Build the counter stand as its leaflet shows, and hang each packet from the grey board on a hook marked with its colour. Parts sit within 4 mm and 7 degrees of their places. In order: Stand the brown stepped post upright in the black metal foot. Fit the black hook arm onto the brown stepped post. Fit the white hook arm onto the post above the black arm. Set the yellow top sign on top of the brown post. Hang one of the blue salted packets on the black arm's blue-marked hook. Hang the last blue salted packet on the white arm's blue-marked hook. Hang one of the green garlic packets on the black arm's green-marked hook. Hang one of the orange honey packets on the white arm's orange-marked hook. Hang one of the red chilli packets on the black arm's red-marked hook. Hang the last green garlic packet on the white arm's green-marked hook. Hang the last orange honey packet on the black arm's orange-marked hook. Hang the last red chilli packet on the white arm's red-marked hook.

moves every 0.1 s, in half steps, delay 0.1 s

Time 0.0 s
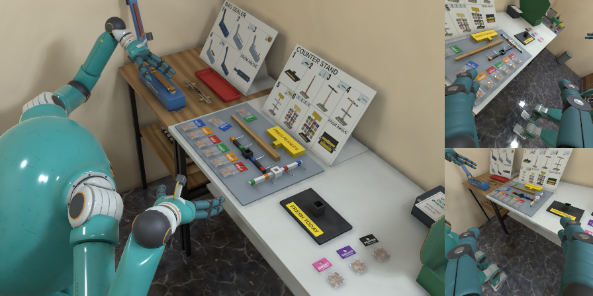C538 R481689444526547584595505469126t500425646i512574647m488574647e436723365 L445694597567552447460465415126t500575645i512426647m488426647e363724620

hold
E498510
E493535
E487567
E483591
E482596
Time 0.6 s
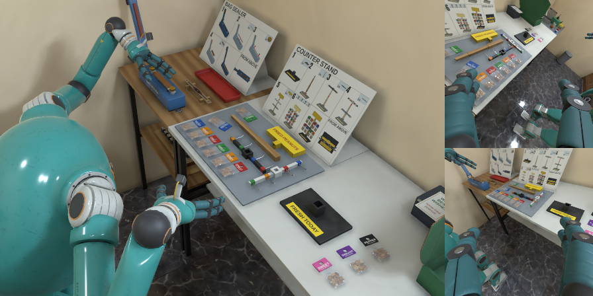C538 R481689444526547584595505469126t500425646i512574647m488574647e436723365 L445694597567552447460465415126t500575645i512426647m488426647e363724620

E485579
E491549
hold
hold
hold
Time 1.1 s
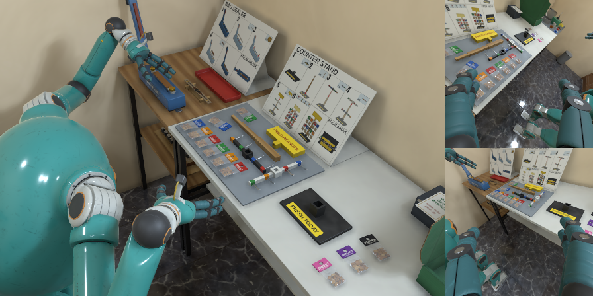C538 R481689444526547584595505469126t500425646i512574647m488574647e436723365 L445694597567552447460465415126t500575645i512426647m488426647e363724620

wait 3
R500498500 L500498500
R498488499e522504509 L498486499e487478502
R496470498501500498500e541502517 L498468499501500498500e477454501
R498456499e546488520 L498450499e475436500
R498446499501500498500e545472517 L498442499501500498500e479430500
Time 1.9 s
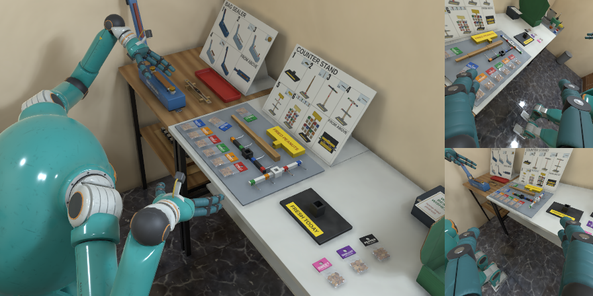C538 R480684444526546585595504469126t500425646i512574647m488574647e443722367 L445689597567552447460466415126t500575645i512426647m488426647e360715620

R498444499e540466514 L498442499501500498500e483432498
R499450497e529464513 L498448499e485438494
R498454499e521466511 L498452499e484440492
R498460499500500500500e517468511 L500460500e483444489
R498460499e516468513 L500460500e483444489
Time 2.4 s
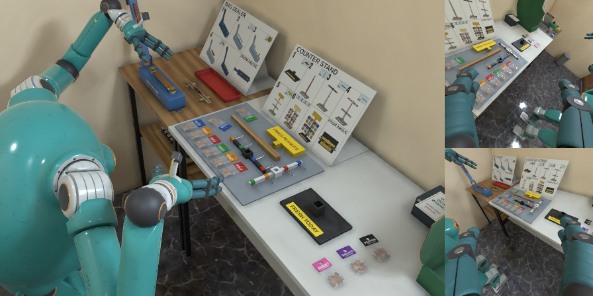C538 R480670443526546585595504469126t500425646i512574647m488574647e451712371 L445674597568551448460467415126t500575645i512426647m488426647e355697619

R500462500e516468513 L502464501e482444486
R504474502497502501500e512474516 L503480504499500502500e482452483
R507494504496502503500e508490518 L504502505498500504500e485470485
R505502503498500504500e507500513 L505510503e490488493
R504504502 L504510502499498502500
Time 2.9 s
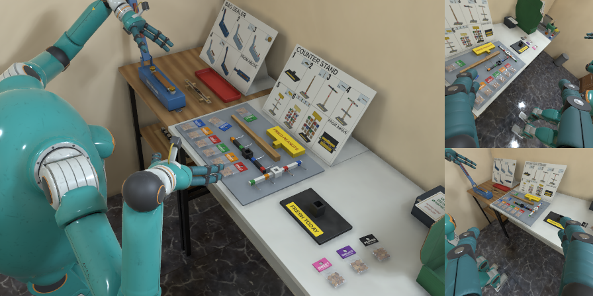C538 R480664444526547584595505469126t500425646i512574647m488574647e454707375 L445668597567552447460465415126t500575645i512426647m488426647e351687615

hold
hold
hold
R498498499 B501499500
B504495499
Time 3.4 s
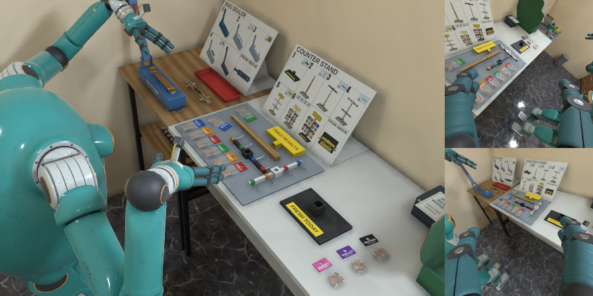C538 R481664444525547584595505469126t500425646i512574647m488574647e454707375 L445669597567552447461465415126t500575645i512426647m488426647e351687615

B507489498
B510483497
B514478497
B517474496
B519471495
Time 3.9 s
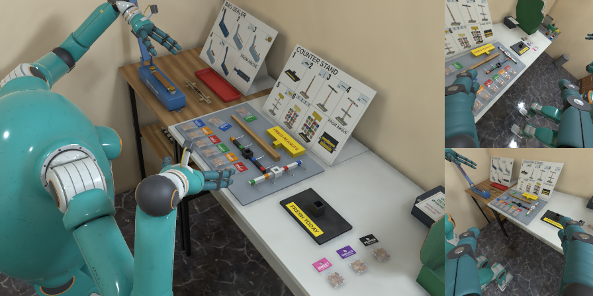C538 R487664440526547584595505468126t500425646i512574647m488574647e461707371 L453669593567552447460465415126t500575645i512426647m488426647e359687612

B521468495
B523466495
B524464495
B523464494
B523464494
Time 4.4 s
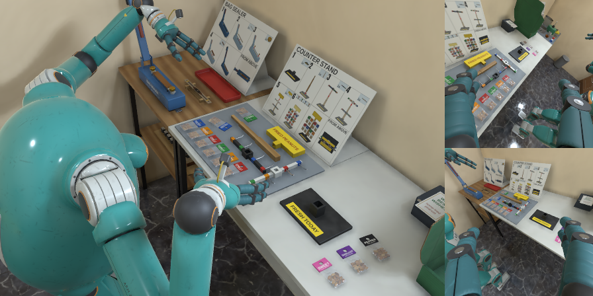C538 R508664428528547584594505466126t500425646i512574647m488574647e482707359 L478669583566552445458465416126t500575645i512426647m488426647e386687602

B522465494
B522467495
B520470495
B517473496
B514478497
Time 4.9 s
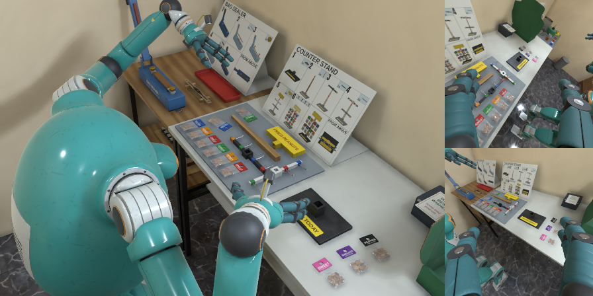C538 R527664417529547583593505464126t500425646i512574647m488574647e498707348 L500669572564552444456465417126t500575645i512426647m488426647e408687594

B512483497
B508488498
B505493499
hold
hold
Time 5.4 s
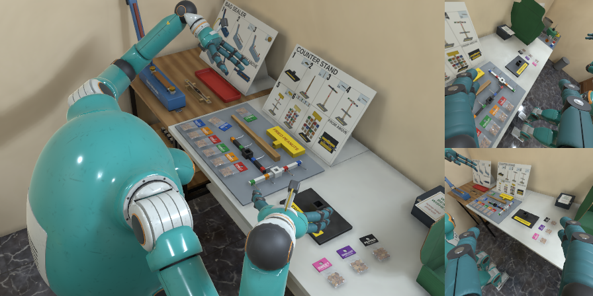C538 R535664412530547583593505463126t500425646i512574647m488574647e504707345 L508669567564552444456465417126t500575645i512426647m488426647e415687591

hold
hold
hold
hold
hold
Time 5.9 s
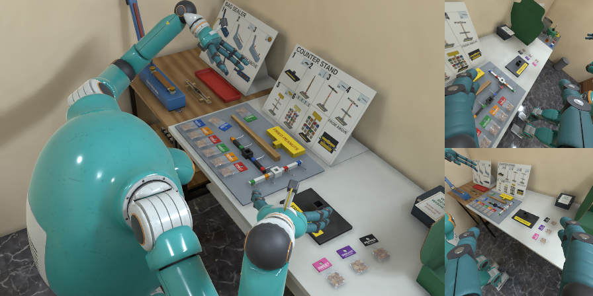C538 R534664412530547583593505463126t500425646i512574647m488574647e504707345 L508669568564552444456465417126t500575645i512426647m488426647e415687591

L503516512496490509500t500497500i500503500m500503500
L508534526489478519500t500489500i500511500m500511500
L510540531487474523500t500488500i500512500m500512500
L508538530487474523500t500490500i500511500m500511500
L509540528488474525500t500493500i500511500m500511500
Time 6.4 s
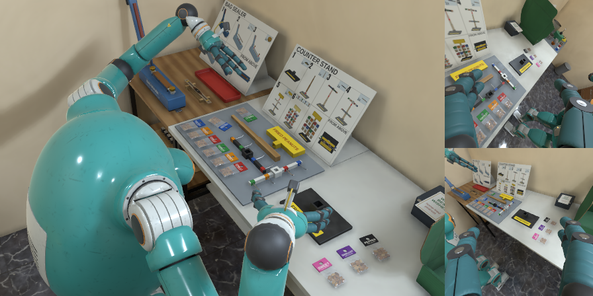C538 R534664412530547583593505463126t500425646i512574647m488574647e504707345 L509675572565556448471456415112t500565646i512436647m488436647e413687591

L509540528489474524500t500494500i500511500m500511500
L508538530487474523500t500494500i500511500m500511500
L508540530487474523500t500494500i500511500m500511500
L508540530488474521500t500493500i500511500m500511500
L505540531490474522500t500492500i500511500m500511500
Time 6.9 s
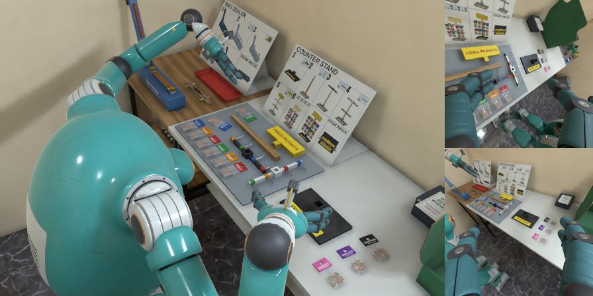C538 R534664412530547583593505463126t500425646i512574647m488574647e504707345 L512687581562566458506442419083t500554646i512454647m488454647e412685592

L504540530490474522500t500491500i500512500m500512500
L504540530490472522500t500491500i500512500m500512500
L502542529488472521500t500491500i500512500m500512500
L504542530489472519500t500491500i500506500m500506500
L504542528489472519500t500489500i500506500m500506500
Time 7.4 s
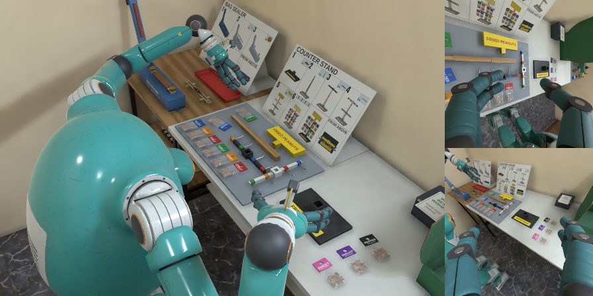C538 R534664412530547583593505463126t500425646i512574647m488574647e504707345 L512698589558573465535439429056t500542646i512469647m488469647e412684592

L504544528489472519500t500488500
L504544528489472519500t500498499i500502499m500502499
L505544527488470521500t500493498i500507498m500507498
L505542527489472519500t500495500i500501500m500501500
L508544526489472519500t500494499i500503500m500503500
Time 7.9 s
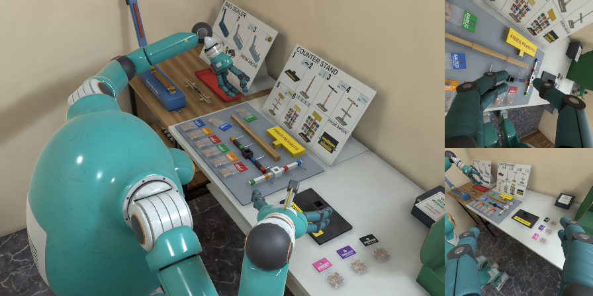C538 R534664413530547583593505463126t500425646i512574647m488574647e504707345 L514710597552580472563441449038t500531645i512476646m488476646e415685592

L509544524487472518500t500488497i500507498m500507498
L510540522487470518500t500499500i500498500m500498500
L510538520487472518500i500496501m500496501
L513538519487472518500t500505502
L511536518487472518500
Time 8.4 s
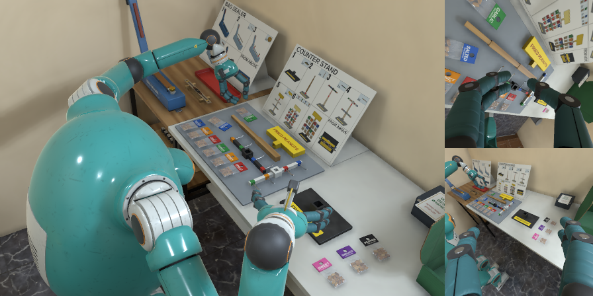C538 R534664412530547583593505463126t500425646i512574647m488574647e504707345 L516722603544586474584451478030t500524645i512477646m488477646e424686590

L510532516487470518500
L509530513487470518500
L508528512489472519500
L507526510489472519500
L507524510489472519500
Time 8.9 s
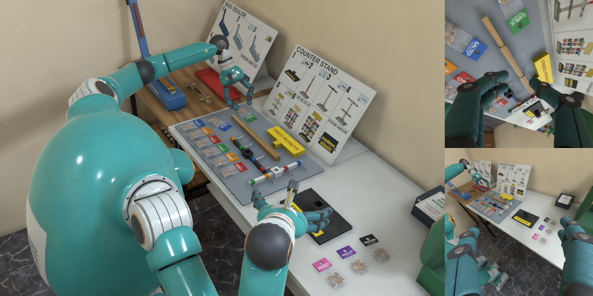C538 R534664412530547583593505463126t500425646i512574647m488574647e504707345 L518731607534590475594467508033t500525646i512476647m488476647e433686588

L506522507489472519500
L502522505489472519500
L502520505489470519500
L500520504491470520500
L499520502491472520500
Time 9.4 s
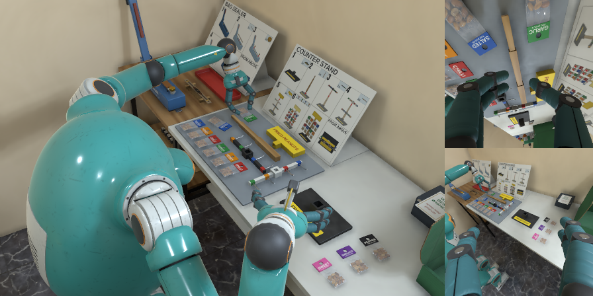C538 R534664413530547583593505463126t500425646i512574647m488574647e504707345 L519736609526593473593484534033t500525646i512476647m488476647e440685586

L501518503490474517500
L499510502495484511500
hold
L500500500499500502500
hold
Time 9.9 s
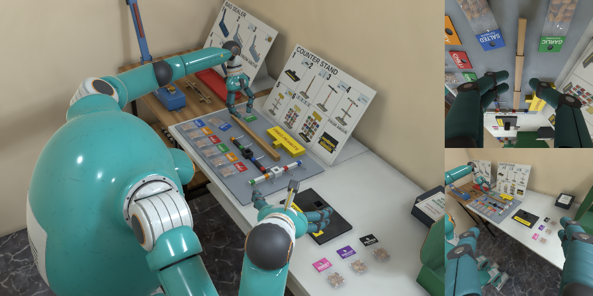C538 R534664412530547583593505463126t500425646i512574647m488574647e504707345 L519740610519594472586498551033t500525646i512476647m488476647e447684584

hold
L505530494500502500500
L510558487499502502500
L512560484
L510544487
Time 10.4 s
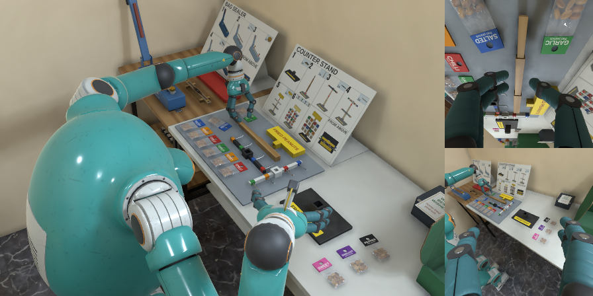C538 R534664413530547583593505463126t500425646i512574647m488574647e504707345 L520748607517594470587500550033t500525646i512476647m488476647e450687581

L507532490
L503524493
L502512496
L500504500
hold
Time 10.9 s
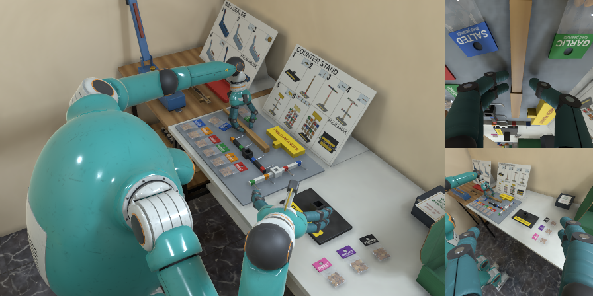C538 R534664412530547583593505463126t500425646i512574647m488574647e504707345 L522754605517594470587500550033t500525646i512476646m488476647e451689579

hold
L497482507t500498500i500501500m500502500
L489462515t500494498i500504499m500504499
L473454525498500499500t500490497i500507498m500508498
L453464531t500500501i500501500m500501500
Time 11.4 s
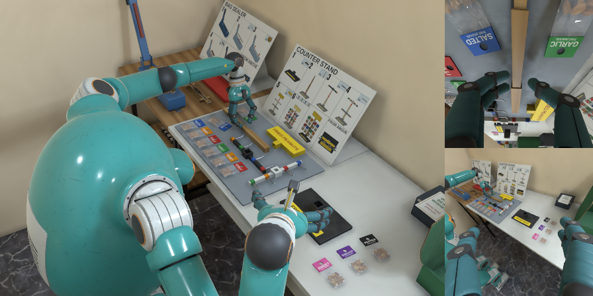C538 R534664412530547583593505463126t500425646i512574647m488574647e504707345 L519748608517594470587500550024t500520644i512479646m488480646e449687582

L438474540t500504502m500498501
L432480543e451498521
L432482543t500502500e454498518
L435482541499500502500
L460488525
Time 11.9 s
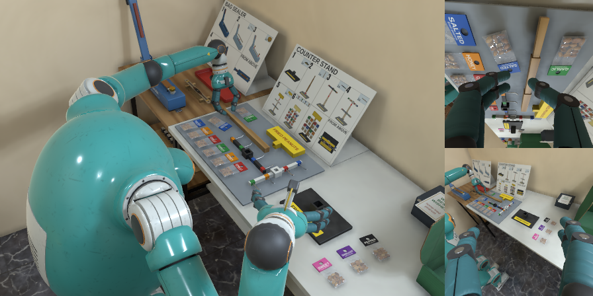C538 R534664413530547583593505463126t500425646i512574647m488574647e504707345 L503742619517594470587500550028t500523646i512478646m488478647e438686587

hold
hold
hold
B501500500
L498500499 B509500500
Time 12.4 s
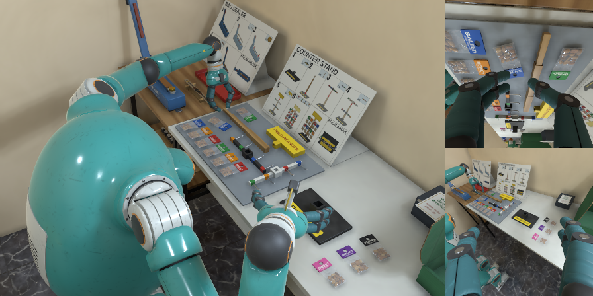C538 R534664412530547583593505463126t500425646i512574647m488574647e504707345 L500741621517594470587501550028t500523645i512478646m488478647e435685588

B522500499
B530500499
B527500499
hold
L493494497
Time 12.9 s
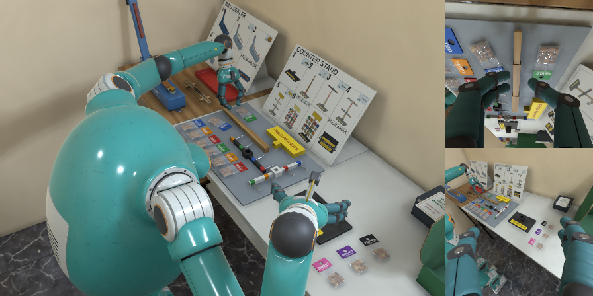C538 R546664419530548583593506463126t500425646i512574647m488574647e514707351 L511742627516594469587502549028t500524645i512478646m488478647e445685594

hold
hold
hold
hold
hold
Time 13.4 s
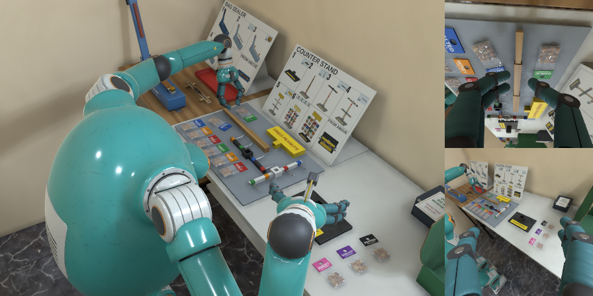C538 R544664418530547583593505463126t500425646i512574647m488574647e513707350 L510742626516594469587501550028t500524645i512478646m488478647e444685594

hold
hold
hold
L503528493
L507552485503500499500
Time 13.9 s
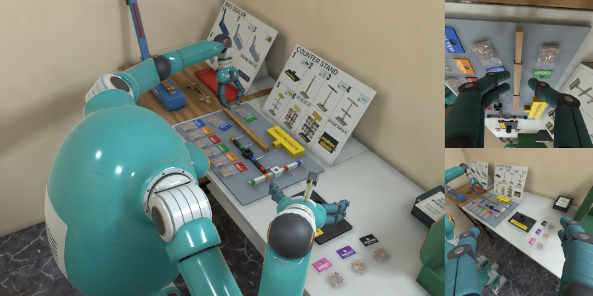C538 R544664418530547583593505463126t500425646i512574647m488574647e513707350 L510743625517594470587501550028t500524645i512478646m488478647e444686593

L507552485
L505538489
L506530492
L503522493
L502510496
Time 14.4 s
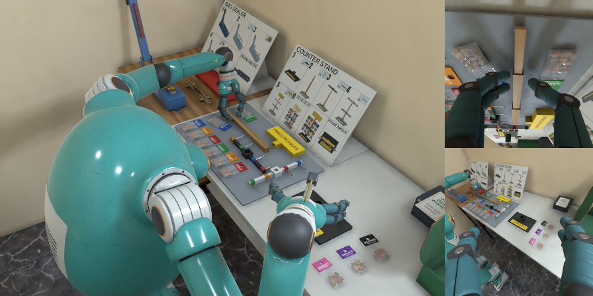C538 R544664418530547583593505463126t500425646i512574647m488574647e513707350 L511754622517594471587500549028t500524645i512478646m488478647e444691592

hold
hold
Lt500495500i500504500m500505500
hold
Lt500495500m500505500
Lt500495500i500504500m500505500
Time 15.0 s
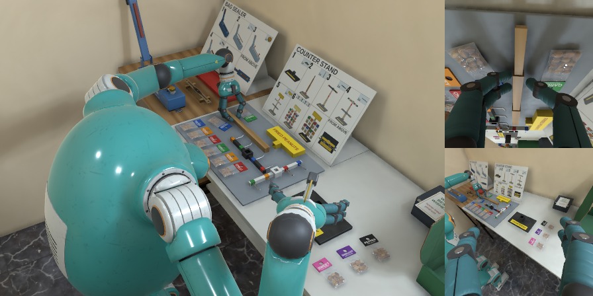C538 R543664418530547583593505463126t500425646i512574647m488574647e513707350 L511754622517594471587500550020t500519645i512482646m488482647e444691592

Lt500495500i500504501m500505500
Lt500495500m500505500
Lt500501500i500504500m500501499
Lt500499499i500501499m500502499
Lt500489496i500507497m500509497
Lt500480491i500513495m500515494
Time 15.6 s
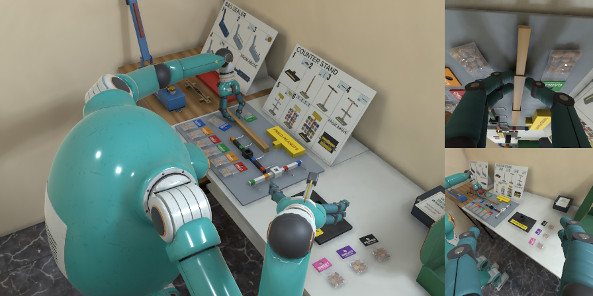C538 R544664418530547583593505463126t500425646i512574647m488574647e513707350 L511754622517594471587500550013t500516645i512485646m488485647e444691592

Lt500475487i500518492m500520491
hold
L500494500t500477488
L500480500t500480490i500516493m500518492
L503454499t500484493i500513495m500515494
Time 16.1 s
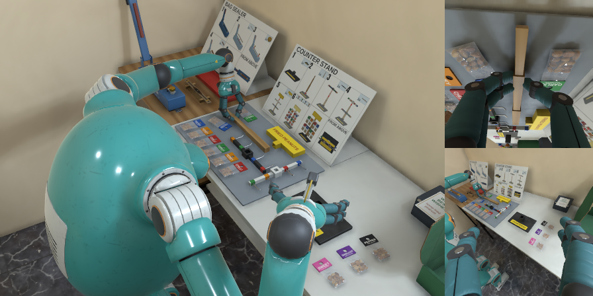C538 R544664418530547583593505463126t500425646i512574647m488574647e513707350 L511752622517594470587500550011t500514645i512486646m488486647e444690592

L507424494501502498500
L522412481504504495500i500512496
L543422463510508492500t500481491i500514495m500517493
L560436446515512491500t500479490i500516494m500518492
L566444438518514490500t500477488i500518493m500520491
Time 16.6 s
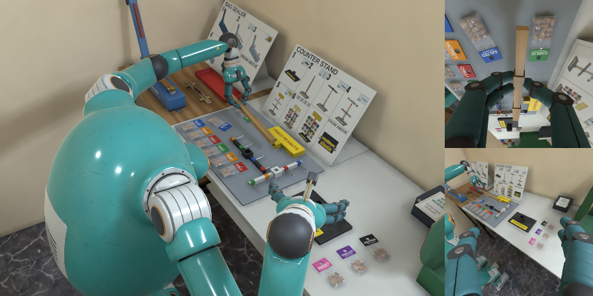C538 R543664418530547583593505463126t500425646i512574647m488574647e513707350 L520733615520595477589492544011t500514645i512486646m488486647e442684595

L564446432518514490500
L557446429517514492500e525494494
L554446426519512493500
L552448420520512494500
L548448419520512494500
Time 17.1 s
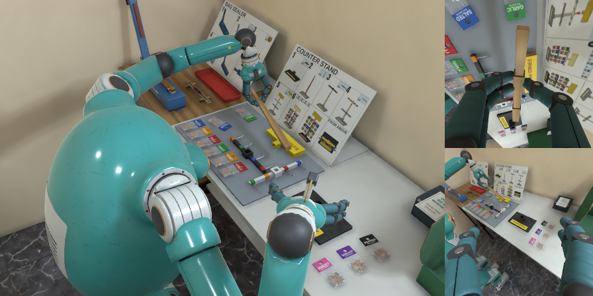C538 R543664418530547583593505463126t500425646i512574647m488574647e513707350 L536718596525597492593478530011t500514645i512486646m488486647e449681593

L545450415522510495500
L543452412526510496500
L541454411526512496500
L541454411527514495500
L541456411529516494500
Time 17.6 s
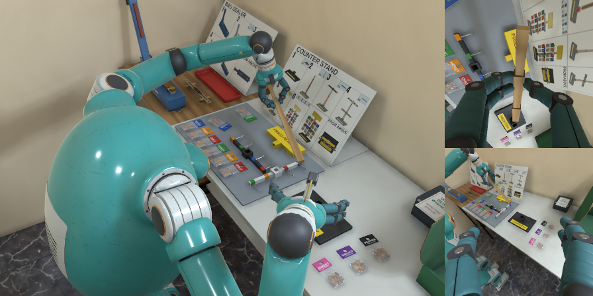C538 R544664418530547583593505463126t500425646i512574647m488574647e513707350 L548705572530595513594469513011t500514645i512486646m488486647e463674587

L539460410530516492500
L538460407530518492500
L535464413528518491500
L532466416528520491500e551456455
L529472418527520493500e547454455
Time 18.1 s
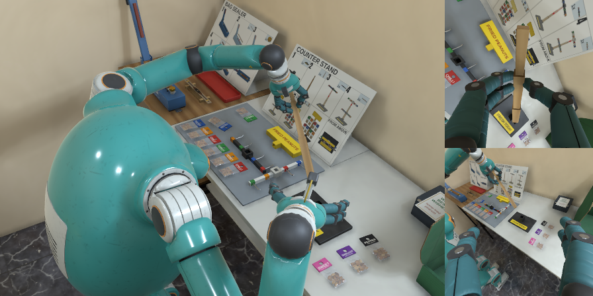C538 R544664418530547583593505463126t500425646i512574647m488574647e513707350 L558695549541585533591461486011t500514645i512486646m488486647e479665576

L528472420527522493500e544460452
L525478421527524493500e540456452
L523476427527522493500e535454452
L521480430527522493500
L522482433527522493500
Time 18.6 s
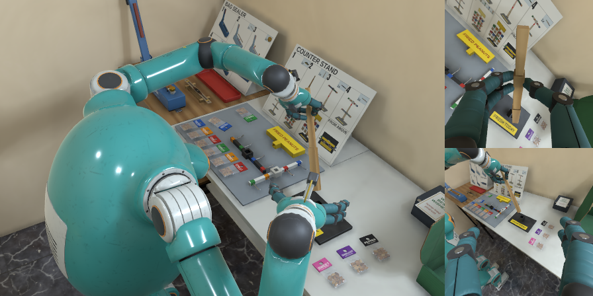C538 R544664418530547583593505463126t500425646i512574647m488574647e513707350 L564688530553573543584463461011t500514645i512486646m488486647e488656566

L520482432529522494500e527466446
L518484438528522495500e521454448
L516484441528522495500e518460451
L514490445528522495500
L513488447530522496500
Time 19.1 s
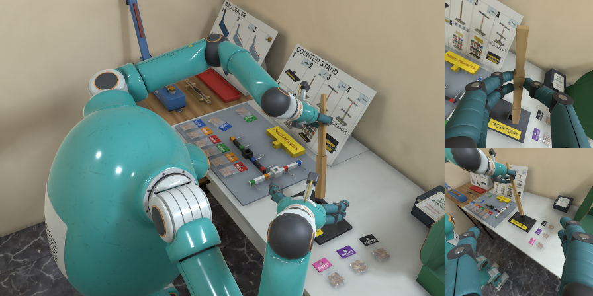C538 R543664418530547583593505463126t500425646i512574647m488574647e513707350 L570683512567555549570475433011t500514645i512486646m488486647e496646549

L513490449530520496500
L513490449528520495500
L511490448528520495500e506470452
L511498452528520497500e503466451
L509512460523518497500e506484459
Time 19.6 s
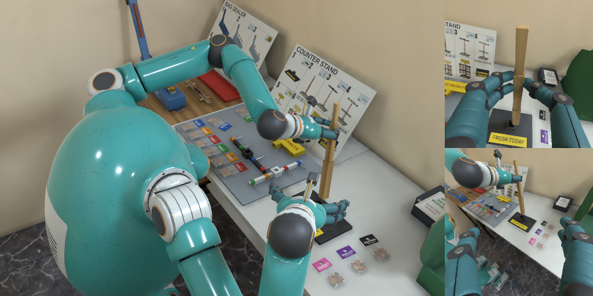C538 R543664418530547583593505463126t500425646i512574647m488574647e513707350 L573681498579539548554494416011t500514645i512486646m488486647e498639536

L505518474516512499500
L503510488
L502498496503502499500
L500500500
hold
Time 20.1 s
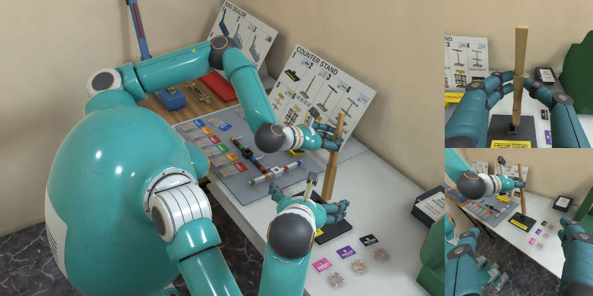C538 R543664418530547583593505463126t500425646i512574647m488574647e513707350 L574683494582534547549500413011t500514645i512486646m488486647e499639532

L492508503500498500500
L481518507499496502500
L479526508499496502500e500496496
L486526507e499490488
L493518501502498501500e501494489
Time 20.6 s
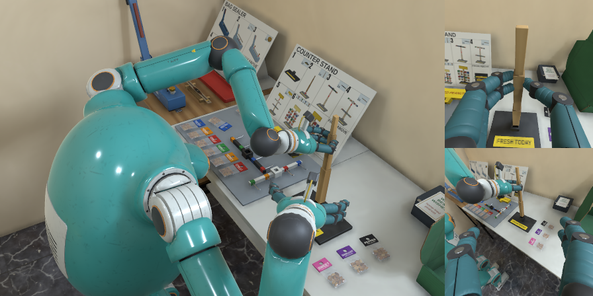C538 R543664418530547583593505463126t500425646i512574647m488574647e513707350 L571688496580535548551500414011t500514645i512486646m488486647e499639532

Le501500494
L500504500
hold
hold
hold
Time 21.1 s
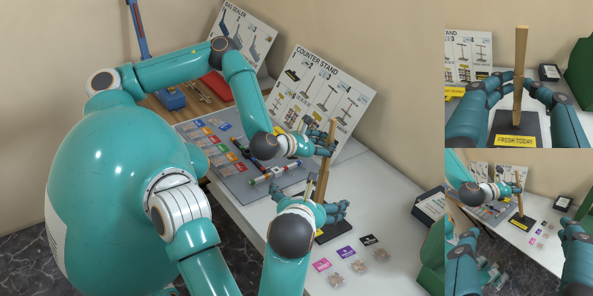C538 R544664418530547583593505463126t500425646i512574647m488574647e513707350 L570689496580535549552501415011t500514645i512486646m488486647e499639531

L500504500
L501510498
L501516498
L501518498
L501534498
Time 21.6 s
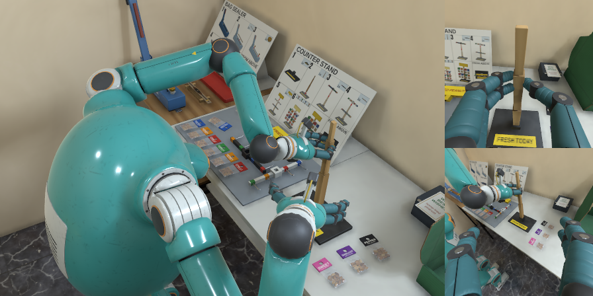C538 R543664418530547583593505463126t500425646i512574647m488574647e513707350 L571692495580535549552501415011t500514645i512486646m488486647e499640531

L500548500
L500542500
L500524500
L500510500
hold
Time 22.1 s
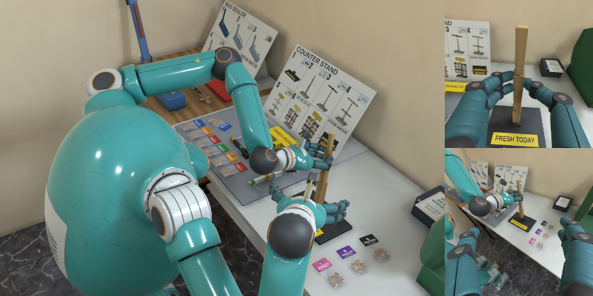C538 R543664418530547583593505463126t500425646i512574647m488574647e513707350 L571700495580535549552501415011t500514645i512486646m488486647e501646529

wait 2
Lt500488495i500510496m500511496
Lt500500501i500501500m500501500
Lt500501500i500499500m500499500
Lt500502500i500497500m500497500
Lt500503499i500496500m500496500
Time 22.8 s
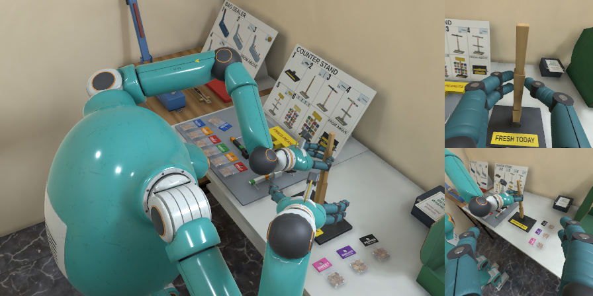C538 R543664418530547583593505463126t500425646i512574647m488574647e513707350 L571701495580535549552501415015t500516646i512484647m488484647e501646529

Lt500506500i500494500m500494500
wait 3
Lt500501500
hold
hold
L498500499
hold
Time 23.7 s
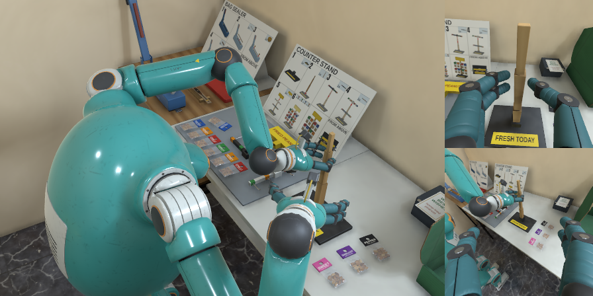C538 R543664418530547583593505463126t500425646i512574647m488574647e513707350 L571701495580535549552501415028t500523646i512478647m488478647e501646529

L490494493e500488491
L473488481e497468479
L451478469501500503500e494456471
L431468458500502504500e486440463
L438472467500504513500e483444479
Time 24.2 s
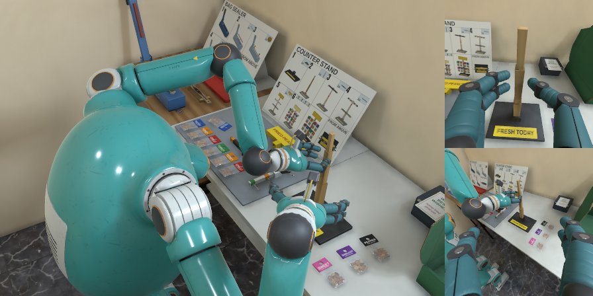C538 R544664418530547583593505463126t500425646i512574647m488574647e513707350 L563697490580536549552502414028t500523646i512478647m488478647e499637524

L464484492502508525500
L489496515505512533500
L499498522504514535500
L501498522504516535500
L500498524504516535500e487496553
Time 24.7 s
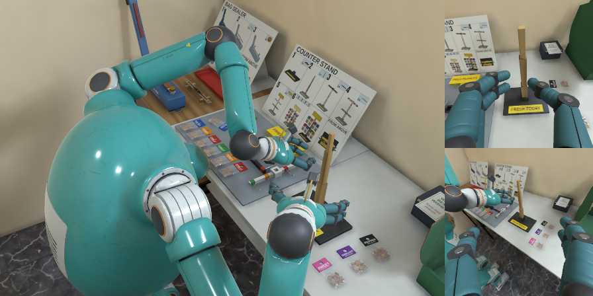C538 R544664418530547583593505463126t500425646i512574647m488574647e513707350 L556694491573554542540516410028t500523646i512478647m488478647e495629532

L499498526503518532500e486500555
L498500528502522529500
L495500531502524529500
L493500534500524529500
L492504536501524527500
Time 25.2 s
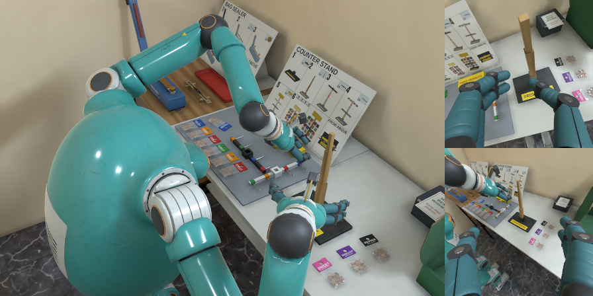C538 R544664418530547583593505463126t500425646i512574647m488574647e513707350 L555694498561573531516528405028t500523646i512478647m488478647e490628547

L491510540501526527500
L487518543503526528500
L484524545504526526500
L482532549504526526500
L481540551505526527500
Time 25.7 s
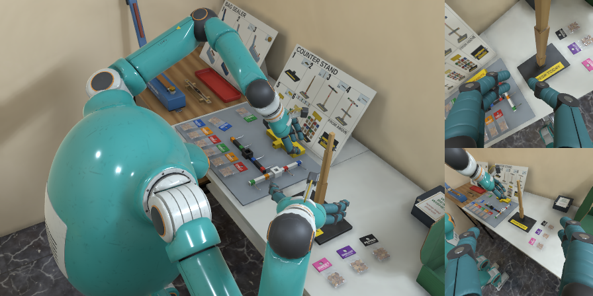C538 R543664418530547583593505463126t500425646i512574647m488574647e513707350 L551699509547586519485530406028t500523646i512478647m488478647e484631561

L481546551507526527500
L481550551507526527500
L481552551506526525500
L480554553506526525500
L481554551506526525500
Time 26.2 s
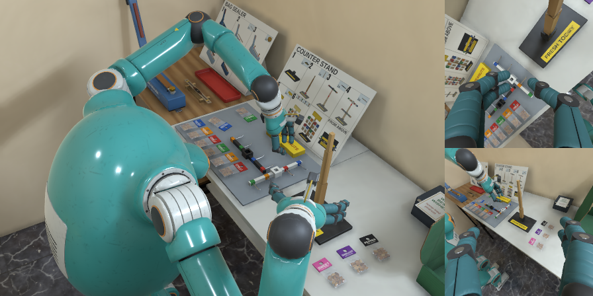C538 R544664418530547583593505463126t500425646i512574647m488574647e513707350 L545713523529595515455527415028t500523646i512478647m488478647e480638570

L479556550506528525500
L478556549504528526500
L477556551502528525500
L476556548501528522500
L474556547501530522500e493526516
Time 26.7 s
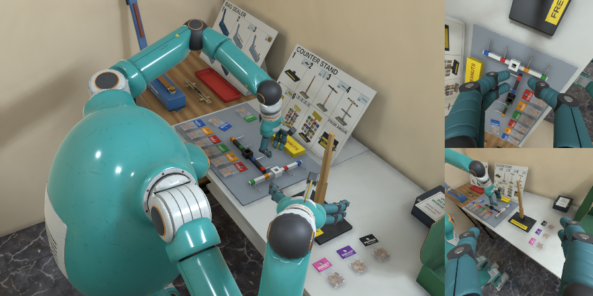C538 R543664418530547583593505463126t500425646i512574647m488574647e513707350 L538728537510599513429516431028t500523646i512478647m488478647e478648575

L474554547498530523500e494526513
L474556547498530523500
L479540537499522517500
L488522517500510509500
hold
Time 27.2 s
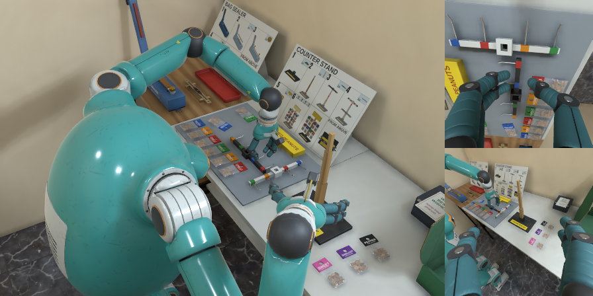C538 R543664418530547583593505463126t500425646i512574647m488574647e513707350 L532741547494599511414501449028t500523646i512478647m488478647e477653578

hold
hold
L499524513502502501500
L495548524501502503500
L494552522501500503500
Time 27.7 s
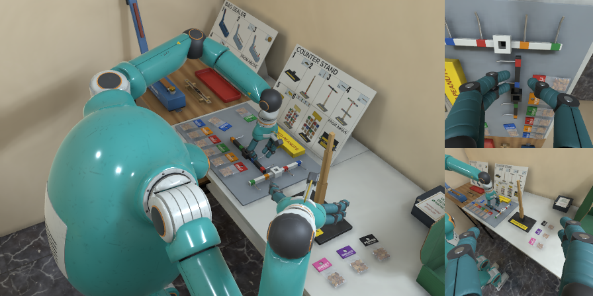C538 R543664418530547583593505463126t500425646i512574647m488574647e513707350 L531745549493599512413500451028t500523646i512478647m488478647e477657578

L497542512
L498532504
L499524502
L499512502
hold
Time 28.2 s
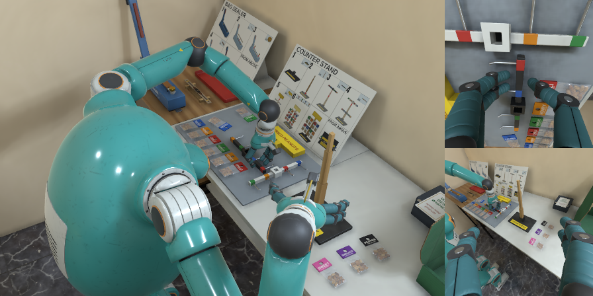C538 R543664418530547583593505463126t500425646i512574647m488574647e513707350 L530754552492599513413500451028t500523646i512478647m488478647e477662578

hold
Lt500496500i500504500m500505500
Lt500495500i500505500m500506500
Lt500495500i500505500m500506500
Lt500495500i500505500m500506500
Lt500495500i500505500m500506500
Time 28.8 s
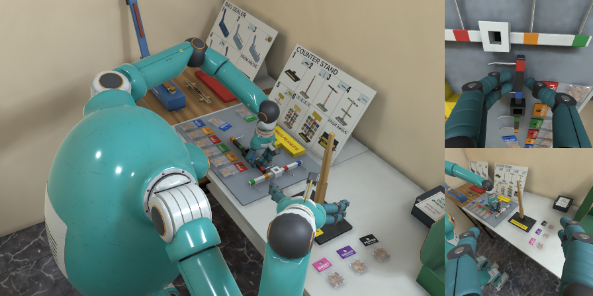C538 R543664418530547583593505463126t500425646i512574647m488574647e513707350 L530754552492599513413500451019t500518646i512482647m488483647e477662578

Lt500495500i500505500m500506500
Lt500495500i500505500m500506500
Lt500500499i500505500m500501499
Lt500495498i500503499m500505498
Lt500486494i500509496m500512495
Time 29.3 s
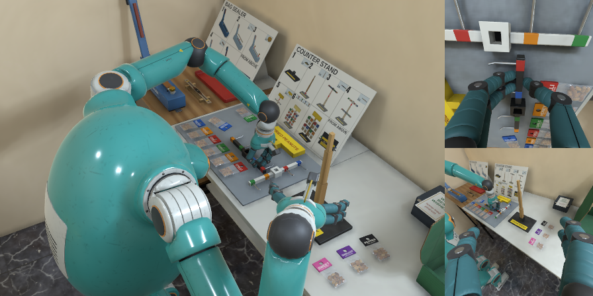C538 R543664418530547583593505463126t500425646i512574647m488574647e513707350 L530754552492599513413500451010t500515646i512488647m488488647e477661578

Lt500477489i500515493m500518492
Lt500475487i500518492m500520491
L498498499i500518491
L498488499m500520490
L500470500
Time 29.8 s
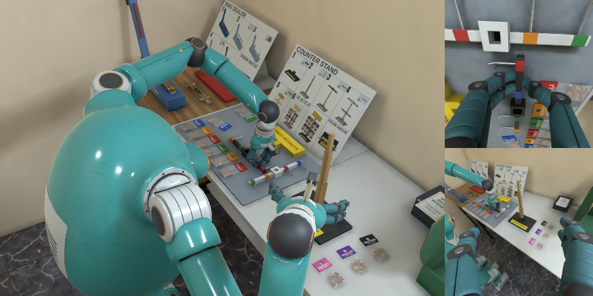C538 R544664418530547583593505463126t500425646i512574647m488574647e513707350 L530754552492599513413500451006t500512645i512489647m488489647e477661578

L501438498500496500500
L502416496500490500500
L502434496504480502500
L501470494505470504500
L502490492505464504500e516490485
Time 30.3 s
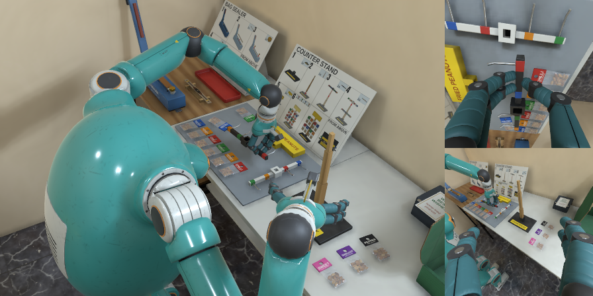C538 R543664418530547583593505463126t500425646i512574647m488574647e513707350 L530738551490599513421500438006t500512645i512489646m488489647e476653578

L504492491504462502500
L502492492504462502500
L502490492505464502500
L502492490505464502500
L502492490505462502500
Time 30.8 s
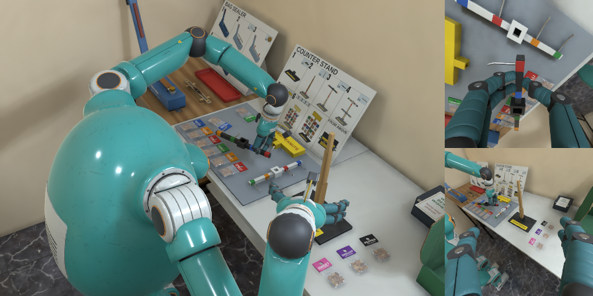C538 R543664418530547583593505463126t500425646i512574647m488574647e513707350 L531736549484598513444502417006t500512645i512489646m488489647e479652575

L502490490503462503500
L503488488503464503500
L502488486504464502500
L503486484504462502500
L503486484504464502500
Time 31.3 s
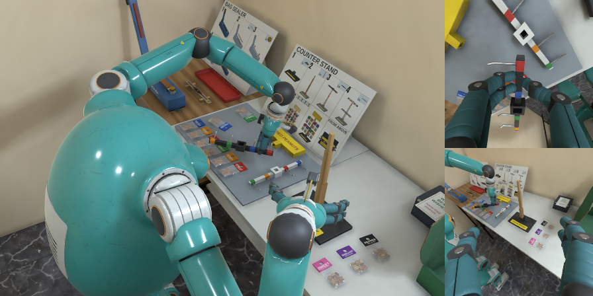C538 R543664418530547583593505463126t500425646i512574647m488574647e513707350 L531733545477597509480505402006t500512645i512489646m488489647e482651572

L504486482504464502500
L505484480503462503500
L504482482503464503500e508486486
L505480480501464503500
L506476478502462501500
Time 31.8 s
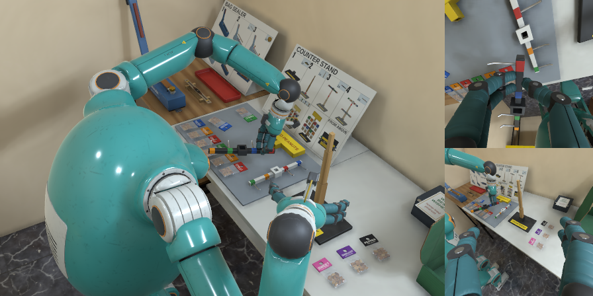C538 R544664418530547583593505463126t500425646i512574647m488574647e513707350 L532729541473596504511508401006t500512645i512489646m488489647e484649569

L507474479502462501500
L508472477500462500500
L509470476500464500500
L510468478500464500500
L512468479500462500500
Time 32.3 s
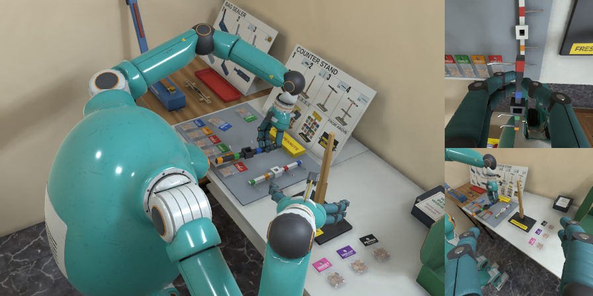C538 R543664418530547583593505463126t500425646i512574647m488574647e513707350 L535721533473596495548509413006t500512645i512489646m488489647e485645567

L511466481500462500500
L514462480498464499500
L515460481499464497500
L515462482501462498500
L515460482501462498500
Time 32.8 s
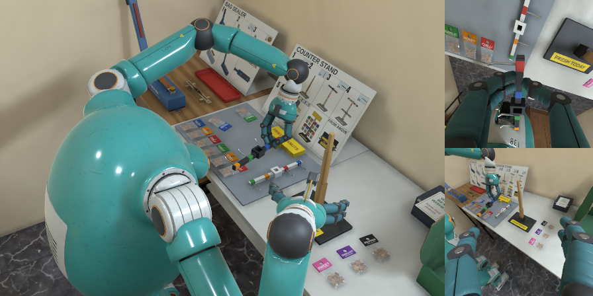C538 R543664418530547583593505463126t500425646i512574647m488574647e513707350 L539711528478597487576508435006t500512645i512489646m488489647e484640566

L515460482501462498500
L516458483503464497500e495468487
L516460483503464497500e496468485
L516460483503462497500e495470487
L515462482503462499500
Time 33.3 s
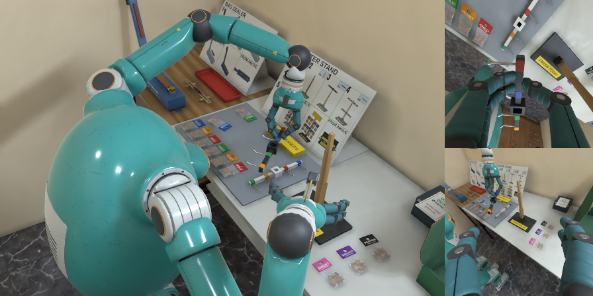C538 R543664418530547583593505463126t500425646i512574647m488574647e513707350 L543701524485597483592508462006t500512645i512489646m488489647e483633563

L516460485503464499500
L516458485502464496500
L514460484502464496500
L514462484503464497500
L514462484503462497500
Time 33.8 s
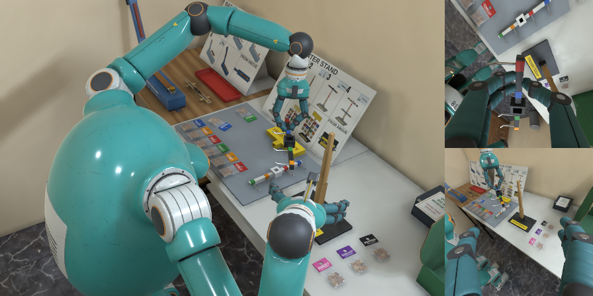C538 R543664418530547583593505463126t500425646i512574647m488574647e513707350 L547690519494598482600506497006t500512645i512489646m488489647e482626560

L514462484503462497500
L514462484502464496500
L513462482502464496500
L512462483503464497500
L512462483503464497500
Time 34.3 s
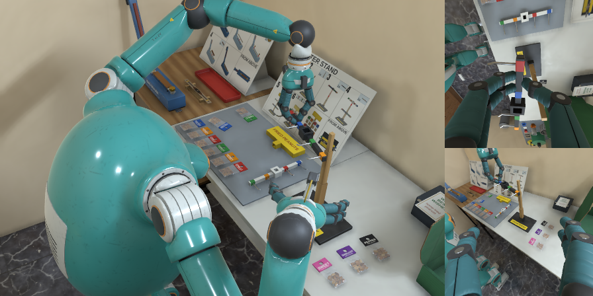C538 R543664418530547583593505463126t500425646i512574647m488574647e513707350 L551679515503599486594502535006t500512645i512489646m488489647e481618553

L511466485502466496500
L507478490501478498500
hold
hold
hold
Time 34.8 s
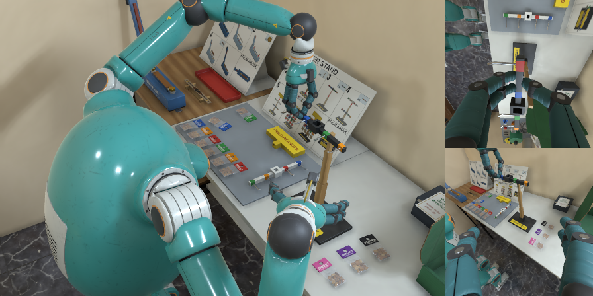C538 R543664418530547583593505463126t500425646i512574647m488574647e513707350 L553674513507599488586500550006t500512645i512489646m488489647e480614550

L525500498497502501500
L550500496495502502500
L553506495494502504500
L543510498495502502500
L523516497496500500500
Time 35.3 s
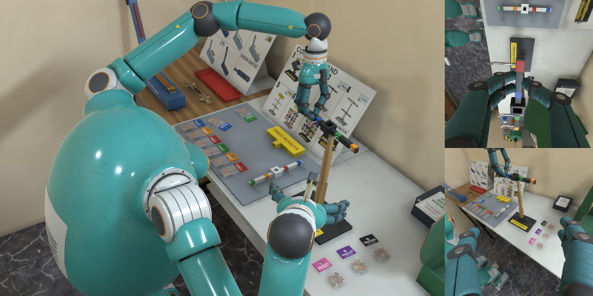C538 R544664418530547583593505463126t500425646i512574647m488574647e513707350 L563675512504599484587504549006t500512645i512489646m488489647e489622543

L507524499
L500538500
L499548502e501508512
L499554502
L500550500
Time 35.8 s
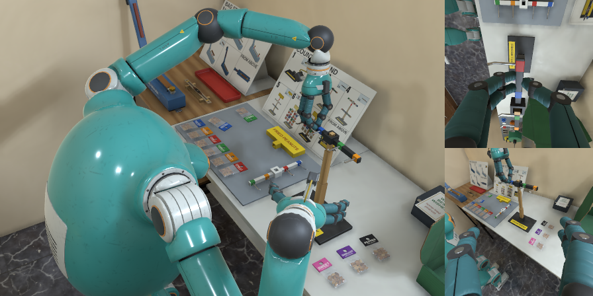C538 R544664418530547583593505463126t500425646i512574647m488574647e513707350 L564684512504598483587505549006t500512645i512489646m488489647e490625544

L500532500
hold
hold
hold
L501504498
L501510498498500499500
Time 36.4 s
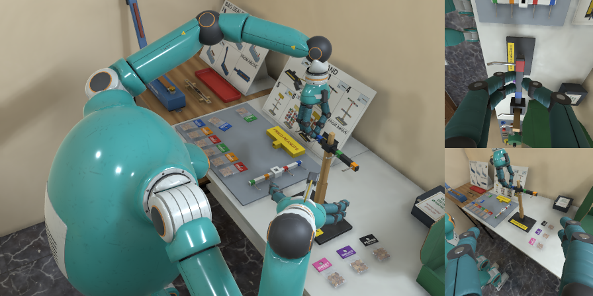C538 R543664418530547583593505463126t500425646i512574647m488574647e513707350 L564690512505598483587504549006t500512645i512489646m488489647e490627546

L501516498
L500518500
L500534500
L500550500
L500560500
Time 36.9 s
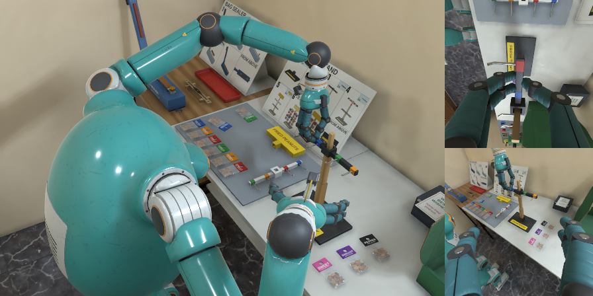C538 R543664418530547583593505463126t500425646i512574647m488574647e513707350 L564695511505598482587505549006t500512645i512489646m488489647e491629547

L500560500
L500562500
L500562500
L500560500
L499556502
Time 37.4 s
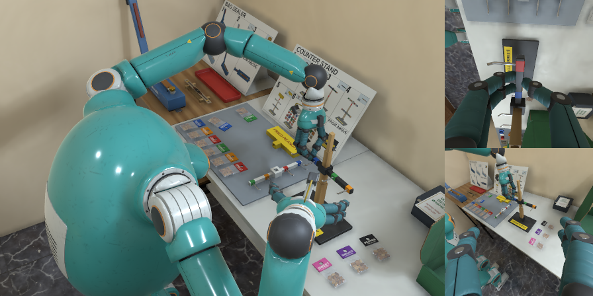C538 R543664418530547583593505463126t500425646i512574647m488574647e513707350 L564712511505598482587505549006t500512645i512489646m488489647e493637548

L500542500
L500524500
L500510500
hold
hold
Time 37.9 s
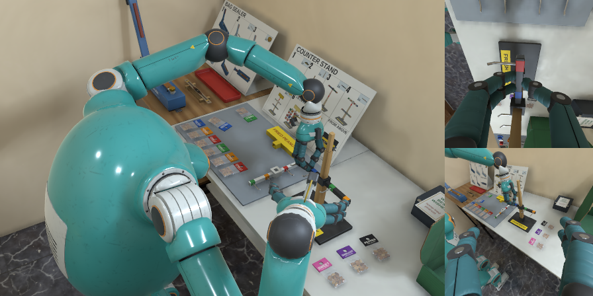C538 R543664418530547583593505463126t500425646i512574647m488574647e513707350 L564722511505598482587505549006t500512645i512489646m488489647e495641549

hold
Lt500488495i500510496m500510496
Lt500500501i500501500m500501500
Lt500501500i500499500m500499500
Lt500502500i500498500m500498500
Lt500503499i500497499m500497499
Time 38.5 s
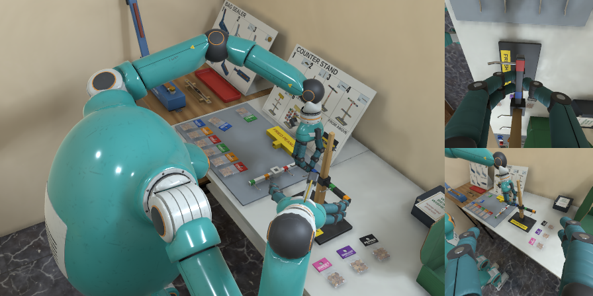C538 R543664418530547583593505463126t500425646i512574647m488574647e513707350 L564722511505598482587505549010t500514646i512487647m488487647e495641549

Lt500508499i500492499m500491499
Lt500509500i500492500m500491500
Lt500506500m500493500
Lt500502500m500497500
hold
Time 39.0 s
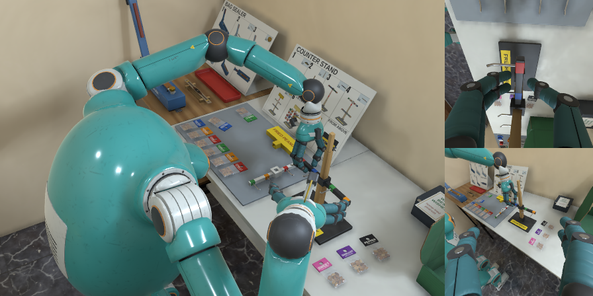C538 R543664418530547583593505463126t500425646i512574647m488574647e513707350 L564722511505598482587505549027t500523645i512479647m488478647e495641549

Li500499500
hold
L500498500
hold
L497482503
L493452506
L474438495e476446509
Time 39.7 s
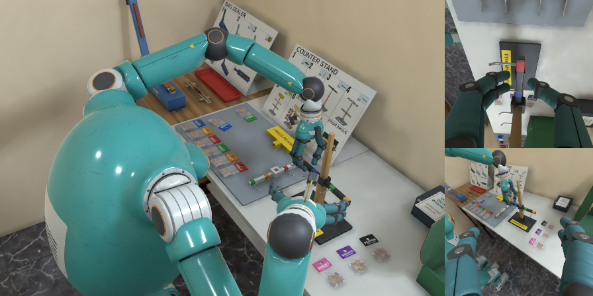C538 R544664418530547583593505463126t500425646i512574647m488574647e513707350 L563717512505598482587505549028t500523645i512478647m488478647e493639550

L442450473
L422462473501496498500
L421464495500486496500
L434460525498476490500
L454456554498470486500
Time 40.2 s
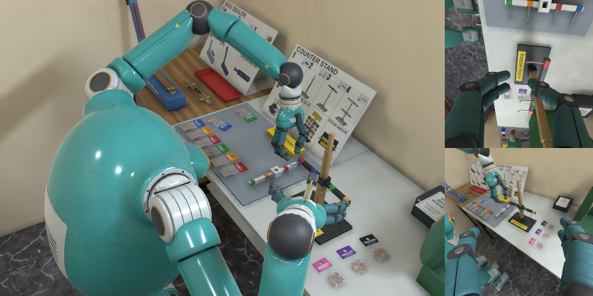C538 R544664418530547583593505463126t500425646i512574647m488574647e513707350 L547706509510598483583501555028t500523645i512478647m488478647e483623555

L461450570499470482500
L457446575502472481500
L457464566504470486500
L461502546504466495500
L473536530500464504500
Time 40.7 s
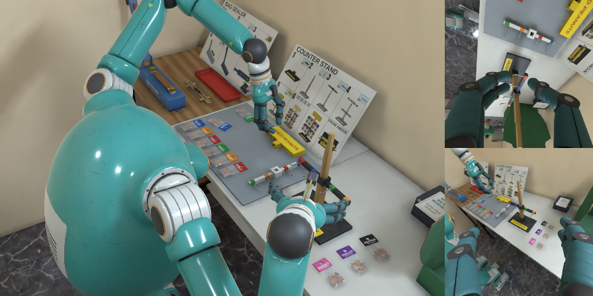C538 R543664418530547583593505463126t500425646i512574647m488574647e513707350 L535696528529595491561489579028t500523645i512478647m488478647e459608566

L486548516498464508500e514490480
L493554510498464508500
L498552505497464507500
L498552505495464506500
L499552506497462507500
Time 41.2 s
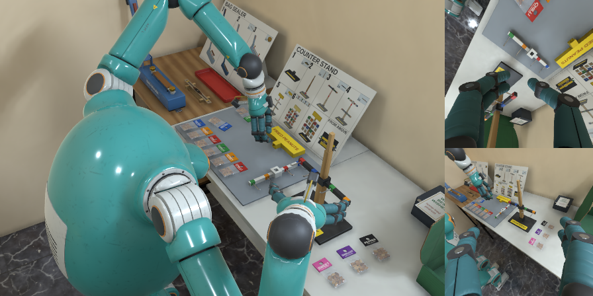C538 R543664418530547583593505463126t500425646i512574647m488574647e513707350 L532708531524597497534494594028t500523645i512478647m488478647e463607562

L498550505498462505500e532518488
L497550503496464505500
L495550502496464505500
L495548502498462505500
L492548498498462504500
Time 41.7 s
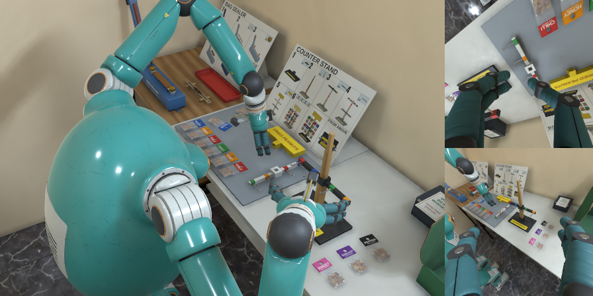C538 R543664418530547583593505463126t500425646i512574647m488574647e513707350 L531724532519598503496498600028t500523645i512478647m488478647e474612555

L492546498497464503500
L493544501497464503500
L493546501498462504500
L493546501498462505500
L494546499496464505500
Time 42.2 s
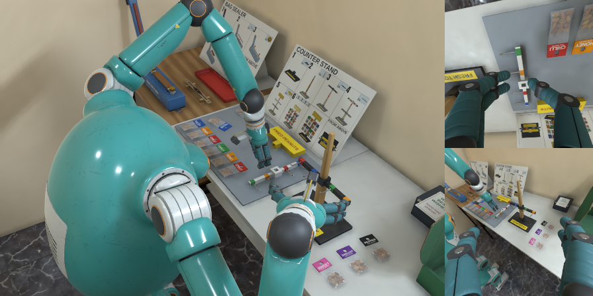C538 R543664418530547583593505463126t500425646i512574647m488574647e513707350 L529736532514599506461499592028t500523645i512478647m488478647e483616547

L494536499498472504500e525516470
L498516499500486500500
L500502500
hold
hold
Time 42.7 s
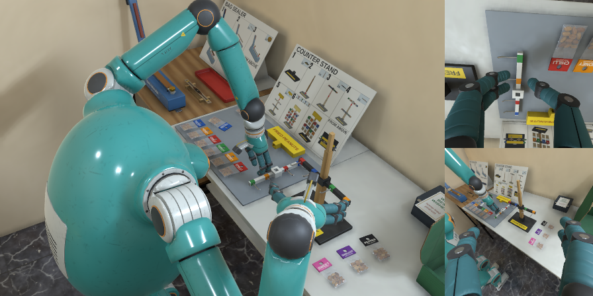C538 R543664418530547583593505463126t500425646i512574647m488574647e513707350 L528741532512599507450500586028t500523645i512478647m488478647e486618543

L505528504497500501500
L508554506
L506554505
L505540502
L504530502
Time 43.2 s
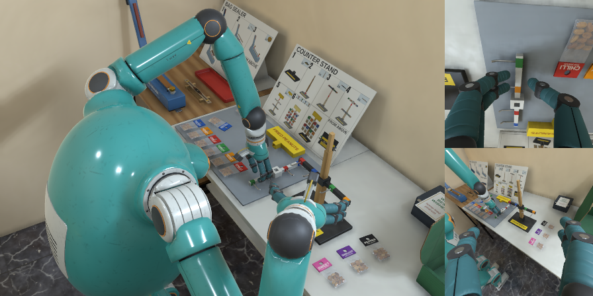C538 R544664418530547583593505463126t500425646i512574647m488574647e513707350 L529750533511599506450500586028t500523645i512478647m488478647e490624543

L501522503498500499500
L504510502
hold
hold
L498500499
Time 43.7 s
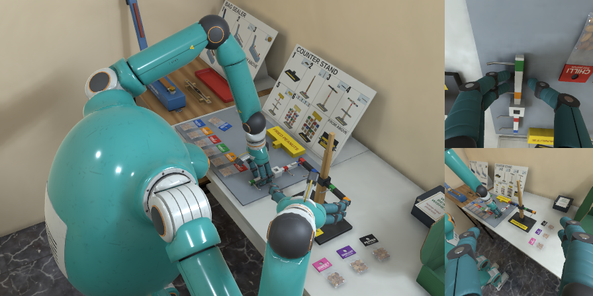C538 R543664418530547583593505463126t500425646i512574647m488574647e513707350 L530754534512599505450501586028t500523645i512478647m488478647e492628542

Lt500496500i500504500m500504500
Lt500495500i500505500m500505500
Li500505500m500505500
Lt500495500i500505500m500505500
Lt500495500i500505500m500505500
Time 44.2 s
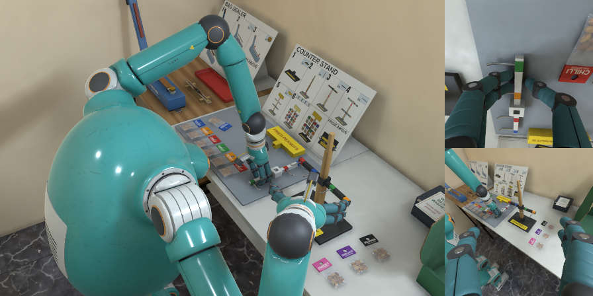C538 R543664418530547583593505463126t500425646i512574647m488574647e513707350 L529754534512599505450501586017t500518645i512484647m488483647e492628542

Li500505500m500505500
Lt500495500i500505500m500505500
Lt500495500i500505500m500505500
Lt500497499i500503499m500503499
Lt500488494i500510495m500510495
Lt500480489i500516492m500516492
Lt500477487i500518491m500518491
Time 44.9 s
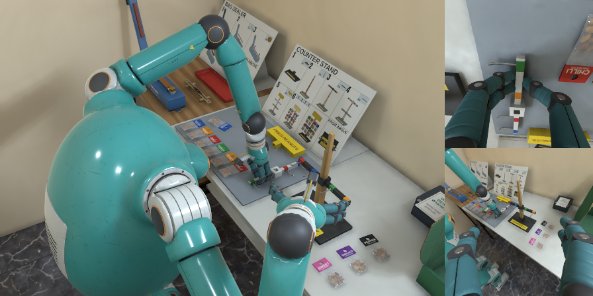C538 R543664418530547583593505463126t500425646i512574647m488574647e513707350 L529754534512599505450501586008t500513646i512488647m488488647e492628542

L500498500t500477488i500518492m500518492
L500486500
L500470500
L502438501500502500500
L505410502501506498500
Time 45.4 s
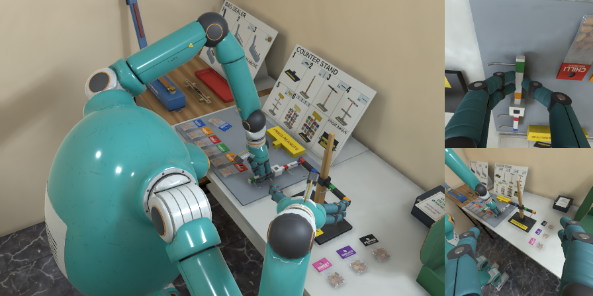C538 R544664418530547583593505463126t500425646i512574647m488574647e513707350 L529750534512599505450501586006t500512645i512489646m488489646e489623544

L513398506500514496500
L522400510500526496500
L529402513499532493500
L530400516499534493500
L525398518499534493500
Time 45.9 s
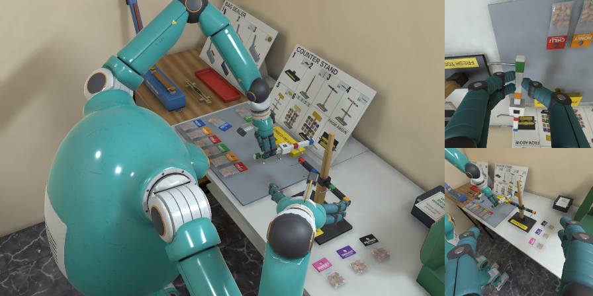C538 R543664418530547583593505463126t500425646i512574647m488574647e513707350 L534725535517599502466504594006t500512645i512489646m488489646e476613554

L520398518500534491500
L513396519499534488500
L505398522498534490500
L501398522500532491500
L496398523500532491500
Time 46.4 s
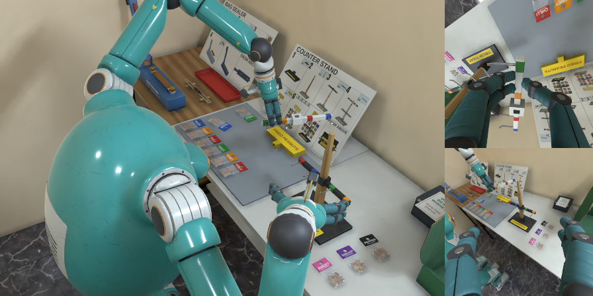C538 R543664418530547583593505463126t500425646i512574647m488574647e513707350 L539697540524597494498507600006t500512645i512489646m488489646e460609567

L495398520500532491500
L493406516500530491500
L495442511500518496500
L498480504
hold
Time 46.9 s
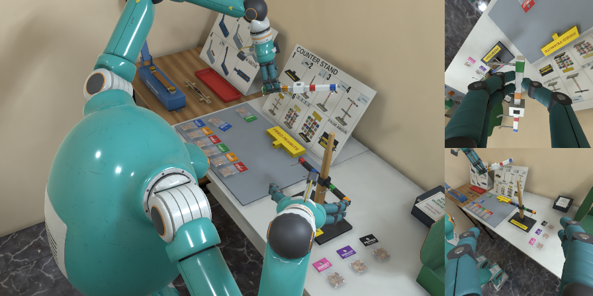C538 R543664418530547583593505463126t500425646i512574647m488574647e513707350 L538673545529595487524506597006t500512645i512489646m488489646e449608573

hold
B500500499
B498503493
B495507481
B492512467
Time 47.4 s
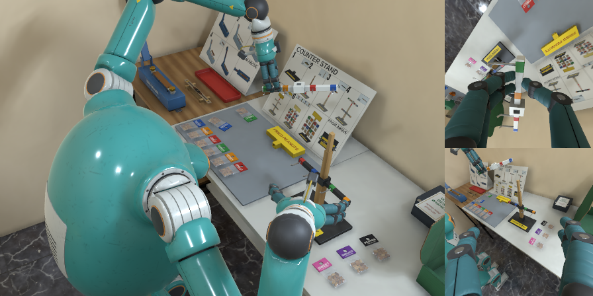C538 R542664417531547582592505462126t500425646i512574647m488574647e509707349 L539673544528595486525506597006t500512645i512489646m488489646e451608573

B489517454
B487521444
B486524436
B485526430
B484527427
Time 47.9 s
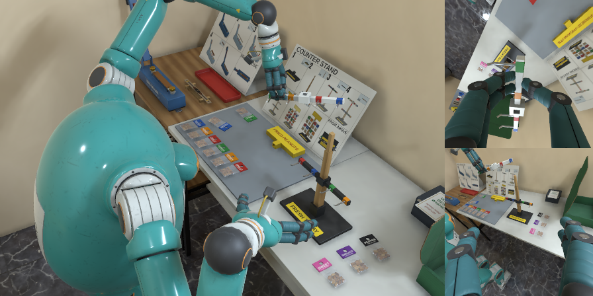C538 R523664406545547576584505446126t500425646i512574647m488574647e481707345 L542673532525595482542506591006t500512645i512489646m488489646e460608576

B483528426
B484527428
B485525432
B487522440
B489519450
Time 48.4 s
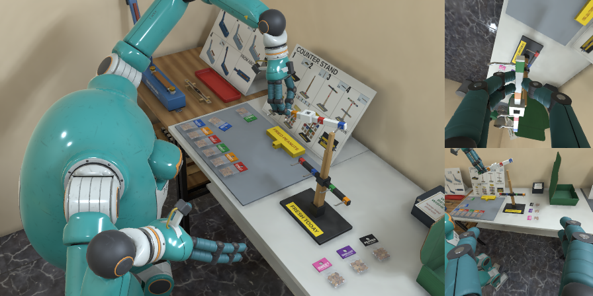C538 R488664396566547559565505424126t500425646i512574647m488574647e426707351 L542673511519595475566506575006t500512645i512489646m488489646e478608576

L502500500 B492514462
B494509475
B497504489
Lt500478489m500519491
hold
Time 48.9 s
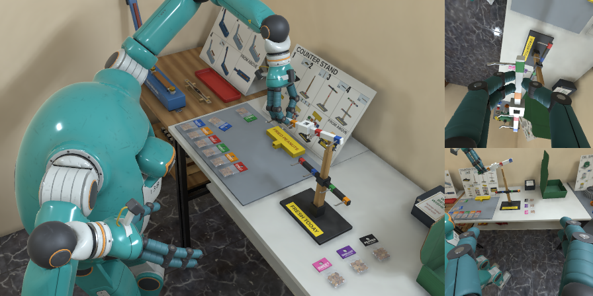C538 R475664395571547552556505418126t500425646i512574647m488574647e412707356 L541673504516595473574506567006t500512645i512489646m488489646e483608575

hold
hold
hold
hold
hold
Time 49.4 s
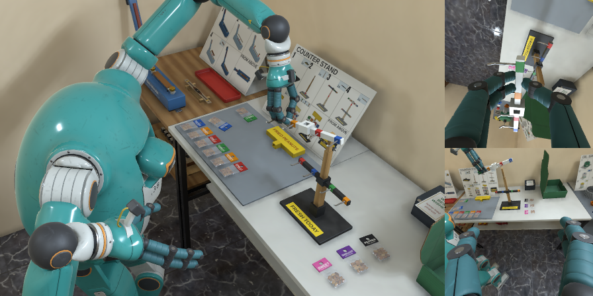C538 R475664395571547552557505418126t500425646i512574647m488574647e413707355 L542673503516595473574506567006t500512645i512489646m488489646e483608575

L517494503506508499500
L533490507512518500500
L541494516514520502500
L541502526517520503500
L538508534517518505500
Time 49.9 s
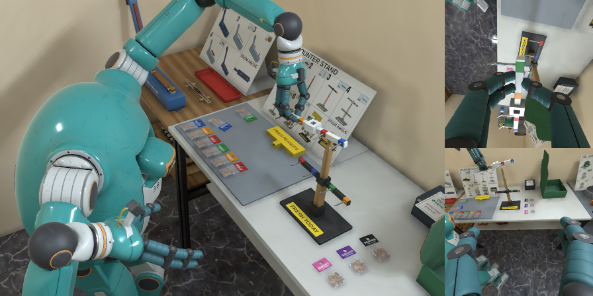C538 R475664394571547552557505418126t500425646i512574647m488574647e413707355 L550672507512598481582501557006t500512645i512489646m488489646e488611570

L534510537515516508500
L522508525509510505500
hold
hold
hold
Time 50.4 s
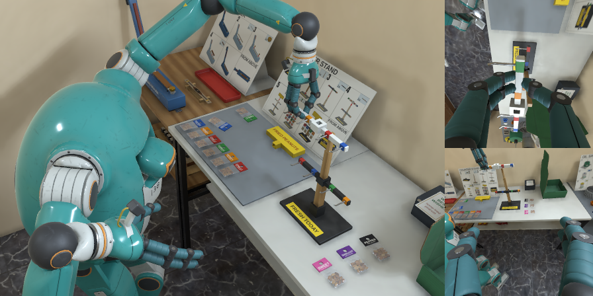C538 R475664394571547552557505418126t500425646i512574647m488574647e413707355 L554674512507599487587501550006t500512645i512489646m488489646e492614567

L522500500498500502500
L546500499497500505500
L548508498497500505500
L536510498496500503500
L520506499
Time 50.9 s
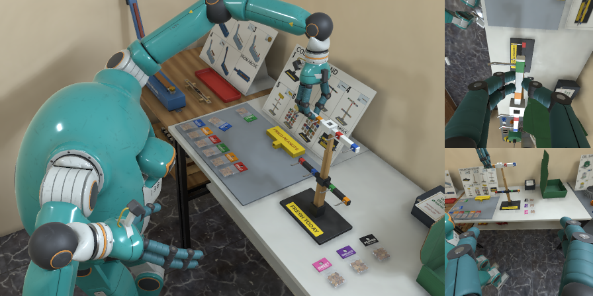C538 R475664394571547552557505418126t500425646i512574647m488574647e413707355 L563675512503599485587505550006t500512645i512489646m488489646e497619561

hold
hold
hold
L500506500
L500512502
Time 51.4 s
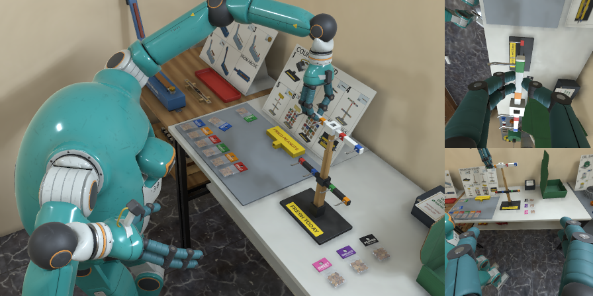C538 R475664394571547552557505418126t500425646i512574647m488574647e413707355 L564675512504599485587504550006t500512645i512489646m488489646e498620560

L502516502
L502518500498500500500
L500530500
L500544500
L500552502
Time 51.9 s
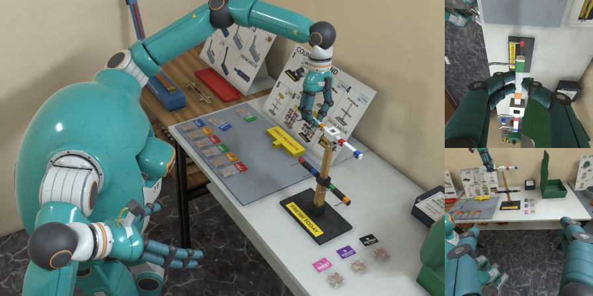C538 R475664394571547552557505418126t500425646i512574647m488574647e413707355 L564682512503599484587505550006t500512645i512489646m488489646e499622561

L500552500
L500538500
L500522500
L498510500
hold
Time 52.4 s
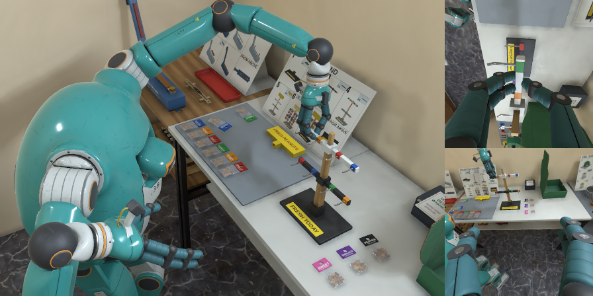C538 R475664394571547552557505418126t500425646i512574647m488574647e413707355 L564692512503599484587505550006t500512645i512489646m488489646e500626563

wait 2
Lt500489495i500509496m500510496
Lt500501500i500501500m500501500
Lt500501500i500499500m500499500
Lt500502500i500497500m500497500
Lt500503500i500496500m500496500
Lt500508500i500491500m500491500
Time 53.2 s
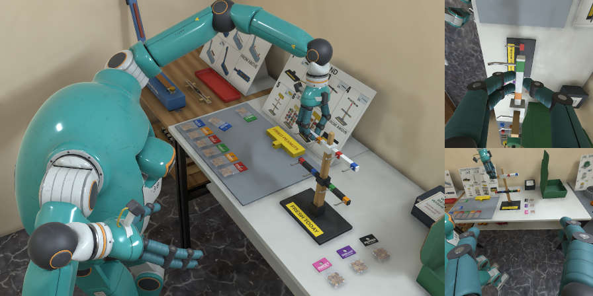C538 R475664394571547552557505418126t500425646i512574647m488574647e413707355 L564692512503599484587505550011t500515645i512487647m488487647e500626563

Lt500516500i500484500m500484500
Lt500522500i500478500m500478500
Lt500522500i500478500m500478500
hold
hold
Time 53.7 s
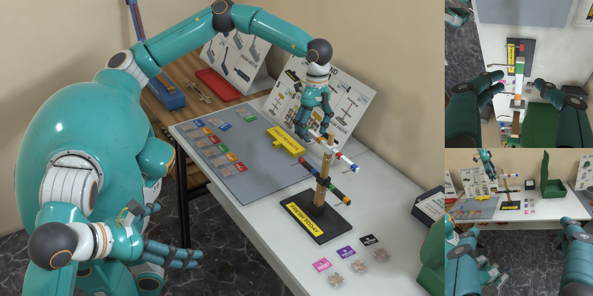C538 R475664394571547552557505418126t500425646i512574647m488574647e413707355 L564692512503599484587505550061t500540646i512462647m488462647e500626563

hold
hold
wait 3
L500498500
hold
L498480502
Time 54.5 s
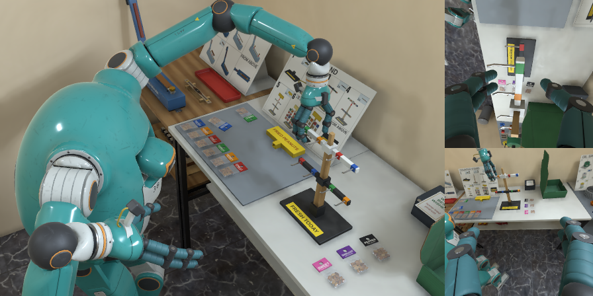C538 R475664394571547552557505418126t500425646i512574647m488574647e413707355 L564692512503599484587505550070t500544645i512457647m488457647e500625563

L493450505e489474496
L473438494
L441450471
L430470481498500500500
L446478519492500499500
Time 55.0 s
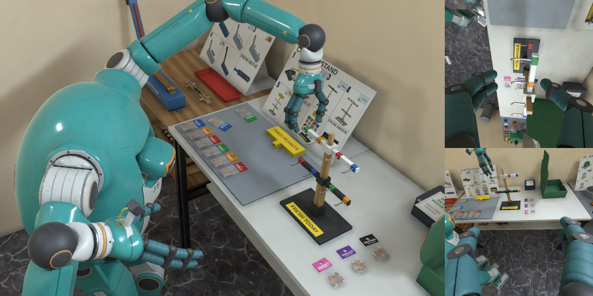C538 R475664394571547552557505418126t500425646i512574647m488574647e412707355 L555680509504599484587505550070t500544645i512457647m488457647e496618565

L477492560488500500500
L504510588488502498500
L520534598489502498500
L521552596491502497500
L518564586494502499500
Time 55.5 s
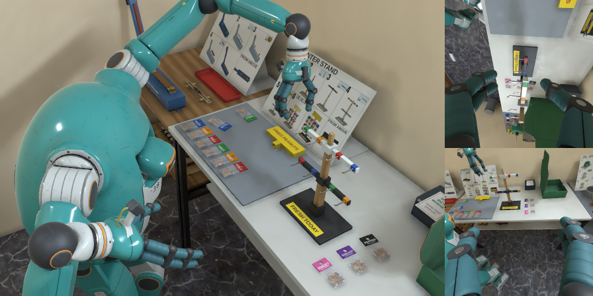C538 R475664395571547552557505418126t500425646i512574647m488574647e412707355 L554685531506596473587508548070t500544645i512457647m488457647e487622586

L515574579496502499500e490534540
L514580575495500497500
L511582571
L509584571497498496500
L509582569497498494500
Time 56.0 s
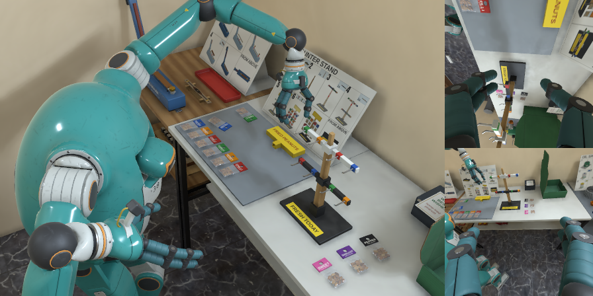C538 R475664394571547552557505418126t500425646i512574647m488574647e412707355 L557706551507595469588508548070t500544645i512457647m488457647e485633597

L509582571499498494500
L509582571501498494500
L507582572501498494500
L506582574501498494500
L506580574503498493500
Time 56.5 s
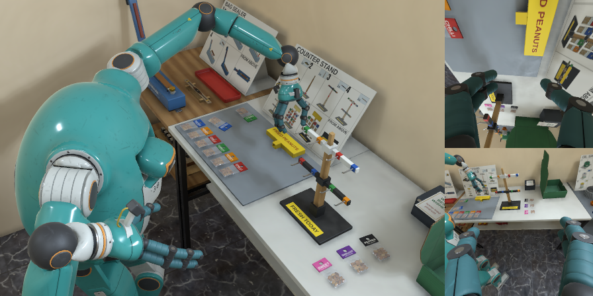C538 R475664394571547552557505418126t500425646i512574647m488574647e412707355 L559729570513594469587504549070t500544645i512457647m488457647e484645603

L506580574503498493500
L503562556503498493500
L500528526
L501504506
Le505494495
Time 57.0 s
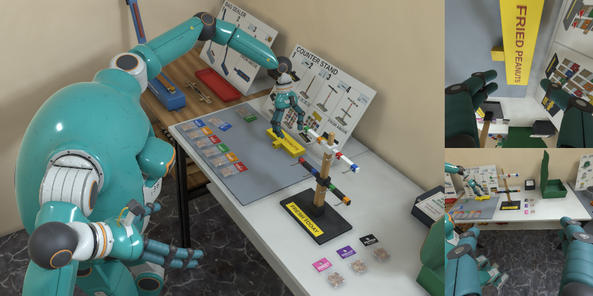C538 R475664395571547552557505418126t500425646i512574647m488574647e412707355 L560741582517594471587500550070t500544645i512457647m488457647e483652605

hold
hold
hold
L504524487
L510548476
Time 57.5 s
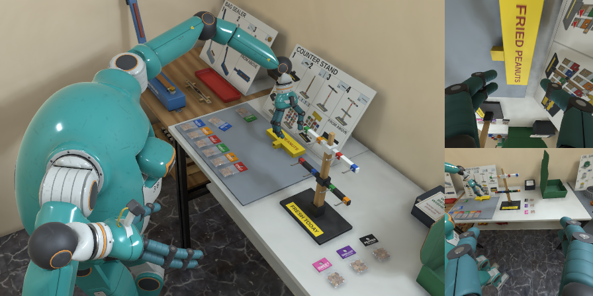C538 R475664395571547552557505418126t500425646i512574647m488574647e413707355 L560743581517594471587500550070t500544645i512457647m488457647e485652604

L510554476
L508542485
L507528491
L503522493
L502512498
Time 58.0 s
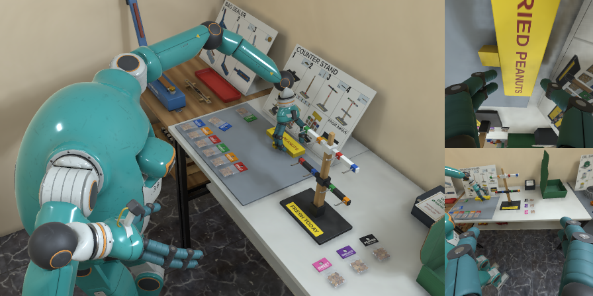C538 R475664394571547552557505418126t500425646i512574647m488574647e412707355 L562754577517594471587500550070t500544645i512457647m488457647e489658601

hold
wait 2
Lt500491500i500508500m500508500
Lt500488500i500512500m500512500
Lt500488500i500512500m500512500
Lt500497500i500502500m500502500
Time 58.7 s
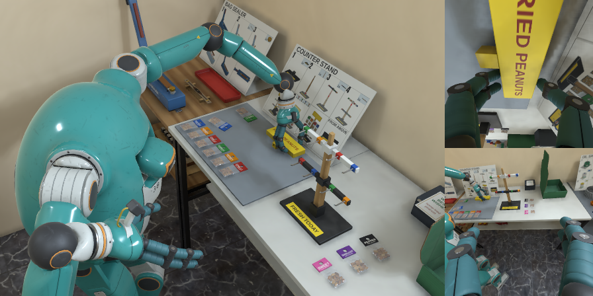C538 R475664394571547552557505418126t500425646i512574647m488574647e413707355 L562754577517594471587500550054t500536646i512465647m488465647e489659600

Lt500490498i500507499m500507499
Lt500480495i500514497m500514497
Lt500475492i500520495m500520495
hold
L500494500t500474492i500521495m500522495
L500480500t500475492
L500454498
L500426498502502500500
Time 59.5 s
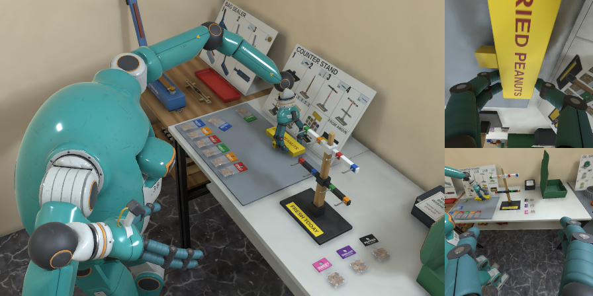C538 R475664395571547552557505418126t500425646i512574647m488574647e413707355 L562752577517594471587500550049t500533645i512467647m488467647e489658601

L499404494506502497500
L500398486511504492500
L498400476516506487500
L501402465518506485500e477430496
L501408455518506483500
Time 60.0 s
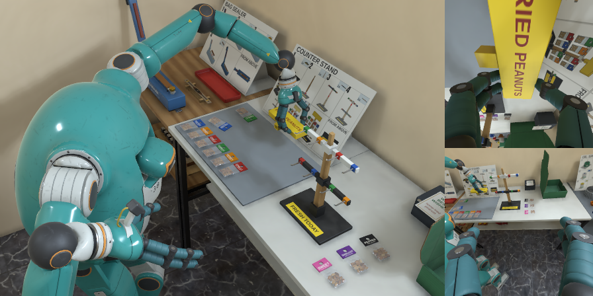C538 R475664395571547552557505418126t500425646i512574647m488574647e413707355 L562728574522595478588490547049t500533645i512467647m488467647e483642603

L502410447519508483500
L501414441519508481500
L502418437519508479500
L502420435519508479500
L501420433519506477500e499448466
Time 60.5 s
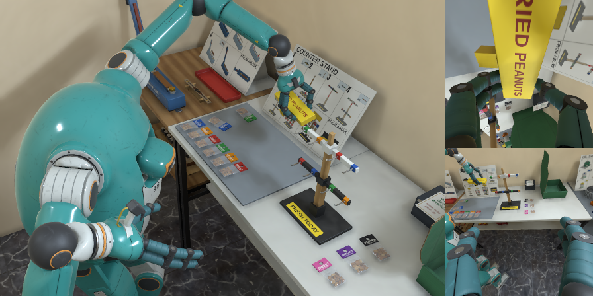C538 R475664395571547552557505418126t500425646i512574647m488574647e413707355 L563704560539592492587467537049t500533645i512467647m488467647e478627600

L499424431518506475500
L498424427520506472500
L498428427520504472500
L500430427518502471500
L498434425515502469500
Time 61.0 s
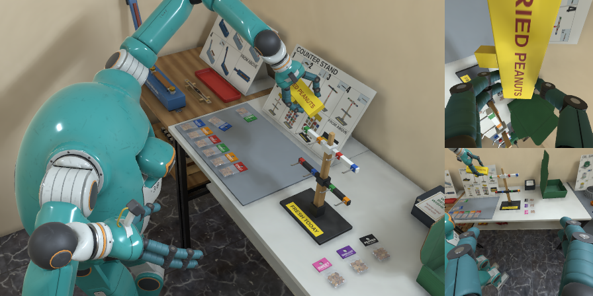C538 R475664394571547552557505418126t500425646i512574647m488574647e413707355 L564683541560580505577441524049t500533645i512467647m488467647e478614589

L498438425515502469500e507460440
L498444423515502467500e507460432
L497450421513500466500
L499464421511500468500
L499470421511500466500
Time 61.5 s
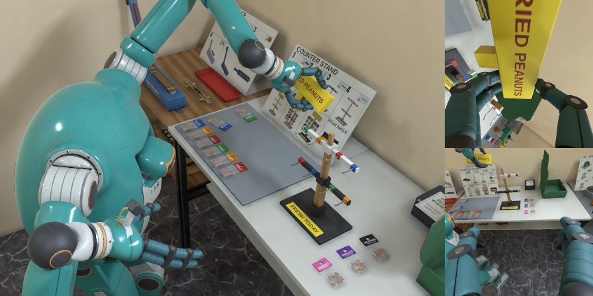C538 R475664394571547552557505418126t500425646i512574647m488574647e412707355 L564665519583554515553416512049t500533645i512467647m488467647e482603568

L499480419511498466500e524492407
L499490417511498466500e524498395
L499502415508500464500e525510393
L496512414506502465500e525522391
L496526414506502465500
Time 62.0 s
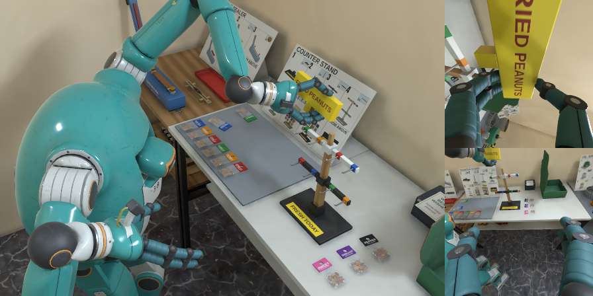C538 R475664394571547552557505418126t500425646i512574647m488574647e412707355 L564660499595526518526403505049t500533645i512467647m488467647e487603547

L496526414506502465500
L495522434506502473500
L497514470504502487500
L499502494
hold
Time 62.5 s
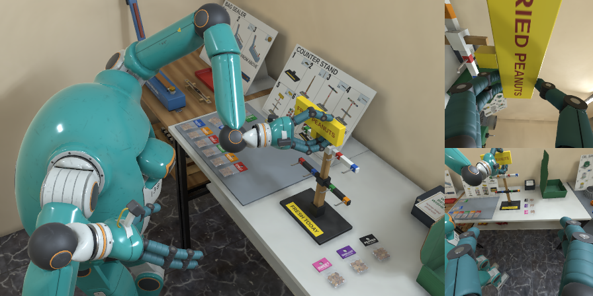C538 R475664394571547552557505418126t500425646i512574647m488574647e413707355 L563666480599500517500400500049t500533645i512467647m488467647e492614523

hold
hold
L520500511
L538500520e506504513
L545502525
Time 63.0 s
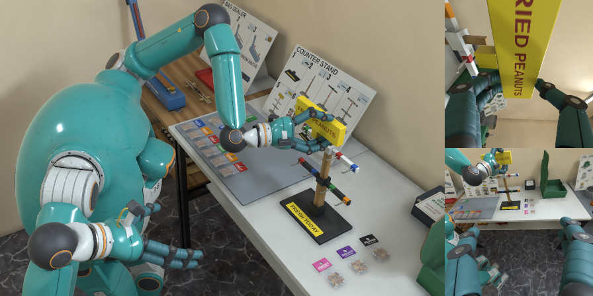C538 R475664394571547552557505418126t500425646i512574647m488574647e413707355 L565666481599500516500400500049t500533645i512467647m488467647e493614524

L542500522
L537508518502498502500
L529506516502498500500
L516504510
hold
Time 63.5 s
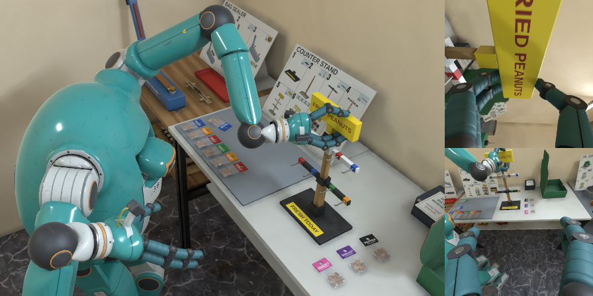C538 R475664394571547552557505418126t500425646i512574647m488574647e412707355 L576667487598500518500400499049t500533645i512467647m488467647e496617528

hold
hold
L498504500500500498500
L496508499
L498512498500500498500
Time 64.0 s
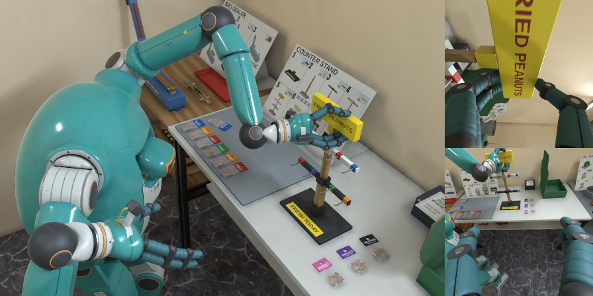C538 R475664394571547552557505418126t500425646i512574647m488574647e412707355 L575668487598499517499400499049t500533645i512467647m488467647e496617528

L498512500
L500520500
L500526500
L500524500e504512489
L500516500
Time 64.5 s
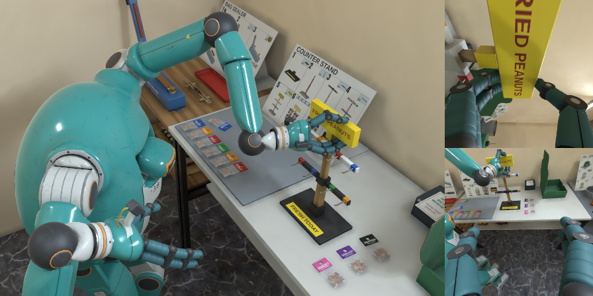C538 R475664395571547552557505418126t500425646i512574647m488574647e412707355 L575673487598499517499400499049t500533645i512467647m488467647e498621526

L500508500
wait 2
Lt500487497i500511498m500511498
Lt500499500i500500501m500500501
Lt500501500i500498500m500498500
Lt500502500i500497500m500497500
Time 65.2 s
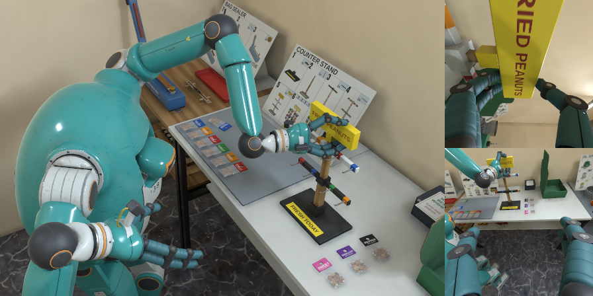C538 R475664394571547552557505418126t500425646i512574647m488574647e412707355 L575674487598499517499400499053t500535645i512466647m488465647e498621525

Lt500503500i500496500m500496500
Lt500505500i500495500m500495500
Lt500505500i500497500m500497500
Lt500503500
hold
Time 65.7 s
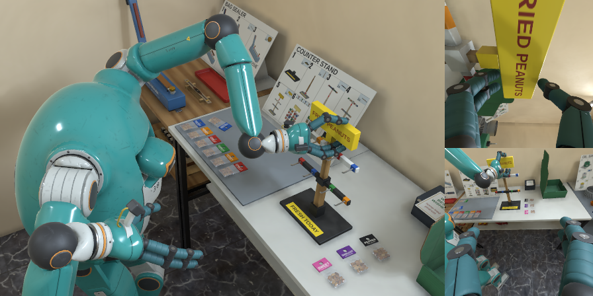C538 R475664394571547552557505418126t500425646i512574647m488574647e412707355 L575674487598499517499400499062t500540645i512461647m488461647e498621525

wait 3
L498500500
hold
L485500496
L462500492
L435502486
L410502484e480480477
L421502486
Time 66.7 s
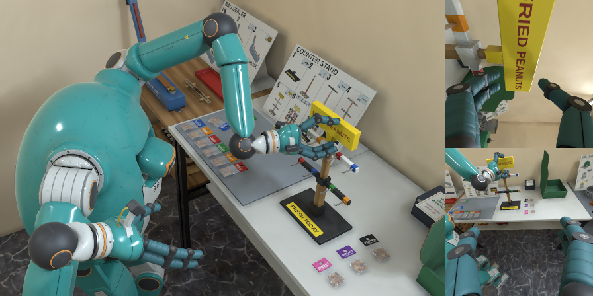C538 R475664395571547552557505418126t500425646i512574647m488574647e412707355 L565675485599499517499400499063t500541645i512461647m488461647e495618523

L460500492
hold
hold
hold
Lt500502501i500498500m500498500
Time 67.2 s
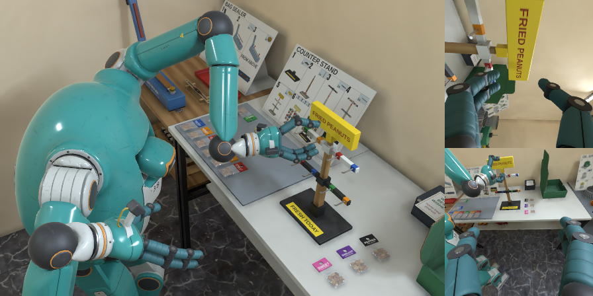C538 R475664395571547552557505418126t500425646i512574647m488574647e412707356 L557675484598499517499400499063t500541645i512461647m488461647e494617521

Lt500510503i500489502m500490502
Lt500522503i500477502m500477502
Lt500527500i500475500m500475500
Lt500521498i500477498m500477498
Li500485498m500485498
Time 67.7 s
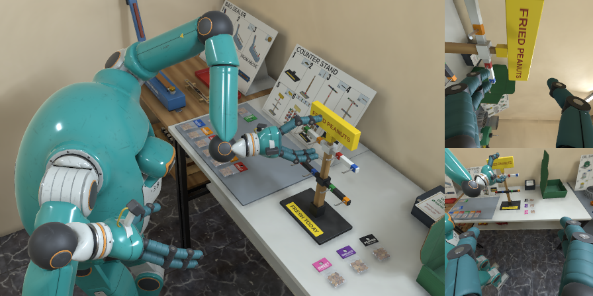C538 R475664394571547552557505418126t500425646i512574647m488574647e412707356 L557675484598499517499400499111t500566648i512437649m488437649e494617521

Lt500508498i500492498m500492498
hold
Lt500502499
L486502490499500508500t500491500i500508500m500508500
L463504472498500525500t500487500i500512500m500512500
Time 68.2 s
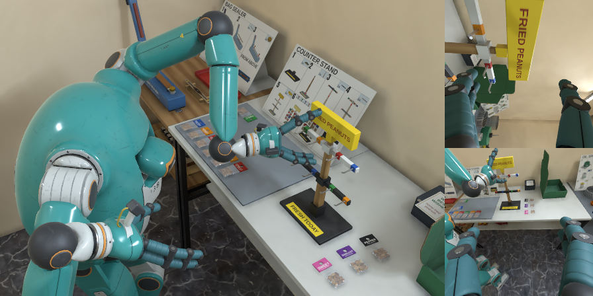C538 R475664394571547552557505418126t500425646i512574647m488574647e412707356 L557675483598499517499400499126t500575646i512426647m488427647e494617521

L445504458496500535500t500489500i500512500m500511500
L440506453494500537500t500492499i500511499m500510499
L442508457496500539500t500493500i500511500m500511500
L445506462496500539500t500494500i500512500m500511500e488482504
L451504469496500537500t500494500i500512499m500512500e490480512
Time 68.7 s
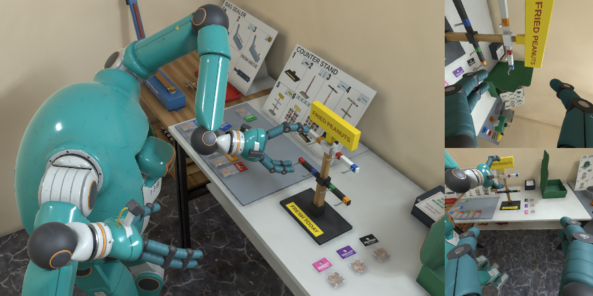C538 R475664394571547552557505418126t500425646i512574647m488574647e412707356 L543677474594528517528404502098t500559646i512444646m488444647e491613522

L454502477496502537500t500493500i500512495m500511496
L459498484496504537500t500492499i500512489m500512491
L464502492496506539500t500492500i500512486m500513485
L469500499496508537500t500491496i500504493m500506492
L473498508496510537500t500491492i500504494m500504493
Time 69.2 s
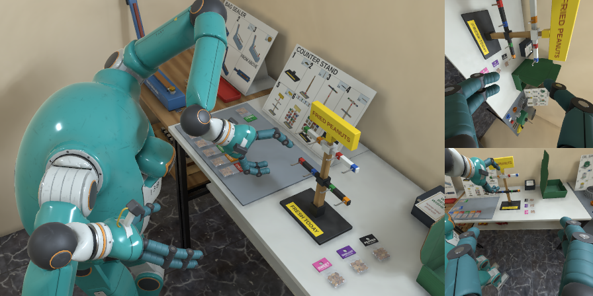C538 R475664394571547552557505418126t500425646i512574647m488574647e412707356 L531678468579560514560420504067t500549645i512465636m488464638e490610527

L476496514496510537500t500491489i500502497
L481496519496512535500t500494492m500502497
L484498525494512535500t500496494
L487502532494514535500t500497496
L490506540493514533500t500497497
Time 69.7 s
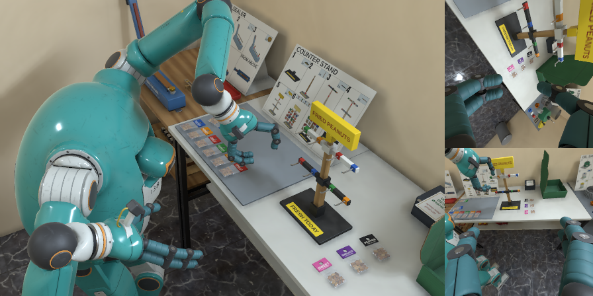C538 R475664394571547552557505418126t500425646i512574647m488574647e412707356 L524678472555584504584445500050t500536634i512469631m488469631e494611543

L492510550491516534500t500499502i500502500m500502500
L495516559489518532500t500500501i500499500m500499500
L499524571489518530500t500499498i500499500m500499500e498538600
L501530579486520529500i500499500m500499500
L500536585486522527500
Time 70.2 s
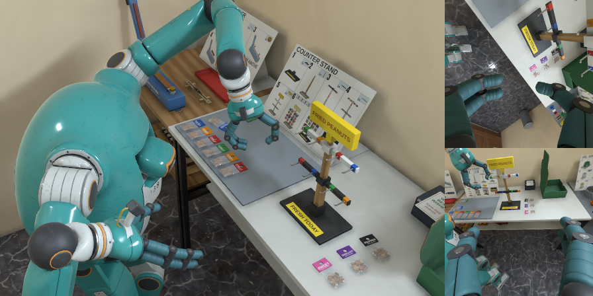C538 R475664394571547552557505418126t500425646i512574647m488574647e412707356 L521682486526596489596473489048t500533632i512469631m488469631e496620567

L497546592486522525500
L493554594485522521500
L491558593486522514500
L486560591487520510500
L484564588489518506500
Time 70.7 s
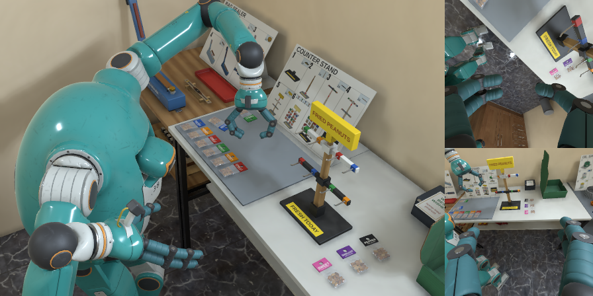C538 R475664395571547552557505418126t500425646i512574647m488574647e412707356 L519696512501596471595490470047t500532630i512469631m488468631e485638599

L479566586490518504500e438532567
L477566585492520501500e436522557
L475566585493520497500e435518549
L471562584497520494500
L467562582499520492500
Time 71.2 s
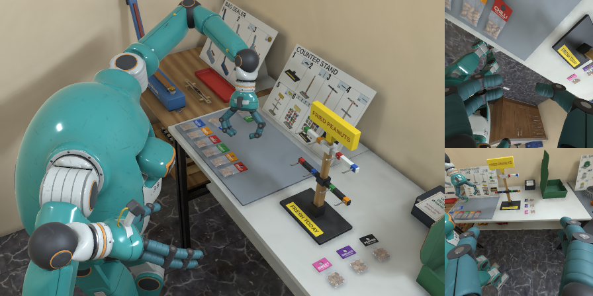C538 R475664394571547552557505418126t500425646i512574647m488574647e413707355 L513713534494593464589488456047t500532630i512469631m488468631e471644613

L465562583500520490500
L463562583502520489500
L460556581504520489500
L455552584506520489500
L451544585509518491500
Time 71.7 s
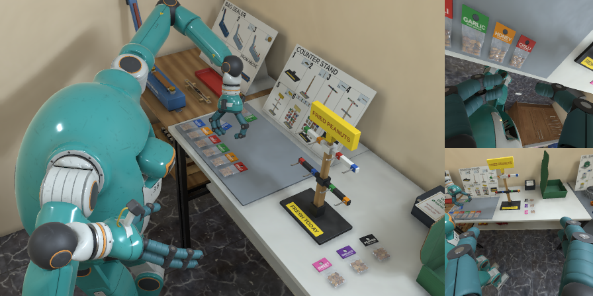C538 R475664395571547552557505418126t500425646i512574647m488574647e413707355 L503729556496594465578481440047t500532630i512469631m488468631e452645621

L449538585513518494500
L445532586515518495500
L443528588517518495500
L441522586517518495500
L439520587520518497500
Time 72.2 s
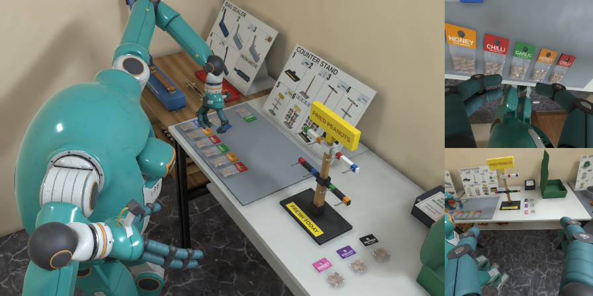C538 R475664394571547552557505418126t500425646i512574647m488574647e413707355 L489739580497597476565484426047t500532630i512469631m488468631e435640622

L441520586520516497500e444480493
L441520586520516497500
L439520587519518495500
L439520587520518497500
L454514566514514498500
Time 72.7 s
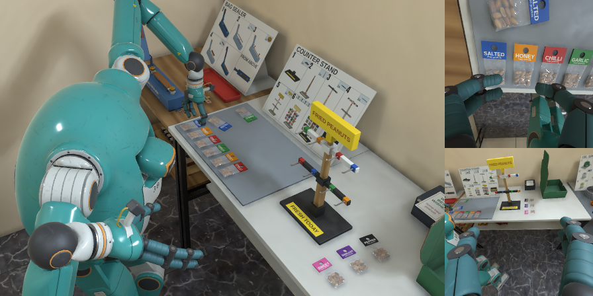C538 R475664394571547552557505418126t500425646i512574647m488574647e413707355 L472745604499600494551495414047t500532630i512469631m488468631e420634620

L478506530506506499500
L495502509
hold
hold
L490522487502494500500
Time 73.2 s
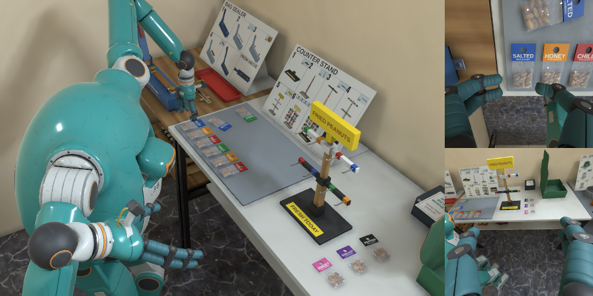C538 R475664394571547552557505418126t500425646i512574647m488574647e413707355 L466747613500600500546500411047t500532630i512469631m488468631e417632618

L480544479502490500500
L485548484
L495542495
L498532500
L500522500
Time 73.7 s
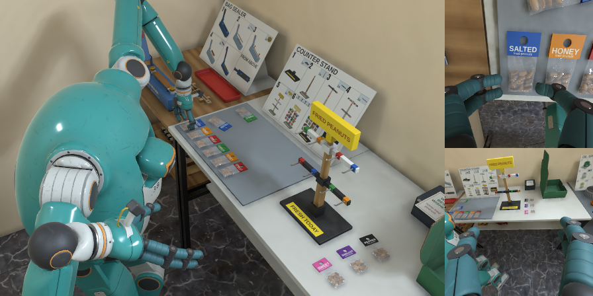C538 R475664394571547552557505418126t500425646i512574647m488574647e413707355 L463756610500600501550501413047t500532630i512469631m488468631e424635620

L500512500
hold
hold
Lt500494501i500504500m500504500
Lt500493501i500505500m500505500
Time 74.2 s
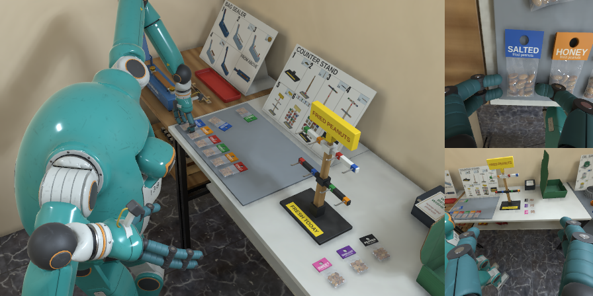C538 R475664394571547552557505418126t500425646i512574647m488574647e413707355 L463758610501600499550499413046t500532629i512469631m488469631e425636621

Lt500493501i500505500m500505500
Li500505500m500505500
Li500505500m500505500
Lt500501500i500501500m500501500
Lt500498499i500501499m500501499
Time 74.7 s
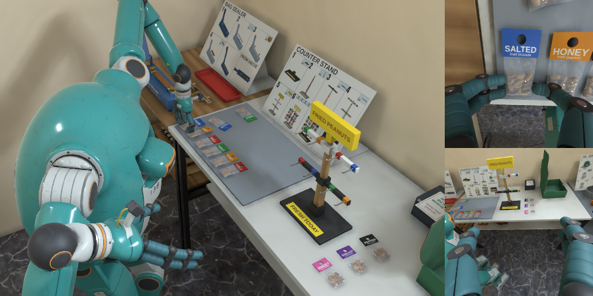C538 R475664394571547552557505418126t500425646i512574647m488574647e413707355 L463758610501600499550499413036t500527630i512474631m488474631e425636621

hold
L500506502t500496499i500502499m500502499
L498498502i500502500
L500484502m500502500
L509452492t500496499e464484490
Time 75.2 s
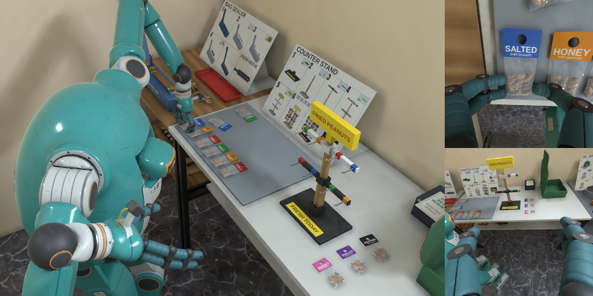C538 R475664394571547552557505418126t500425646i512574647m488574647e413707355 L463758610501600500550499413036t500527629i512475630m488475630e425636621

L521424476500498500500t500496499i500503499m500503499e451480486
L541434451498498500500t500495499i500504499m500504499e481494495
L558456432498498502500
L569468422498498502500
L568468422498496502500t500495497i500505498m500505498
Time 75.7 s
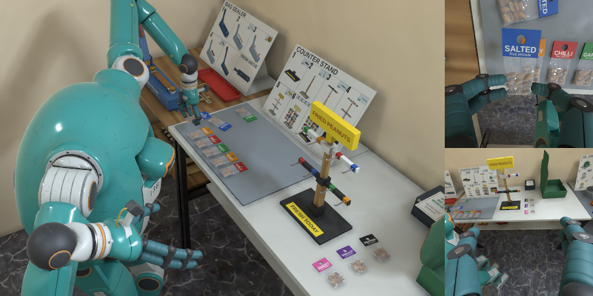C538 R475664394571547552557505418126t500425646i512574647m488574647e412707355 L471744601500600500551500414035t500526630i512474631m488474631e421634620

L567468422496496503500
L567470422
L569468422498498500500
L566468420498498500500
L560464419500498500500
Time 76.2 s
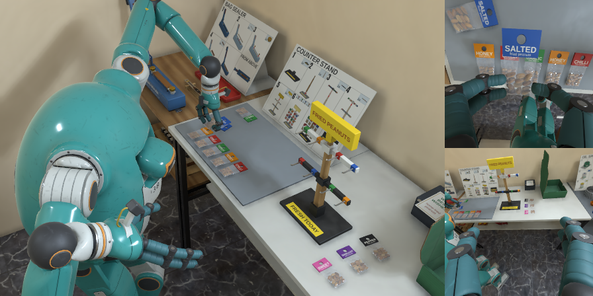C538 R475664394571547552557505418126t500425646i512574647m488574647e413707355 L490735579498600498553500415035t500527629i512474631m488474631e440641622

L556460418502498498500
L549458417503496495500e589512474
L545456416505496493500e588504466
L541450414507498493500e588498457
L537446413507498493500
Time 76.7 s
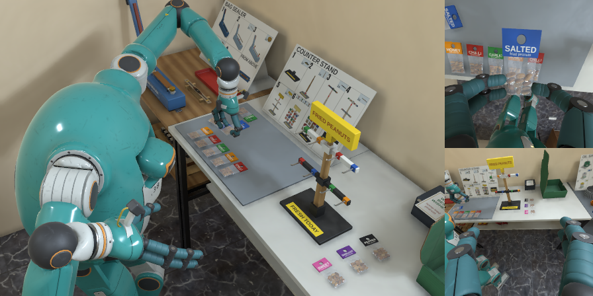C538 R475664394571547552557505418126t500425646i512574647m488574647e412707355 L506722555502600502556500417035t500527629i512474631m488474631e469646614

L530450410509498491500
L530448410510498488500
L530456408512498486500
L529464404515498481500
L530476400517496477500e581480384
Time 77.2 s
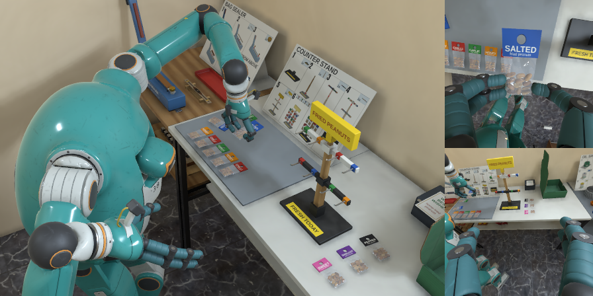C538 R475664395571547552557505418126t500425646i512574647m488574647e412707355 L514710533511599511557502418035t500527629i512474631m488474631e488644599

L530490400516496473500e571482373
L531508406517496469500e558492371
L533522414519498469500
L534538424519500469500
L534554436519502469500
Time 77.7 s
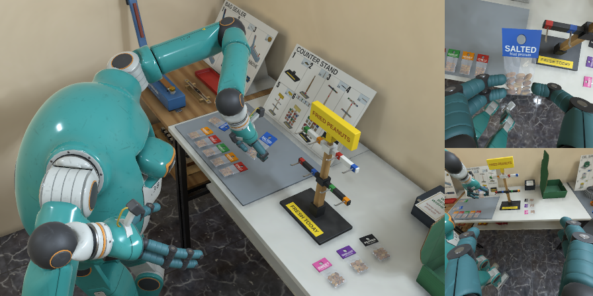C538 R475664394571547552557505418126t500425646i512574647m488574647e412707355 L524710505538588529560501420035t500527629i512474631m488474630e508643558

L534560448519504467500e515530394
L536560458519506469500e504516398
L536558470519508469500e500520409
L537554480522510470500
L537546488522508470500e495534430
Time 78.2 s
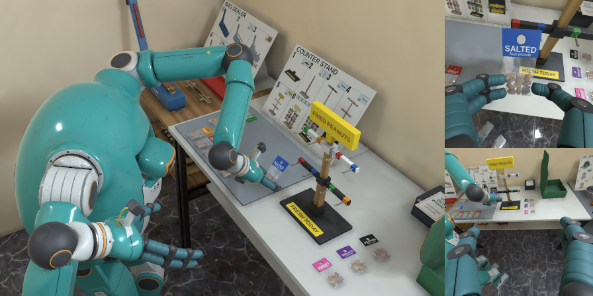C538 R475664394571547552557505418126t500425646i512574647m488574647e412707355 L534724494561568541557498418035t500527629i512474631m488474630e509648535

L537536490520508471500e486520425
L538526494520508471500e483520434
L536518498520506471500
L520514501511504482500
hold
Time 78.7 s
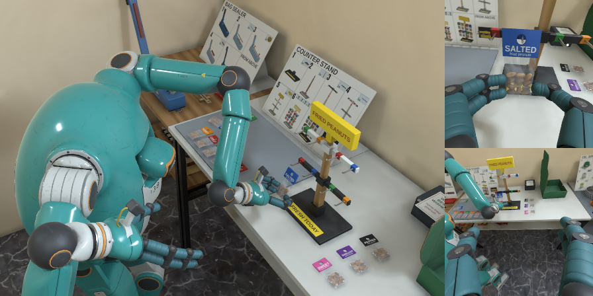C538 R475664394571547552557505418126t500425646i512574647m488574647e412707355 L545732492580538547551500414035t500527629i512474631m488474630e506657517

hold
L500500500
L504502501
L516508510502500502500
L527516518504500501500
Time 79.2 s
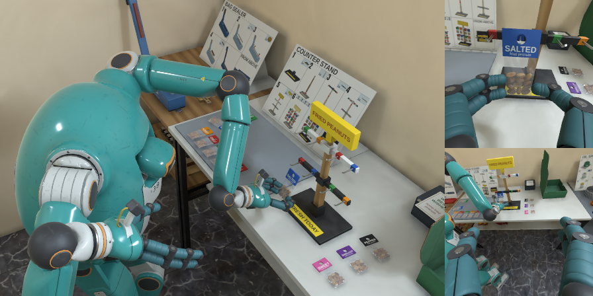C538 R475664394571547552557505418126t500425646i512574647m488574647e412707355 L546733492580538546550500413035t500527629i512474631m488474630e506657517

L530518522
L527516518504500499500
L523514515503500495500
L518514511503500493500
L516512510505500493500
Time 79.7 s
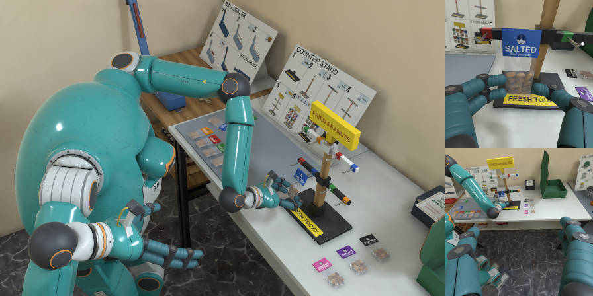C538 R475664394571547552557505418126t500425646i512574647m488574647e412707355 L553737497581535548550502414035t500527629i512474631m488474630e507660519

L518510509507500491500
L518508511508500487500
L520506511508500485500
L520506513510500484500
L518504511510500484500
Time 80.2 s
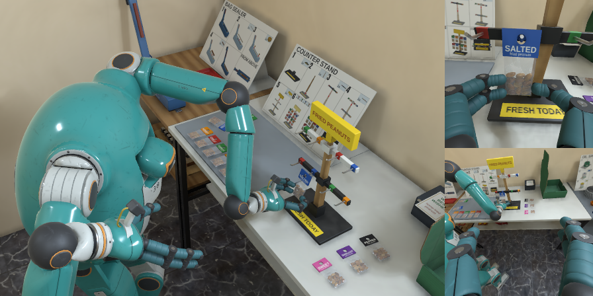C538 R475664394571547552557505418126t500425646i512574647m488574647e412707355 L558739500584522550551502414035t500527629i512474631m488474630e506667516

L511504506
hold
L500498500
hold
hold
L500502500500498500500
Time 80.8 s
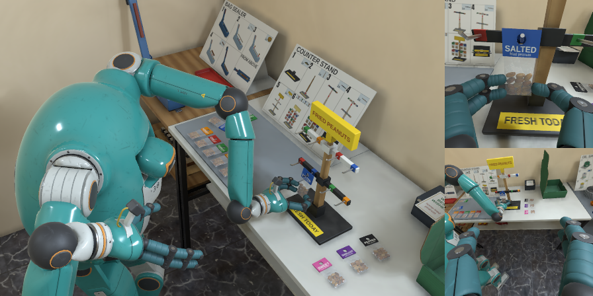C538 R475664394571547552557505418126t500425646i512574647m488574647e412707355 L560739501585516550551502414035t500527629i512474631m488474630e505669516

L500506498500496500500
hold
hold
hold
Lt500497499i500503499m500502500
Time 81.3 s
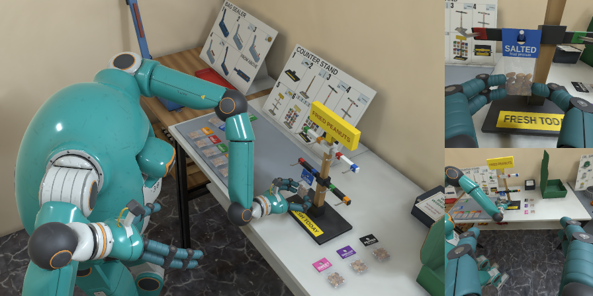C538 R475664394571547552557505418126t500425646i512574647m488574647e412707355 L560740501584516552552502415035t500527629i512474631m488474631e505671515

Lt500499500i500501500m500501500
Lt500502500i500498500m500498500
Lt500503500i500497500m500497500
Lt500505500i500495500m500495500
Lt500505500i500495500m500495500
Lm500497500
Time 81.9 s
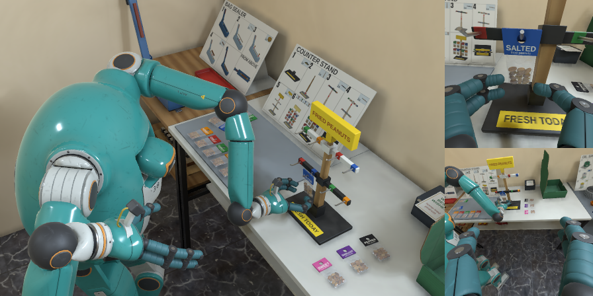C538 R475664394571547552557505418126t500425646i512574647m488574647e412707355 L560740501584516552552502415042t500530629i512471631m488471631e505671515

hold
hold
hold
hold
hold
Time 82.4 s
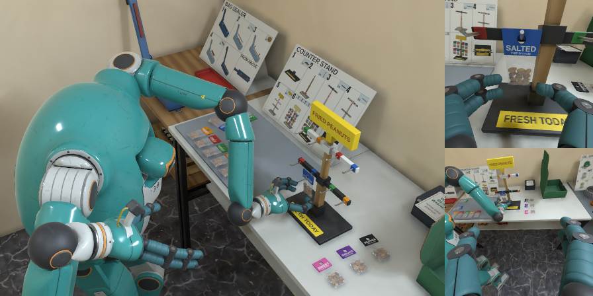C538 R475664394571547552557505418126t500425646i512574647m488574647e412707355 L560740501584516552552502415047t500533629i512468631m488469631e505671515

L493498495
L480496487
L457488472500500502500
L434478458499500508500
L439462459497498517500
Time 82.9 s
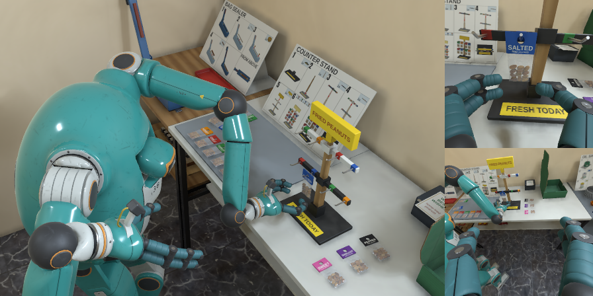C538 R475664395571547552557505418126t500425646i512574647m488574647e412707355 L553738497584517552552503415047t500533629i512468631m488469631e504670513

L462450476496498527500
L484442490496500535500e508414523
L491442495494500537500e502402526
L489440496494502537500e500408536
L486440500494506537500
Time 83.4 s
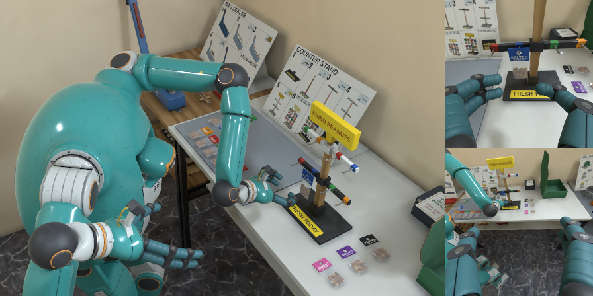C538 R475664394571547552557505418126t500425646i512574647m488574647e413707355 L545723491574545550549515414047t500533629i512468631m488469631e505646517

L487440506492508538500
L488444512490510536500
L489448518489512534500
L488454524489514534500
L487464534489514532500e497476596
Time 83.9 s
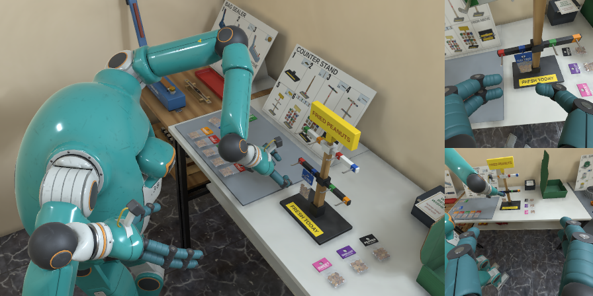C538 R475664394571547552557505418126t500425646i512574647m488574647e413707355 L541709495559572538533522408047t500533629i512468631m488469631e504630538

L489472544489514532500e494486602
L489482555489516532500
L487488561487516532500
L486500567487516532500
L486510575487518531500
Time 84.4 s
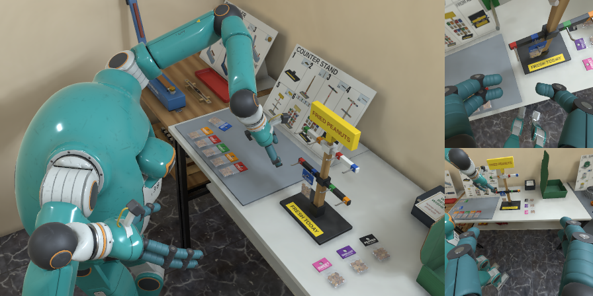C538 R475664394571547552557505418126t500425646i512574647m488574647e413707355 L537705509538590521512518402047t500533629i512468631m488469631e501629567

L483522586486520529500
L482532592486520529500
L479540597488520526500e447528600
L477546597487520522500e442528590
L475548595489520520500e438528583
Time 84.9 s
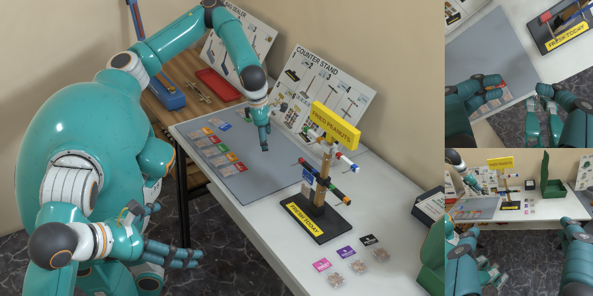C538 R475664394571547552557505418126t500425646i512574647m488574647e413707355 L531714534517598504491505401047t500533629i512468631m488469631e488636596

L473550596491522518500e438526571
L471548596492522513500
L469550594494520511500
L466550593493520509500
L466546593495520505500
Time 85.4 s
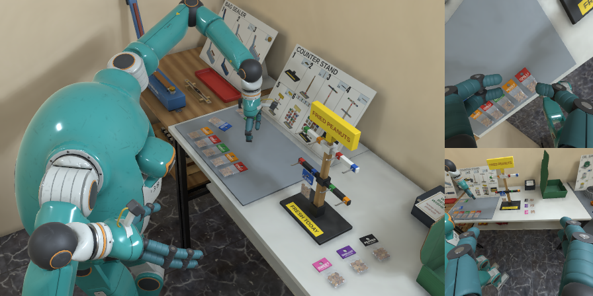C538 R475664394571547552557505418126t500425646i512574647m488574647e412707356 L523727557505600495473496404047t500533629i512468631m488469631e474641610

L462544593496520503500
L460542593499522504500
L458536594501524504500
L457534596502524502500
L455528596504524499500
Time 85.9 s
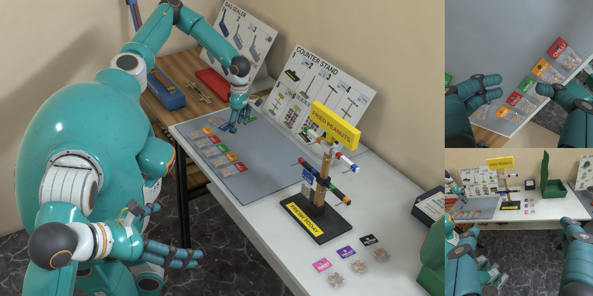C538 R475664394571547552557505418126t500425646i512574647m488574647e412707356 L512738582499600491454492411047t500533629i512468631m488469631e456644619

L454524594506526499500
L452522595508526499500
L452520595508526499500
L450518595508526499500
L450518595508526499500
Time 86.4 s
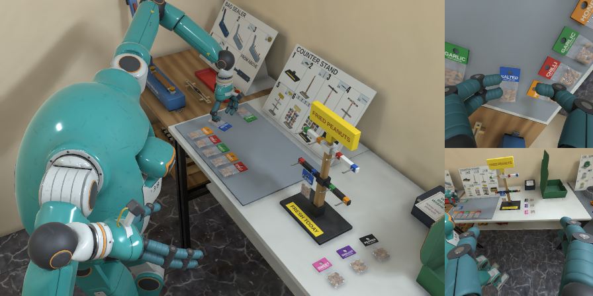C538 R475664394571547552557505418126t500425646i512574647m488574647e412707355 L498745611499600497433497426047t500533629i512468631m488469631e438642623

L461514575506520499500
L481508535504510499500
hold
hold
L502500498500500500500
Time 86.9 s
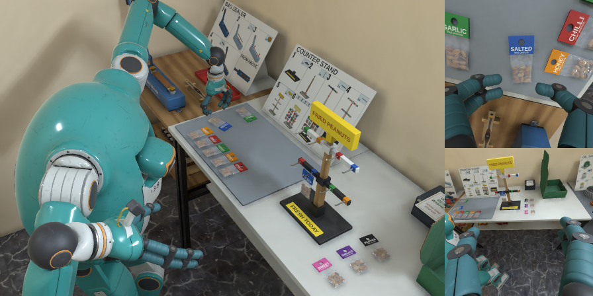C538 R475664394571547552557505418126t500425646i512574647m488574647e412707355 L493747621500600500426500433047t500533629i512468631m488469631e434641623

L498512498500496500500
L491538497500488500500
L489550498500486500500
L496544499
L500534500
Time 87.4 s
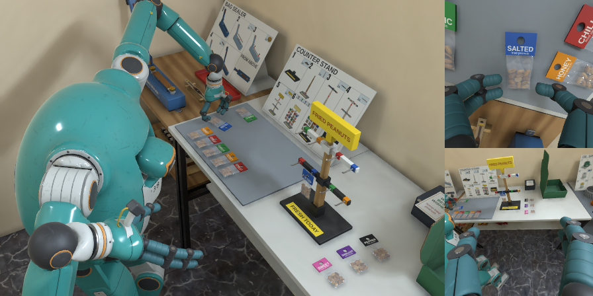C538 R475664395571547552557505418126t500425646i512574647m488574647e412707355 L491755620500600500431500427047t500533629i512468631m488469631e439644623

L500526500
L498516500
L500506500
L500502500
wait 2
Lt500496500i500505500m500505500
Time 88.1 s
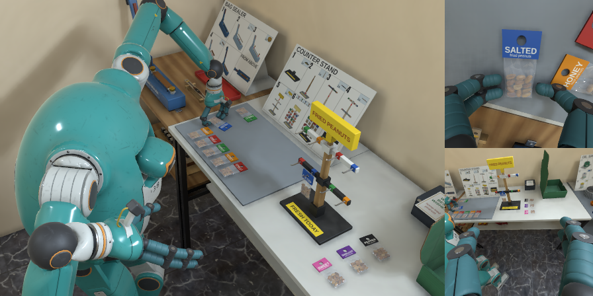C538 R475664394571547552557505418126t500425646i512574647m488574647e412707355 L491759620500600500431500427047t500533629i512468631m488469631e441645623

hold
Lt500496500i500505500m500505500
Lt500494500i500505500m500505500
Lt500500501i500505500m500501500
Lt500499499i500501499m500501499
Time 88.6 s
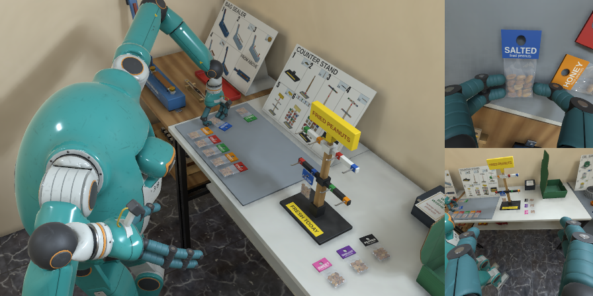C538 R475664394571547552557505418126t500425646i512574647m488574647e412707355 L491759620500600500431500427038t500528630i512473631m488474631e441645623

Lt500497498i500502498m500503498
Lm500502499
L500496500t500496499i500503499m500503499
L500486500i500502500m500502500
L505464493i500502500m500503500
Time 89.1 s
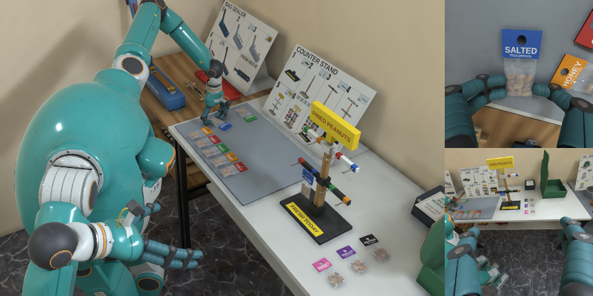C538 R475664394571547552557505418126t500425646i512574647m488574647e412707355 L491758620500600500431500427035t500527629i512475630m488475630e440645623

L511432482500498500500t500497500i500503500
L524422462502494500500t500496499i500504499m500504499
L538436435502490502500t500495498i500504499m500505499
L548452419505490503500
L551454413505490503500
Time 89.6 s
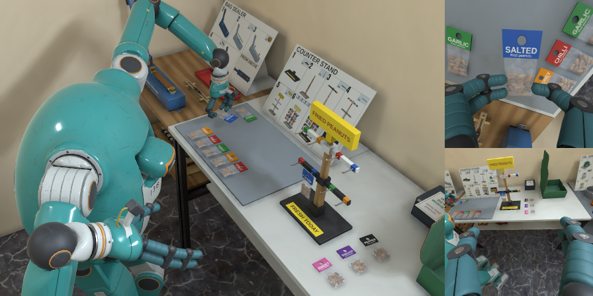C538 R475664394571547552557505418126t500425646i512574647m488574647e412707355 L499741607499600503436501423034t500527629i512475630m488476631e439642623

L551452413504488501500
L547450413506488499500
L545448414508488497500
L543446416507488493500
L541444416507486491500e562494480
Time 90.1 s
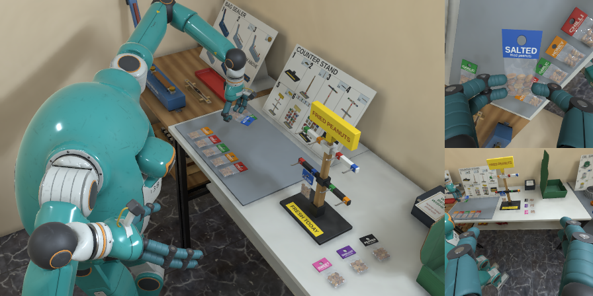C538 R475664394571547552557505418126t500425646i512574647m488574647e412707355 L512727584501600509445508417034t500527629i512475630m488476631e454644620

L537442417509486491500e565488473
L535440415510488488500
L533442416510488486500
L533440416507486483500
L529442414507486481500
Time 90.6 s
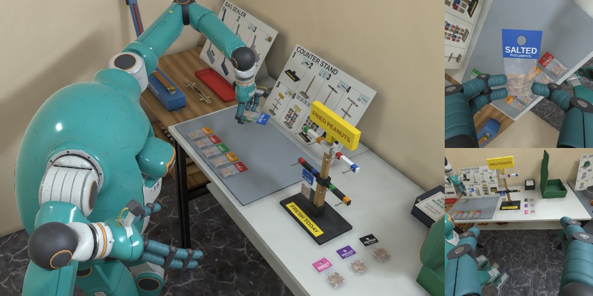C538 R475664394571547552557505418126t500425646i512574647m488574647e412707355 L522711562512598518457522412034t500527629i512475630m488476631e472641611

L526442411507486481500
L524444411505486479500e563474437
L524446409504484477500e560468430
L522448407502484475500e556468422
L523452405502484473500
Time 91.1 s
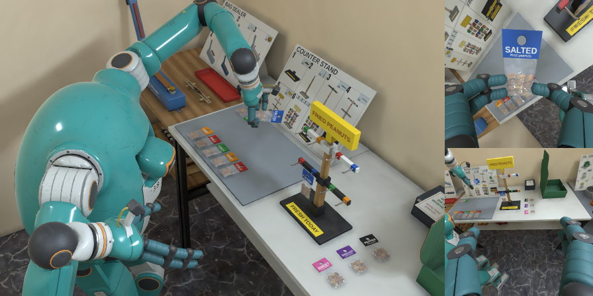C538 R475664395571547552557505418126t500425646i512574647m488574647e412707355 L529695537529592526476533409034t500527629i512475630m488476631e489633593

L523458405502484473500
L523462401500484472500
L524470399497482470500
L526478399497482470500
L530486398497482468500e522476383
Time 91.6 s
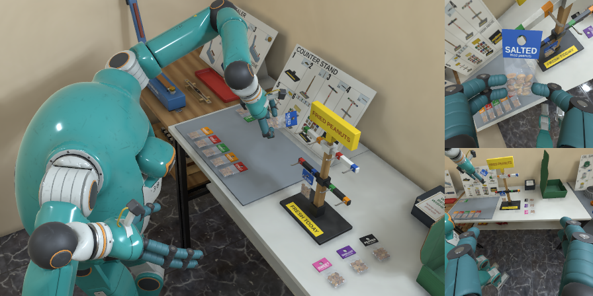C538 R475664395571547552557505418126t500425646i512574647m488574647e412707355 L535686513546583532498536407034t500527629i512475630m488476631e499629572

L535496401495482468500e510472383
L540504407493482467500e508492387
L545516412493484467500
L546522418493484467500
L546530424493484467500
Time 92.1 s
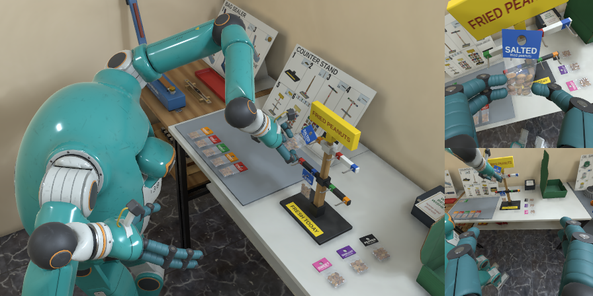C538 R475664394571547552557505418126t500425646i512574647m488574647e413707355 L546687487563568537524528407034t500527629i512475630m488476631e503627541

L545536428492484465500
L544542436492486465500
L545548442492488465500
L546550448492488465500
L545552450493486467500
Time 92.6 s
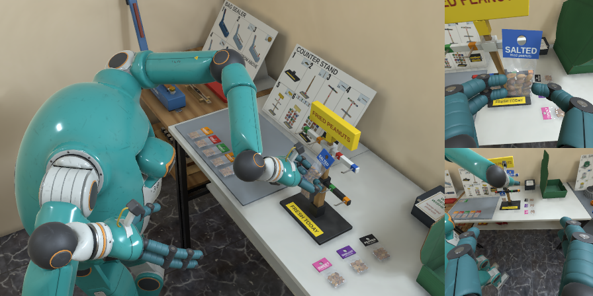C538 R475664394571547552557505418126t500425646i512574647m488574647e413707355 L560698468577546544546508411034t500527629i512475630m488476631e501644511

L534540462494490475500
L516520483498496486500
hold
L501502504500502500500
L500502502
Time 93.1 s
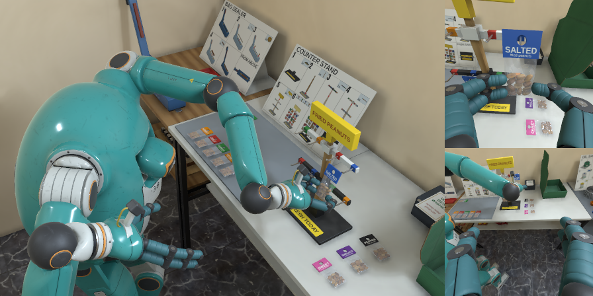C538 R475664395571547552557505418126t500425646i512574647m488574647e413707355 L564703463580537547550500414034t500527629i512475630m488476631e498653502

hold
L509504507
L523512517503500504500
L532516521
L529518520504498499500
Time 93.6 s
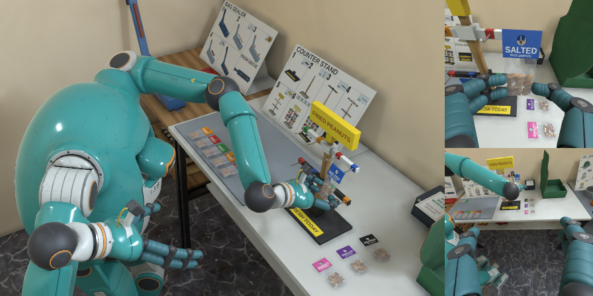C538 R475664395571547552557505418126t500425646i512574647m488574647e413707355 L568706465580538547550502413034t500527629i512475630m488476631e500654504

L523516515505498495500
L518514509505502493500
L520512511506502489500
L523508515508500485500
L522508513509500482500
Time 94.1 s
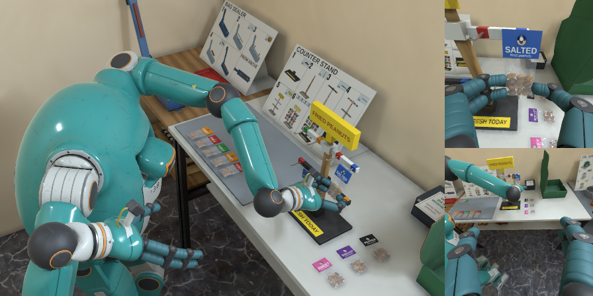C538 R475664395571547552557505418126t500425646i512574647m488574647e413707355 L575709469582528549551503414034t500527629i512475631m488476631e499660503

L522506513511500482500
L516504510508500487500
L507502505503500493500
L502500502
hold
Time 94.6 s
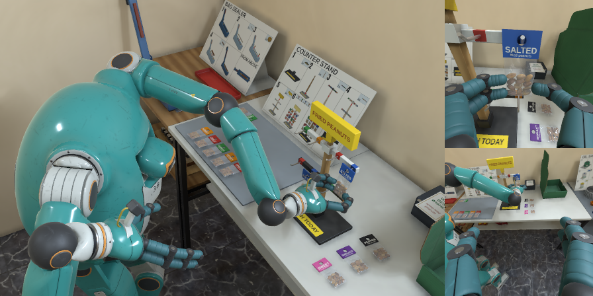C538 R475664394571547552557505418126t500425646i512574647m488574647e413707355 L578709471585517550551502414034t500527629i512475631m488476631e498665501

hold
L500504500502498498500
L498506498
hold
L500500500
hold
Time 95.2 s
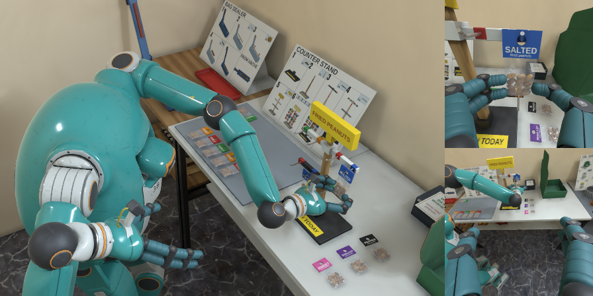C538 R475664394571547552557505418126t500425646i512574647m488574647e413707355 L578710471584516551552502414034t500527629i512475631m488476631e498666500

hold
Li500503499m500504498
Lt500499500i500501500m500501500
Lt500501500i500499500m500499500
Lt500502500i500498500m500498500
Lt500504500i500496500m500496500
Lt500505500i500494500m500493500
Lm500495500
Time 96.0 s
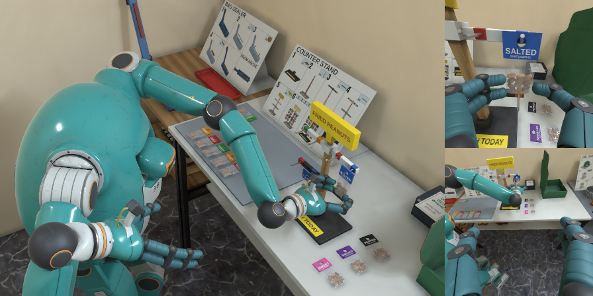C538 R475664394571547552557505418126t500425646i512574647m488574647e413707355 L578710471584516551552502414040t500530629i512472631m488473631e498666500

hold
hold
hold
L498500498
L487498492
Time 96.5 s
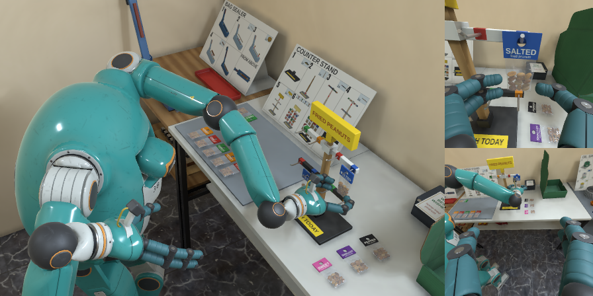C538 R475664394571547552557505418126t500425646i512574647m488574647e413707355 L578710471584516551552502414047t500533629i512469631m488469631e498666500

L471494482
L445484470501498504500
L428476469500498510500
L440466491497500521500
L463460522497500531500
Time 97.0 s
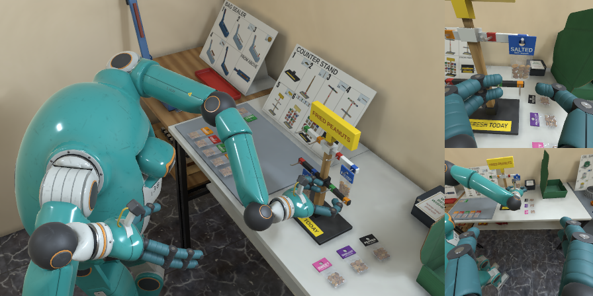C538 R475664394571547552557505418126t500425646i512574647m488574647e413707355 L565706465583521551552505414047t500533629i512469631m488469631e498657500

L476456538498500537500
L478456542498502539500
L479456544496504537500
L479454546496506537500
L482456550494508535500
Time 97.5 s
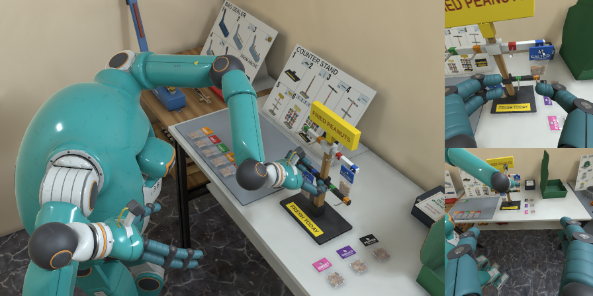C538 R475664394571547552557505418126t500425646i512574647m488574647e413707355 L558695476573548548545519413047t500533629i512469631m488469631e503638519

L483456555491510534500
L485458559491512534500
L487462559491516532500
L488468565491518532500
L489474571489518530500
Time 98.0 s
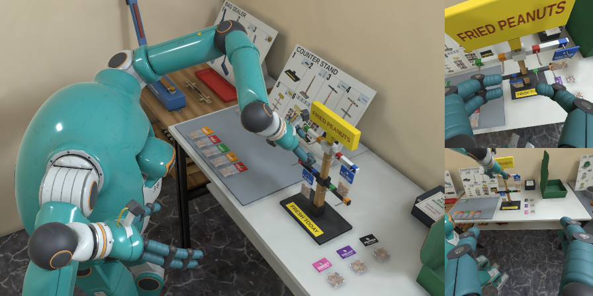C538 R475664394571547552557505418126t500425646i512574647m488574647e413707355 L554685489561570537529524407047t500533629i512469631m488469631e504629540

L493484580488518528500
L494492588488520528500
L495504594488522526500
L496512600488522524500
L496520604488522524500
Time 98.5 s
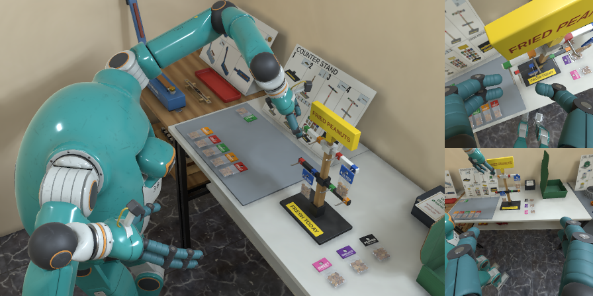C538 R475664394571547552557505418126t500425646i512574647m488574647e413707355 L551682511545588518505518402047t500533629i512469631m488469631e499629571

L496526602487522522500
L494532602489522520500
L492536601490522516500e446522578
L489540597492522513500
L487544595494520513500
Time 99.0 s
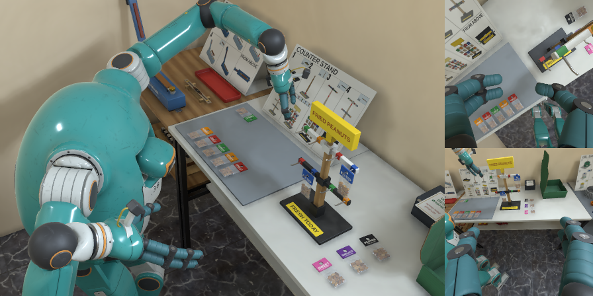C538 R475664395571547552557505418126t500425646i512574647m488574647e413707355 L549691541527596499480505402047t500533629i512469631m488469631e483638601

L487548595494520511500
L485550594495520509500
L482552592495520509500
L482550590497520507500
L480552588499520506500
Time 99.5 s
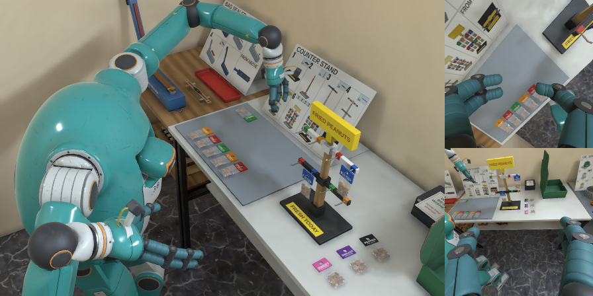C538 R475664395571547552557505418126t500425646i512574647m488574647e413707355 L545703564517598490463497407047t500533629i512469631m488469631e472643611

L478554589499522506500
L477554587501522504500
L476556587503522504500
L475554585503522504500
L474554587505522503500e477502510
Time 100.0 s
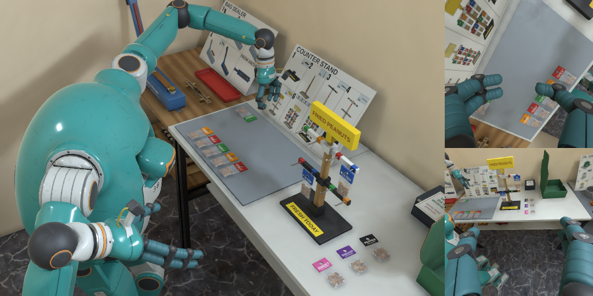C538 R475664394571547552557505418126t500425646i512574647m488574647e413707355 L539718588510599487446494416047t500533629i512469631m488469631e462647618

L471552584507522503500
L469552586507524503500
L465556585509524503500
L465550585511524502500
L465546585511524502500
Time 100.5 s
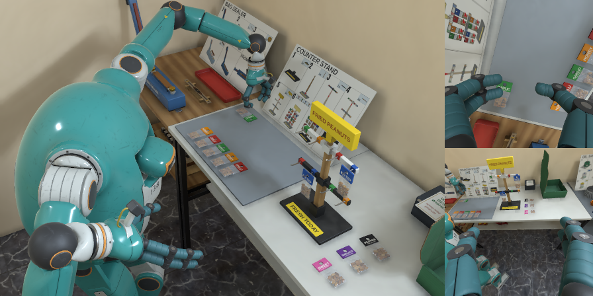C538 R475664395571547552557505418126t500425646i512574647m488574647e412707356 L529734613504599491427497432047t500533629i512469631m488469631e456649621

L465548585511524504500
L463548585513524504500
L466546578511524502500
L479526548506516501500
L492508515
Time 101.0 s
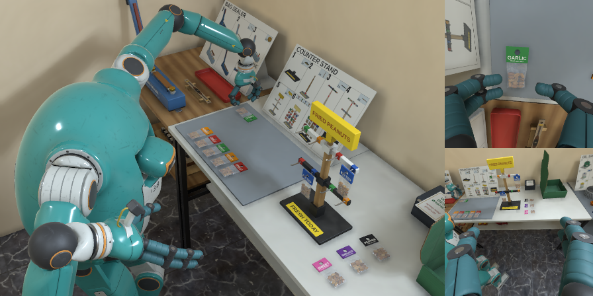C538 R475664394571547552557505418126t500425646i512574647m488574647e412707356 L520746634500600499415499448047t500533629i512469631m488469631e455652622

L500500500502500500500
hold
hold
L501526504500494500500
L499550506500490500500
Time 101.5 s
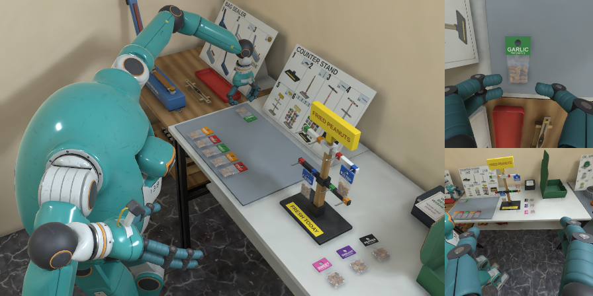C538 R475664394571547552557505418126t500425646i512574647m488574647e412707356 L519747636500600500414500450047t500533629i512469631m488469631e455653622

L499552504500492500500
L500540502
L500530500e515508495
L500522500e512506496
L502510500
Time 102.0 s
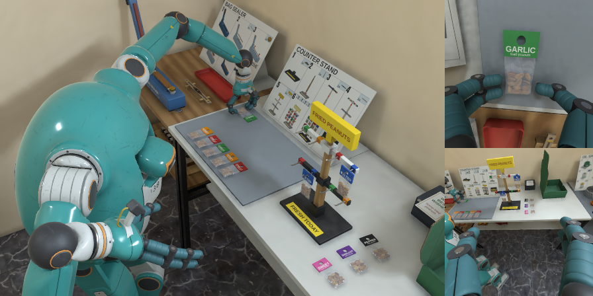C538 R475664395571547552557505418126t500425646i512574647m488574647e412707356 L519758637500600500416500445047t500533629i512469631m488469631e459658621

hold
hold
hold
Lt500497500i500504500m500504500
Lt500496500i500505500m500505500
Lt500496500i500505500m500505500
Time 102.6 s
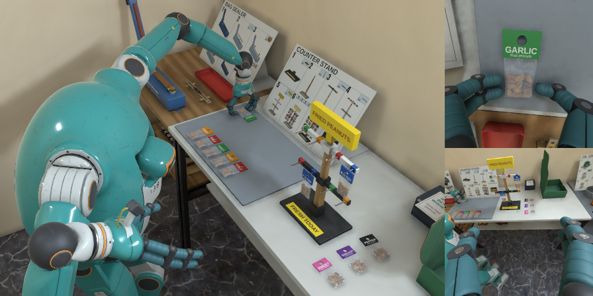C538 R475664394571547552557505418126t500425646i512574647m488574647e412707356 L519759637500600500416500445046t500532629i512469631m488469631e460658621

Lt500494500i500505500m500505500
Lt500499500i500505500m500501500
Li500501499m500501499
L500502500t500497498i500502498m500503498
Lt500496498
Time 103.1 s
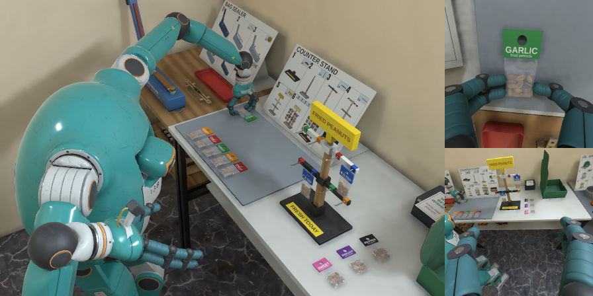C538 R475664394571547552557505418126t500425646i512574647m488574647e412707356 L519759637500600500416500445038t500529630i512474631m488473631e460658621

L500500500t500497499m500502500
L500492500t500497500i500503500m500502500
L500478498m500502500
L502448489500498500500t500497500m500503500
L504422477500496500500t500496499i500504499
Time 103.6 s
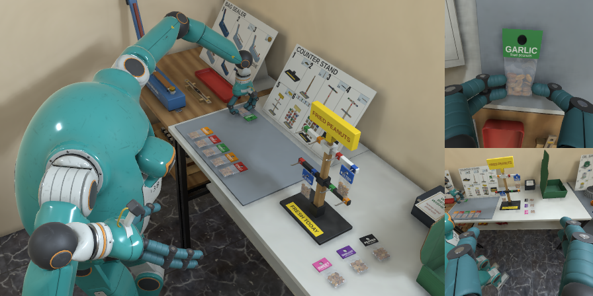C538 R475664395571547552557505418126t500425646i512574647m488574647e412707356 L519757637500600500416500445035t500527629i512475630m488475630e459657621

L508420450500490500500t500495498m500504499
L512434425500486502500i500505498m500505498
L515444415500484502500t500494498
L514444413500484500500
L514444413500484500500
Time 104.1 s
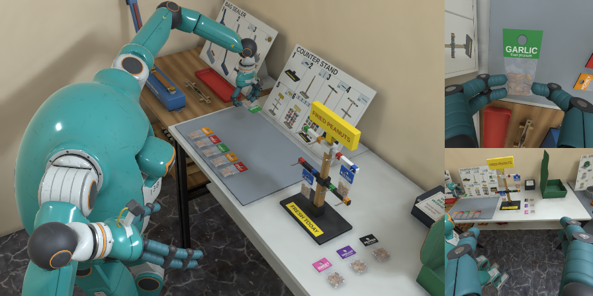C538 R475664394571547552557505418126t500425646i512574647m488574647e412707356 L522737620500600501423501436034t500527630i512475630m488475631e453648621

L514444413502484498500
L514444413501486496500
L514444413503486495500
L514446413505484493500
L514446411505484491500e528486487
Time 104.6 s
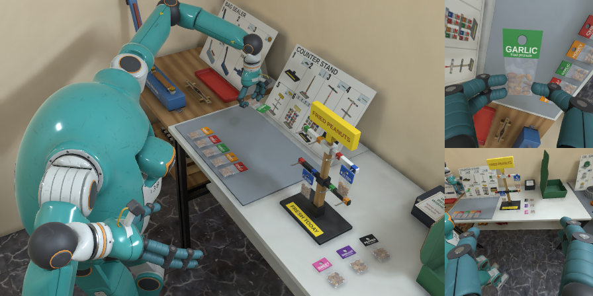C538 R475664394571547552557505418126t500425646i512574647m488574647e412707356 L526721596503600504433506426034t500527630i512475630m488475631e457645619

L514444411505486491500
L514446409506486489500
L512450409506486487500
L512450409506486487500
L509452407504486485500
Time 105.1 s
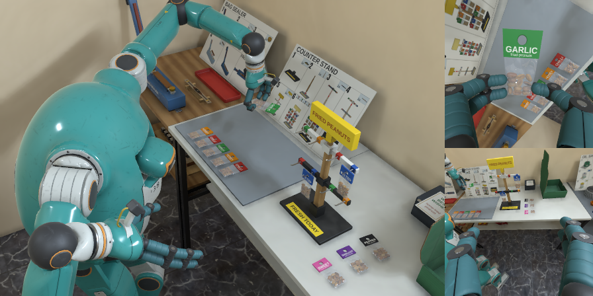C538 R475664394571547552557505418126t500425646i512574647m488574647e412707355 L530707572514598512445517418034t500527630i512475630m488475631e468642614

L509456405503486483500
L509458405503486481500e557482454
L509458403505486479500e562476443
L506462402503486479500e563480437
L506468400501484480500e564482429
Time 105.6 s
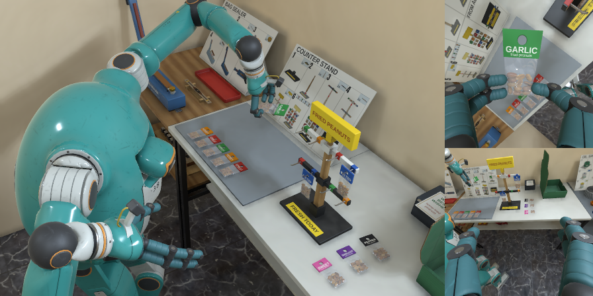C538 R475664395571547552557505418126t500425646i512574647m488574647e412707355 L533696549527595518458528414034t500527630i512475630m488475631e480638604

L506476398500484478500
L506484396500484478500
L506492396498482476500
L506496396496480474500
L506506396494480475500
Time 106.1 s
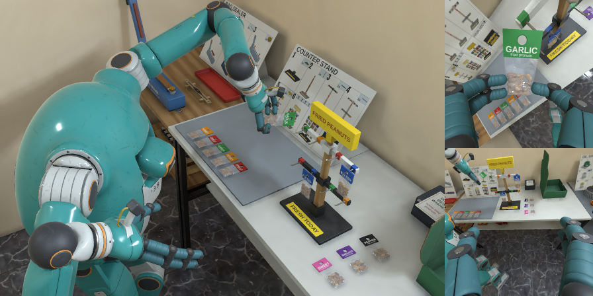C538 R475664394571547552557505418126t500425646i512574647m488574647e412707355 L535689518545586525482536408034t500527630i512475630m488475631e500635575

L508518401494480475500e532488385
L514532409494478473500e522486383
L519542416494476473500e519508390
L523552427494476473500e513518395
L526562437492478473500e506522400
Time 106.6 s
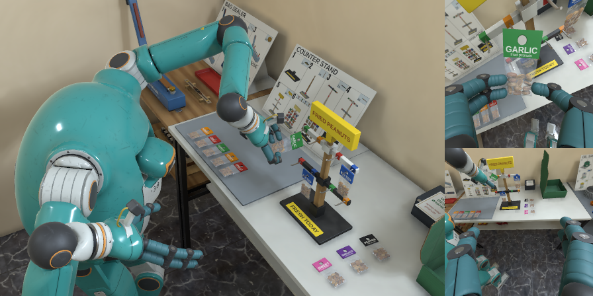C538 R475664394571547552557505418126t500425646i512574647m488574647e412707355 L538695495558575531508533406034t500527630i512475630m488475631e506634550

L530564445491480471500e504536410
L529566453491480471500
L530572463493482469500
L536572470493484469500
L537572478493486467500
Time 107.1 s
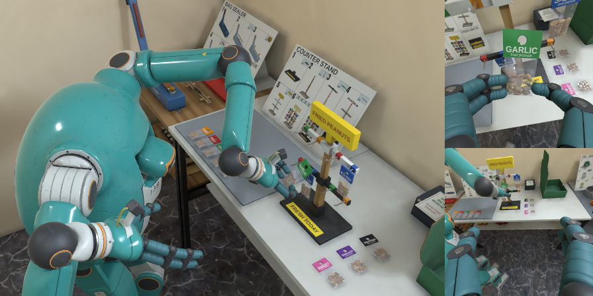C538 R475664394571547552557505418126t500425646i512574647m488574647e412707356 L547715480571558540536519409034t500527630i512475630m488475631e507649522

L538574484493486467500
L538576486493486467500
L535570488495488468500
L521542493497494480500
L508514499
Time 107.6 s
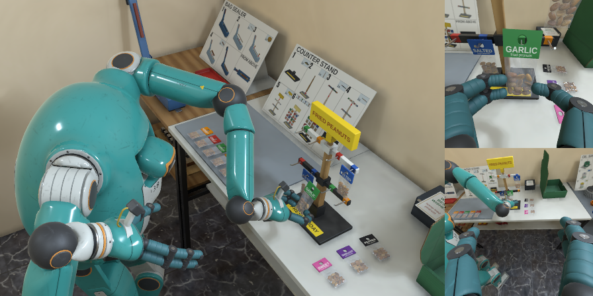C538 R475664394571547552557505418126t500425646i512574647m488574647e412707356 L556732476579540546550502413034t500527630i512475630m488475631e503667511

hold
hold
hold
hold
L514508510502498502500
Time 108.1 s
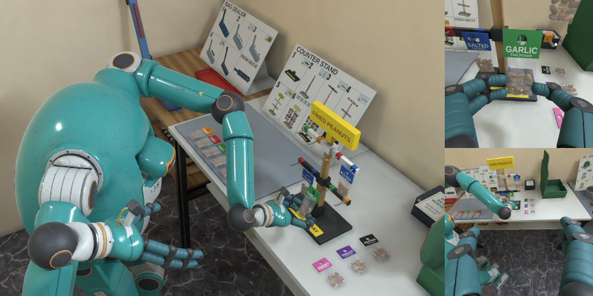C538 R475664394571547552557505418126t500425646i512574647m488574647e412707356 L557733475580538546550500413034t500527630i512475630m488475631e503669510

L528516520505496503500
L528520520504496499500
L523516515503498495500
L520514511505500493500
L518512511507502491500
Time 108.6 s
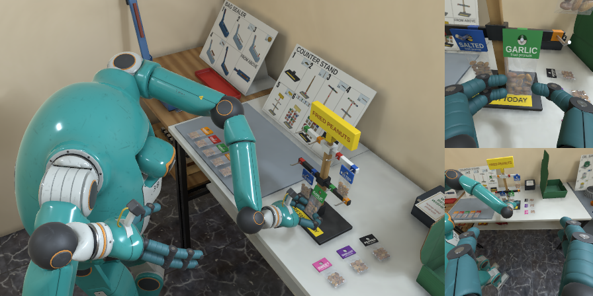C538 R475664394571547552557505418126t500425646i512574647m488574647e412707356 L564738480580534550552502415034t500527630i512475630m488475631e502674510

L518510511508502489500
L520506513510500484500
L522506513509500482500
L520504513509500482500
L511502508
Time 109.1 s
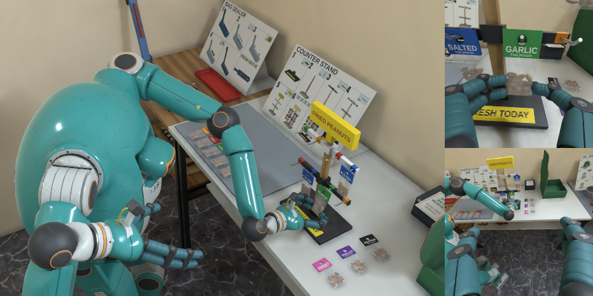C538 R475664394571547552557505418126t500425646i512574647m488574647e412707356 L570739483584518551552502415034t500527630i512475630m488475631e499681507

hold
hold
hold
L502504502
L502508502
hold
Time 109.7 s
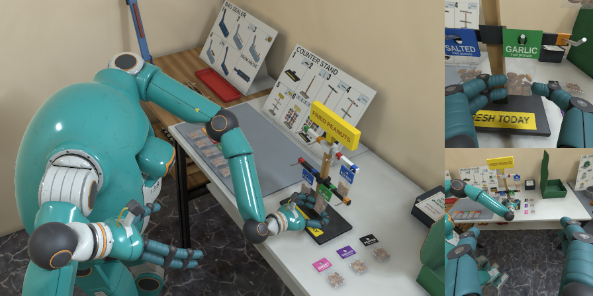C538 R475664394571547552557505418126t500425646i512574647m488574647e412707356 L570740484584517552552502415034t500527630i512475630m488475631e499682507

L500502500500502500500
hold
hold
hold
hold
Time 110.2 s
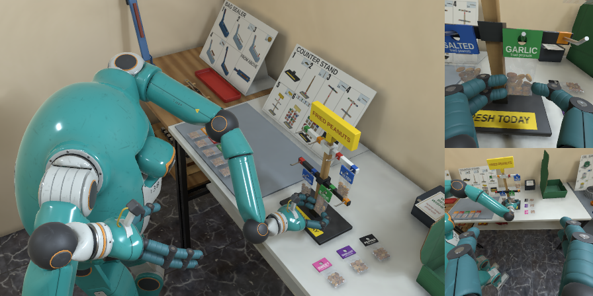C538 R475664394571547552557505418126t500425646i512574647m488574647e412707356 L570740484584517551551502414034t500527630i512475630m488475631e499682507

Lt500496498m500504499
Lt500499500i500502500m500501500
Lt500501500i500499500m500499500
Lt500502500i500497500m500497500
Lt500504500i500496500m500496500
Lt500505500i500494500m500494500
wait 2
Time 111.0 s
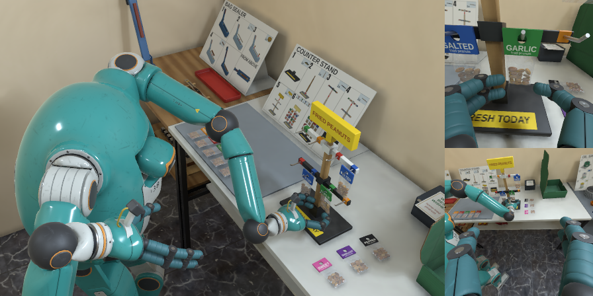C538 R475664394571547552557505418126t500425646i512574647m488574647e412707356 L570740484584517551551502414044t500531630i512471631m488470631e499682507

hold
hold
L498500498
L487498492
L469494481
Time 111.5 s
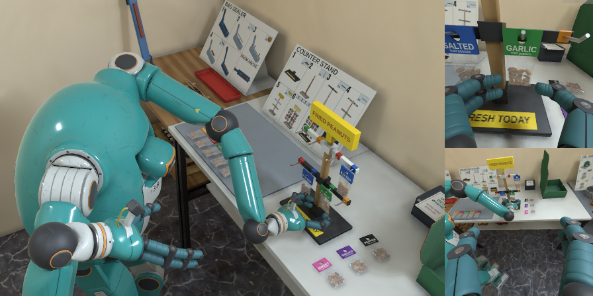C538 R475664394571547552557505418126t500425646i512574647m488574647e412707356 L570740484584517551551502414047t500532630i512469631m488469631e499682507

L445482472499498504500
L428472469498496511500e504454485
L444462495495494519500e514430502
L467456523493490530500
L482448541489488534500
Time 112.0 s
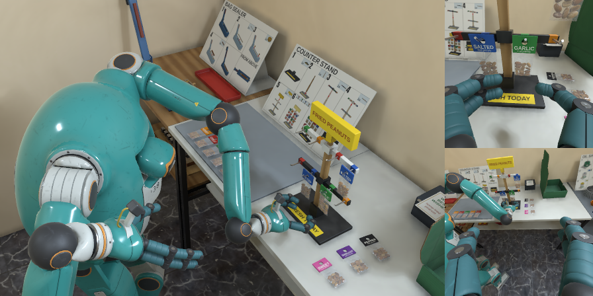C538 R475664394571547552557505418126t500425646i512574647m488574647e412707355 L556735479582525552553505415047t500533630i512469631m488469631e500672506

L481452546488490536500
L481450546488494536500
L479448548487498534500
L476448552485500535500
L474450555483502535500
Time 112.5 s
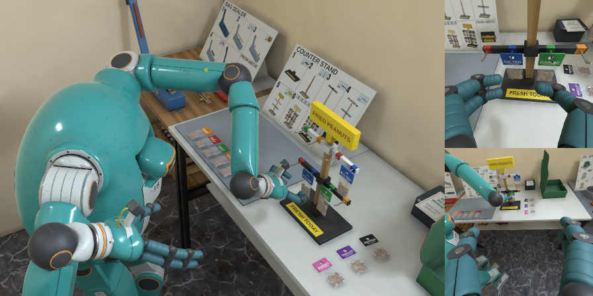C538 R475664394571547552557505418126t500425646i512574647m488574647e412707356 L550721492564557552554514417047t500533630i512469631m488469631e509649530

L473456561483504533500
L469466572483506533500
L466480580483506533500
L466490589483508531500
L462504593483508531500
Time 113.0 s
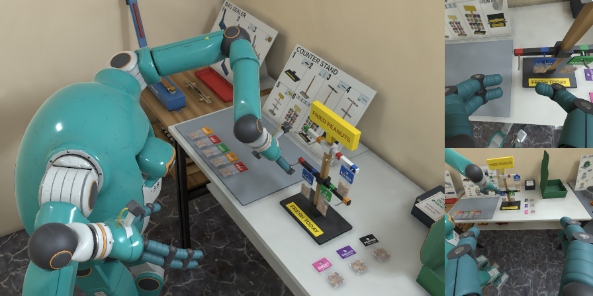C538 R475664394571547552557505418126t500425646i512574647m488574647e412707356 L542712508546579539546516413047t500533630i512469631m488469631e507640556

L461514597484508529500
L459524596486506527500
L456532590488506524500
L453538589490506524500
L453542587489506522500
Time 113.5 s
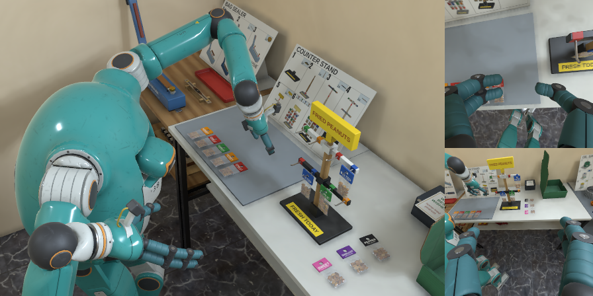C538 R475664395571547552557505418126t500425646i512574647m488574647e412707356 L530717533526594524536514408047t500533630i512469631m488469631e495642589

L451548583489506520500
L450550581491504520500
L448550577491504518500
L447552575488504516500
L447556575488504512500
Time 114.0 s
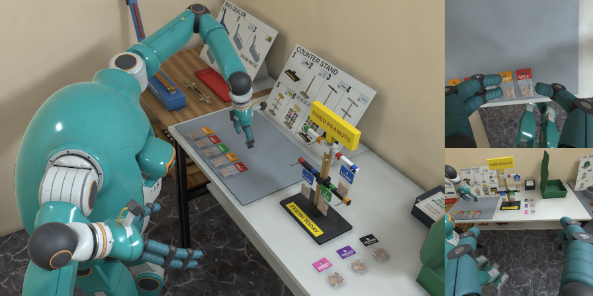C538 R475664394571547552557505418126t500425646i512574647m488574647e412707356 L515731558507599512528510404047t500533630i512469631m488469631e473647612

L447558575487506510500
L447558575487506508500
L455554570489504506500
L474534543492502501500
L490512516
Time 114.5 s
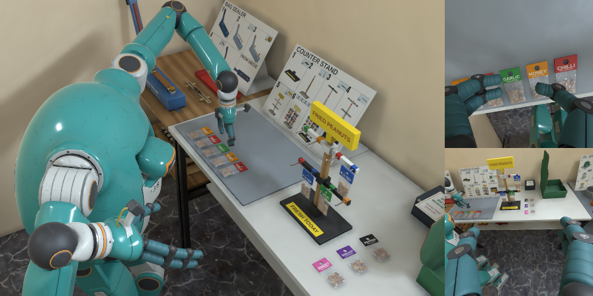C538 R475664395571547552557505418126t500425646i512574647m488574647e412707356 L502745575500600501523501403047t500533630i512469631m488469631e457648620

hold
hold
B500500501
B500500510
B500500526
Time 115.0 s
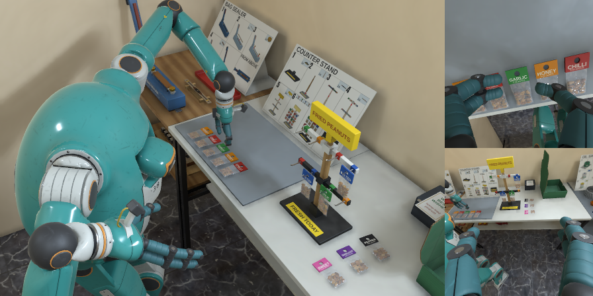C538 R476664395571547552557505418126t500425646i512574647m488574647e414707355 L500747578500600500524500403047t500533630i512469631m488469631e453648621

B500501544
B500501556
B500501562
B500501561
B500501554
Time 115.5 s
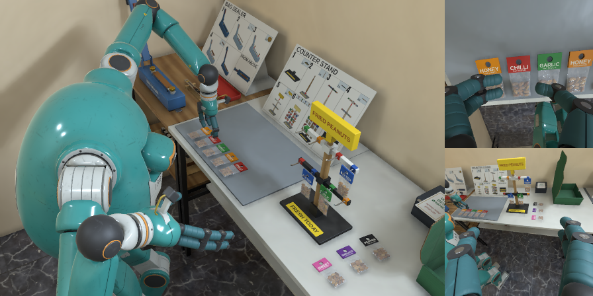C538 R490664406562547563570505428126t500425646i512574647m488574647e434707357 L485747590500600500539500408047t500533630i512469631m488469631e432648625

B500500540
B500500522
hold
hold
hold
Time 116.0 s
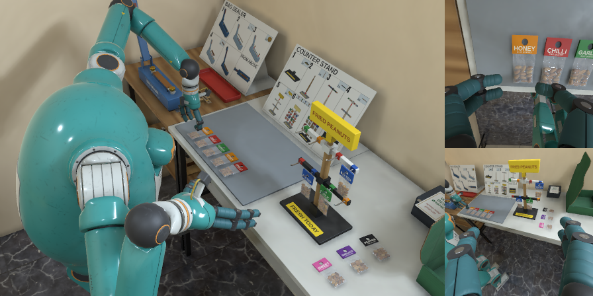C538 R499664416553547570578505438126t500425646i512574647m488574647e450707360 L471747598500600500550500414047t500533630i512469631m488469631e415648626

hold
hold
L501524494500496500500
L501548490500494500500
L499550494
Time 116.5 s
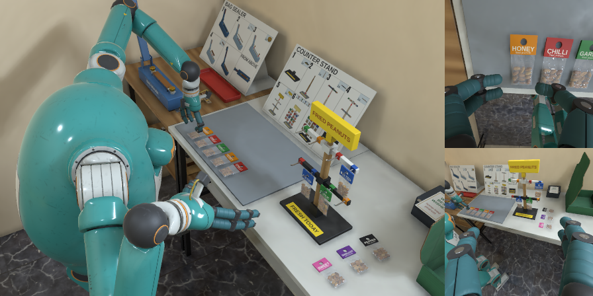C538 R499664416553547570578505438126t500425646i512574647m488574647e450707360 L471752597500600500552500415047t500533630i512469631m488469631e418650627

L500538500
L500528500
L500522500
L500512500
hold
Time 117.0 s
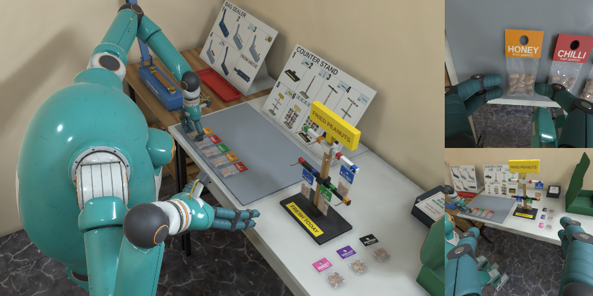C538 R499664415553547570578505438126t500425646i512574647m488574647e450707360 L471758597501600499552499415046t500532629i512469631m488469631e420653627

hold
Lt500498500i500504500m500504500
Lt500497500i500505500m500505500
Lt500495501i500505500m500505500
Lt500494501i500505500m500505500
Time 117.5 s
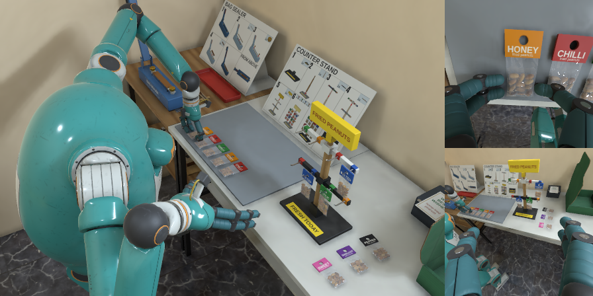C538 R499664415553547570578505438126t500425646i512574647m488574647e450707360 L471758596501600499553498415041t500530629i512472631m488472631e420653627

Lt500495501i500505500m500505500
L498506502t500496500i500505500m500505500
Lt500499499i500501499m500501499
Lt500497499i500502499m500502499
hold
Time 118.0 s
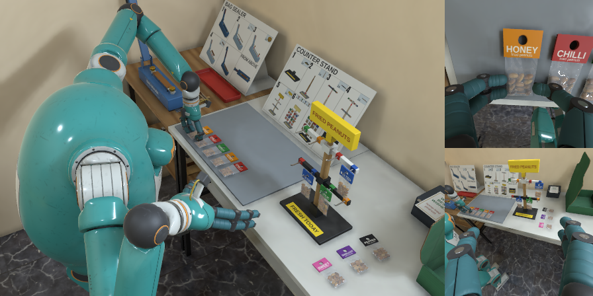C538 R499664415553547570578505438126t500425646i512574647m488574647e450707360 L471758596501600499553499415036t500528629i512475630m488475631e420653627

L498496502t500497499
L500482500
L509452491t500495498i500503499m500503499
L521426477504500499500i500504499m500504499
L540436455506500497500
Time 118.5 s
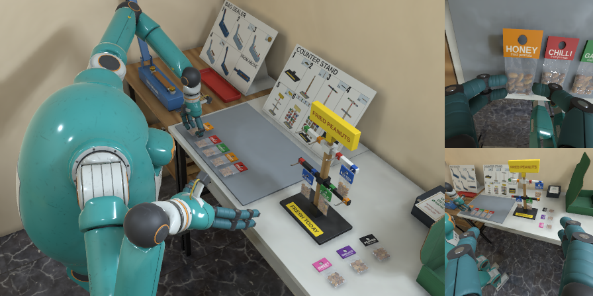C538 R499664416553547570578505438126t500425646i512574647m488574647e450707360 L474749594501600501553500415035t500528629i512475630m488476631e419650627

L559458435508502497500t500494498m500505498e572502491
L570470427508502497500i500505498e595508484
L569468422511502493500e598508477
L563466422511504491500e595504470
L559466419513504490500
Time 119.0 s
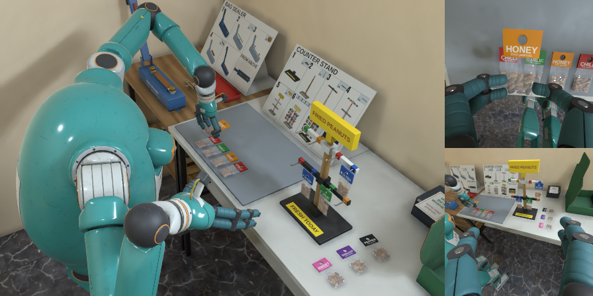C538 R499664416553547570578505437126t500425646i512574647m488574647e450707360 L489740577506599509551505414035t500528629i512476631m488476631e436651623

L557464419516504488500
L555462417516504484500
L551462418515504482500
L550460416515504480500e586486429
L546460413515502478500e583482418
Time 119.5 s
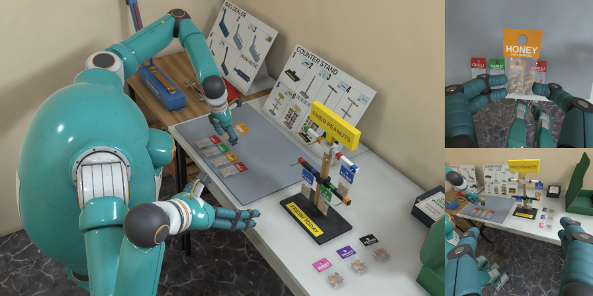C538 R499664416553547570578505437126t500425646i512574647m488574647e451707360 L506728553522595524549510413035t500528629i512476631m488476631e467650606

L542460413515502478500
L538462410513502476500
L536464410513502476500
L534466408512502473500
L535468406510500471500
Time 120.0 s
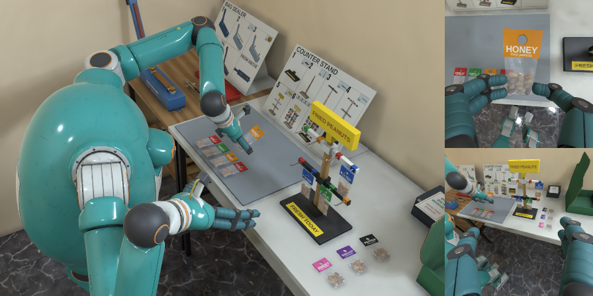C538 R499664416553547570578505437126t500425646i512574647m488574647e450707360 L517718529543583535550510414035t500528629i512476631m488476631e485647580

L537474406512500471500
L541476407512502471500e526476376
L546480411512502469500e512466377
L553478416512502467500e506482382
L562476430513502465500e501498401
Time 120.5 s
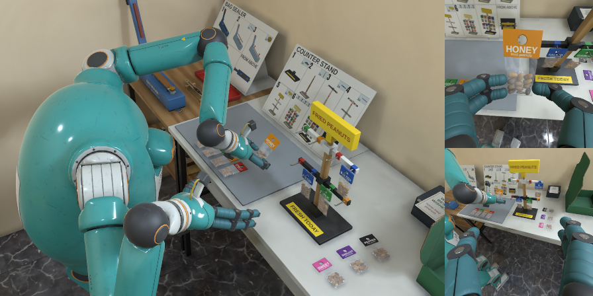C538 R499664415553547570578505437126t500425646i512574647m488574647e450707360 L530711504565563543552505415035t500528629i512475631m488476631e491642547

L570474445513504465500
L575470455513504465500
L568472463512504469500
L543482478507504479500
L515494494503502492500
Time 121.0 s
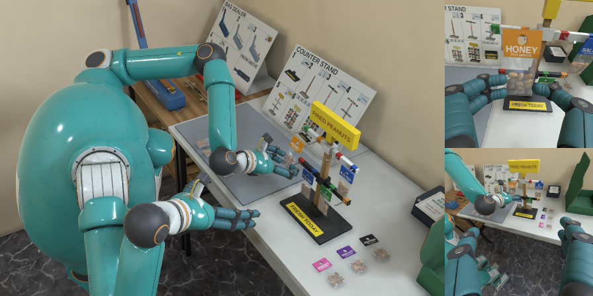C538 R499664415553547570578505437126t500425646i512574647m488574647e450707360 L547703492580538547550500414035t500528629i512475631m488476631e490644530

L502500502
hold
L502502502
L515508512
L527516522504500503500
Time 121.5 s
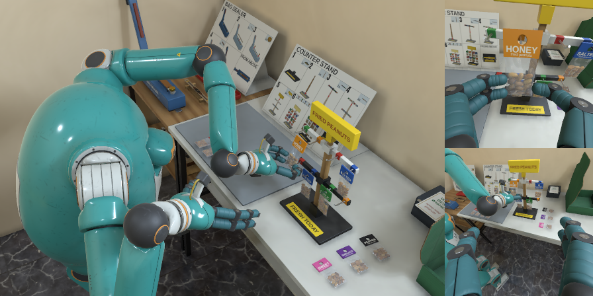C538 R499664415553547570578505438126t500425646i512574647m488574647e450707360 L548704494580537547550500413035t500528629i512475631m488476631e490644531

L529518522506500501500
L524516515504500497500
L519514511503500492500
L519512511505500491500
L519510513508500487500
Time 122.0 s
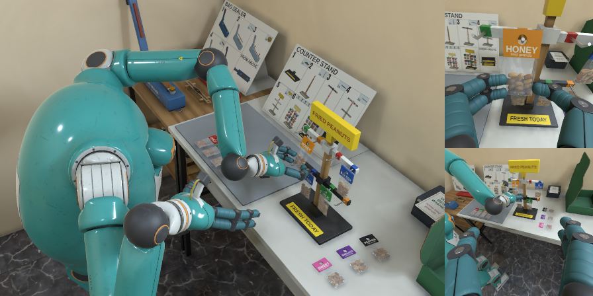C538 R499664416553547570578505438126t500425646i512574647m488574647e450707360 L554708498581533548550502414035t500528629i512475631m488476631e491647531

L520508515510500483500
L522506513510500483500
L521504511508500483500
L513502508506500489500
hold
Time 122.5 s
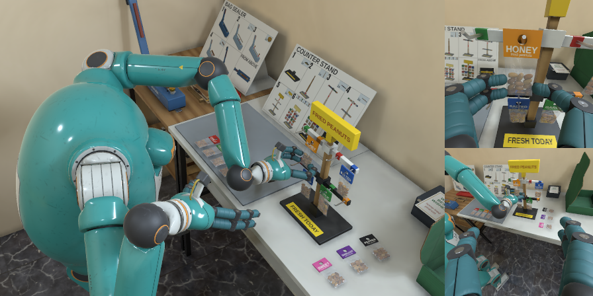C538 R499664416553547570578505438126t500425646i512574647m488574647e450707360 L560709501585517550551502414035t500528629i512475631m488476631e491653528

hold
hold
L500504500500498502500
L502508498500496502500
hold
L500502500500498500500
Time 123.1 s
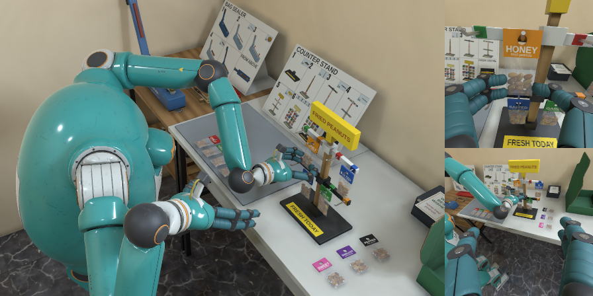C538 R499664416553547570578505438126t500425646i512574647m488574647e450707360 L560710501584517552552502415035t500528629i512475631m488476631e491654527

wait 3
Lt500496499i500503499m500503499
Lt500499500i500501500m500501500
Lt500501500i500499500m500499500
Lt500503500i500497500m500497500
Lt500504500i500496500m500496500
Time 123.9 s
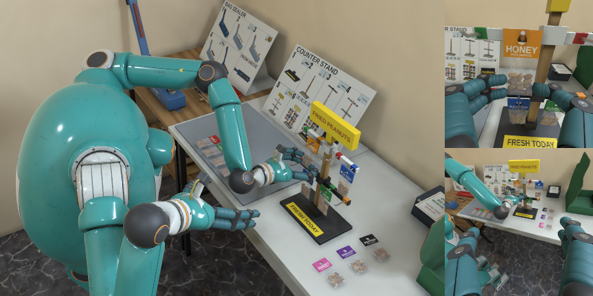C538 R499664416553547570578505438126t500425646i512574647m488574647e450707360 L560710501584517552553502415035t500528630i512475631m488475631e491655527

Lt500505500i500494500m500494500
Lt500503500
hold
hold
hold
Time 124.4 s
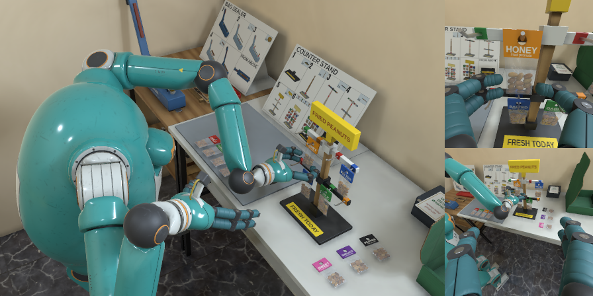C538 R499664416553547570578505438126t500425646i512574647m488574647e450707360 L560710501584517552553502415047t500533629i512469631m488469631e491655527

L496500497
L483498488e494486483
L464494479500500502500e490474472
L437492473497500506500e487466474
L425498484494496511500e488458482
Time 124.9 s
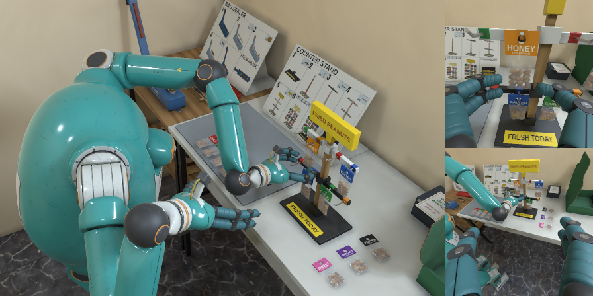C538 R499664416553547570578505438126t500425646i512574647m488574647e450707360 L555709498583518552553503415047t500533630i512469631m488469631e489650523

L439512520491494521500e500460518
L456524555488492531500e510468560
L466526572485492534500
L466528572485492534500
L462526572483492534500
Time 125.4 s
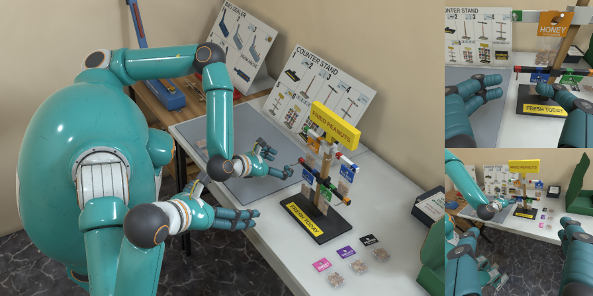C538 R499664416553547570578505438126t500425646i512574647m488574647e450707360 L541713506575539553555507417047t500533630i512469631m488469631e490642532

L458520573483494534500
L452516572484496532500
L448514576484496532500
L447512578483498534500e475492616
L447514582481498534500
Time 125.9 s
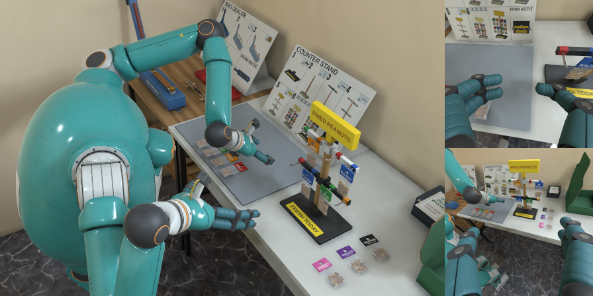C538 R499664416553547570578505438126t500425646i512574647m488574647e450707360 L528719526556567548557512418047t500533630i512469631m488469631e489637559

L446518586481500534500
L444524585484500532500
L444530585484500530500
L447536584482500530500
L447542582480500528500e428512589
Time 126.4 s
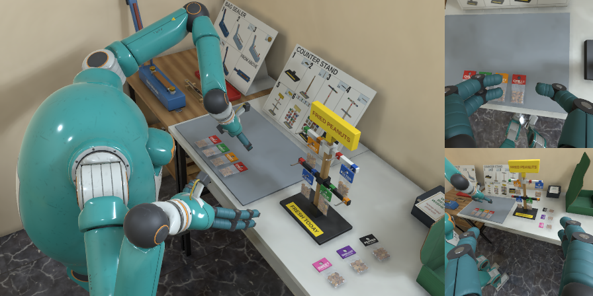C538 R499664416553547570578505438126t500425646i512574647m488574647e450707360 L511727551529589534552515416047t500533630i512469631m488469631e472638596

L443544577480500526500
L440546575479500523500
L436548572479498521500
L432544570480498517500
L429542567478500513500
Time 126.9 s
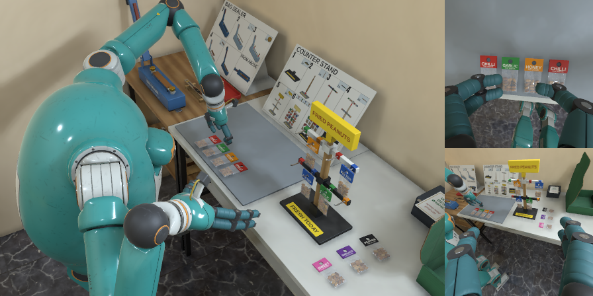C538 R499664416553547570578505438126t500425646i512574647m488574647e450707360 L494739571508598515550509414047t500533630i512469631m488469631e450643616

L423540566478498511500
L432532556481498510500
L462516531
L491504509498500502500
hold
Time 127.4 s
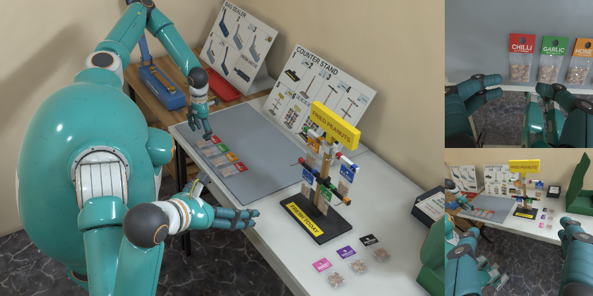C538 R499664416553547570578505438126t500425646i512574647m488574647e450707360 L479747584501600500550500414047t500533630i512469631m488469631e432646624

hold
hold
L502526500e519504496
L502548500
L502548500
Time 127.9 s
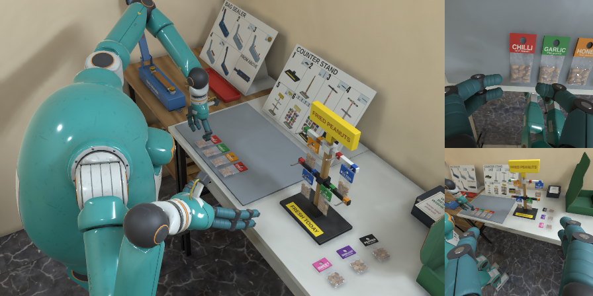C538 R499664416553547570578505438126t500425646i512574647m488574647e450707360 L479749584500600500550500414047t500533630i512469631m488469631e433646623

L502538500
L500528500
L500520500
L500510500
Lt500500501
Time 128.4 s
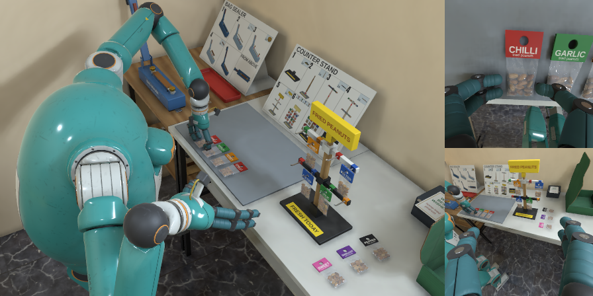C538 R499664415553547570578505438126t500425646i512574647m488574647e450707360 L479758583500600500550499414046t500532629i512469631m488469631e438651623

hold
hold
Lt500494501i500504500m500505500
Lt500493501i500505500
Li500505500m500505500
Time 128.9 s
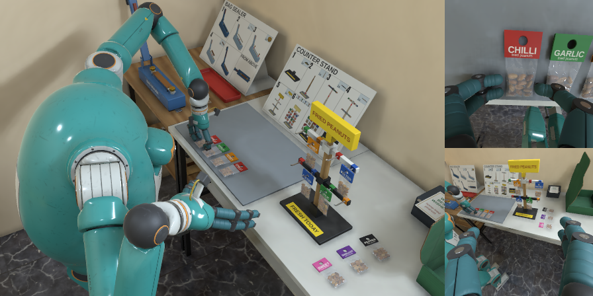C538 R499664415553547570578505438126t500425646i512574647m488574647e450707360 L479758583501600499550499414042t500530629i512470631m488471631e437651623

Lt500496501i500505500m500505500
Lt500502501i500505500m500502500
Lt500500499i500501499m500501499
Lt500497499i500501499m500502499
Lt500497499
Lt500496499i500502499m500502499
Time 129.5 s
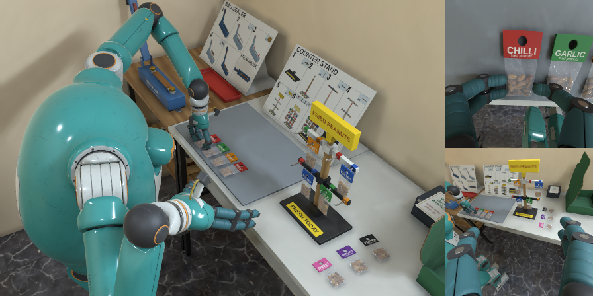C538 R499664415553547570578505438126t500425646i512574647m488574647e450707360 L479758583501600499550499414036t500528629i512474630m488475630e438651623

L498496502m500503499
L500482500i500502500
L513450492504500499500t500496499
L529426480509500495500t500495499i500503500
L554436461517500492500e552472477
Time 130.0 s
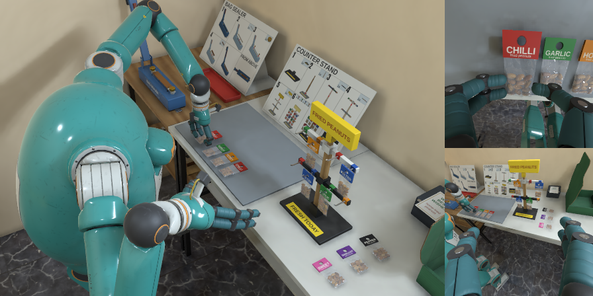C538 R499664416553547570578505438126t500425646i512574647m488574647e450707360 L482749582502600503550501414035t500527629i512474631m488475631e437647622

L576458446522502489500t500494498i500505499m500505499e594482458
L581466436524502485500e602488449
L574458429523500481500e592486442
L560454425519500476500e583484438
L553458422520500474500e580486432
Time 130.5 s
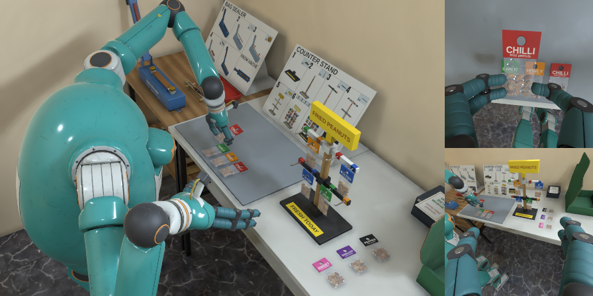C538 R499664416553547570578505437126t500425646i512574647m488574647e450707360 L502737565518596523551511415035t500527629i512474631m488474631e461642608

L559476423522498473500e588500417
L571494425524496471500e592514401
L571514423522496473500e589530391
L567516418520498470500e578534385
L560512415518500468500e562534385
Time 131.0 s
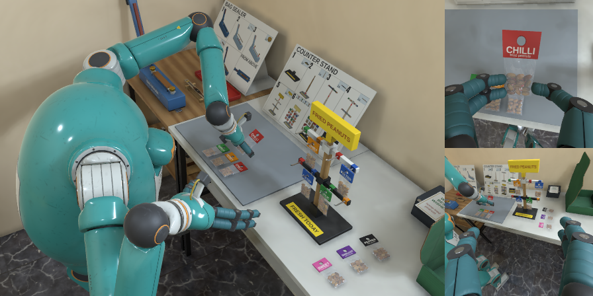C538 R499664416553547570578505437126t500425646i512574647m488574647e450707360 L521736544541581542556514418035t500527629i512475631m488475631e485647581

L552504414517504466500
L544500413513508465500
L535498416511508465500
L535494416511510465500
L535494418513510465500
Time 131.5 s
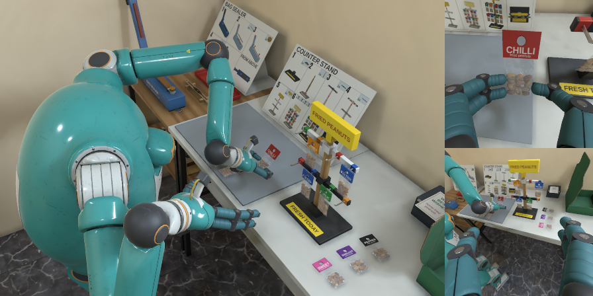C538 R499664416553547570578505437126t500425646i512574647m488574647e450707360 L532735523564560547555507417035t500527629i512475631m488475631e493654558

L535494416513510463500e502528395
L533496422510508467500e494514392
L520496452505506478500e491500428
L506498485
hold
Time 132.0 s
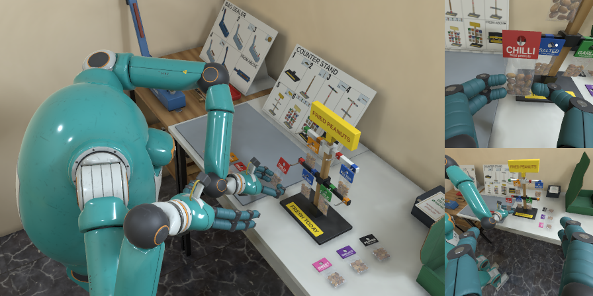C538 R499664415553547570578505438126t500425646i512574647m488574647e450707360 L540733505580537547550500414035t500527629i512475631m488475631e493659532

hold
hold
hold
L515510508502500502500
L528518518504498503500
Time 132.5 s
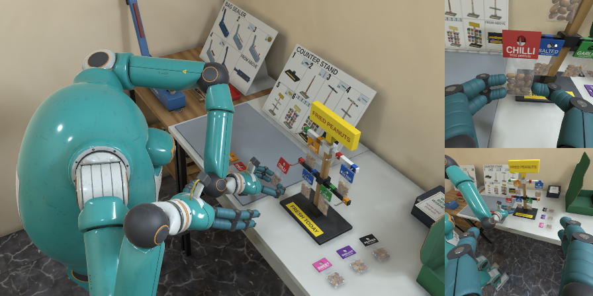C538 R499664415553547570578505438126t500425646i512574647m488574647e450707360 L540733505580538546550500413035t500527629i512475631m488475631e492659532

L528518518506498499500
L520516513504500497500
L517514510505500493500
L519512511505500491500
L519510513508500489500
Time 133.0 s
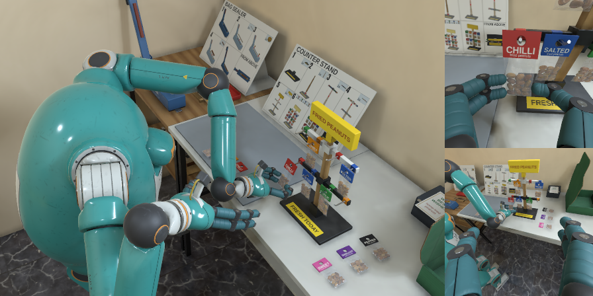C538 R499664416553547570578505438126t500425646i512574647m488574647e450707360 L547738510581532549551502414035t500527630i512475631m488475631e492664532

L520508513508500485500
L522506513511500481500
L519504511510502483500
L511502508505502491500
hold
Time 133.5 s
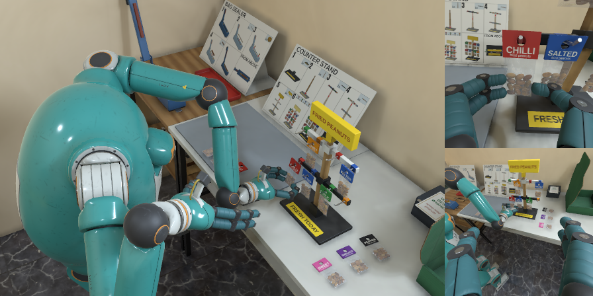C538 R499664416553547570578505438126t500425646i512574647m488574647e450707360 L552739513585517550551502414035t500527630i512475631m488475631e491670529

hold
L500502500
hold
L502504500500496500500
L502506502500494498500
hold
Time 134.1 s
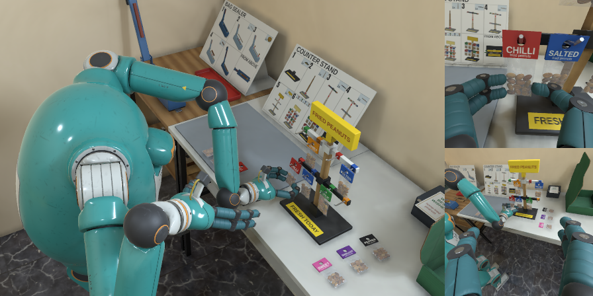C538 R499664416553547570578505438126t500425646i512574647m488574647e450707360 L553740513584517552552502415035t500527630i512475631m488475631e491672528

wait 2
Lt500497499i500503499m500502499
Lt500499500i500501500m500501500
Lt500502500i500498500m500498500
Lt500503500i500497500m500497500
Lt500505500i500495500m500495500
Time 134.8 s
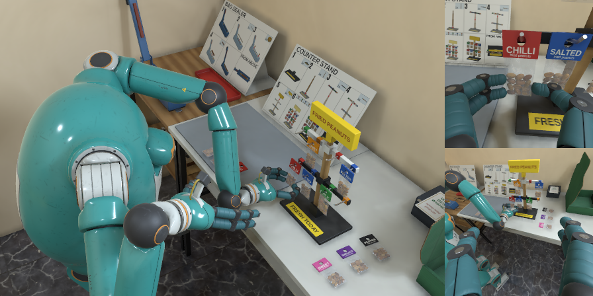C538 R499664416553547570578505438126t500425646i512574647m488574647e450707360 L553740513584516553553502415036t500527630i512474631m488474631e491672528

Lt500505500i500495500m500495500
Lt500503500
Li500498499
Lm500499499
hold
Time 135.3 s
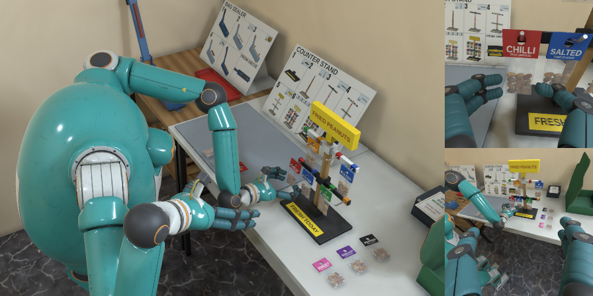C538 R499664416553547570578505438126t500425646i512574647m488574647e450707360 L553740513584516553553502415047t500533630i512469631m488468631e491672528

L493498495
L480496485
L457494476499500504500
L432490469499498508500e497474475
L432490483494496515500e498458482
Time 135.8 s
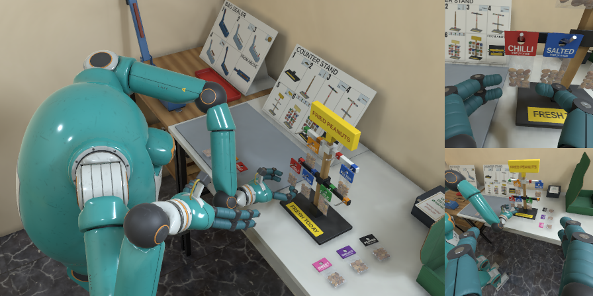C538 R499664416553547570578505438126t500425646i512574647m488574647e450707360 L546739510583518553553502415047t500533630i512468631m488468630e491669525

L452496516491492525500
L468498542488490531500
L473502551485490534500
L473496551485492534500
L471492549486492532500
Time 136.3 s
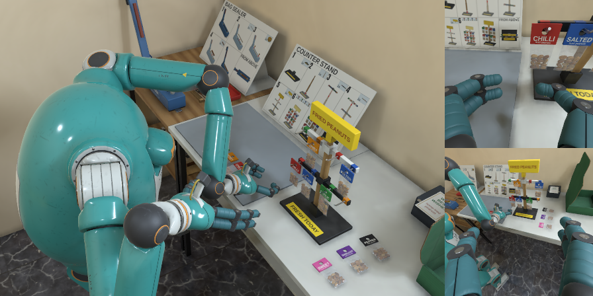C538 R499664416553547570578505438126t500425646i512574647m488574647e450707360 L534738517572543555557508419047t500533630i512468631m488468630e493657538

L469488548484494532500
L467486550481496534500
L467484554481498534500
L464484556482500532500e478468608
L462486561480500532500e469472613
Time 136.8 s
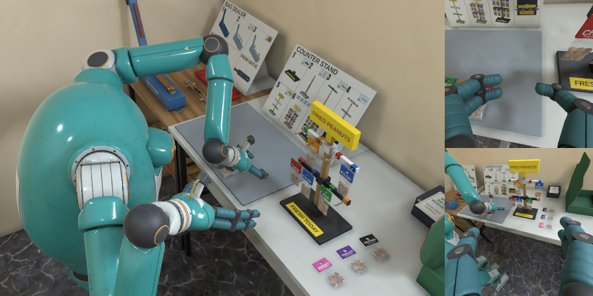C538 R499664416553547570578505438126t500425646i512574647m488574647e450707360 L524735530552571548557513419047t500533630i512468631m488468630e490646564

L459492567480500532500
L459496569480500530500
L454506573480502532500
L448518574480502532500
L444526573478500529500e429500591
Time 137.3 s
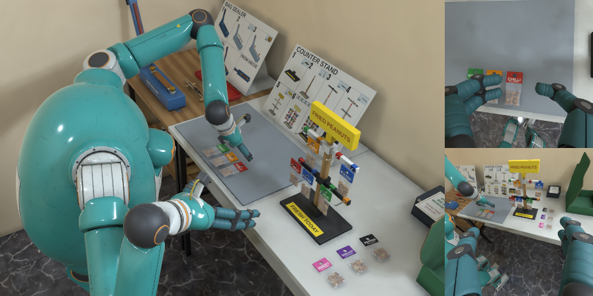C538 R499664416553547570578505438126t500425646i512574647m488574647e450707360 L512735549528591532552513416047t500533630i512468631m488468630e476641593

L438530570476500527500e424504585
L433534568474500527500e416510584
L427538565471500524500e411516577
L423534564469498520500
L437526548476498515500
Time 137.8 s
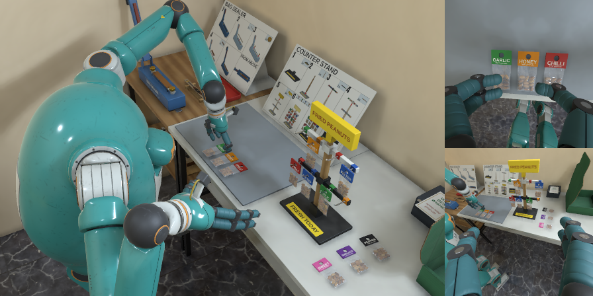C538 R499664416553547570578505438126t500425646i512574647m488574647e450707360 L493744566505600508550504413047t500533630i512468631m488468630e452644615

L471510522
L495502505
hold
hold
hold
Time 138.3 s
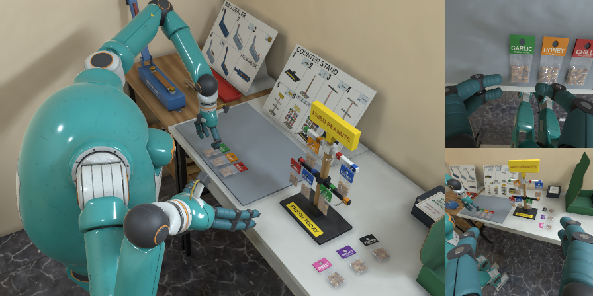C538 R499664415553547570578505438126t500425646i512574647m488574647e450707360 L487747571500600500550500413047t500533630i512468631m488468630e447645618

hold
L500504498
L500526500
L498548500
L498548500
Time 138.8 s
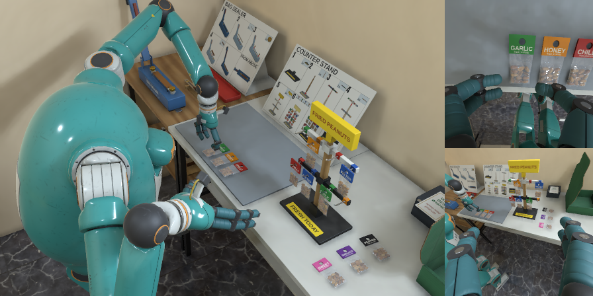C538 R499664415553547570578505438126t500425646i512574647m488574647e450707360 L487751571500600500550500413047t500533630i512468631m488468630e450648618

L498538500
L500528500500498500500
L500522500
L500512500500500500500
hold
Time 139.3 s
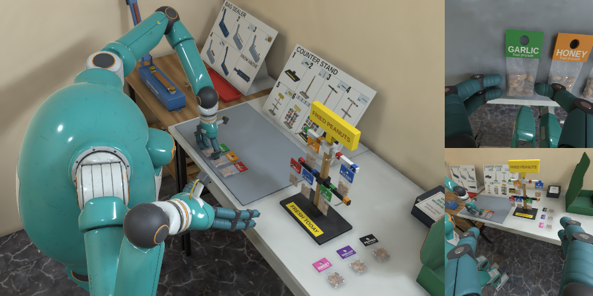C538 R499664416553547570578505438126t500425646i512574647m488574647e450707360 L487758571500600500551500414047t500532629i512468631m488468630e452652617

Lt500501501
hold
Lt500494501i500504500m500504500
Lt500493501i500505500m500505500
Li500505500
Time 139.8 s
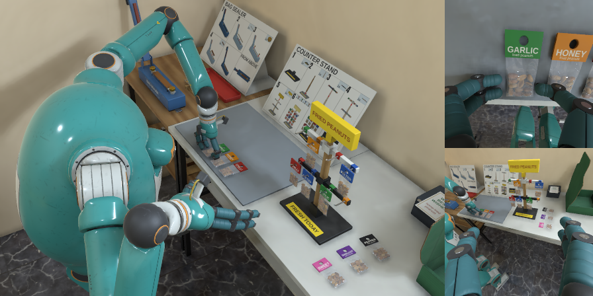C538 R499664416553547570578505438126t500425646i512574647m488574647e450707360 L487758570501600499550498414045t500531629i512469631m488469630e451652617

Li500505500m500505500
Lt500497500i500505500m500505500
L497508504t500502500i500499500m500502500
Lt500499499i500501499
Lt500497499i500502499
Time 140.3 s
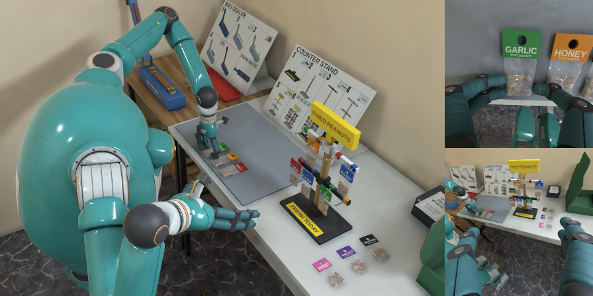C538 R499664415553547570578505438126t500425646i512574647m488574647e450707360 L487758571501600499551499414036t500528629i512474631m488474631e451652617

L498504502m500501499
L498496502i500503499m500503499
L500484502t500496499
L509452495504500499500e497468496
L522424485509502495500t500496499i500503500e502454488
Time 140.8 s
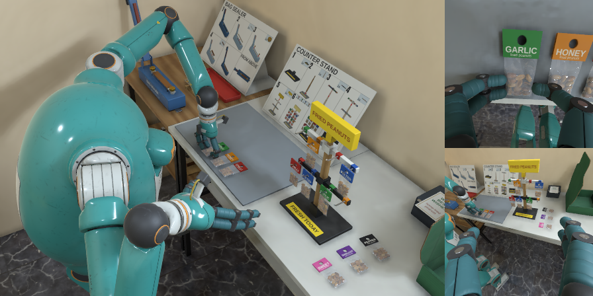C538 R499664416553547570578505438126t500425646i512574647m488574647e451707360 L487756571500600500551500414036t500527629i512475630m488475630e451649617

L545430468516504488500t500495498i500504499m500504499e532462472
L567450450523504481500e567476452
L570460441523502477500e576484442
L567454436520502472500e569480439
L554456441518502472500
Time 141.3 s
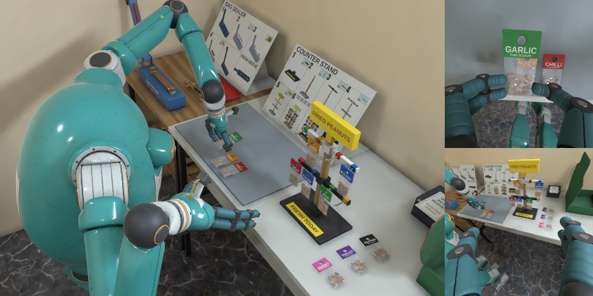C538 R499664416553547570578505437126t500425646i512574647m488574647e450707360 L500741561514598515549506413035t500527629i512475630m488475630e462643608

L547460448520502474500
L554460443520500474500
L562466432517498476500
L560466425515500476500e555490404
L556462425516500472500e547486401
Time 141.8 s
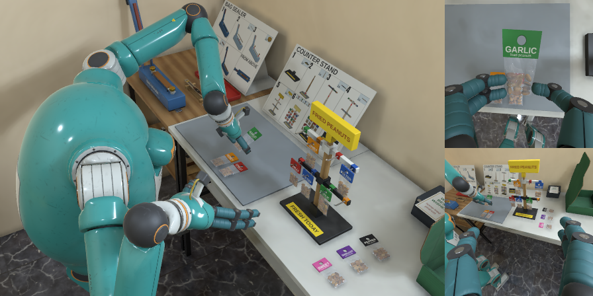C538 R499664416553547570578505437126t500425646i512574647m488574647e450707360 L516730545537588531550509414035t500527629i512475630m488475630e478639589

L548456426516500468500
L540456427514502468500
L536454430513504465500
L533456432513502465500
L534454430513502465500
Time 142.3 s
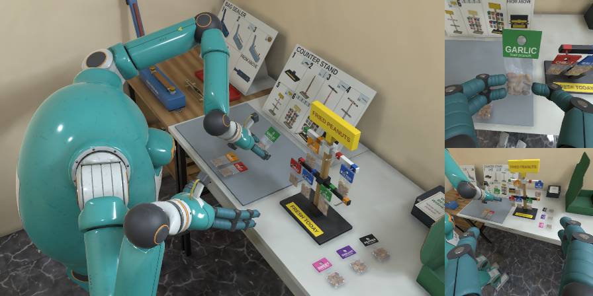C538 R499664416553547570578505437126t500425646i512574647m488574647e450707360 L530718525561568541551506414035t500527629i512475630m488475630e488636564

L534454430514502468500
L534454430514504468500
L531458435512504467500
L517474462507502479500
L506490487
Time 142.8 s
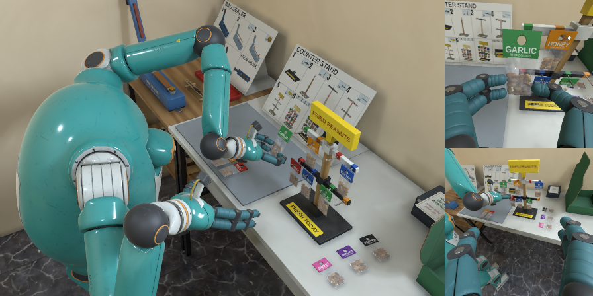C538 R499664416553547570578505437126t500425646i512574647m488574647e450707360 L539705507579541546550501414035t500527629i512475630m488475630e489636540

hold
hold
hold
hold
L515510512502500500500
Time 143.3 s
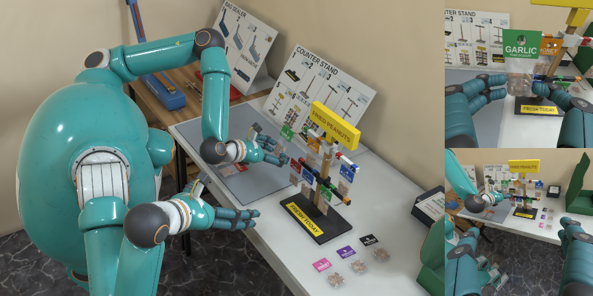C538 R499664416553547570578505438126t500425646i512574647m488574647e450707360 L540703505580538546550500414035t500527629i512475630m488475630e489636538

L527518522504500501500
L529518522504500499500
L522516515505500495500e503508496
L519514513505500493500
L519512511505500491500
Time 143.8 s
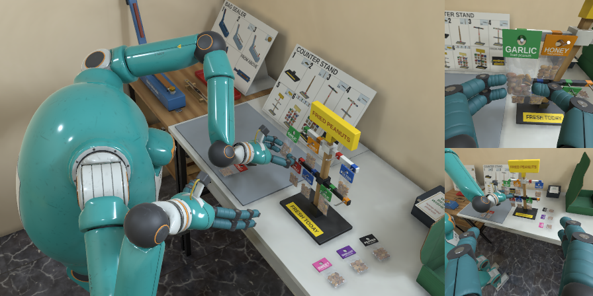C538 R499664416553547570578505438126t500425646i512574647m488574647e450707360 L547707510581533548550502414035t500527629i512475630m488475630e490639538

L521510511508500487500
L520508513510500485500
L522506513510500483500
L520504513508500483500
L511504508506502489500
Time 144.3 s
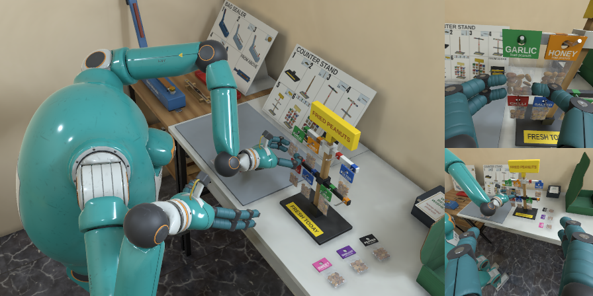C538 R499664416553547570578505438126t500425646i512574647m488574647e450707360 L552709513585518550551502414035t500527629i512475630m488475630e491645535

L504500503
hold
hold
L500504500500496502500
L502506500500494502500
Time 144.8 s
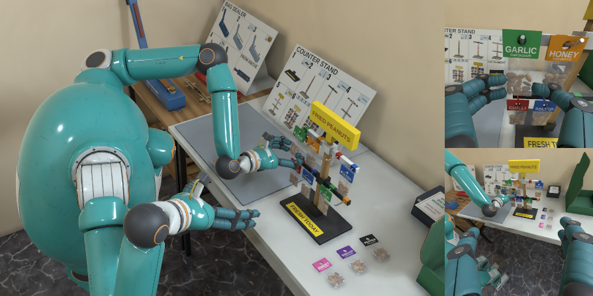C538 R499664416553547570578505438126t500425646i512574647m488574647e450707360 L553709513585516551551502414035t500527629i512475630m488475630e491646534

L502506500500496500500
hold
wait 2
Lt500497499i500502500m500502500
Lt500499500i500501500m500501500
Lt500502500i500498500m500498500
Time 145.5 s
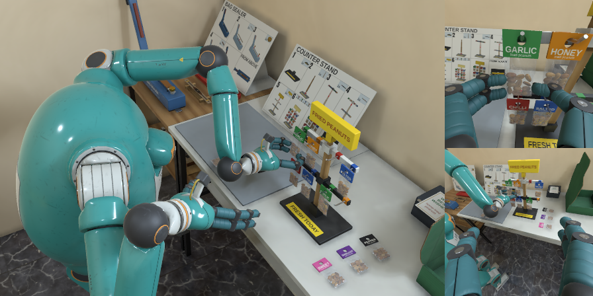C538 R499664416553547570578505438126t500425646i512574647m488574647e450707360 L553710514584516552552502415035t500527629i512475631m488475631e491647534

Lt500503500i500497500m500497500
Lt500506500i500494500m500495500
Lm500495500
Lt500503500
hold
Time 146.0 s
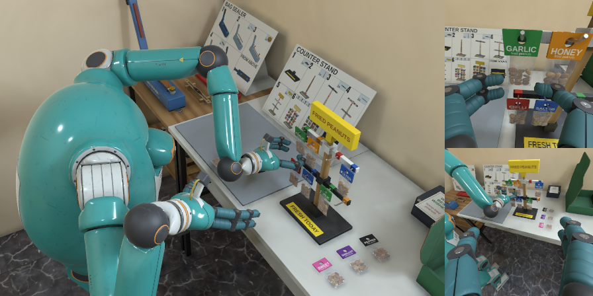C538 R499664416553547570578505438126t500425646i512574647m488574647e450707360 L553710514584516552552502415046t500532629i512469631m488470631e491647534

hold
hold
L493498495
L478496485e496490485
L457494474498500502500e488476466
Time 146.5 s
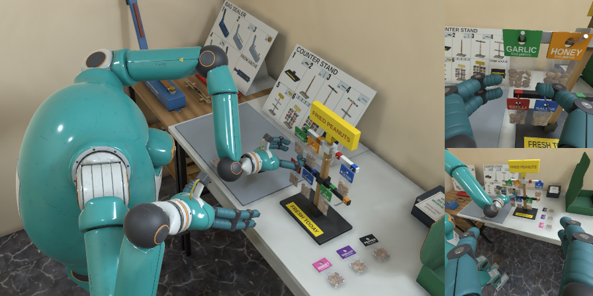C538 R499664416553547570578505438126t500425646i512574647m488574647e450707360 L553710513584516552552502415047t500533629i512469631m488468631e491647534

L434492465497498506500e480462453
L432500479494496513500e482460467
L450518510489494525500e494472511
L468530532486494532500
L477530539485494534500
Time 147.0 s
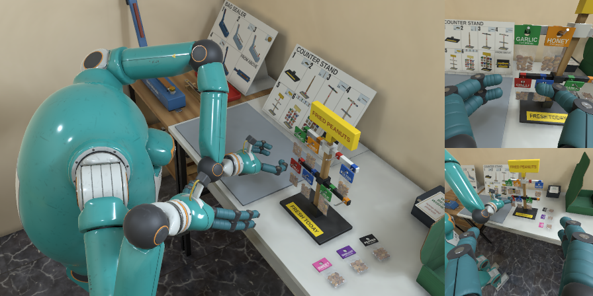C538 R499664415553547570578505438126t500425646i512574647m488574647e450707360 L538711509581527553554503416047t500533629i512469631m488468631e488638528

L477532539485494534500
L475530537484494532500
L473528539484494532500
L470524542482496532500e499498587
L470518544480498532500e494498594
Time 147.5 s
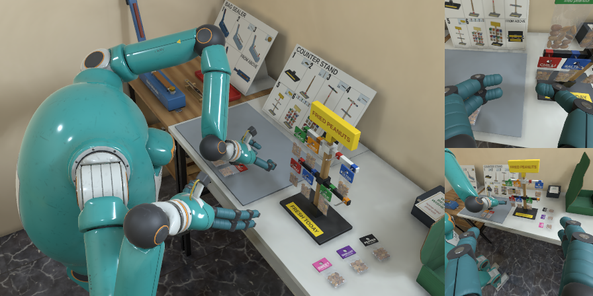C538 R499664415553547570578505438126t500425646i512574647m488574647e450707360 L530720521563560550557509418047t500533629i512469631m488468631e489636550

L468516546480500532500
L465516548480502532500
L463518554478502529500
L460526557480502530500
L460536557480502532500
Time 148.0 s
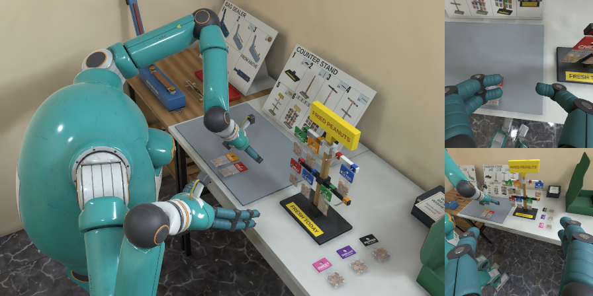C538 R499664415553547570578505438126t500425646i512574647m488574647e450707360 L519726534542584535554509416047t500533629i512469631m488468631e483635577

L458542557480502532500
L455548552480500530500e459520577
L451550552478500529500e456522573
L447548551476500529500e450524574
L443548553474500527500e444528573
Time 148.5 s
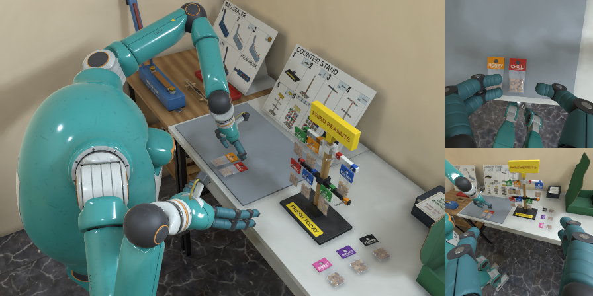C538 R499664415553547570578505438126t500425646i512574647m488574647e450707360 L506739548516597517550506414047t500533629i512469631m488468631e472641598

L438544556475498525500
L450532544480498517500
L475516521489500509500
hold
hold
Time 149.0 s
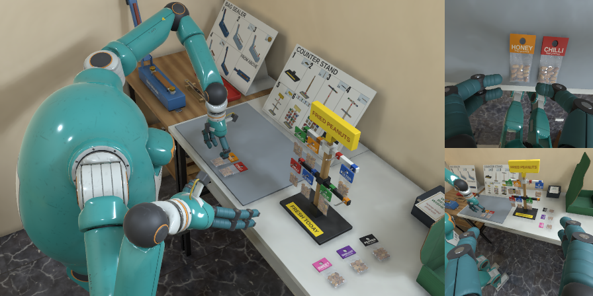C538 R499664416553547570578505438126t500425646i512574647m488574647e450707360 L494747558500600500550500414047t500533629i512469631m488468631e461645610

hold
hold
L500526502
L500550502502502500500
L500550502
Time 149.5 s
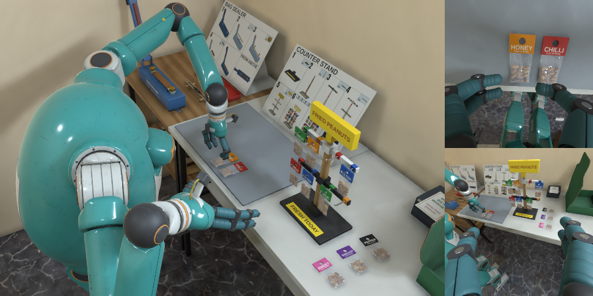C538 R499664416553547570578505438126t500425646i512574647m488574647e450707360 L494749558500600500550500414047t500533629i512469631m488468631e462647610

L502536500
L500526502
L498522500
L500512500
hold
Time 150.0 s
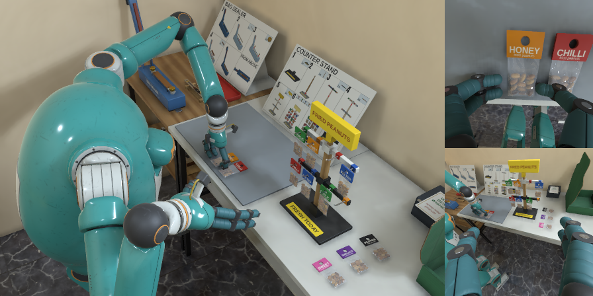C538 R499664416553547570578505438126t500425646i512574647m488574647e450707360 L494758558500600500549500413047t500532629i512469631m488468631e464653609

hold
Lt500494501i500504500m500504500
Lt500493501i500505500m500505500
Li500505500m500505500
Lt500496501i500505500m500505500
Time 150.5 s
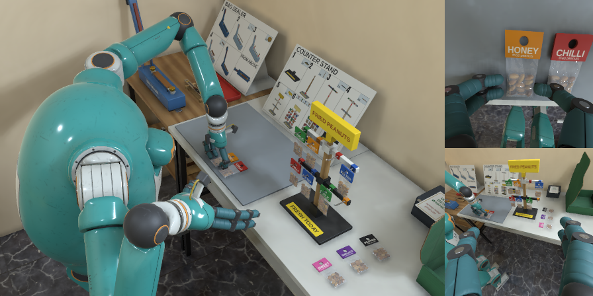C538 R499664415553547570578505438126t500425646i512574647m488574647e450707360 L494758558501600499549499413039t500528629i512472631m488472631e464653609

Lt500497500i500505500m500505500
Lt500501500i500501500m500501500
Lt500499498i500501499m500501499
Lt500497498i500501499
L498504502t500495499i500502500m500502500
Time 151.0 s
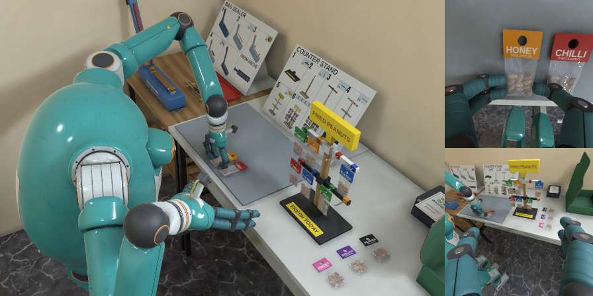C538 R499664416553547570578505438126t500425646i512574647m488574647e450707360 L494758558501600500549499413036t500528629i512475630m488475630e464653609

L498496502t500496500i500502500m500502500
L500482502e501482496
L509450495504500499500t500496499i500503499m500503499e499462494
L520424487507500493500i500504498m500504498e497450490
L542428473516500486500t500495498i500505498
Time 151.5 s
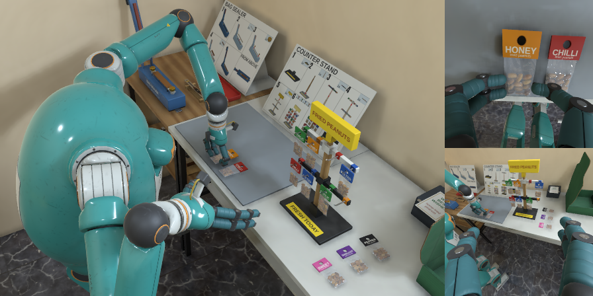C538 R499664416553547570578505438126t500425646i512574647m488574647e450707360 L496751557502600502550501413035t500527630i512474631m488474631e464646608

L562446462523500481500
L571458455525500477500
L565462454525500477500
L538478471516500484500
L513494490
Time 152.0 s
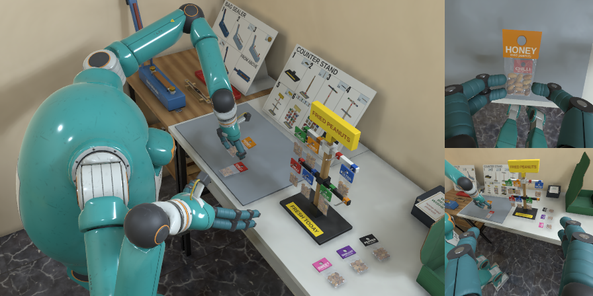C538 R499664415553547570578505437126t500425646i512574647m488574647e450707360 L512738547520596522550509414035t500527630i512475631m488475630e476641592

hold
hold
hold
B500496496
L498500500 B499489490
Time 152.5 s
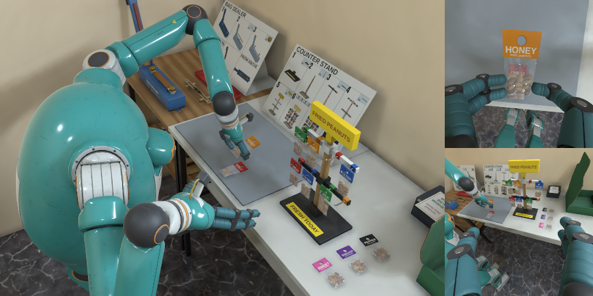C538 R499664415553547570578505437126t500425646i512574647m488574647e450707360 L513737547521595523550509414035t500527630i512475631m488475630e477641591

B498481484
B498475480
B497471476
B497468474
B497468474
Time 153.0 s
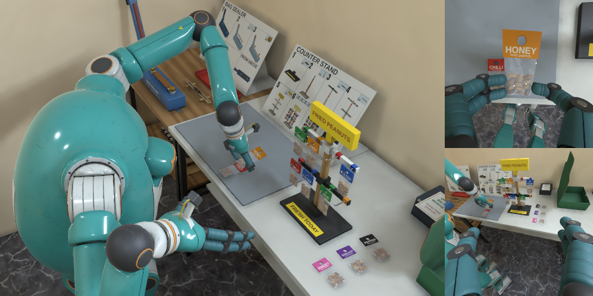C538 R495664397558547566573505432126t500425646i512574647m488574647e441707344 L518738528523595521544509411035t500527630i512475631m488475630e486641573

B497471476
B497476480
B498482485
B499489491
hold
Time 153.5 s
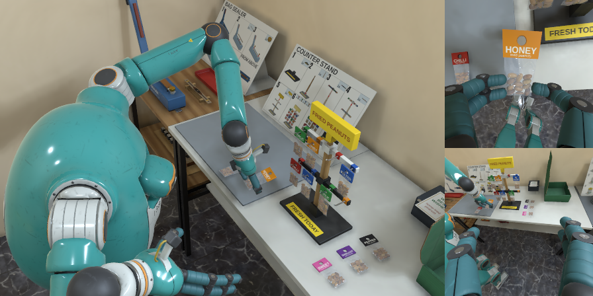C538 R490664378563547562568505427126t500425646i512574647m488574647e433707330 L522737506524595519537509408035t500527630i512475631m488475630e493641556

hold
hold
hold
hold
hold
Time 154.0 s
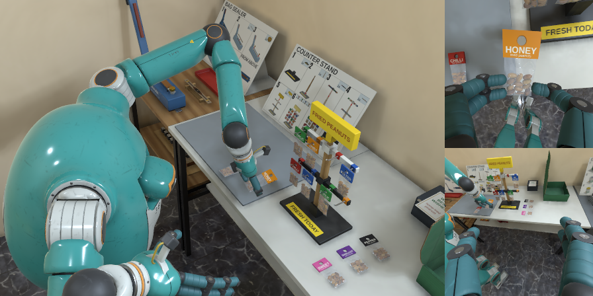C538 R490664378563547561568505427126t500425646i512574647m488574647e433707331 L522737506525595519537509408035t500527630i512475631m488475630e493641556

hold
hold
L519490468506500488500
L539482435514498476500t500494497i500505499m500504499
L545482421515496470500
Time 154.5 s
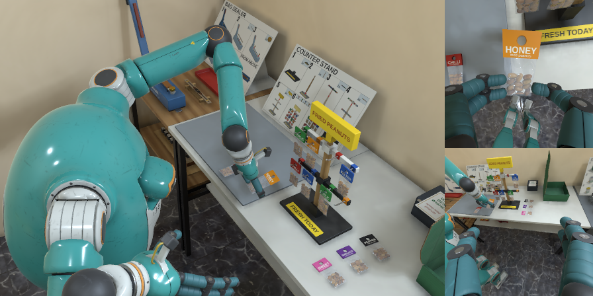C538 R489664378563547561568505426126t500425646i512574647m488574647e433707331 L525736502530593522538510408035t500527630i512475631m488475630e495641553

L542486419515496468500
L542494421513496468500
L541502423513494470500e518520386
L543510429513494470500e510528388
L549514435513496468500
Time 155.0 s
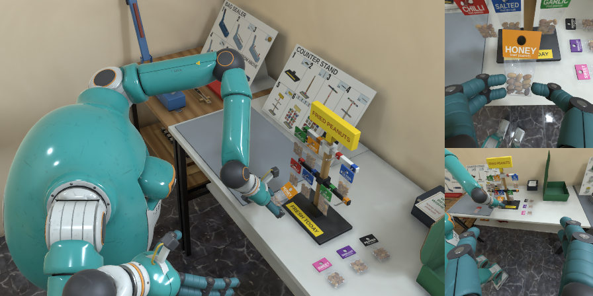C538 R490664378563547561568505426126t500425646i512574647m488574647e433707330 L539734479555574537546510412035t500526629i512474631m488474631e503646517

L553512445511496468500
L555510455511496470500
L559502463511498468500
L563494469509500466500
L567490473507502466500
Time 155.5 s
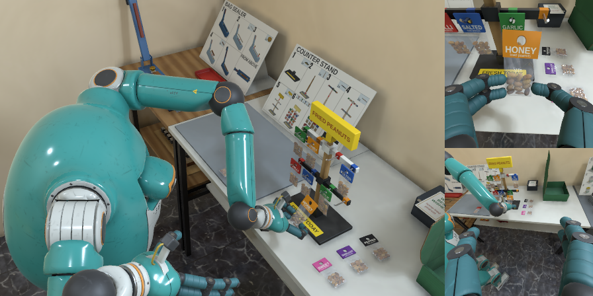C538 R490664378563547561568505426126t500425646i512574647m488574647e433707331 L553735467572553545550505414035t500526629i512474631m488474631e502655499

L564490477507502470500
L540492485506502482500
hold
L502500502500500498500
hold
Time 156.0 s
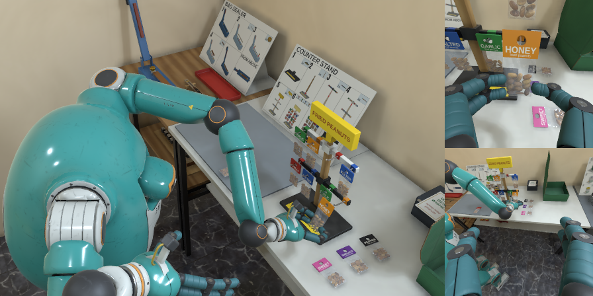C538 R489664378563547561568505426126t500425646i512574647m488574647e433707331 L564733463580537547550500414035t500526629i512474631m488474631e499663490

hold
L516508510
L530516519
L532520519502498498500
L526518515504498494500
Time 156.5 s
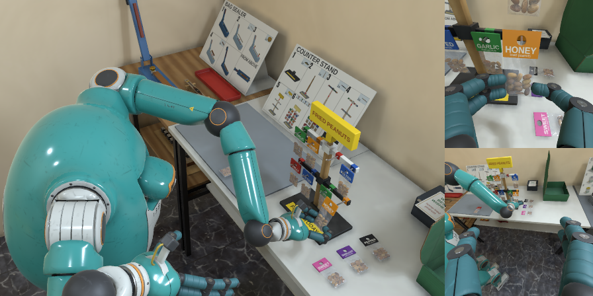C538 R490664378563547561568505426126t500425646i512574647m488574647e433707331 L569736466580536548551500414035t500526629i512474631m488474631e499666491

L520516512506500492500
L518514512506502492500
L520510512508502488500
L520508514510500484500
L522506514510500482500
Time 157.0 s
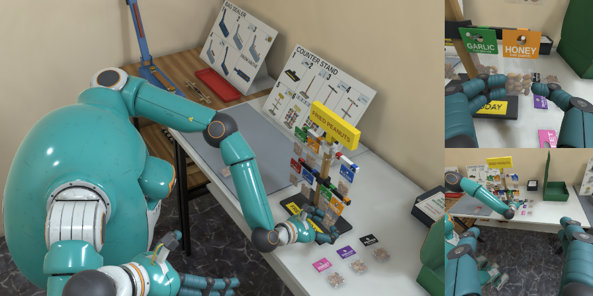C538 R490664378563547561568505426126t500425646i512574647m488574647e433707331 L575739469583525550551501414035t500526629i512474631m488474631e497675489

L520504514510500484500
L512502508506500490500
L504500502
hold
hold
L498504498
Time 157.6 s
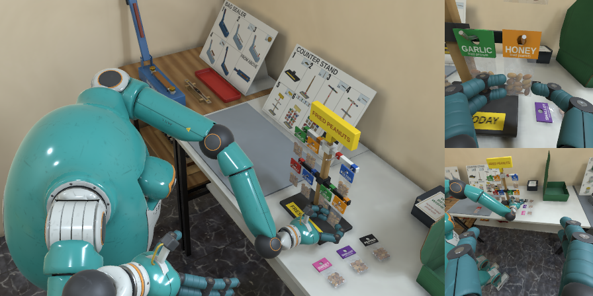C538 R489664378563547561568505426126t500425646i512574647m488574647e433707331 L578739471585516550551500414035t500526629i512474631m488474631e495680487

L498506496502498500500
hold
hold
hold
hold
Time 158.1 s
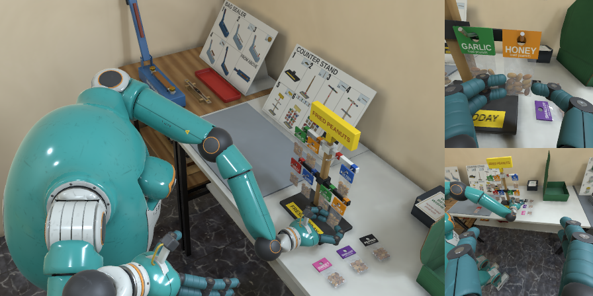C538 R489664378563547561568505427126t500425646i512574647m488574647e433707331 L578740471584515551552501414035t500526629i512474631m488474631e494682486

hold
Lt500497499i500503499m500503499
Lt500499500i500501500m500501500
Lt500502500i500498500m500498500
Lt500503500i500497500m500497500
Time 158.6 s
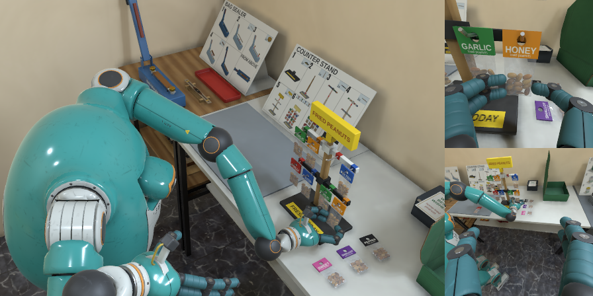C538 R490664378563547561568505427126t500425646i512574647m488574647e433707331 L578740471584515551552501414035t500527630i512474631m488474631e495682486

Lt500505500i500495500m500495500
Lt500505500i500495500m500495500
hold
hold
hold
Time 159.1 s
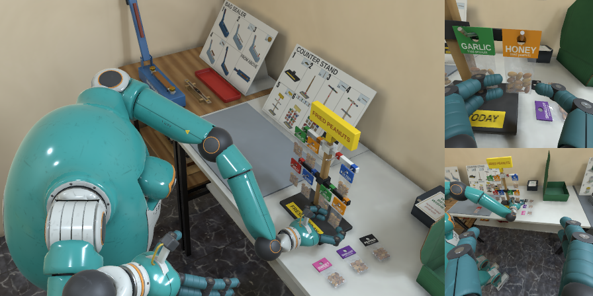C538 R490664378563547561568505427126t500425646i512574647m488574647e433707331 L578740471584515551552501414047t500532629i512469631m488469631e495682486

Li500500499
hold
hold
L492498496
L480496486
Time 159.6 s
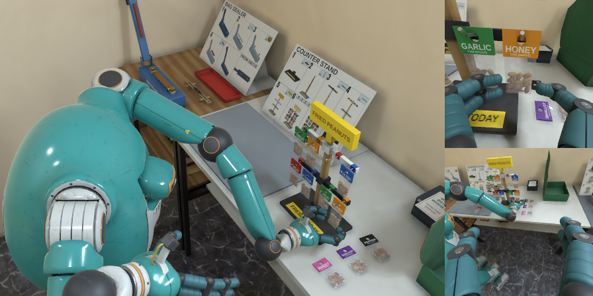C538 R490664378563547561568505427126t500425646i512574647m488574647e433707331 L577740470584515551552501414047t500533629i512469630m488468631e495682486

L460490477500498502500
L437480465498498504500
L438464477496494510500
L458446507492486520500
L473432529491484528500
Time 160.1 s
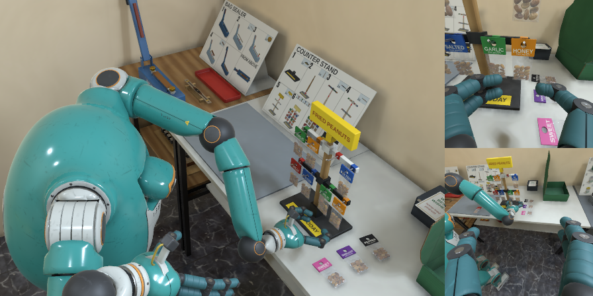C538 R489664378563547562568505427126t500425646i512574647m488574647e433707331 L564732466580524555556503417047t500533629i512469630m488468631e497668487

L477432536489484532500
L475436536487488532500
L469440537487492532500
L461448539485494534500
L455458543485496534500
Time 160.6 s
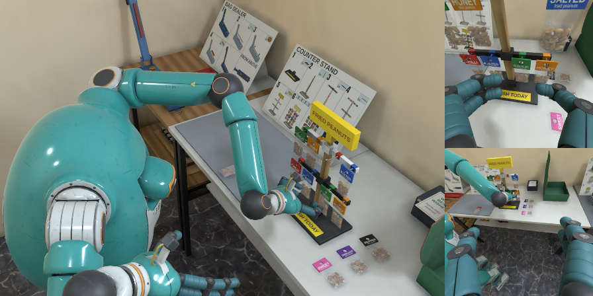C538 R489664378563547562568505427126t500425646i512574647m488574647e433707331 L555716476563552557561512422047t500533629i512469630m488468631e501645504

L453474549483500532500
L451490557483502532500
L449504565483502532500
L445518571483500530500e488484602
L445530575483500530500e482494602
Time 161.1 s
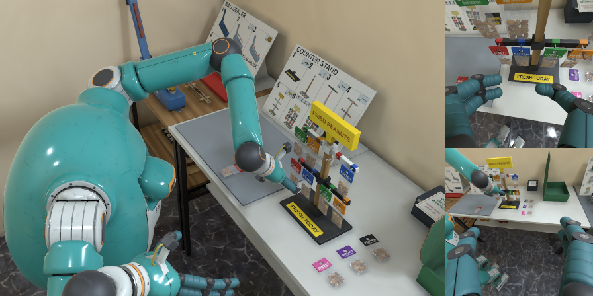C538 R490664378563547562568505427126t500425646i512574647m488574647e433707331 L542714490547575547556516419047t500533629i512469630m488468631e501637525

L445540575483500528500e480506602
L447544575482500526500e474514599
L447550573483498526500e472520595
L449546571482498522500
L445552571482498522500
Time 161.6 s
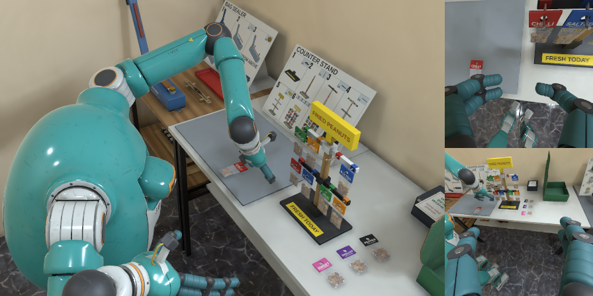C538 R490664378563547561568505427126t500425646i512574647m488574647e433707331 L527726510526591533552516416047t500533629i512469630m488468631e494638552

L447548573482498520500
L445550573480500520500
L445548573478500520500
L445546577476498518500
L448542579476500514500e413510574
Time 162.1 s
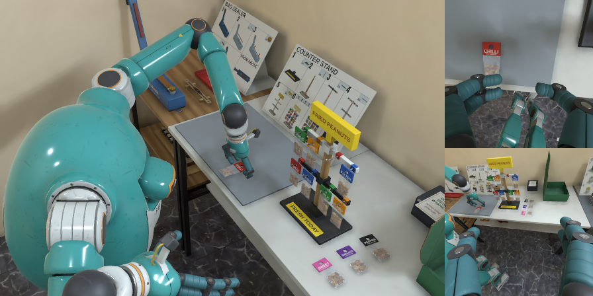C538 R490664378563547562568505427126t500425646i512574647m488574647e433707330 L512740529508598516551510414047t500533629i512469630m488468631e480645577

L448538583476500510500e405504566
L461526565480500506500
L483512530
L496504506498500502500
L502500498
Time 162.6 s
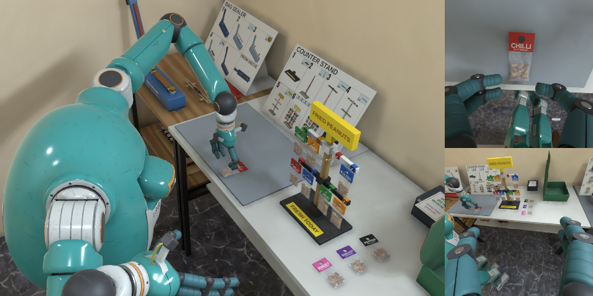C538 R489664378563547561568505426126t500425646i512574647m488574647e433707331 L502747544500600500550499414047t500533629i512468630m488468631e460647591

hold
L502514500
L504538500
L504550500502500502500
L502544500
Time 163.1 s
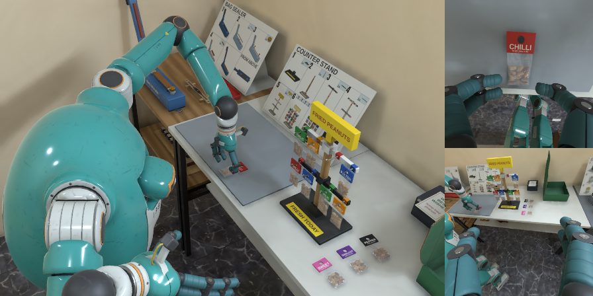C538 R489664378563547561568505426126t500425646i512574647m488574647e433707331 L502752544500600500550500414047t500533629i512468630m488468631e462649591

L502532500
L500526500
L500516500
L500508500
L500502500
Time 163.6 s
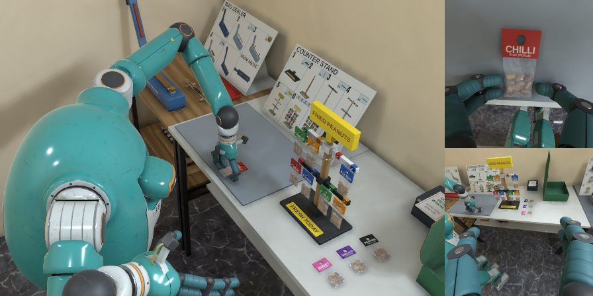C538 R489664378563547561568505427126t500425646i512574647m488574647e433707331 L502759544499600501550501414047t500533629i512468630m488468630e466654589

hold
Lm500501500
Lt500496500i500505500m500505500
hold
Lt500496500i500505500m500505500
Lt500495500i500505500m500505500
Lt500500501i500500501m500505500
Lt500499500i500501500m500501500
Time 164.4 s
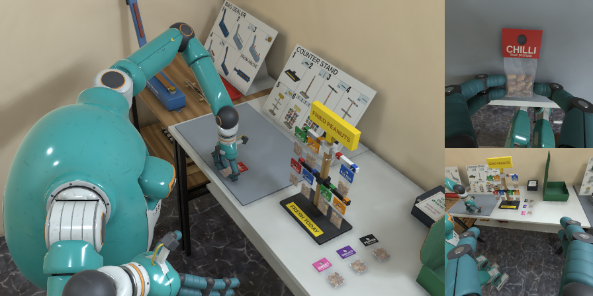C538 R489664378563547561568505427126t500425646i512574647m488574647e433707331 L502759543499600501550501414039t500529630i512473630m488473630e466654589

Lt500497498i500502499m500501499
Lt500494497i500504498m500503498
L500496500t500495498
L500488500t500495499i500504499m500504499
L504466496500500498500t500498500i500503500m500502500
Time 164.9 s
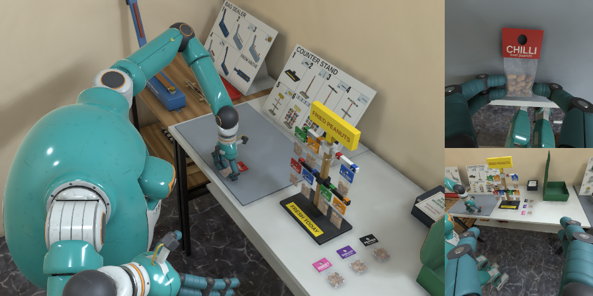C538 R490664378563547561568505427126t500425646i512574647m488574647e433707331 L502759543499600501550501414036t500527628i512474630m488474630e466654589

L510434490502500496500t500498500m500502500
L523424472508502490500t500497499e508460488
L543438449516506484500t500495498i500504498m500504499
L555450433520506480500
L557450425522506476500
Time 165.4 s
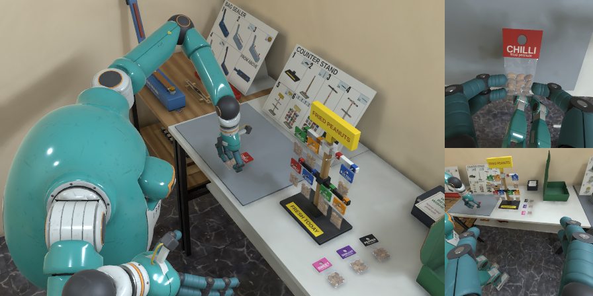C538 R489664378563547561568505426126t500425646i512574647m488574647e433707330 L508744538507600506549502413035t500527629i512475630m488475630e468647587

L547452423522506476500
L540450419519506474500
L536450417519504472500e564478415
L532450415517502470500e562476405
L532450413515502470500e554478401
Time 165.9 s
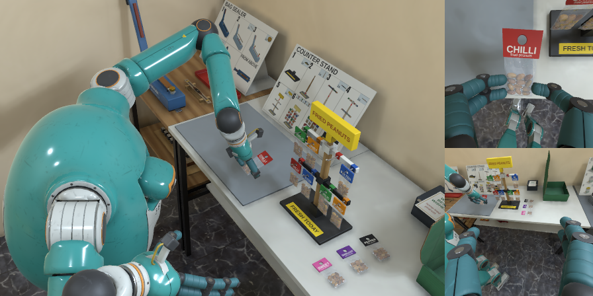C538 R489664378563547561568505426126t500425646i512574647m488574647e433707330 L521731517531592524545508411035t500527629i512475630m488475630e487642568

L528456415515500472500
L534454415513498470500
L540464417513496468500
L551466421513496466500
L557468429513498468500
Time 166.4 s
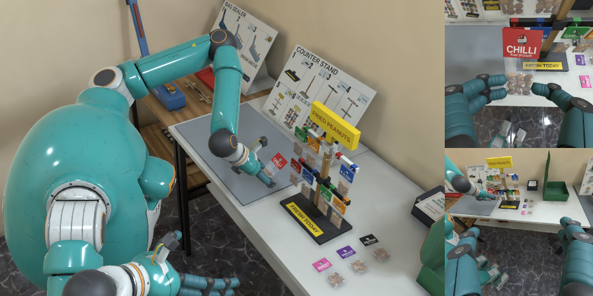C538 R490664378563547561568505426126t500425646i512574647m488574647e433707331 L533717492558573537549506413035t500527629i512475630m488475630e500639533

L563468441513500468500
L569464453513500466500
L571462461513500466500e499498430
L573460465515502466500
L557468473512502474500
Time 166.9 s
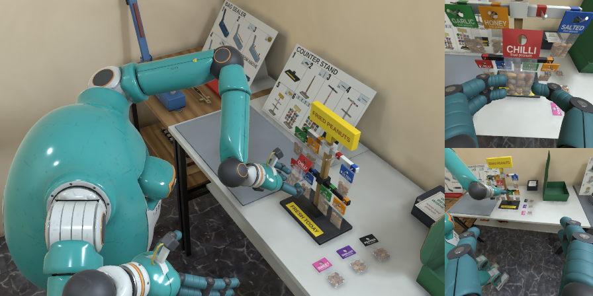C538 R489664378563547561568505426126t500425646i512574647m488574647e433707331 L552707478576546546551501414035t500527629i512475630m488475630e501639512

L526486488
L506498500500502496500
hold
hold
L514508510502500502500
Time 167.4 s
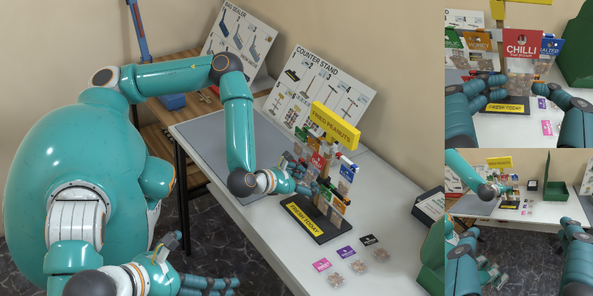C538 R489664378563547561568505427126t500425646i512574647m488574647e433707331 L557704475580537546550500413035t500527629i512475630m488475630e501640510

L530516519
L530518521502500498500
L524516516504500496500
L520514512504500494500
L518512512506500490500
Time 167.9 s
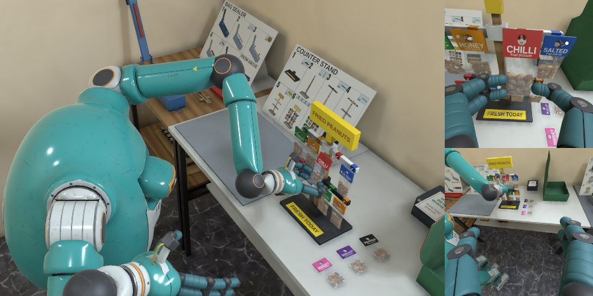C538 R490664378563547561568505426126t500425646i512574647m488574647e433707331 L563707479581536547550501414035t500527629i512475630m488475630e502643511

L520508512508500486500
L522508514510500484500
L522506514510500484500
L520504512510500484500
L512502506506500488500
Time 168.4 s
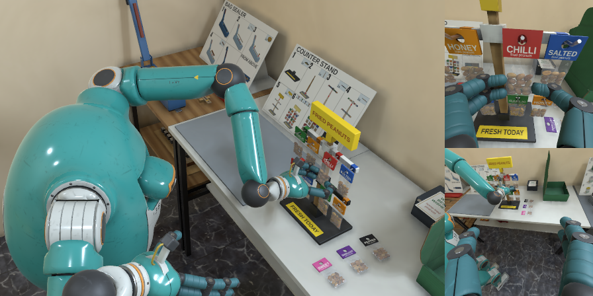C538 R490664378563547561568505426126t500425646i512574647m488574647e433707331 L569709483584520550551501414035t500527629i512475630m488475630e503649508

hold
L500500500
hold
hold
L502506502500498502500
L502510504500494504500
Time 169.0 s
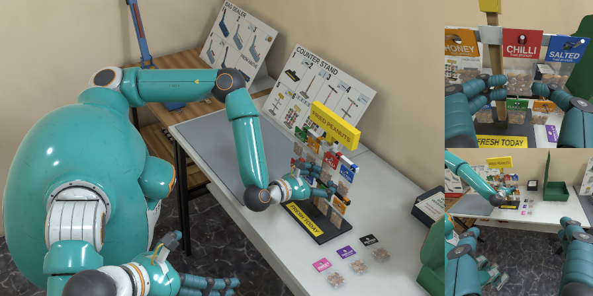C538 R490664378563547561568505427126t500425646i512574647m488574647e433707331 L570709484585516550551501414035t500527629i512475630m488475630e503650508

hold
hold
hold
hold
hold
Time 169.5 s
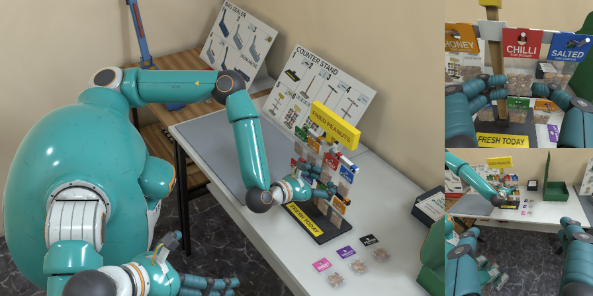C538 R489664378563547561568505427126t500425646i512574647m488574647e433707331 L571711484583518552553502415035t500527629i512475630m488475630e503651507

hold
Lt500497499i500502499m500502499
Lt500501500i500501500m500501500
Lt500502500i500498500m500498500
Lt500503500i500497500m500497500
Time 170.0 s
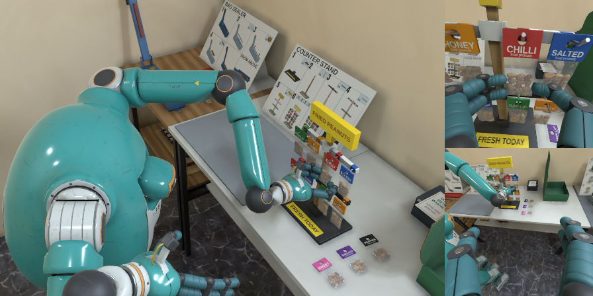C538 R490664378563547561568505427126t500425646i512574647m488574647e433707331 L571711484584518552553502415035t500527629i512475630m488475630e503651507

Lt500504500i500495500m500495500
Lt500504500i500495500m500495500
hold
hold
hold
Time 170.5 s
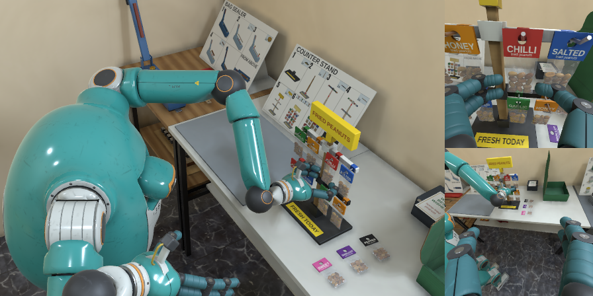C538 R490664378563547561568505427126t500425646i512574647m488574647e433707331 L571711484583518552553502415046t500532629i512469630m488469630e503651507

hold
hold
hold
L492498494
L480496486
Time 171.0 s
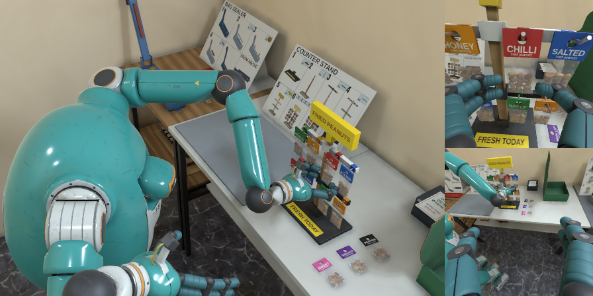C538 R490664378563547561568505427126t500425646i512574647m488574647e433707331 L571710484583518552553502415046t500532629i512469630m488469630e503651507

L457492473
L433490459e487472456
L415492452e479462436
L405498454e471460425
L403506460e462462419
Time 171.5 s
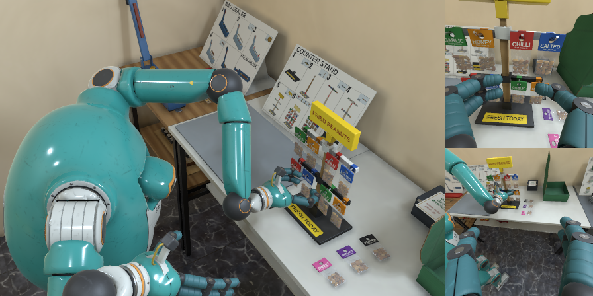C538 R489664378563547561568505427126t500425646i512574647m488574647e433707331 L552709474584517552552502415046t500532629i512469630m488469630e498643495

L401508464e452466413
L401508464e444470411
L401510462e436474407
L423510471e447484429
L464504489e473492469
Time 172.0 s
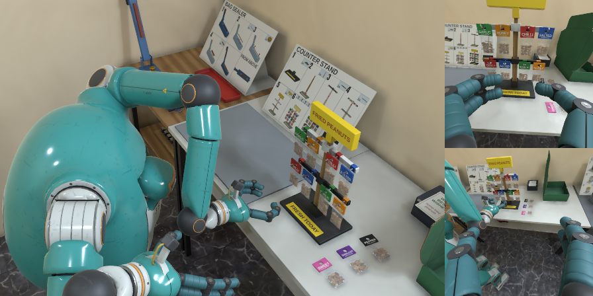C538 R490664378563547561568505427126t500425646i512574647m488574647e433707331 L528711465584517552552502415046t500532629i512469630m488469630e486637475

hold
hold
hold
L500498498
hold
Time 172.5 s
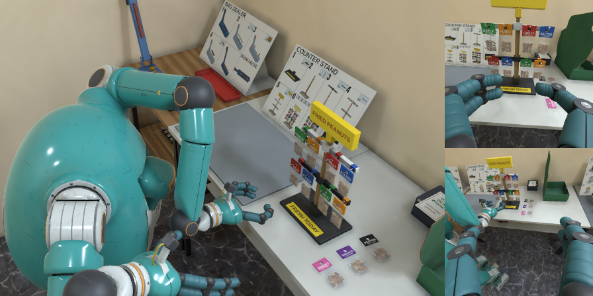C538 R489664378563547561568505427126t500425646i512574647m488574647e433707331 L525711464583517552553502415046t500532629i512469630m488469630e483636471

L500498498
hold
hold
hold
hold
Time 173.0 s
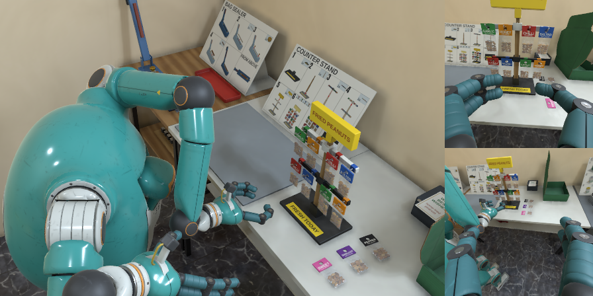C538 R490664378563547561568505427126t500425646i512574647m488574647e433707331 L525710464583517552553502415046t500532629i512469630m488469630e483635471

hold
hold
hold
hold
hold
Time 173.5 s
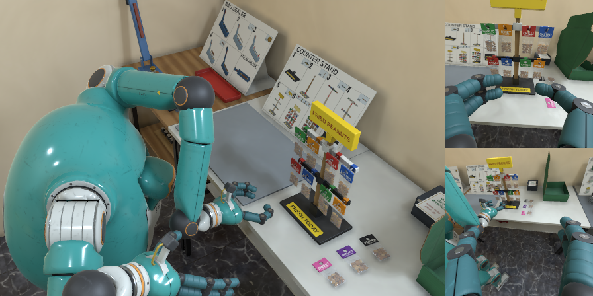C538 R490664378563547561568505427126t500425646i512574647m488574647e433707331 L525710464583517552553502415046t500532629i512469630m488469630e483636471

hold
hold
hold
hold
hold
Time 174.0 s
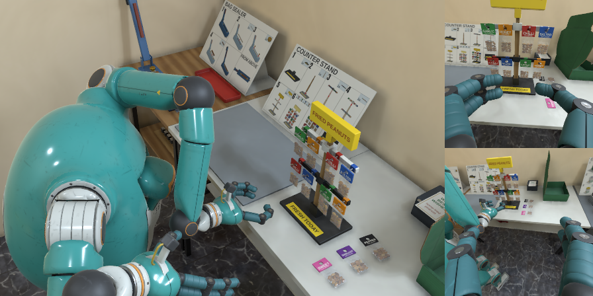C538 R490664378563547561568505427126t500425646i512574647m488574647e433707331 L525710464583517552553502415046t500532629i512469630m488469630e483636471

done
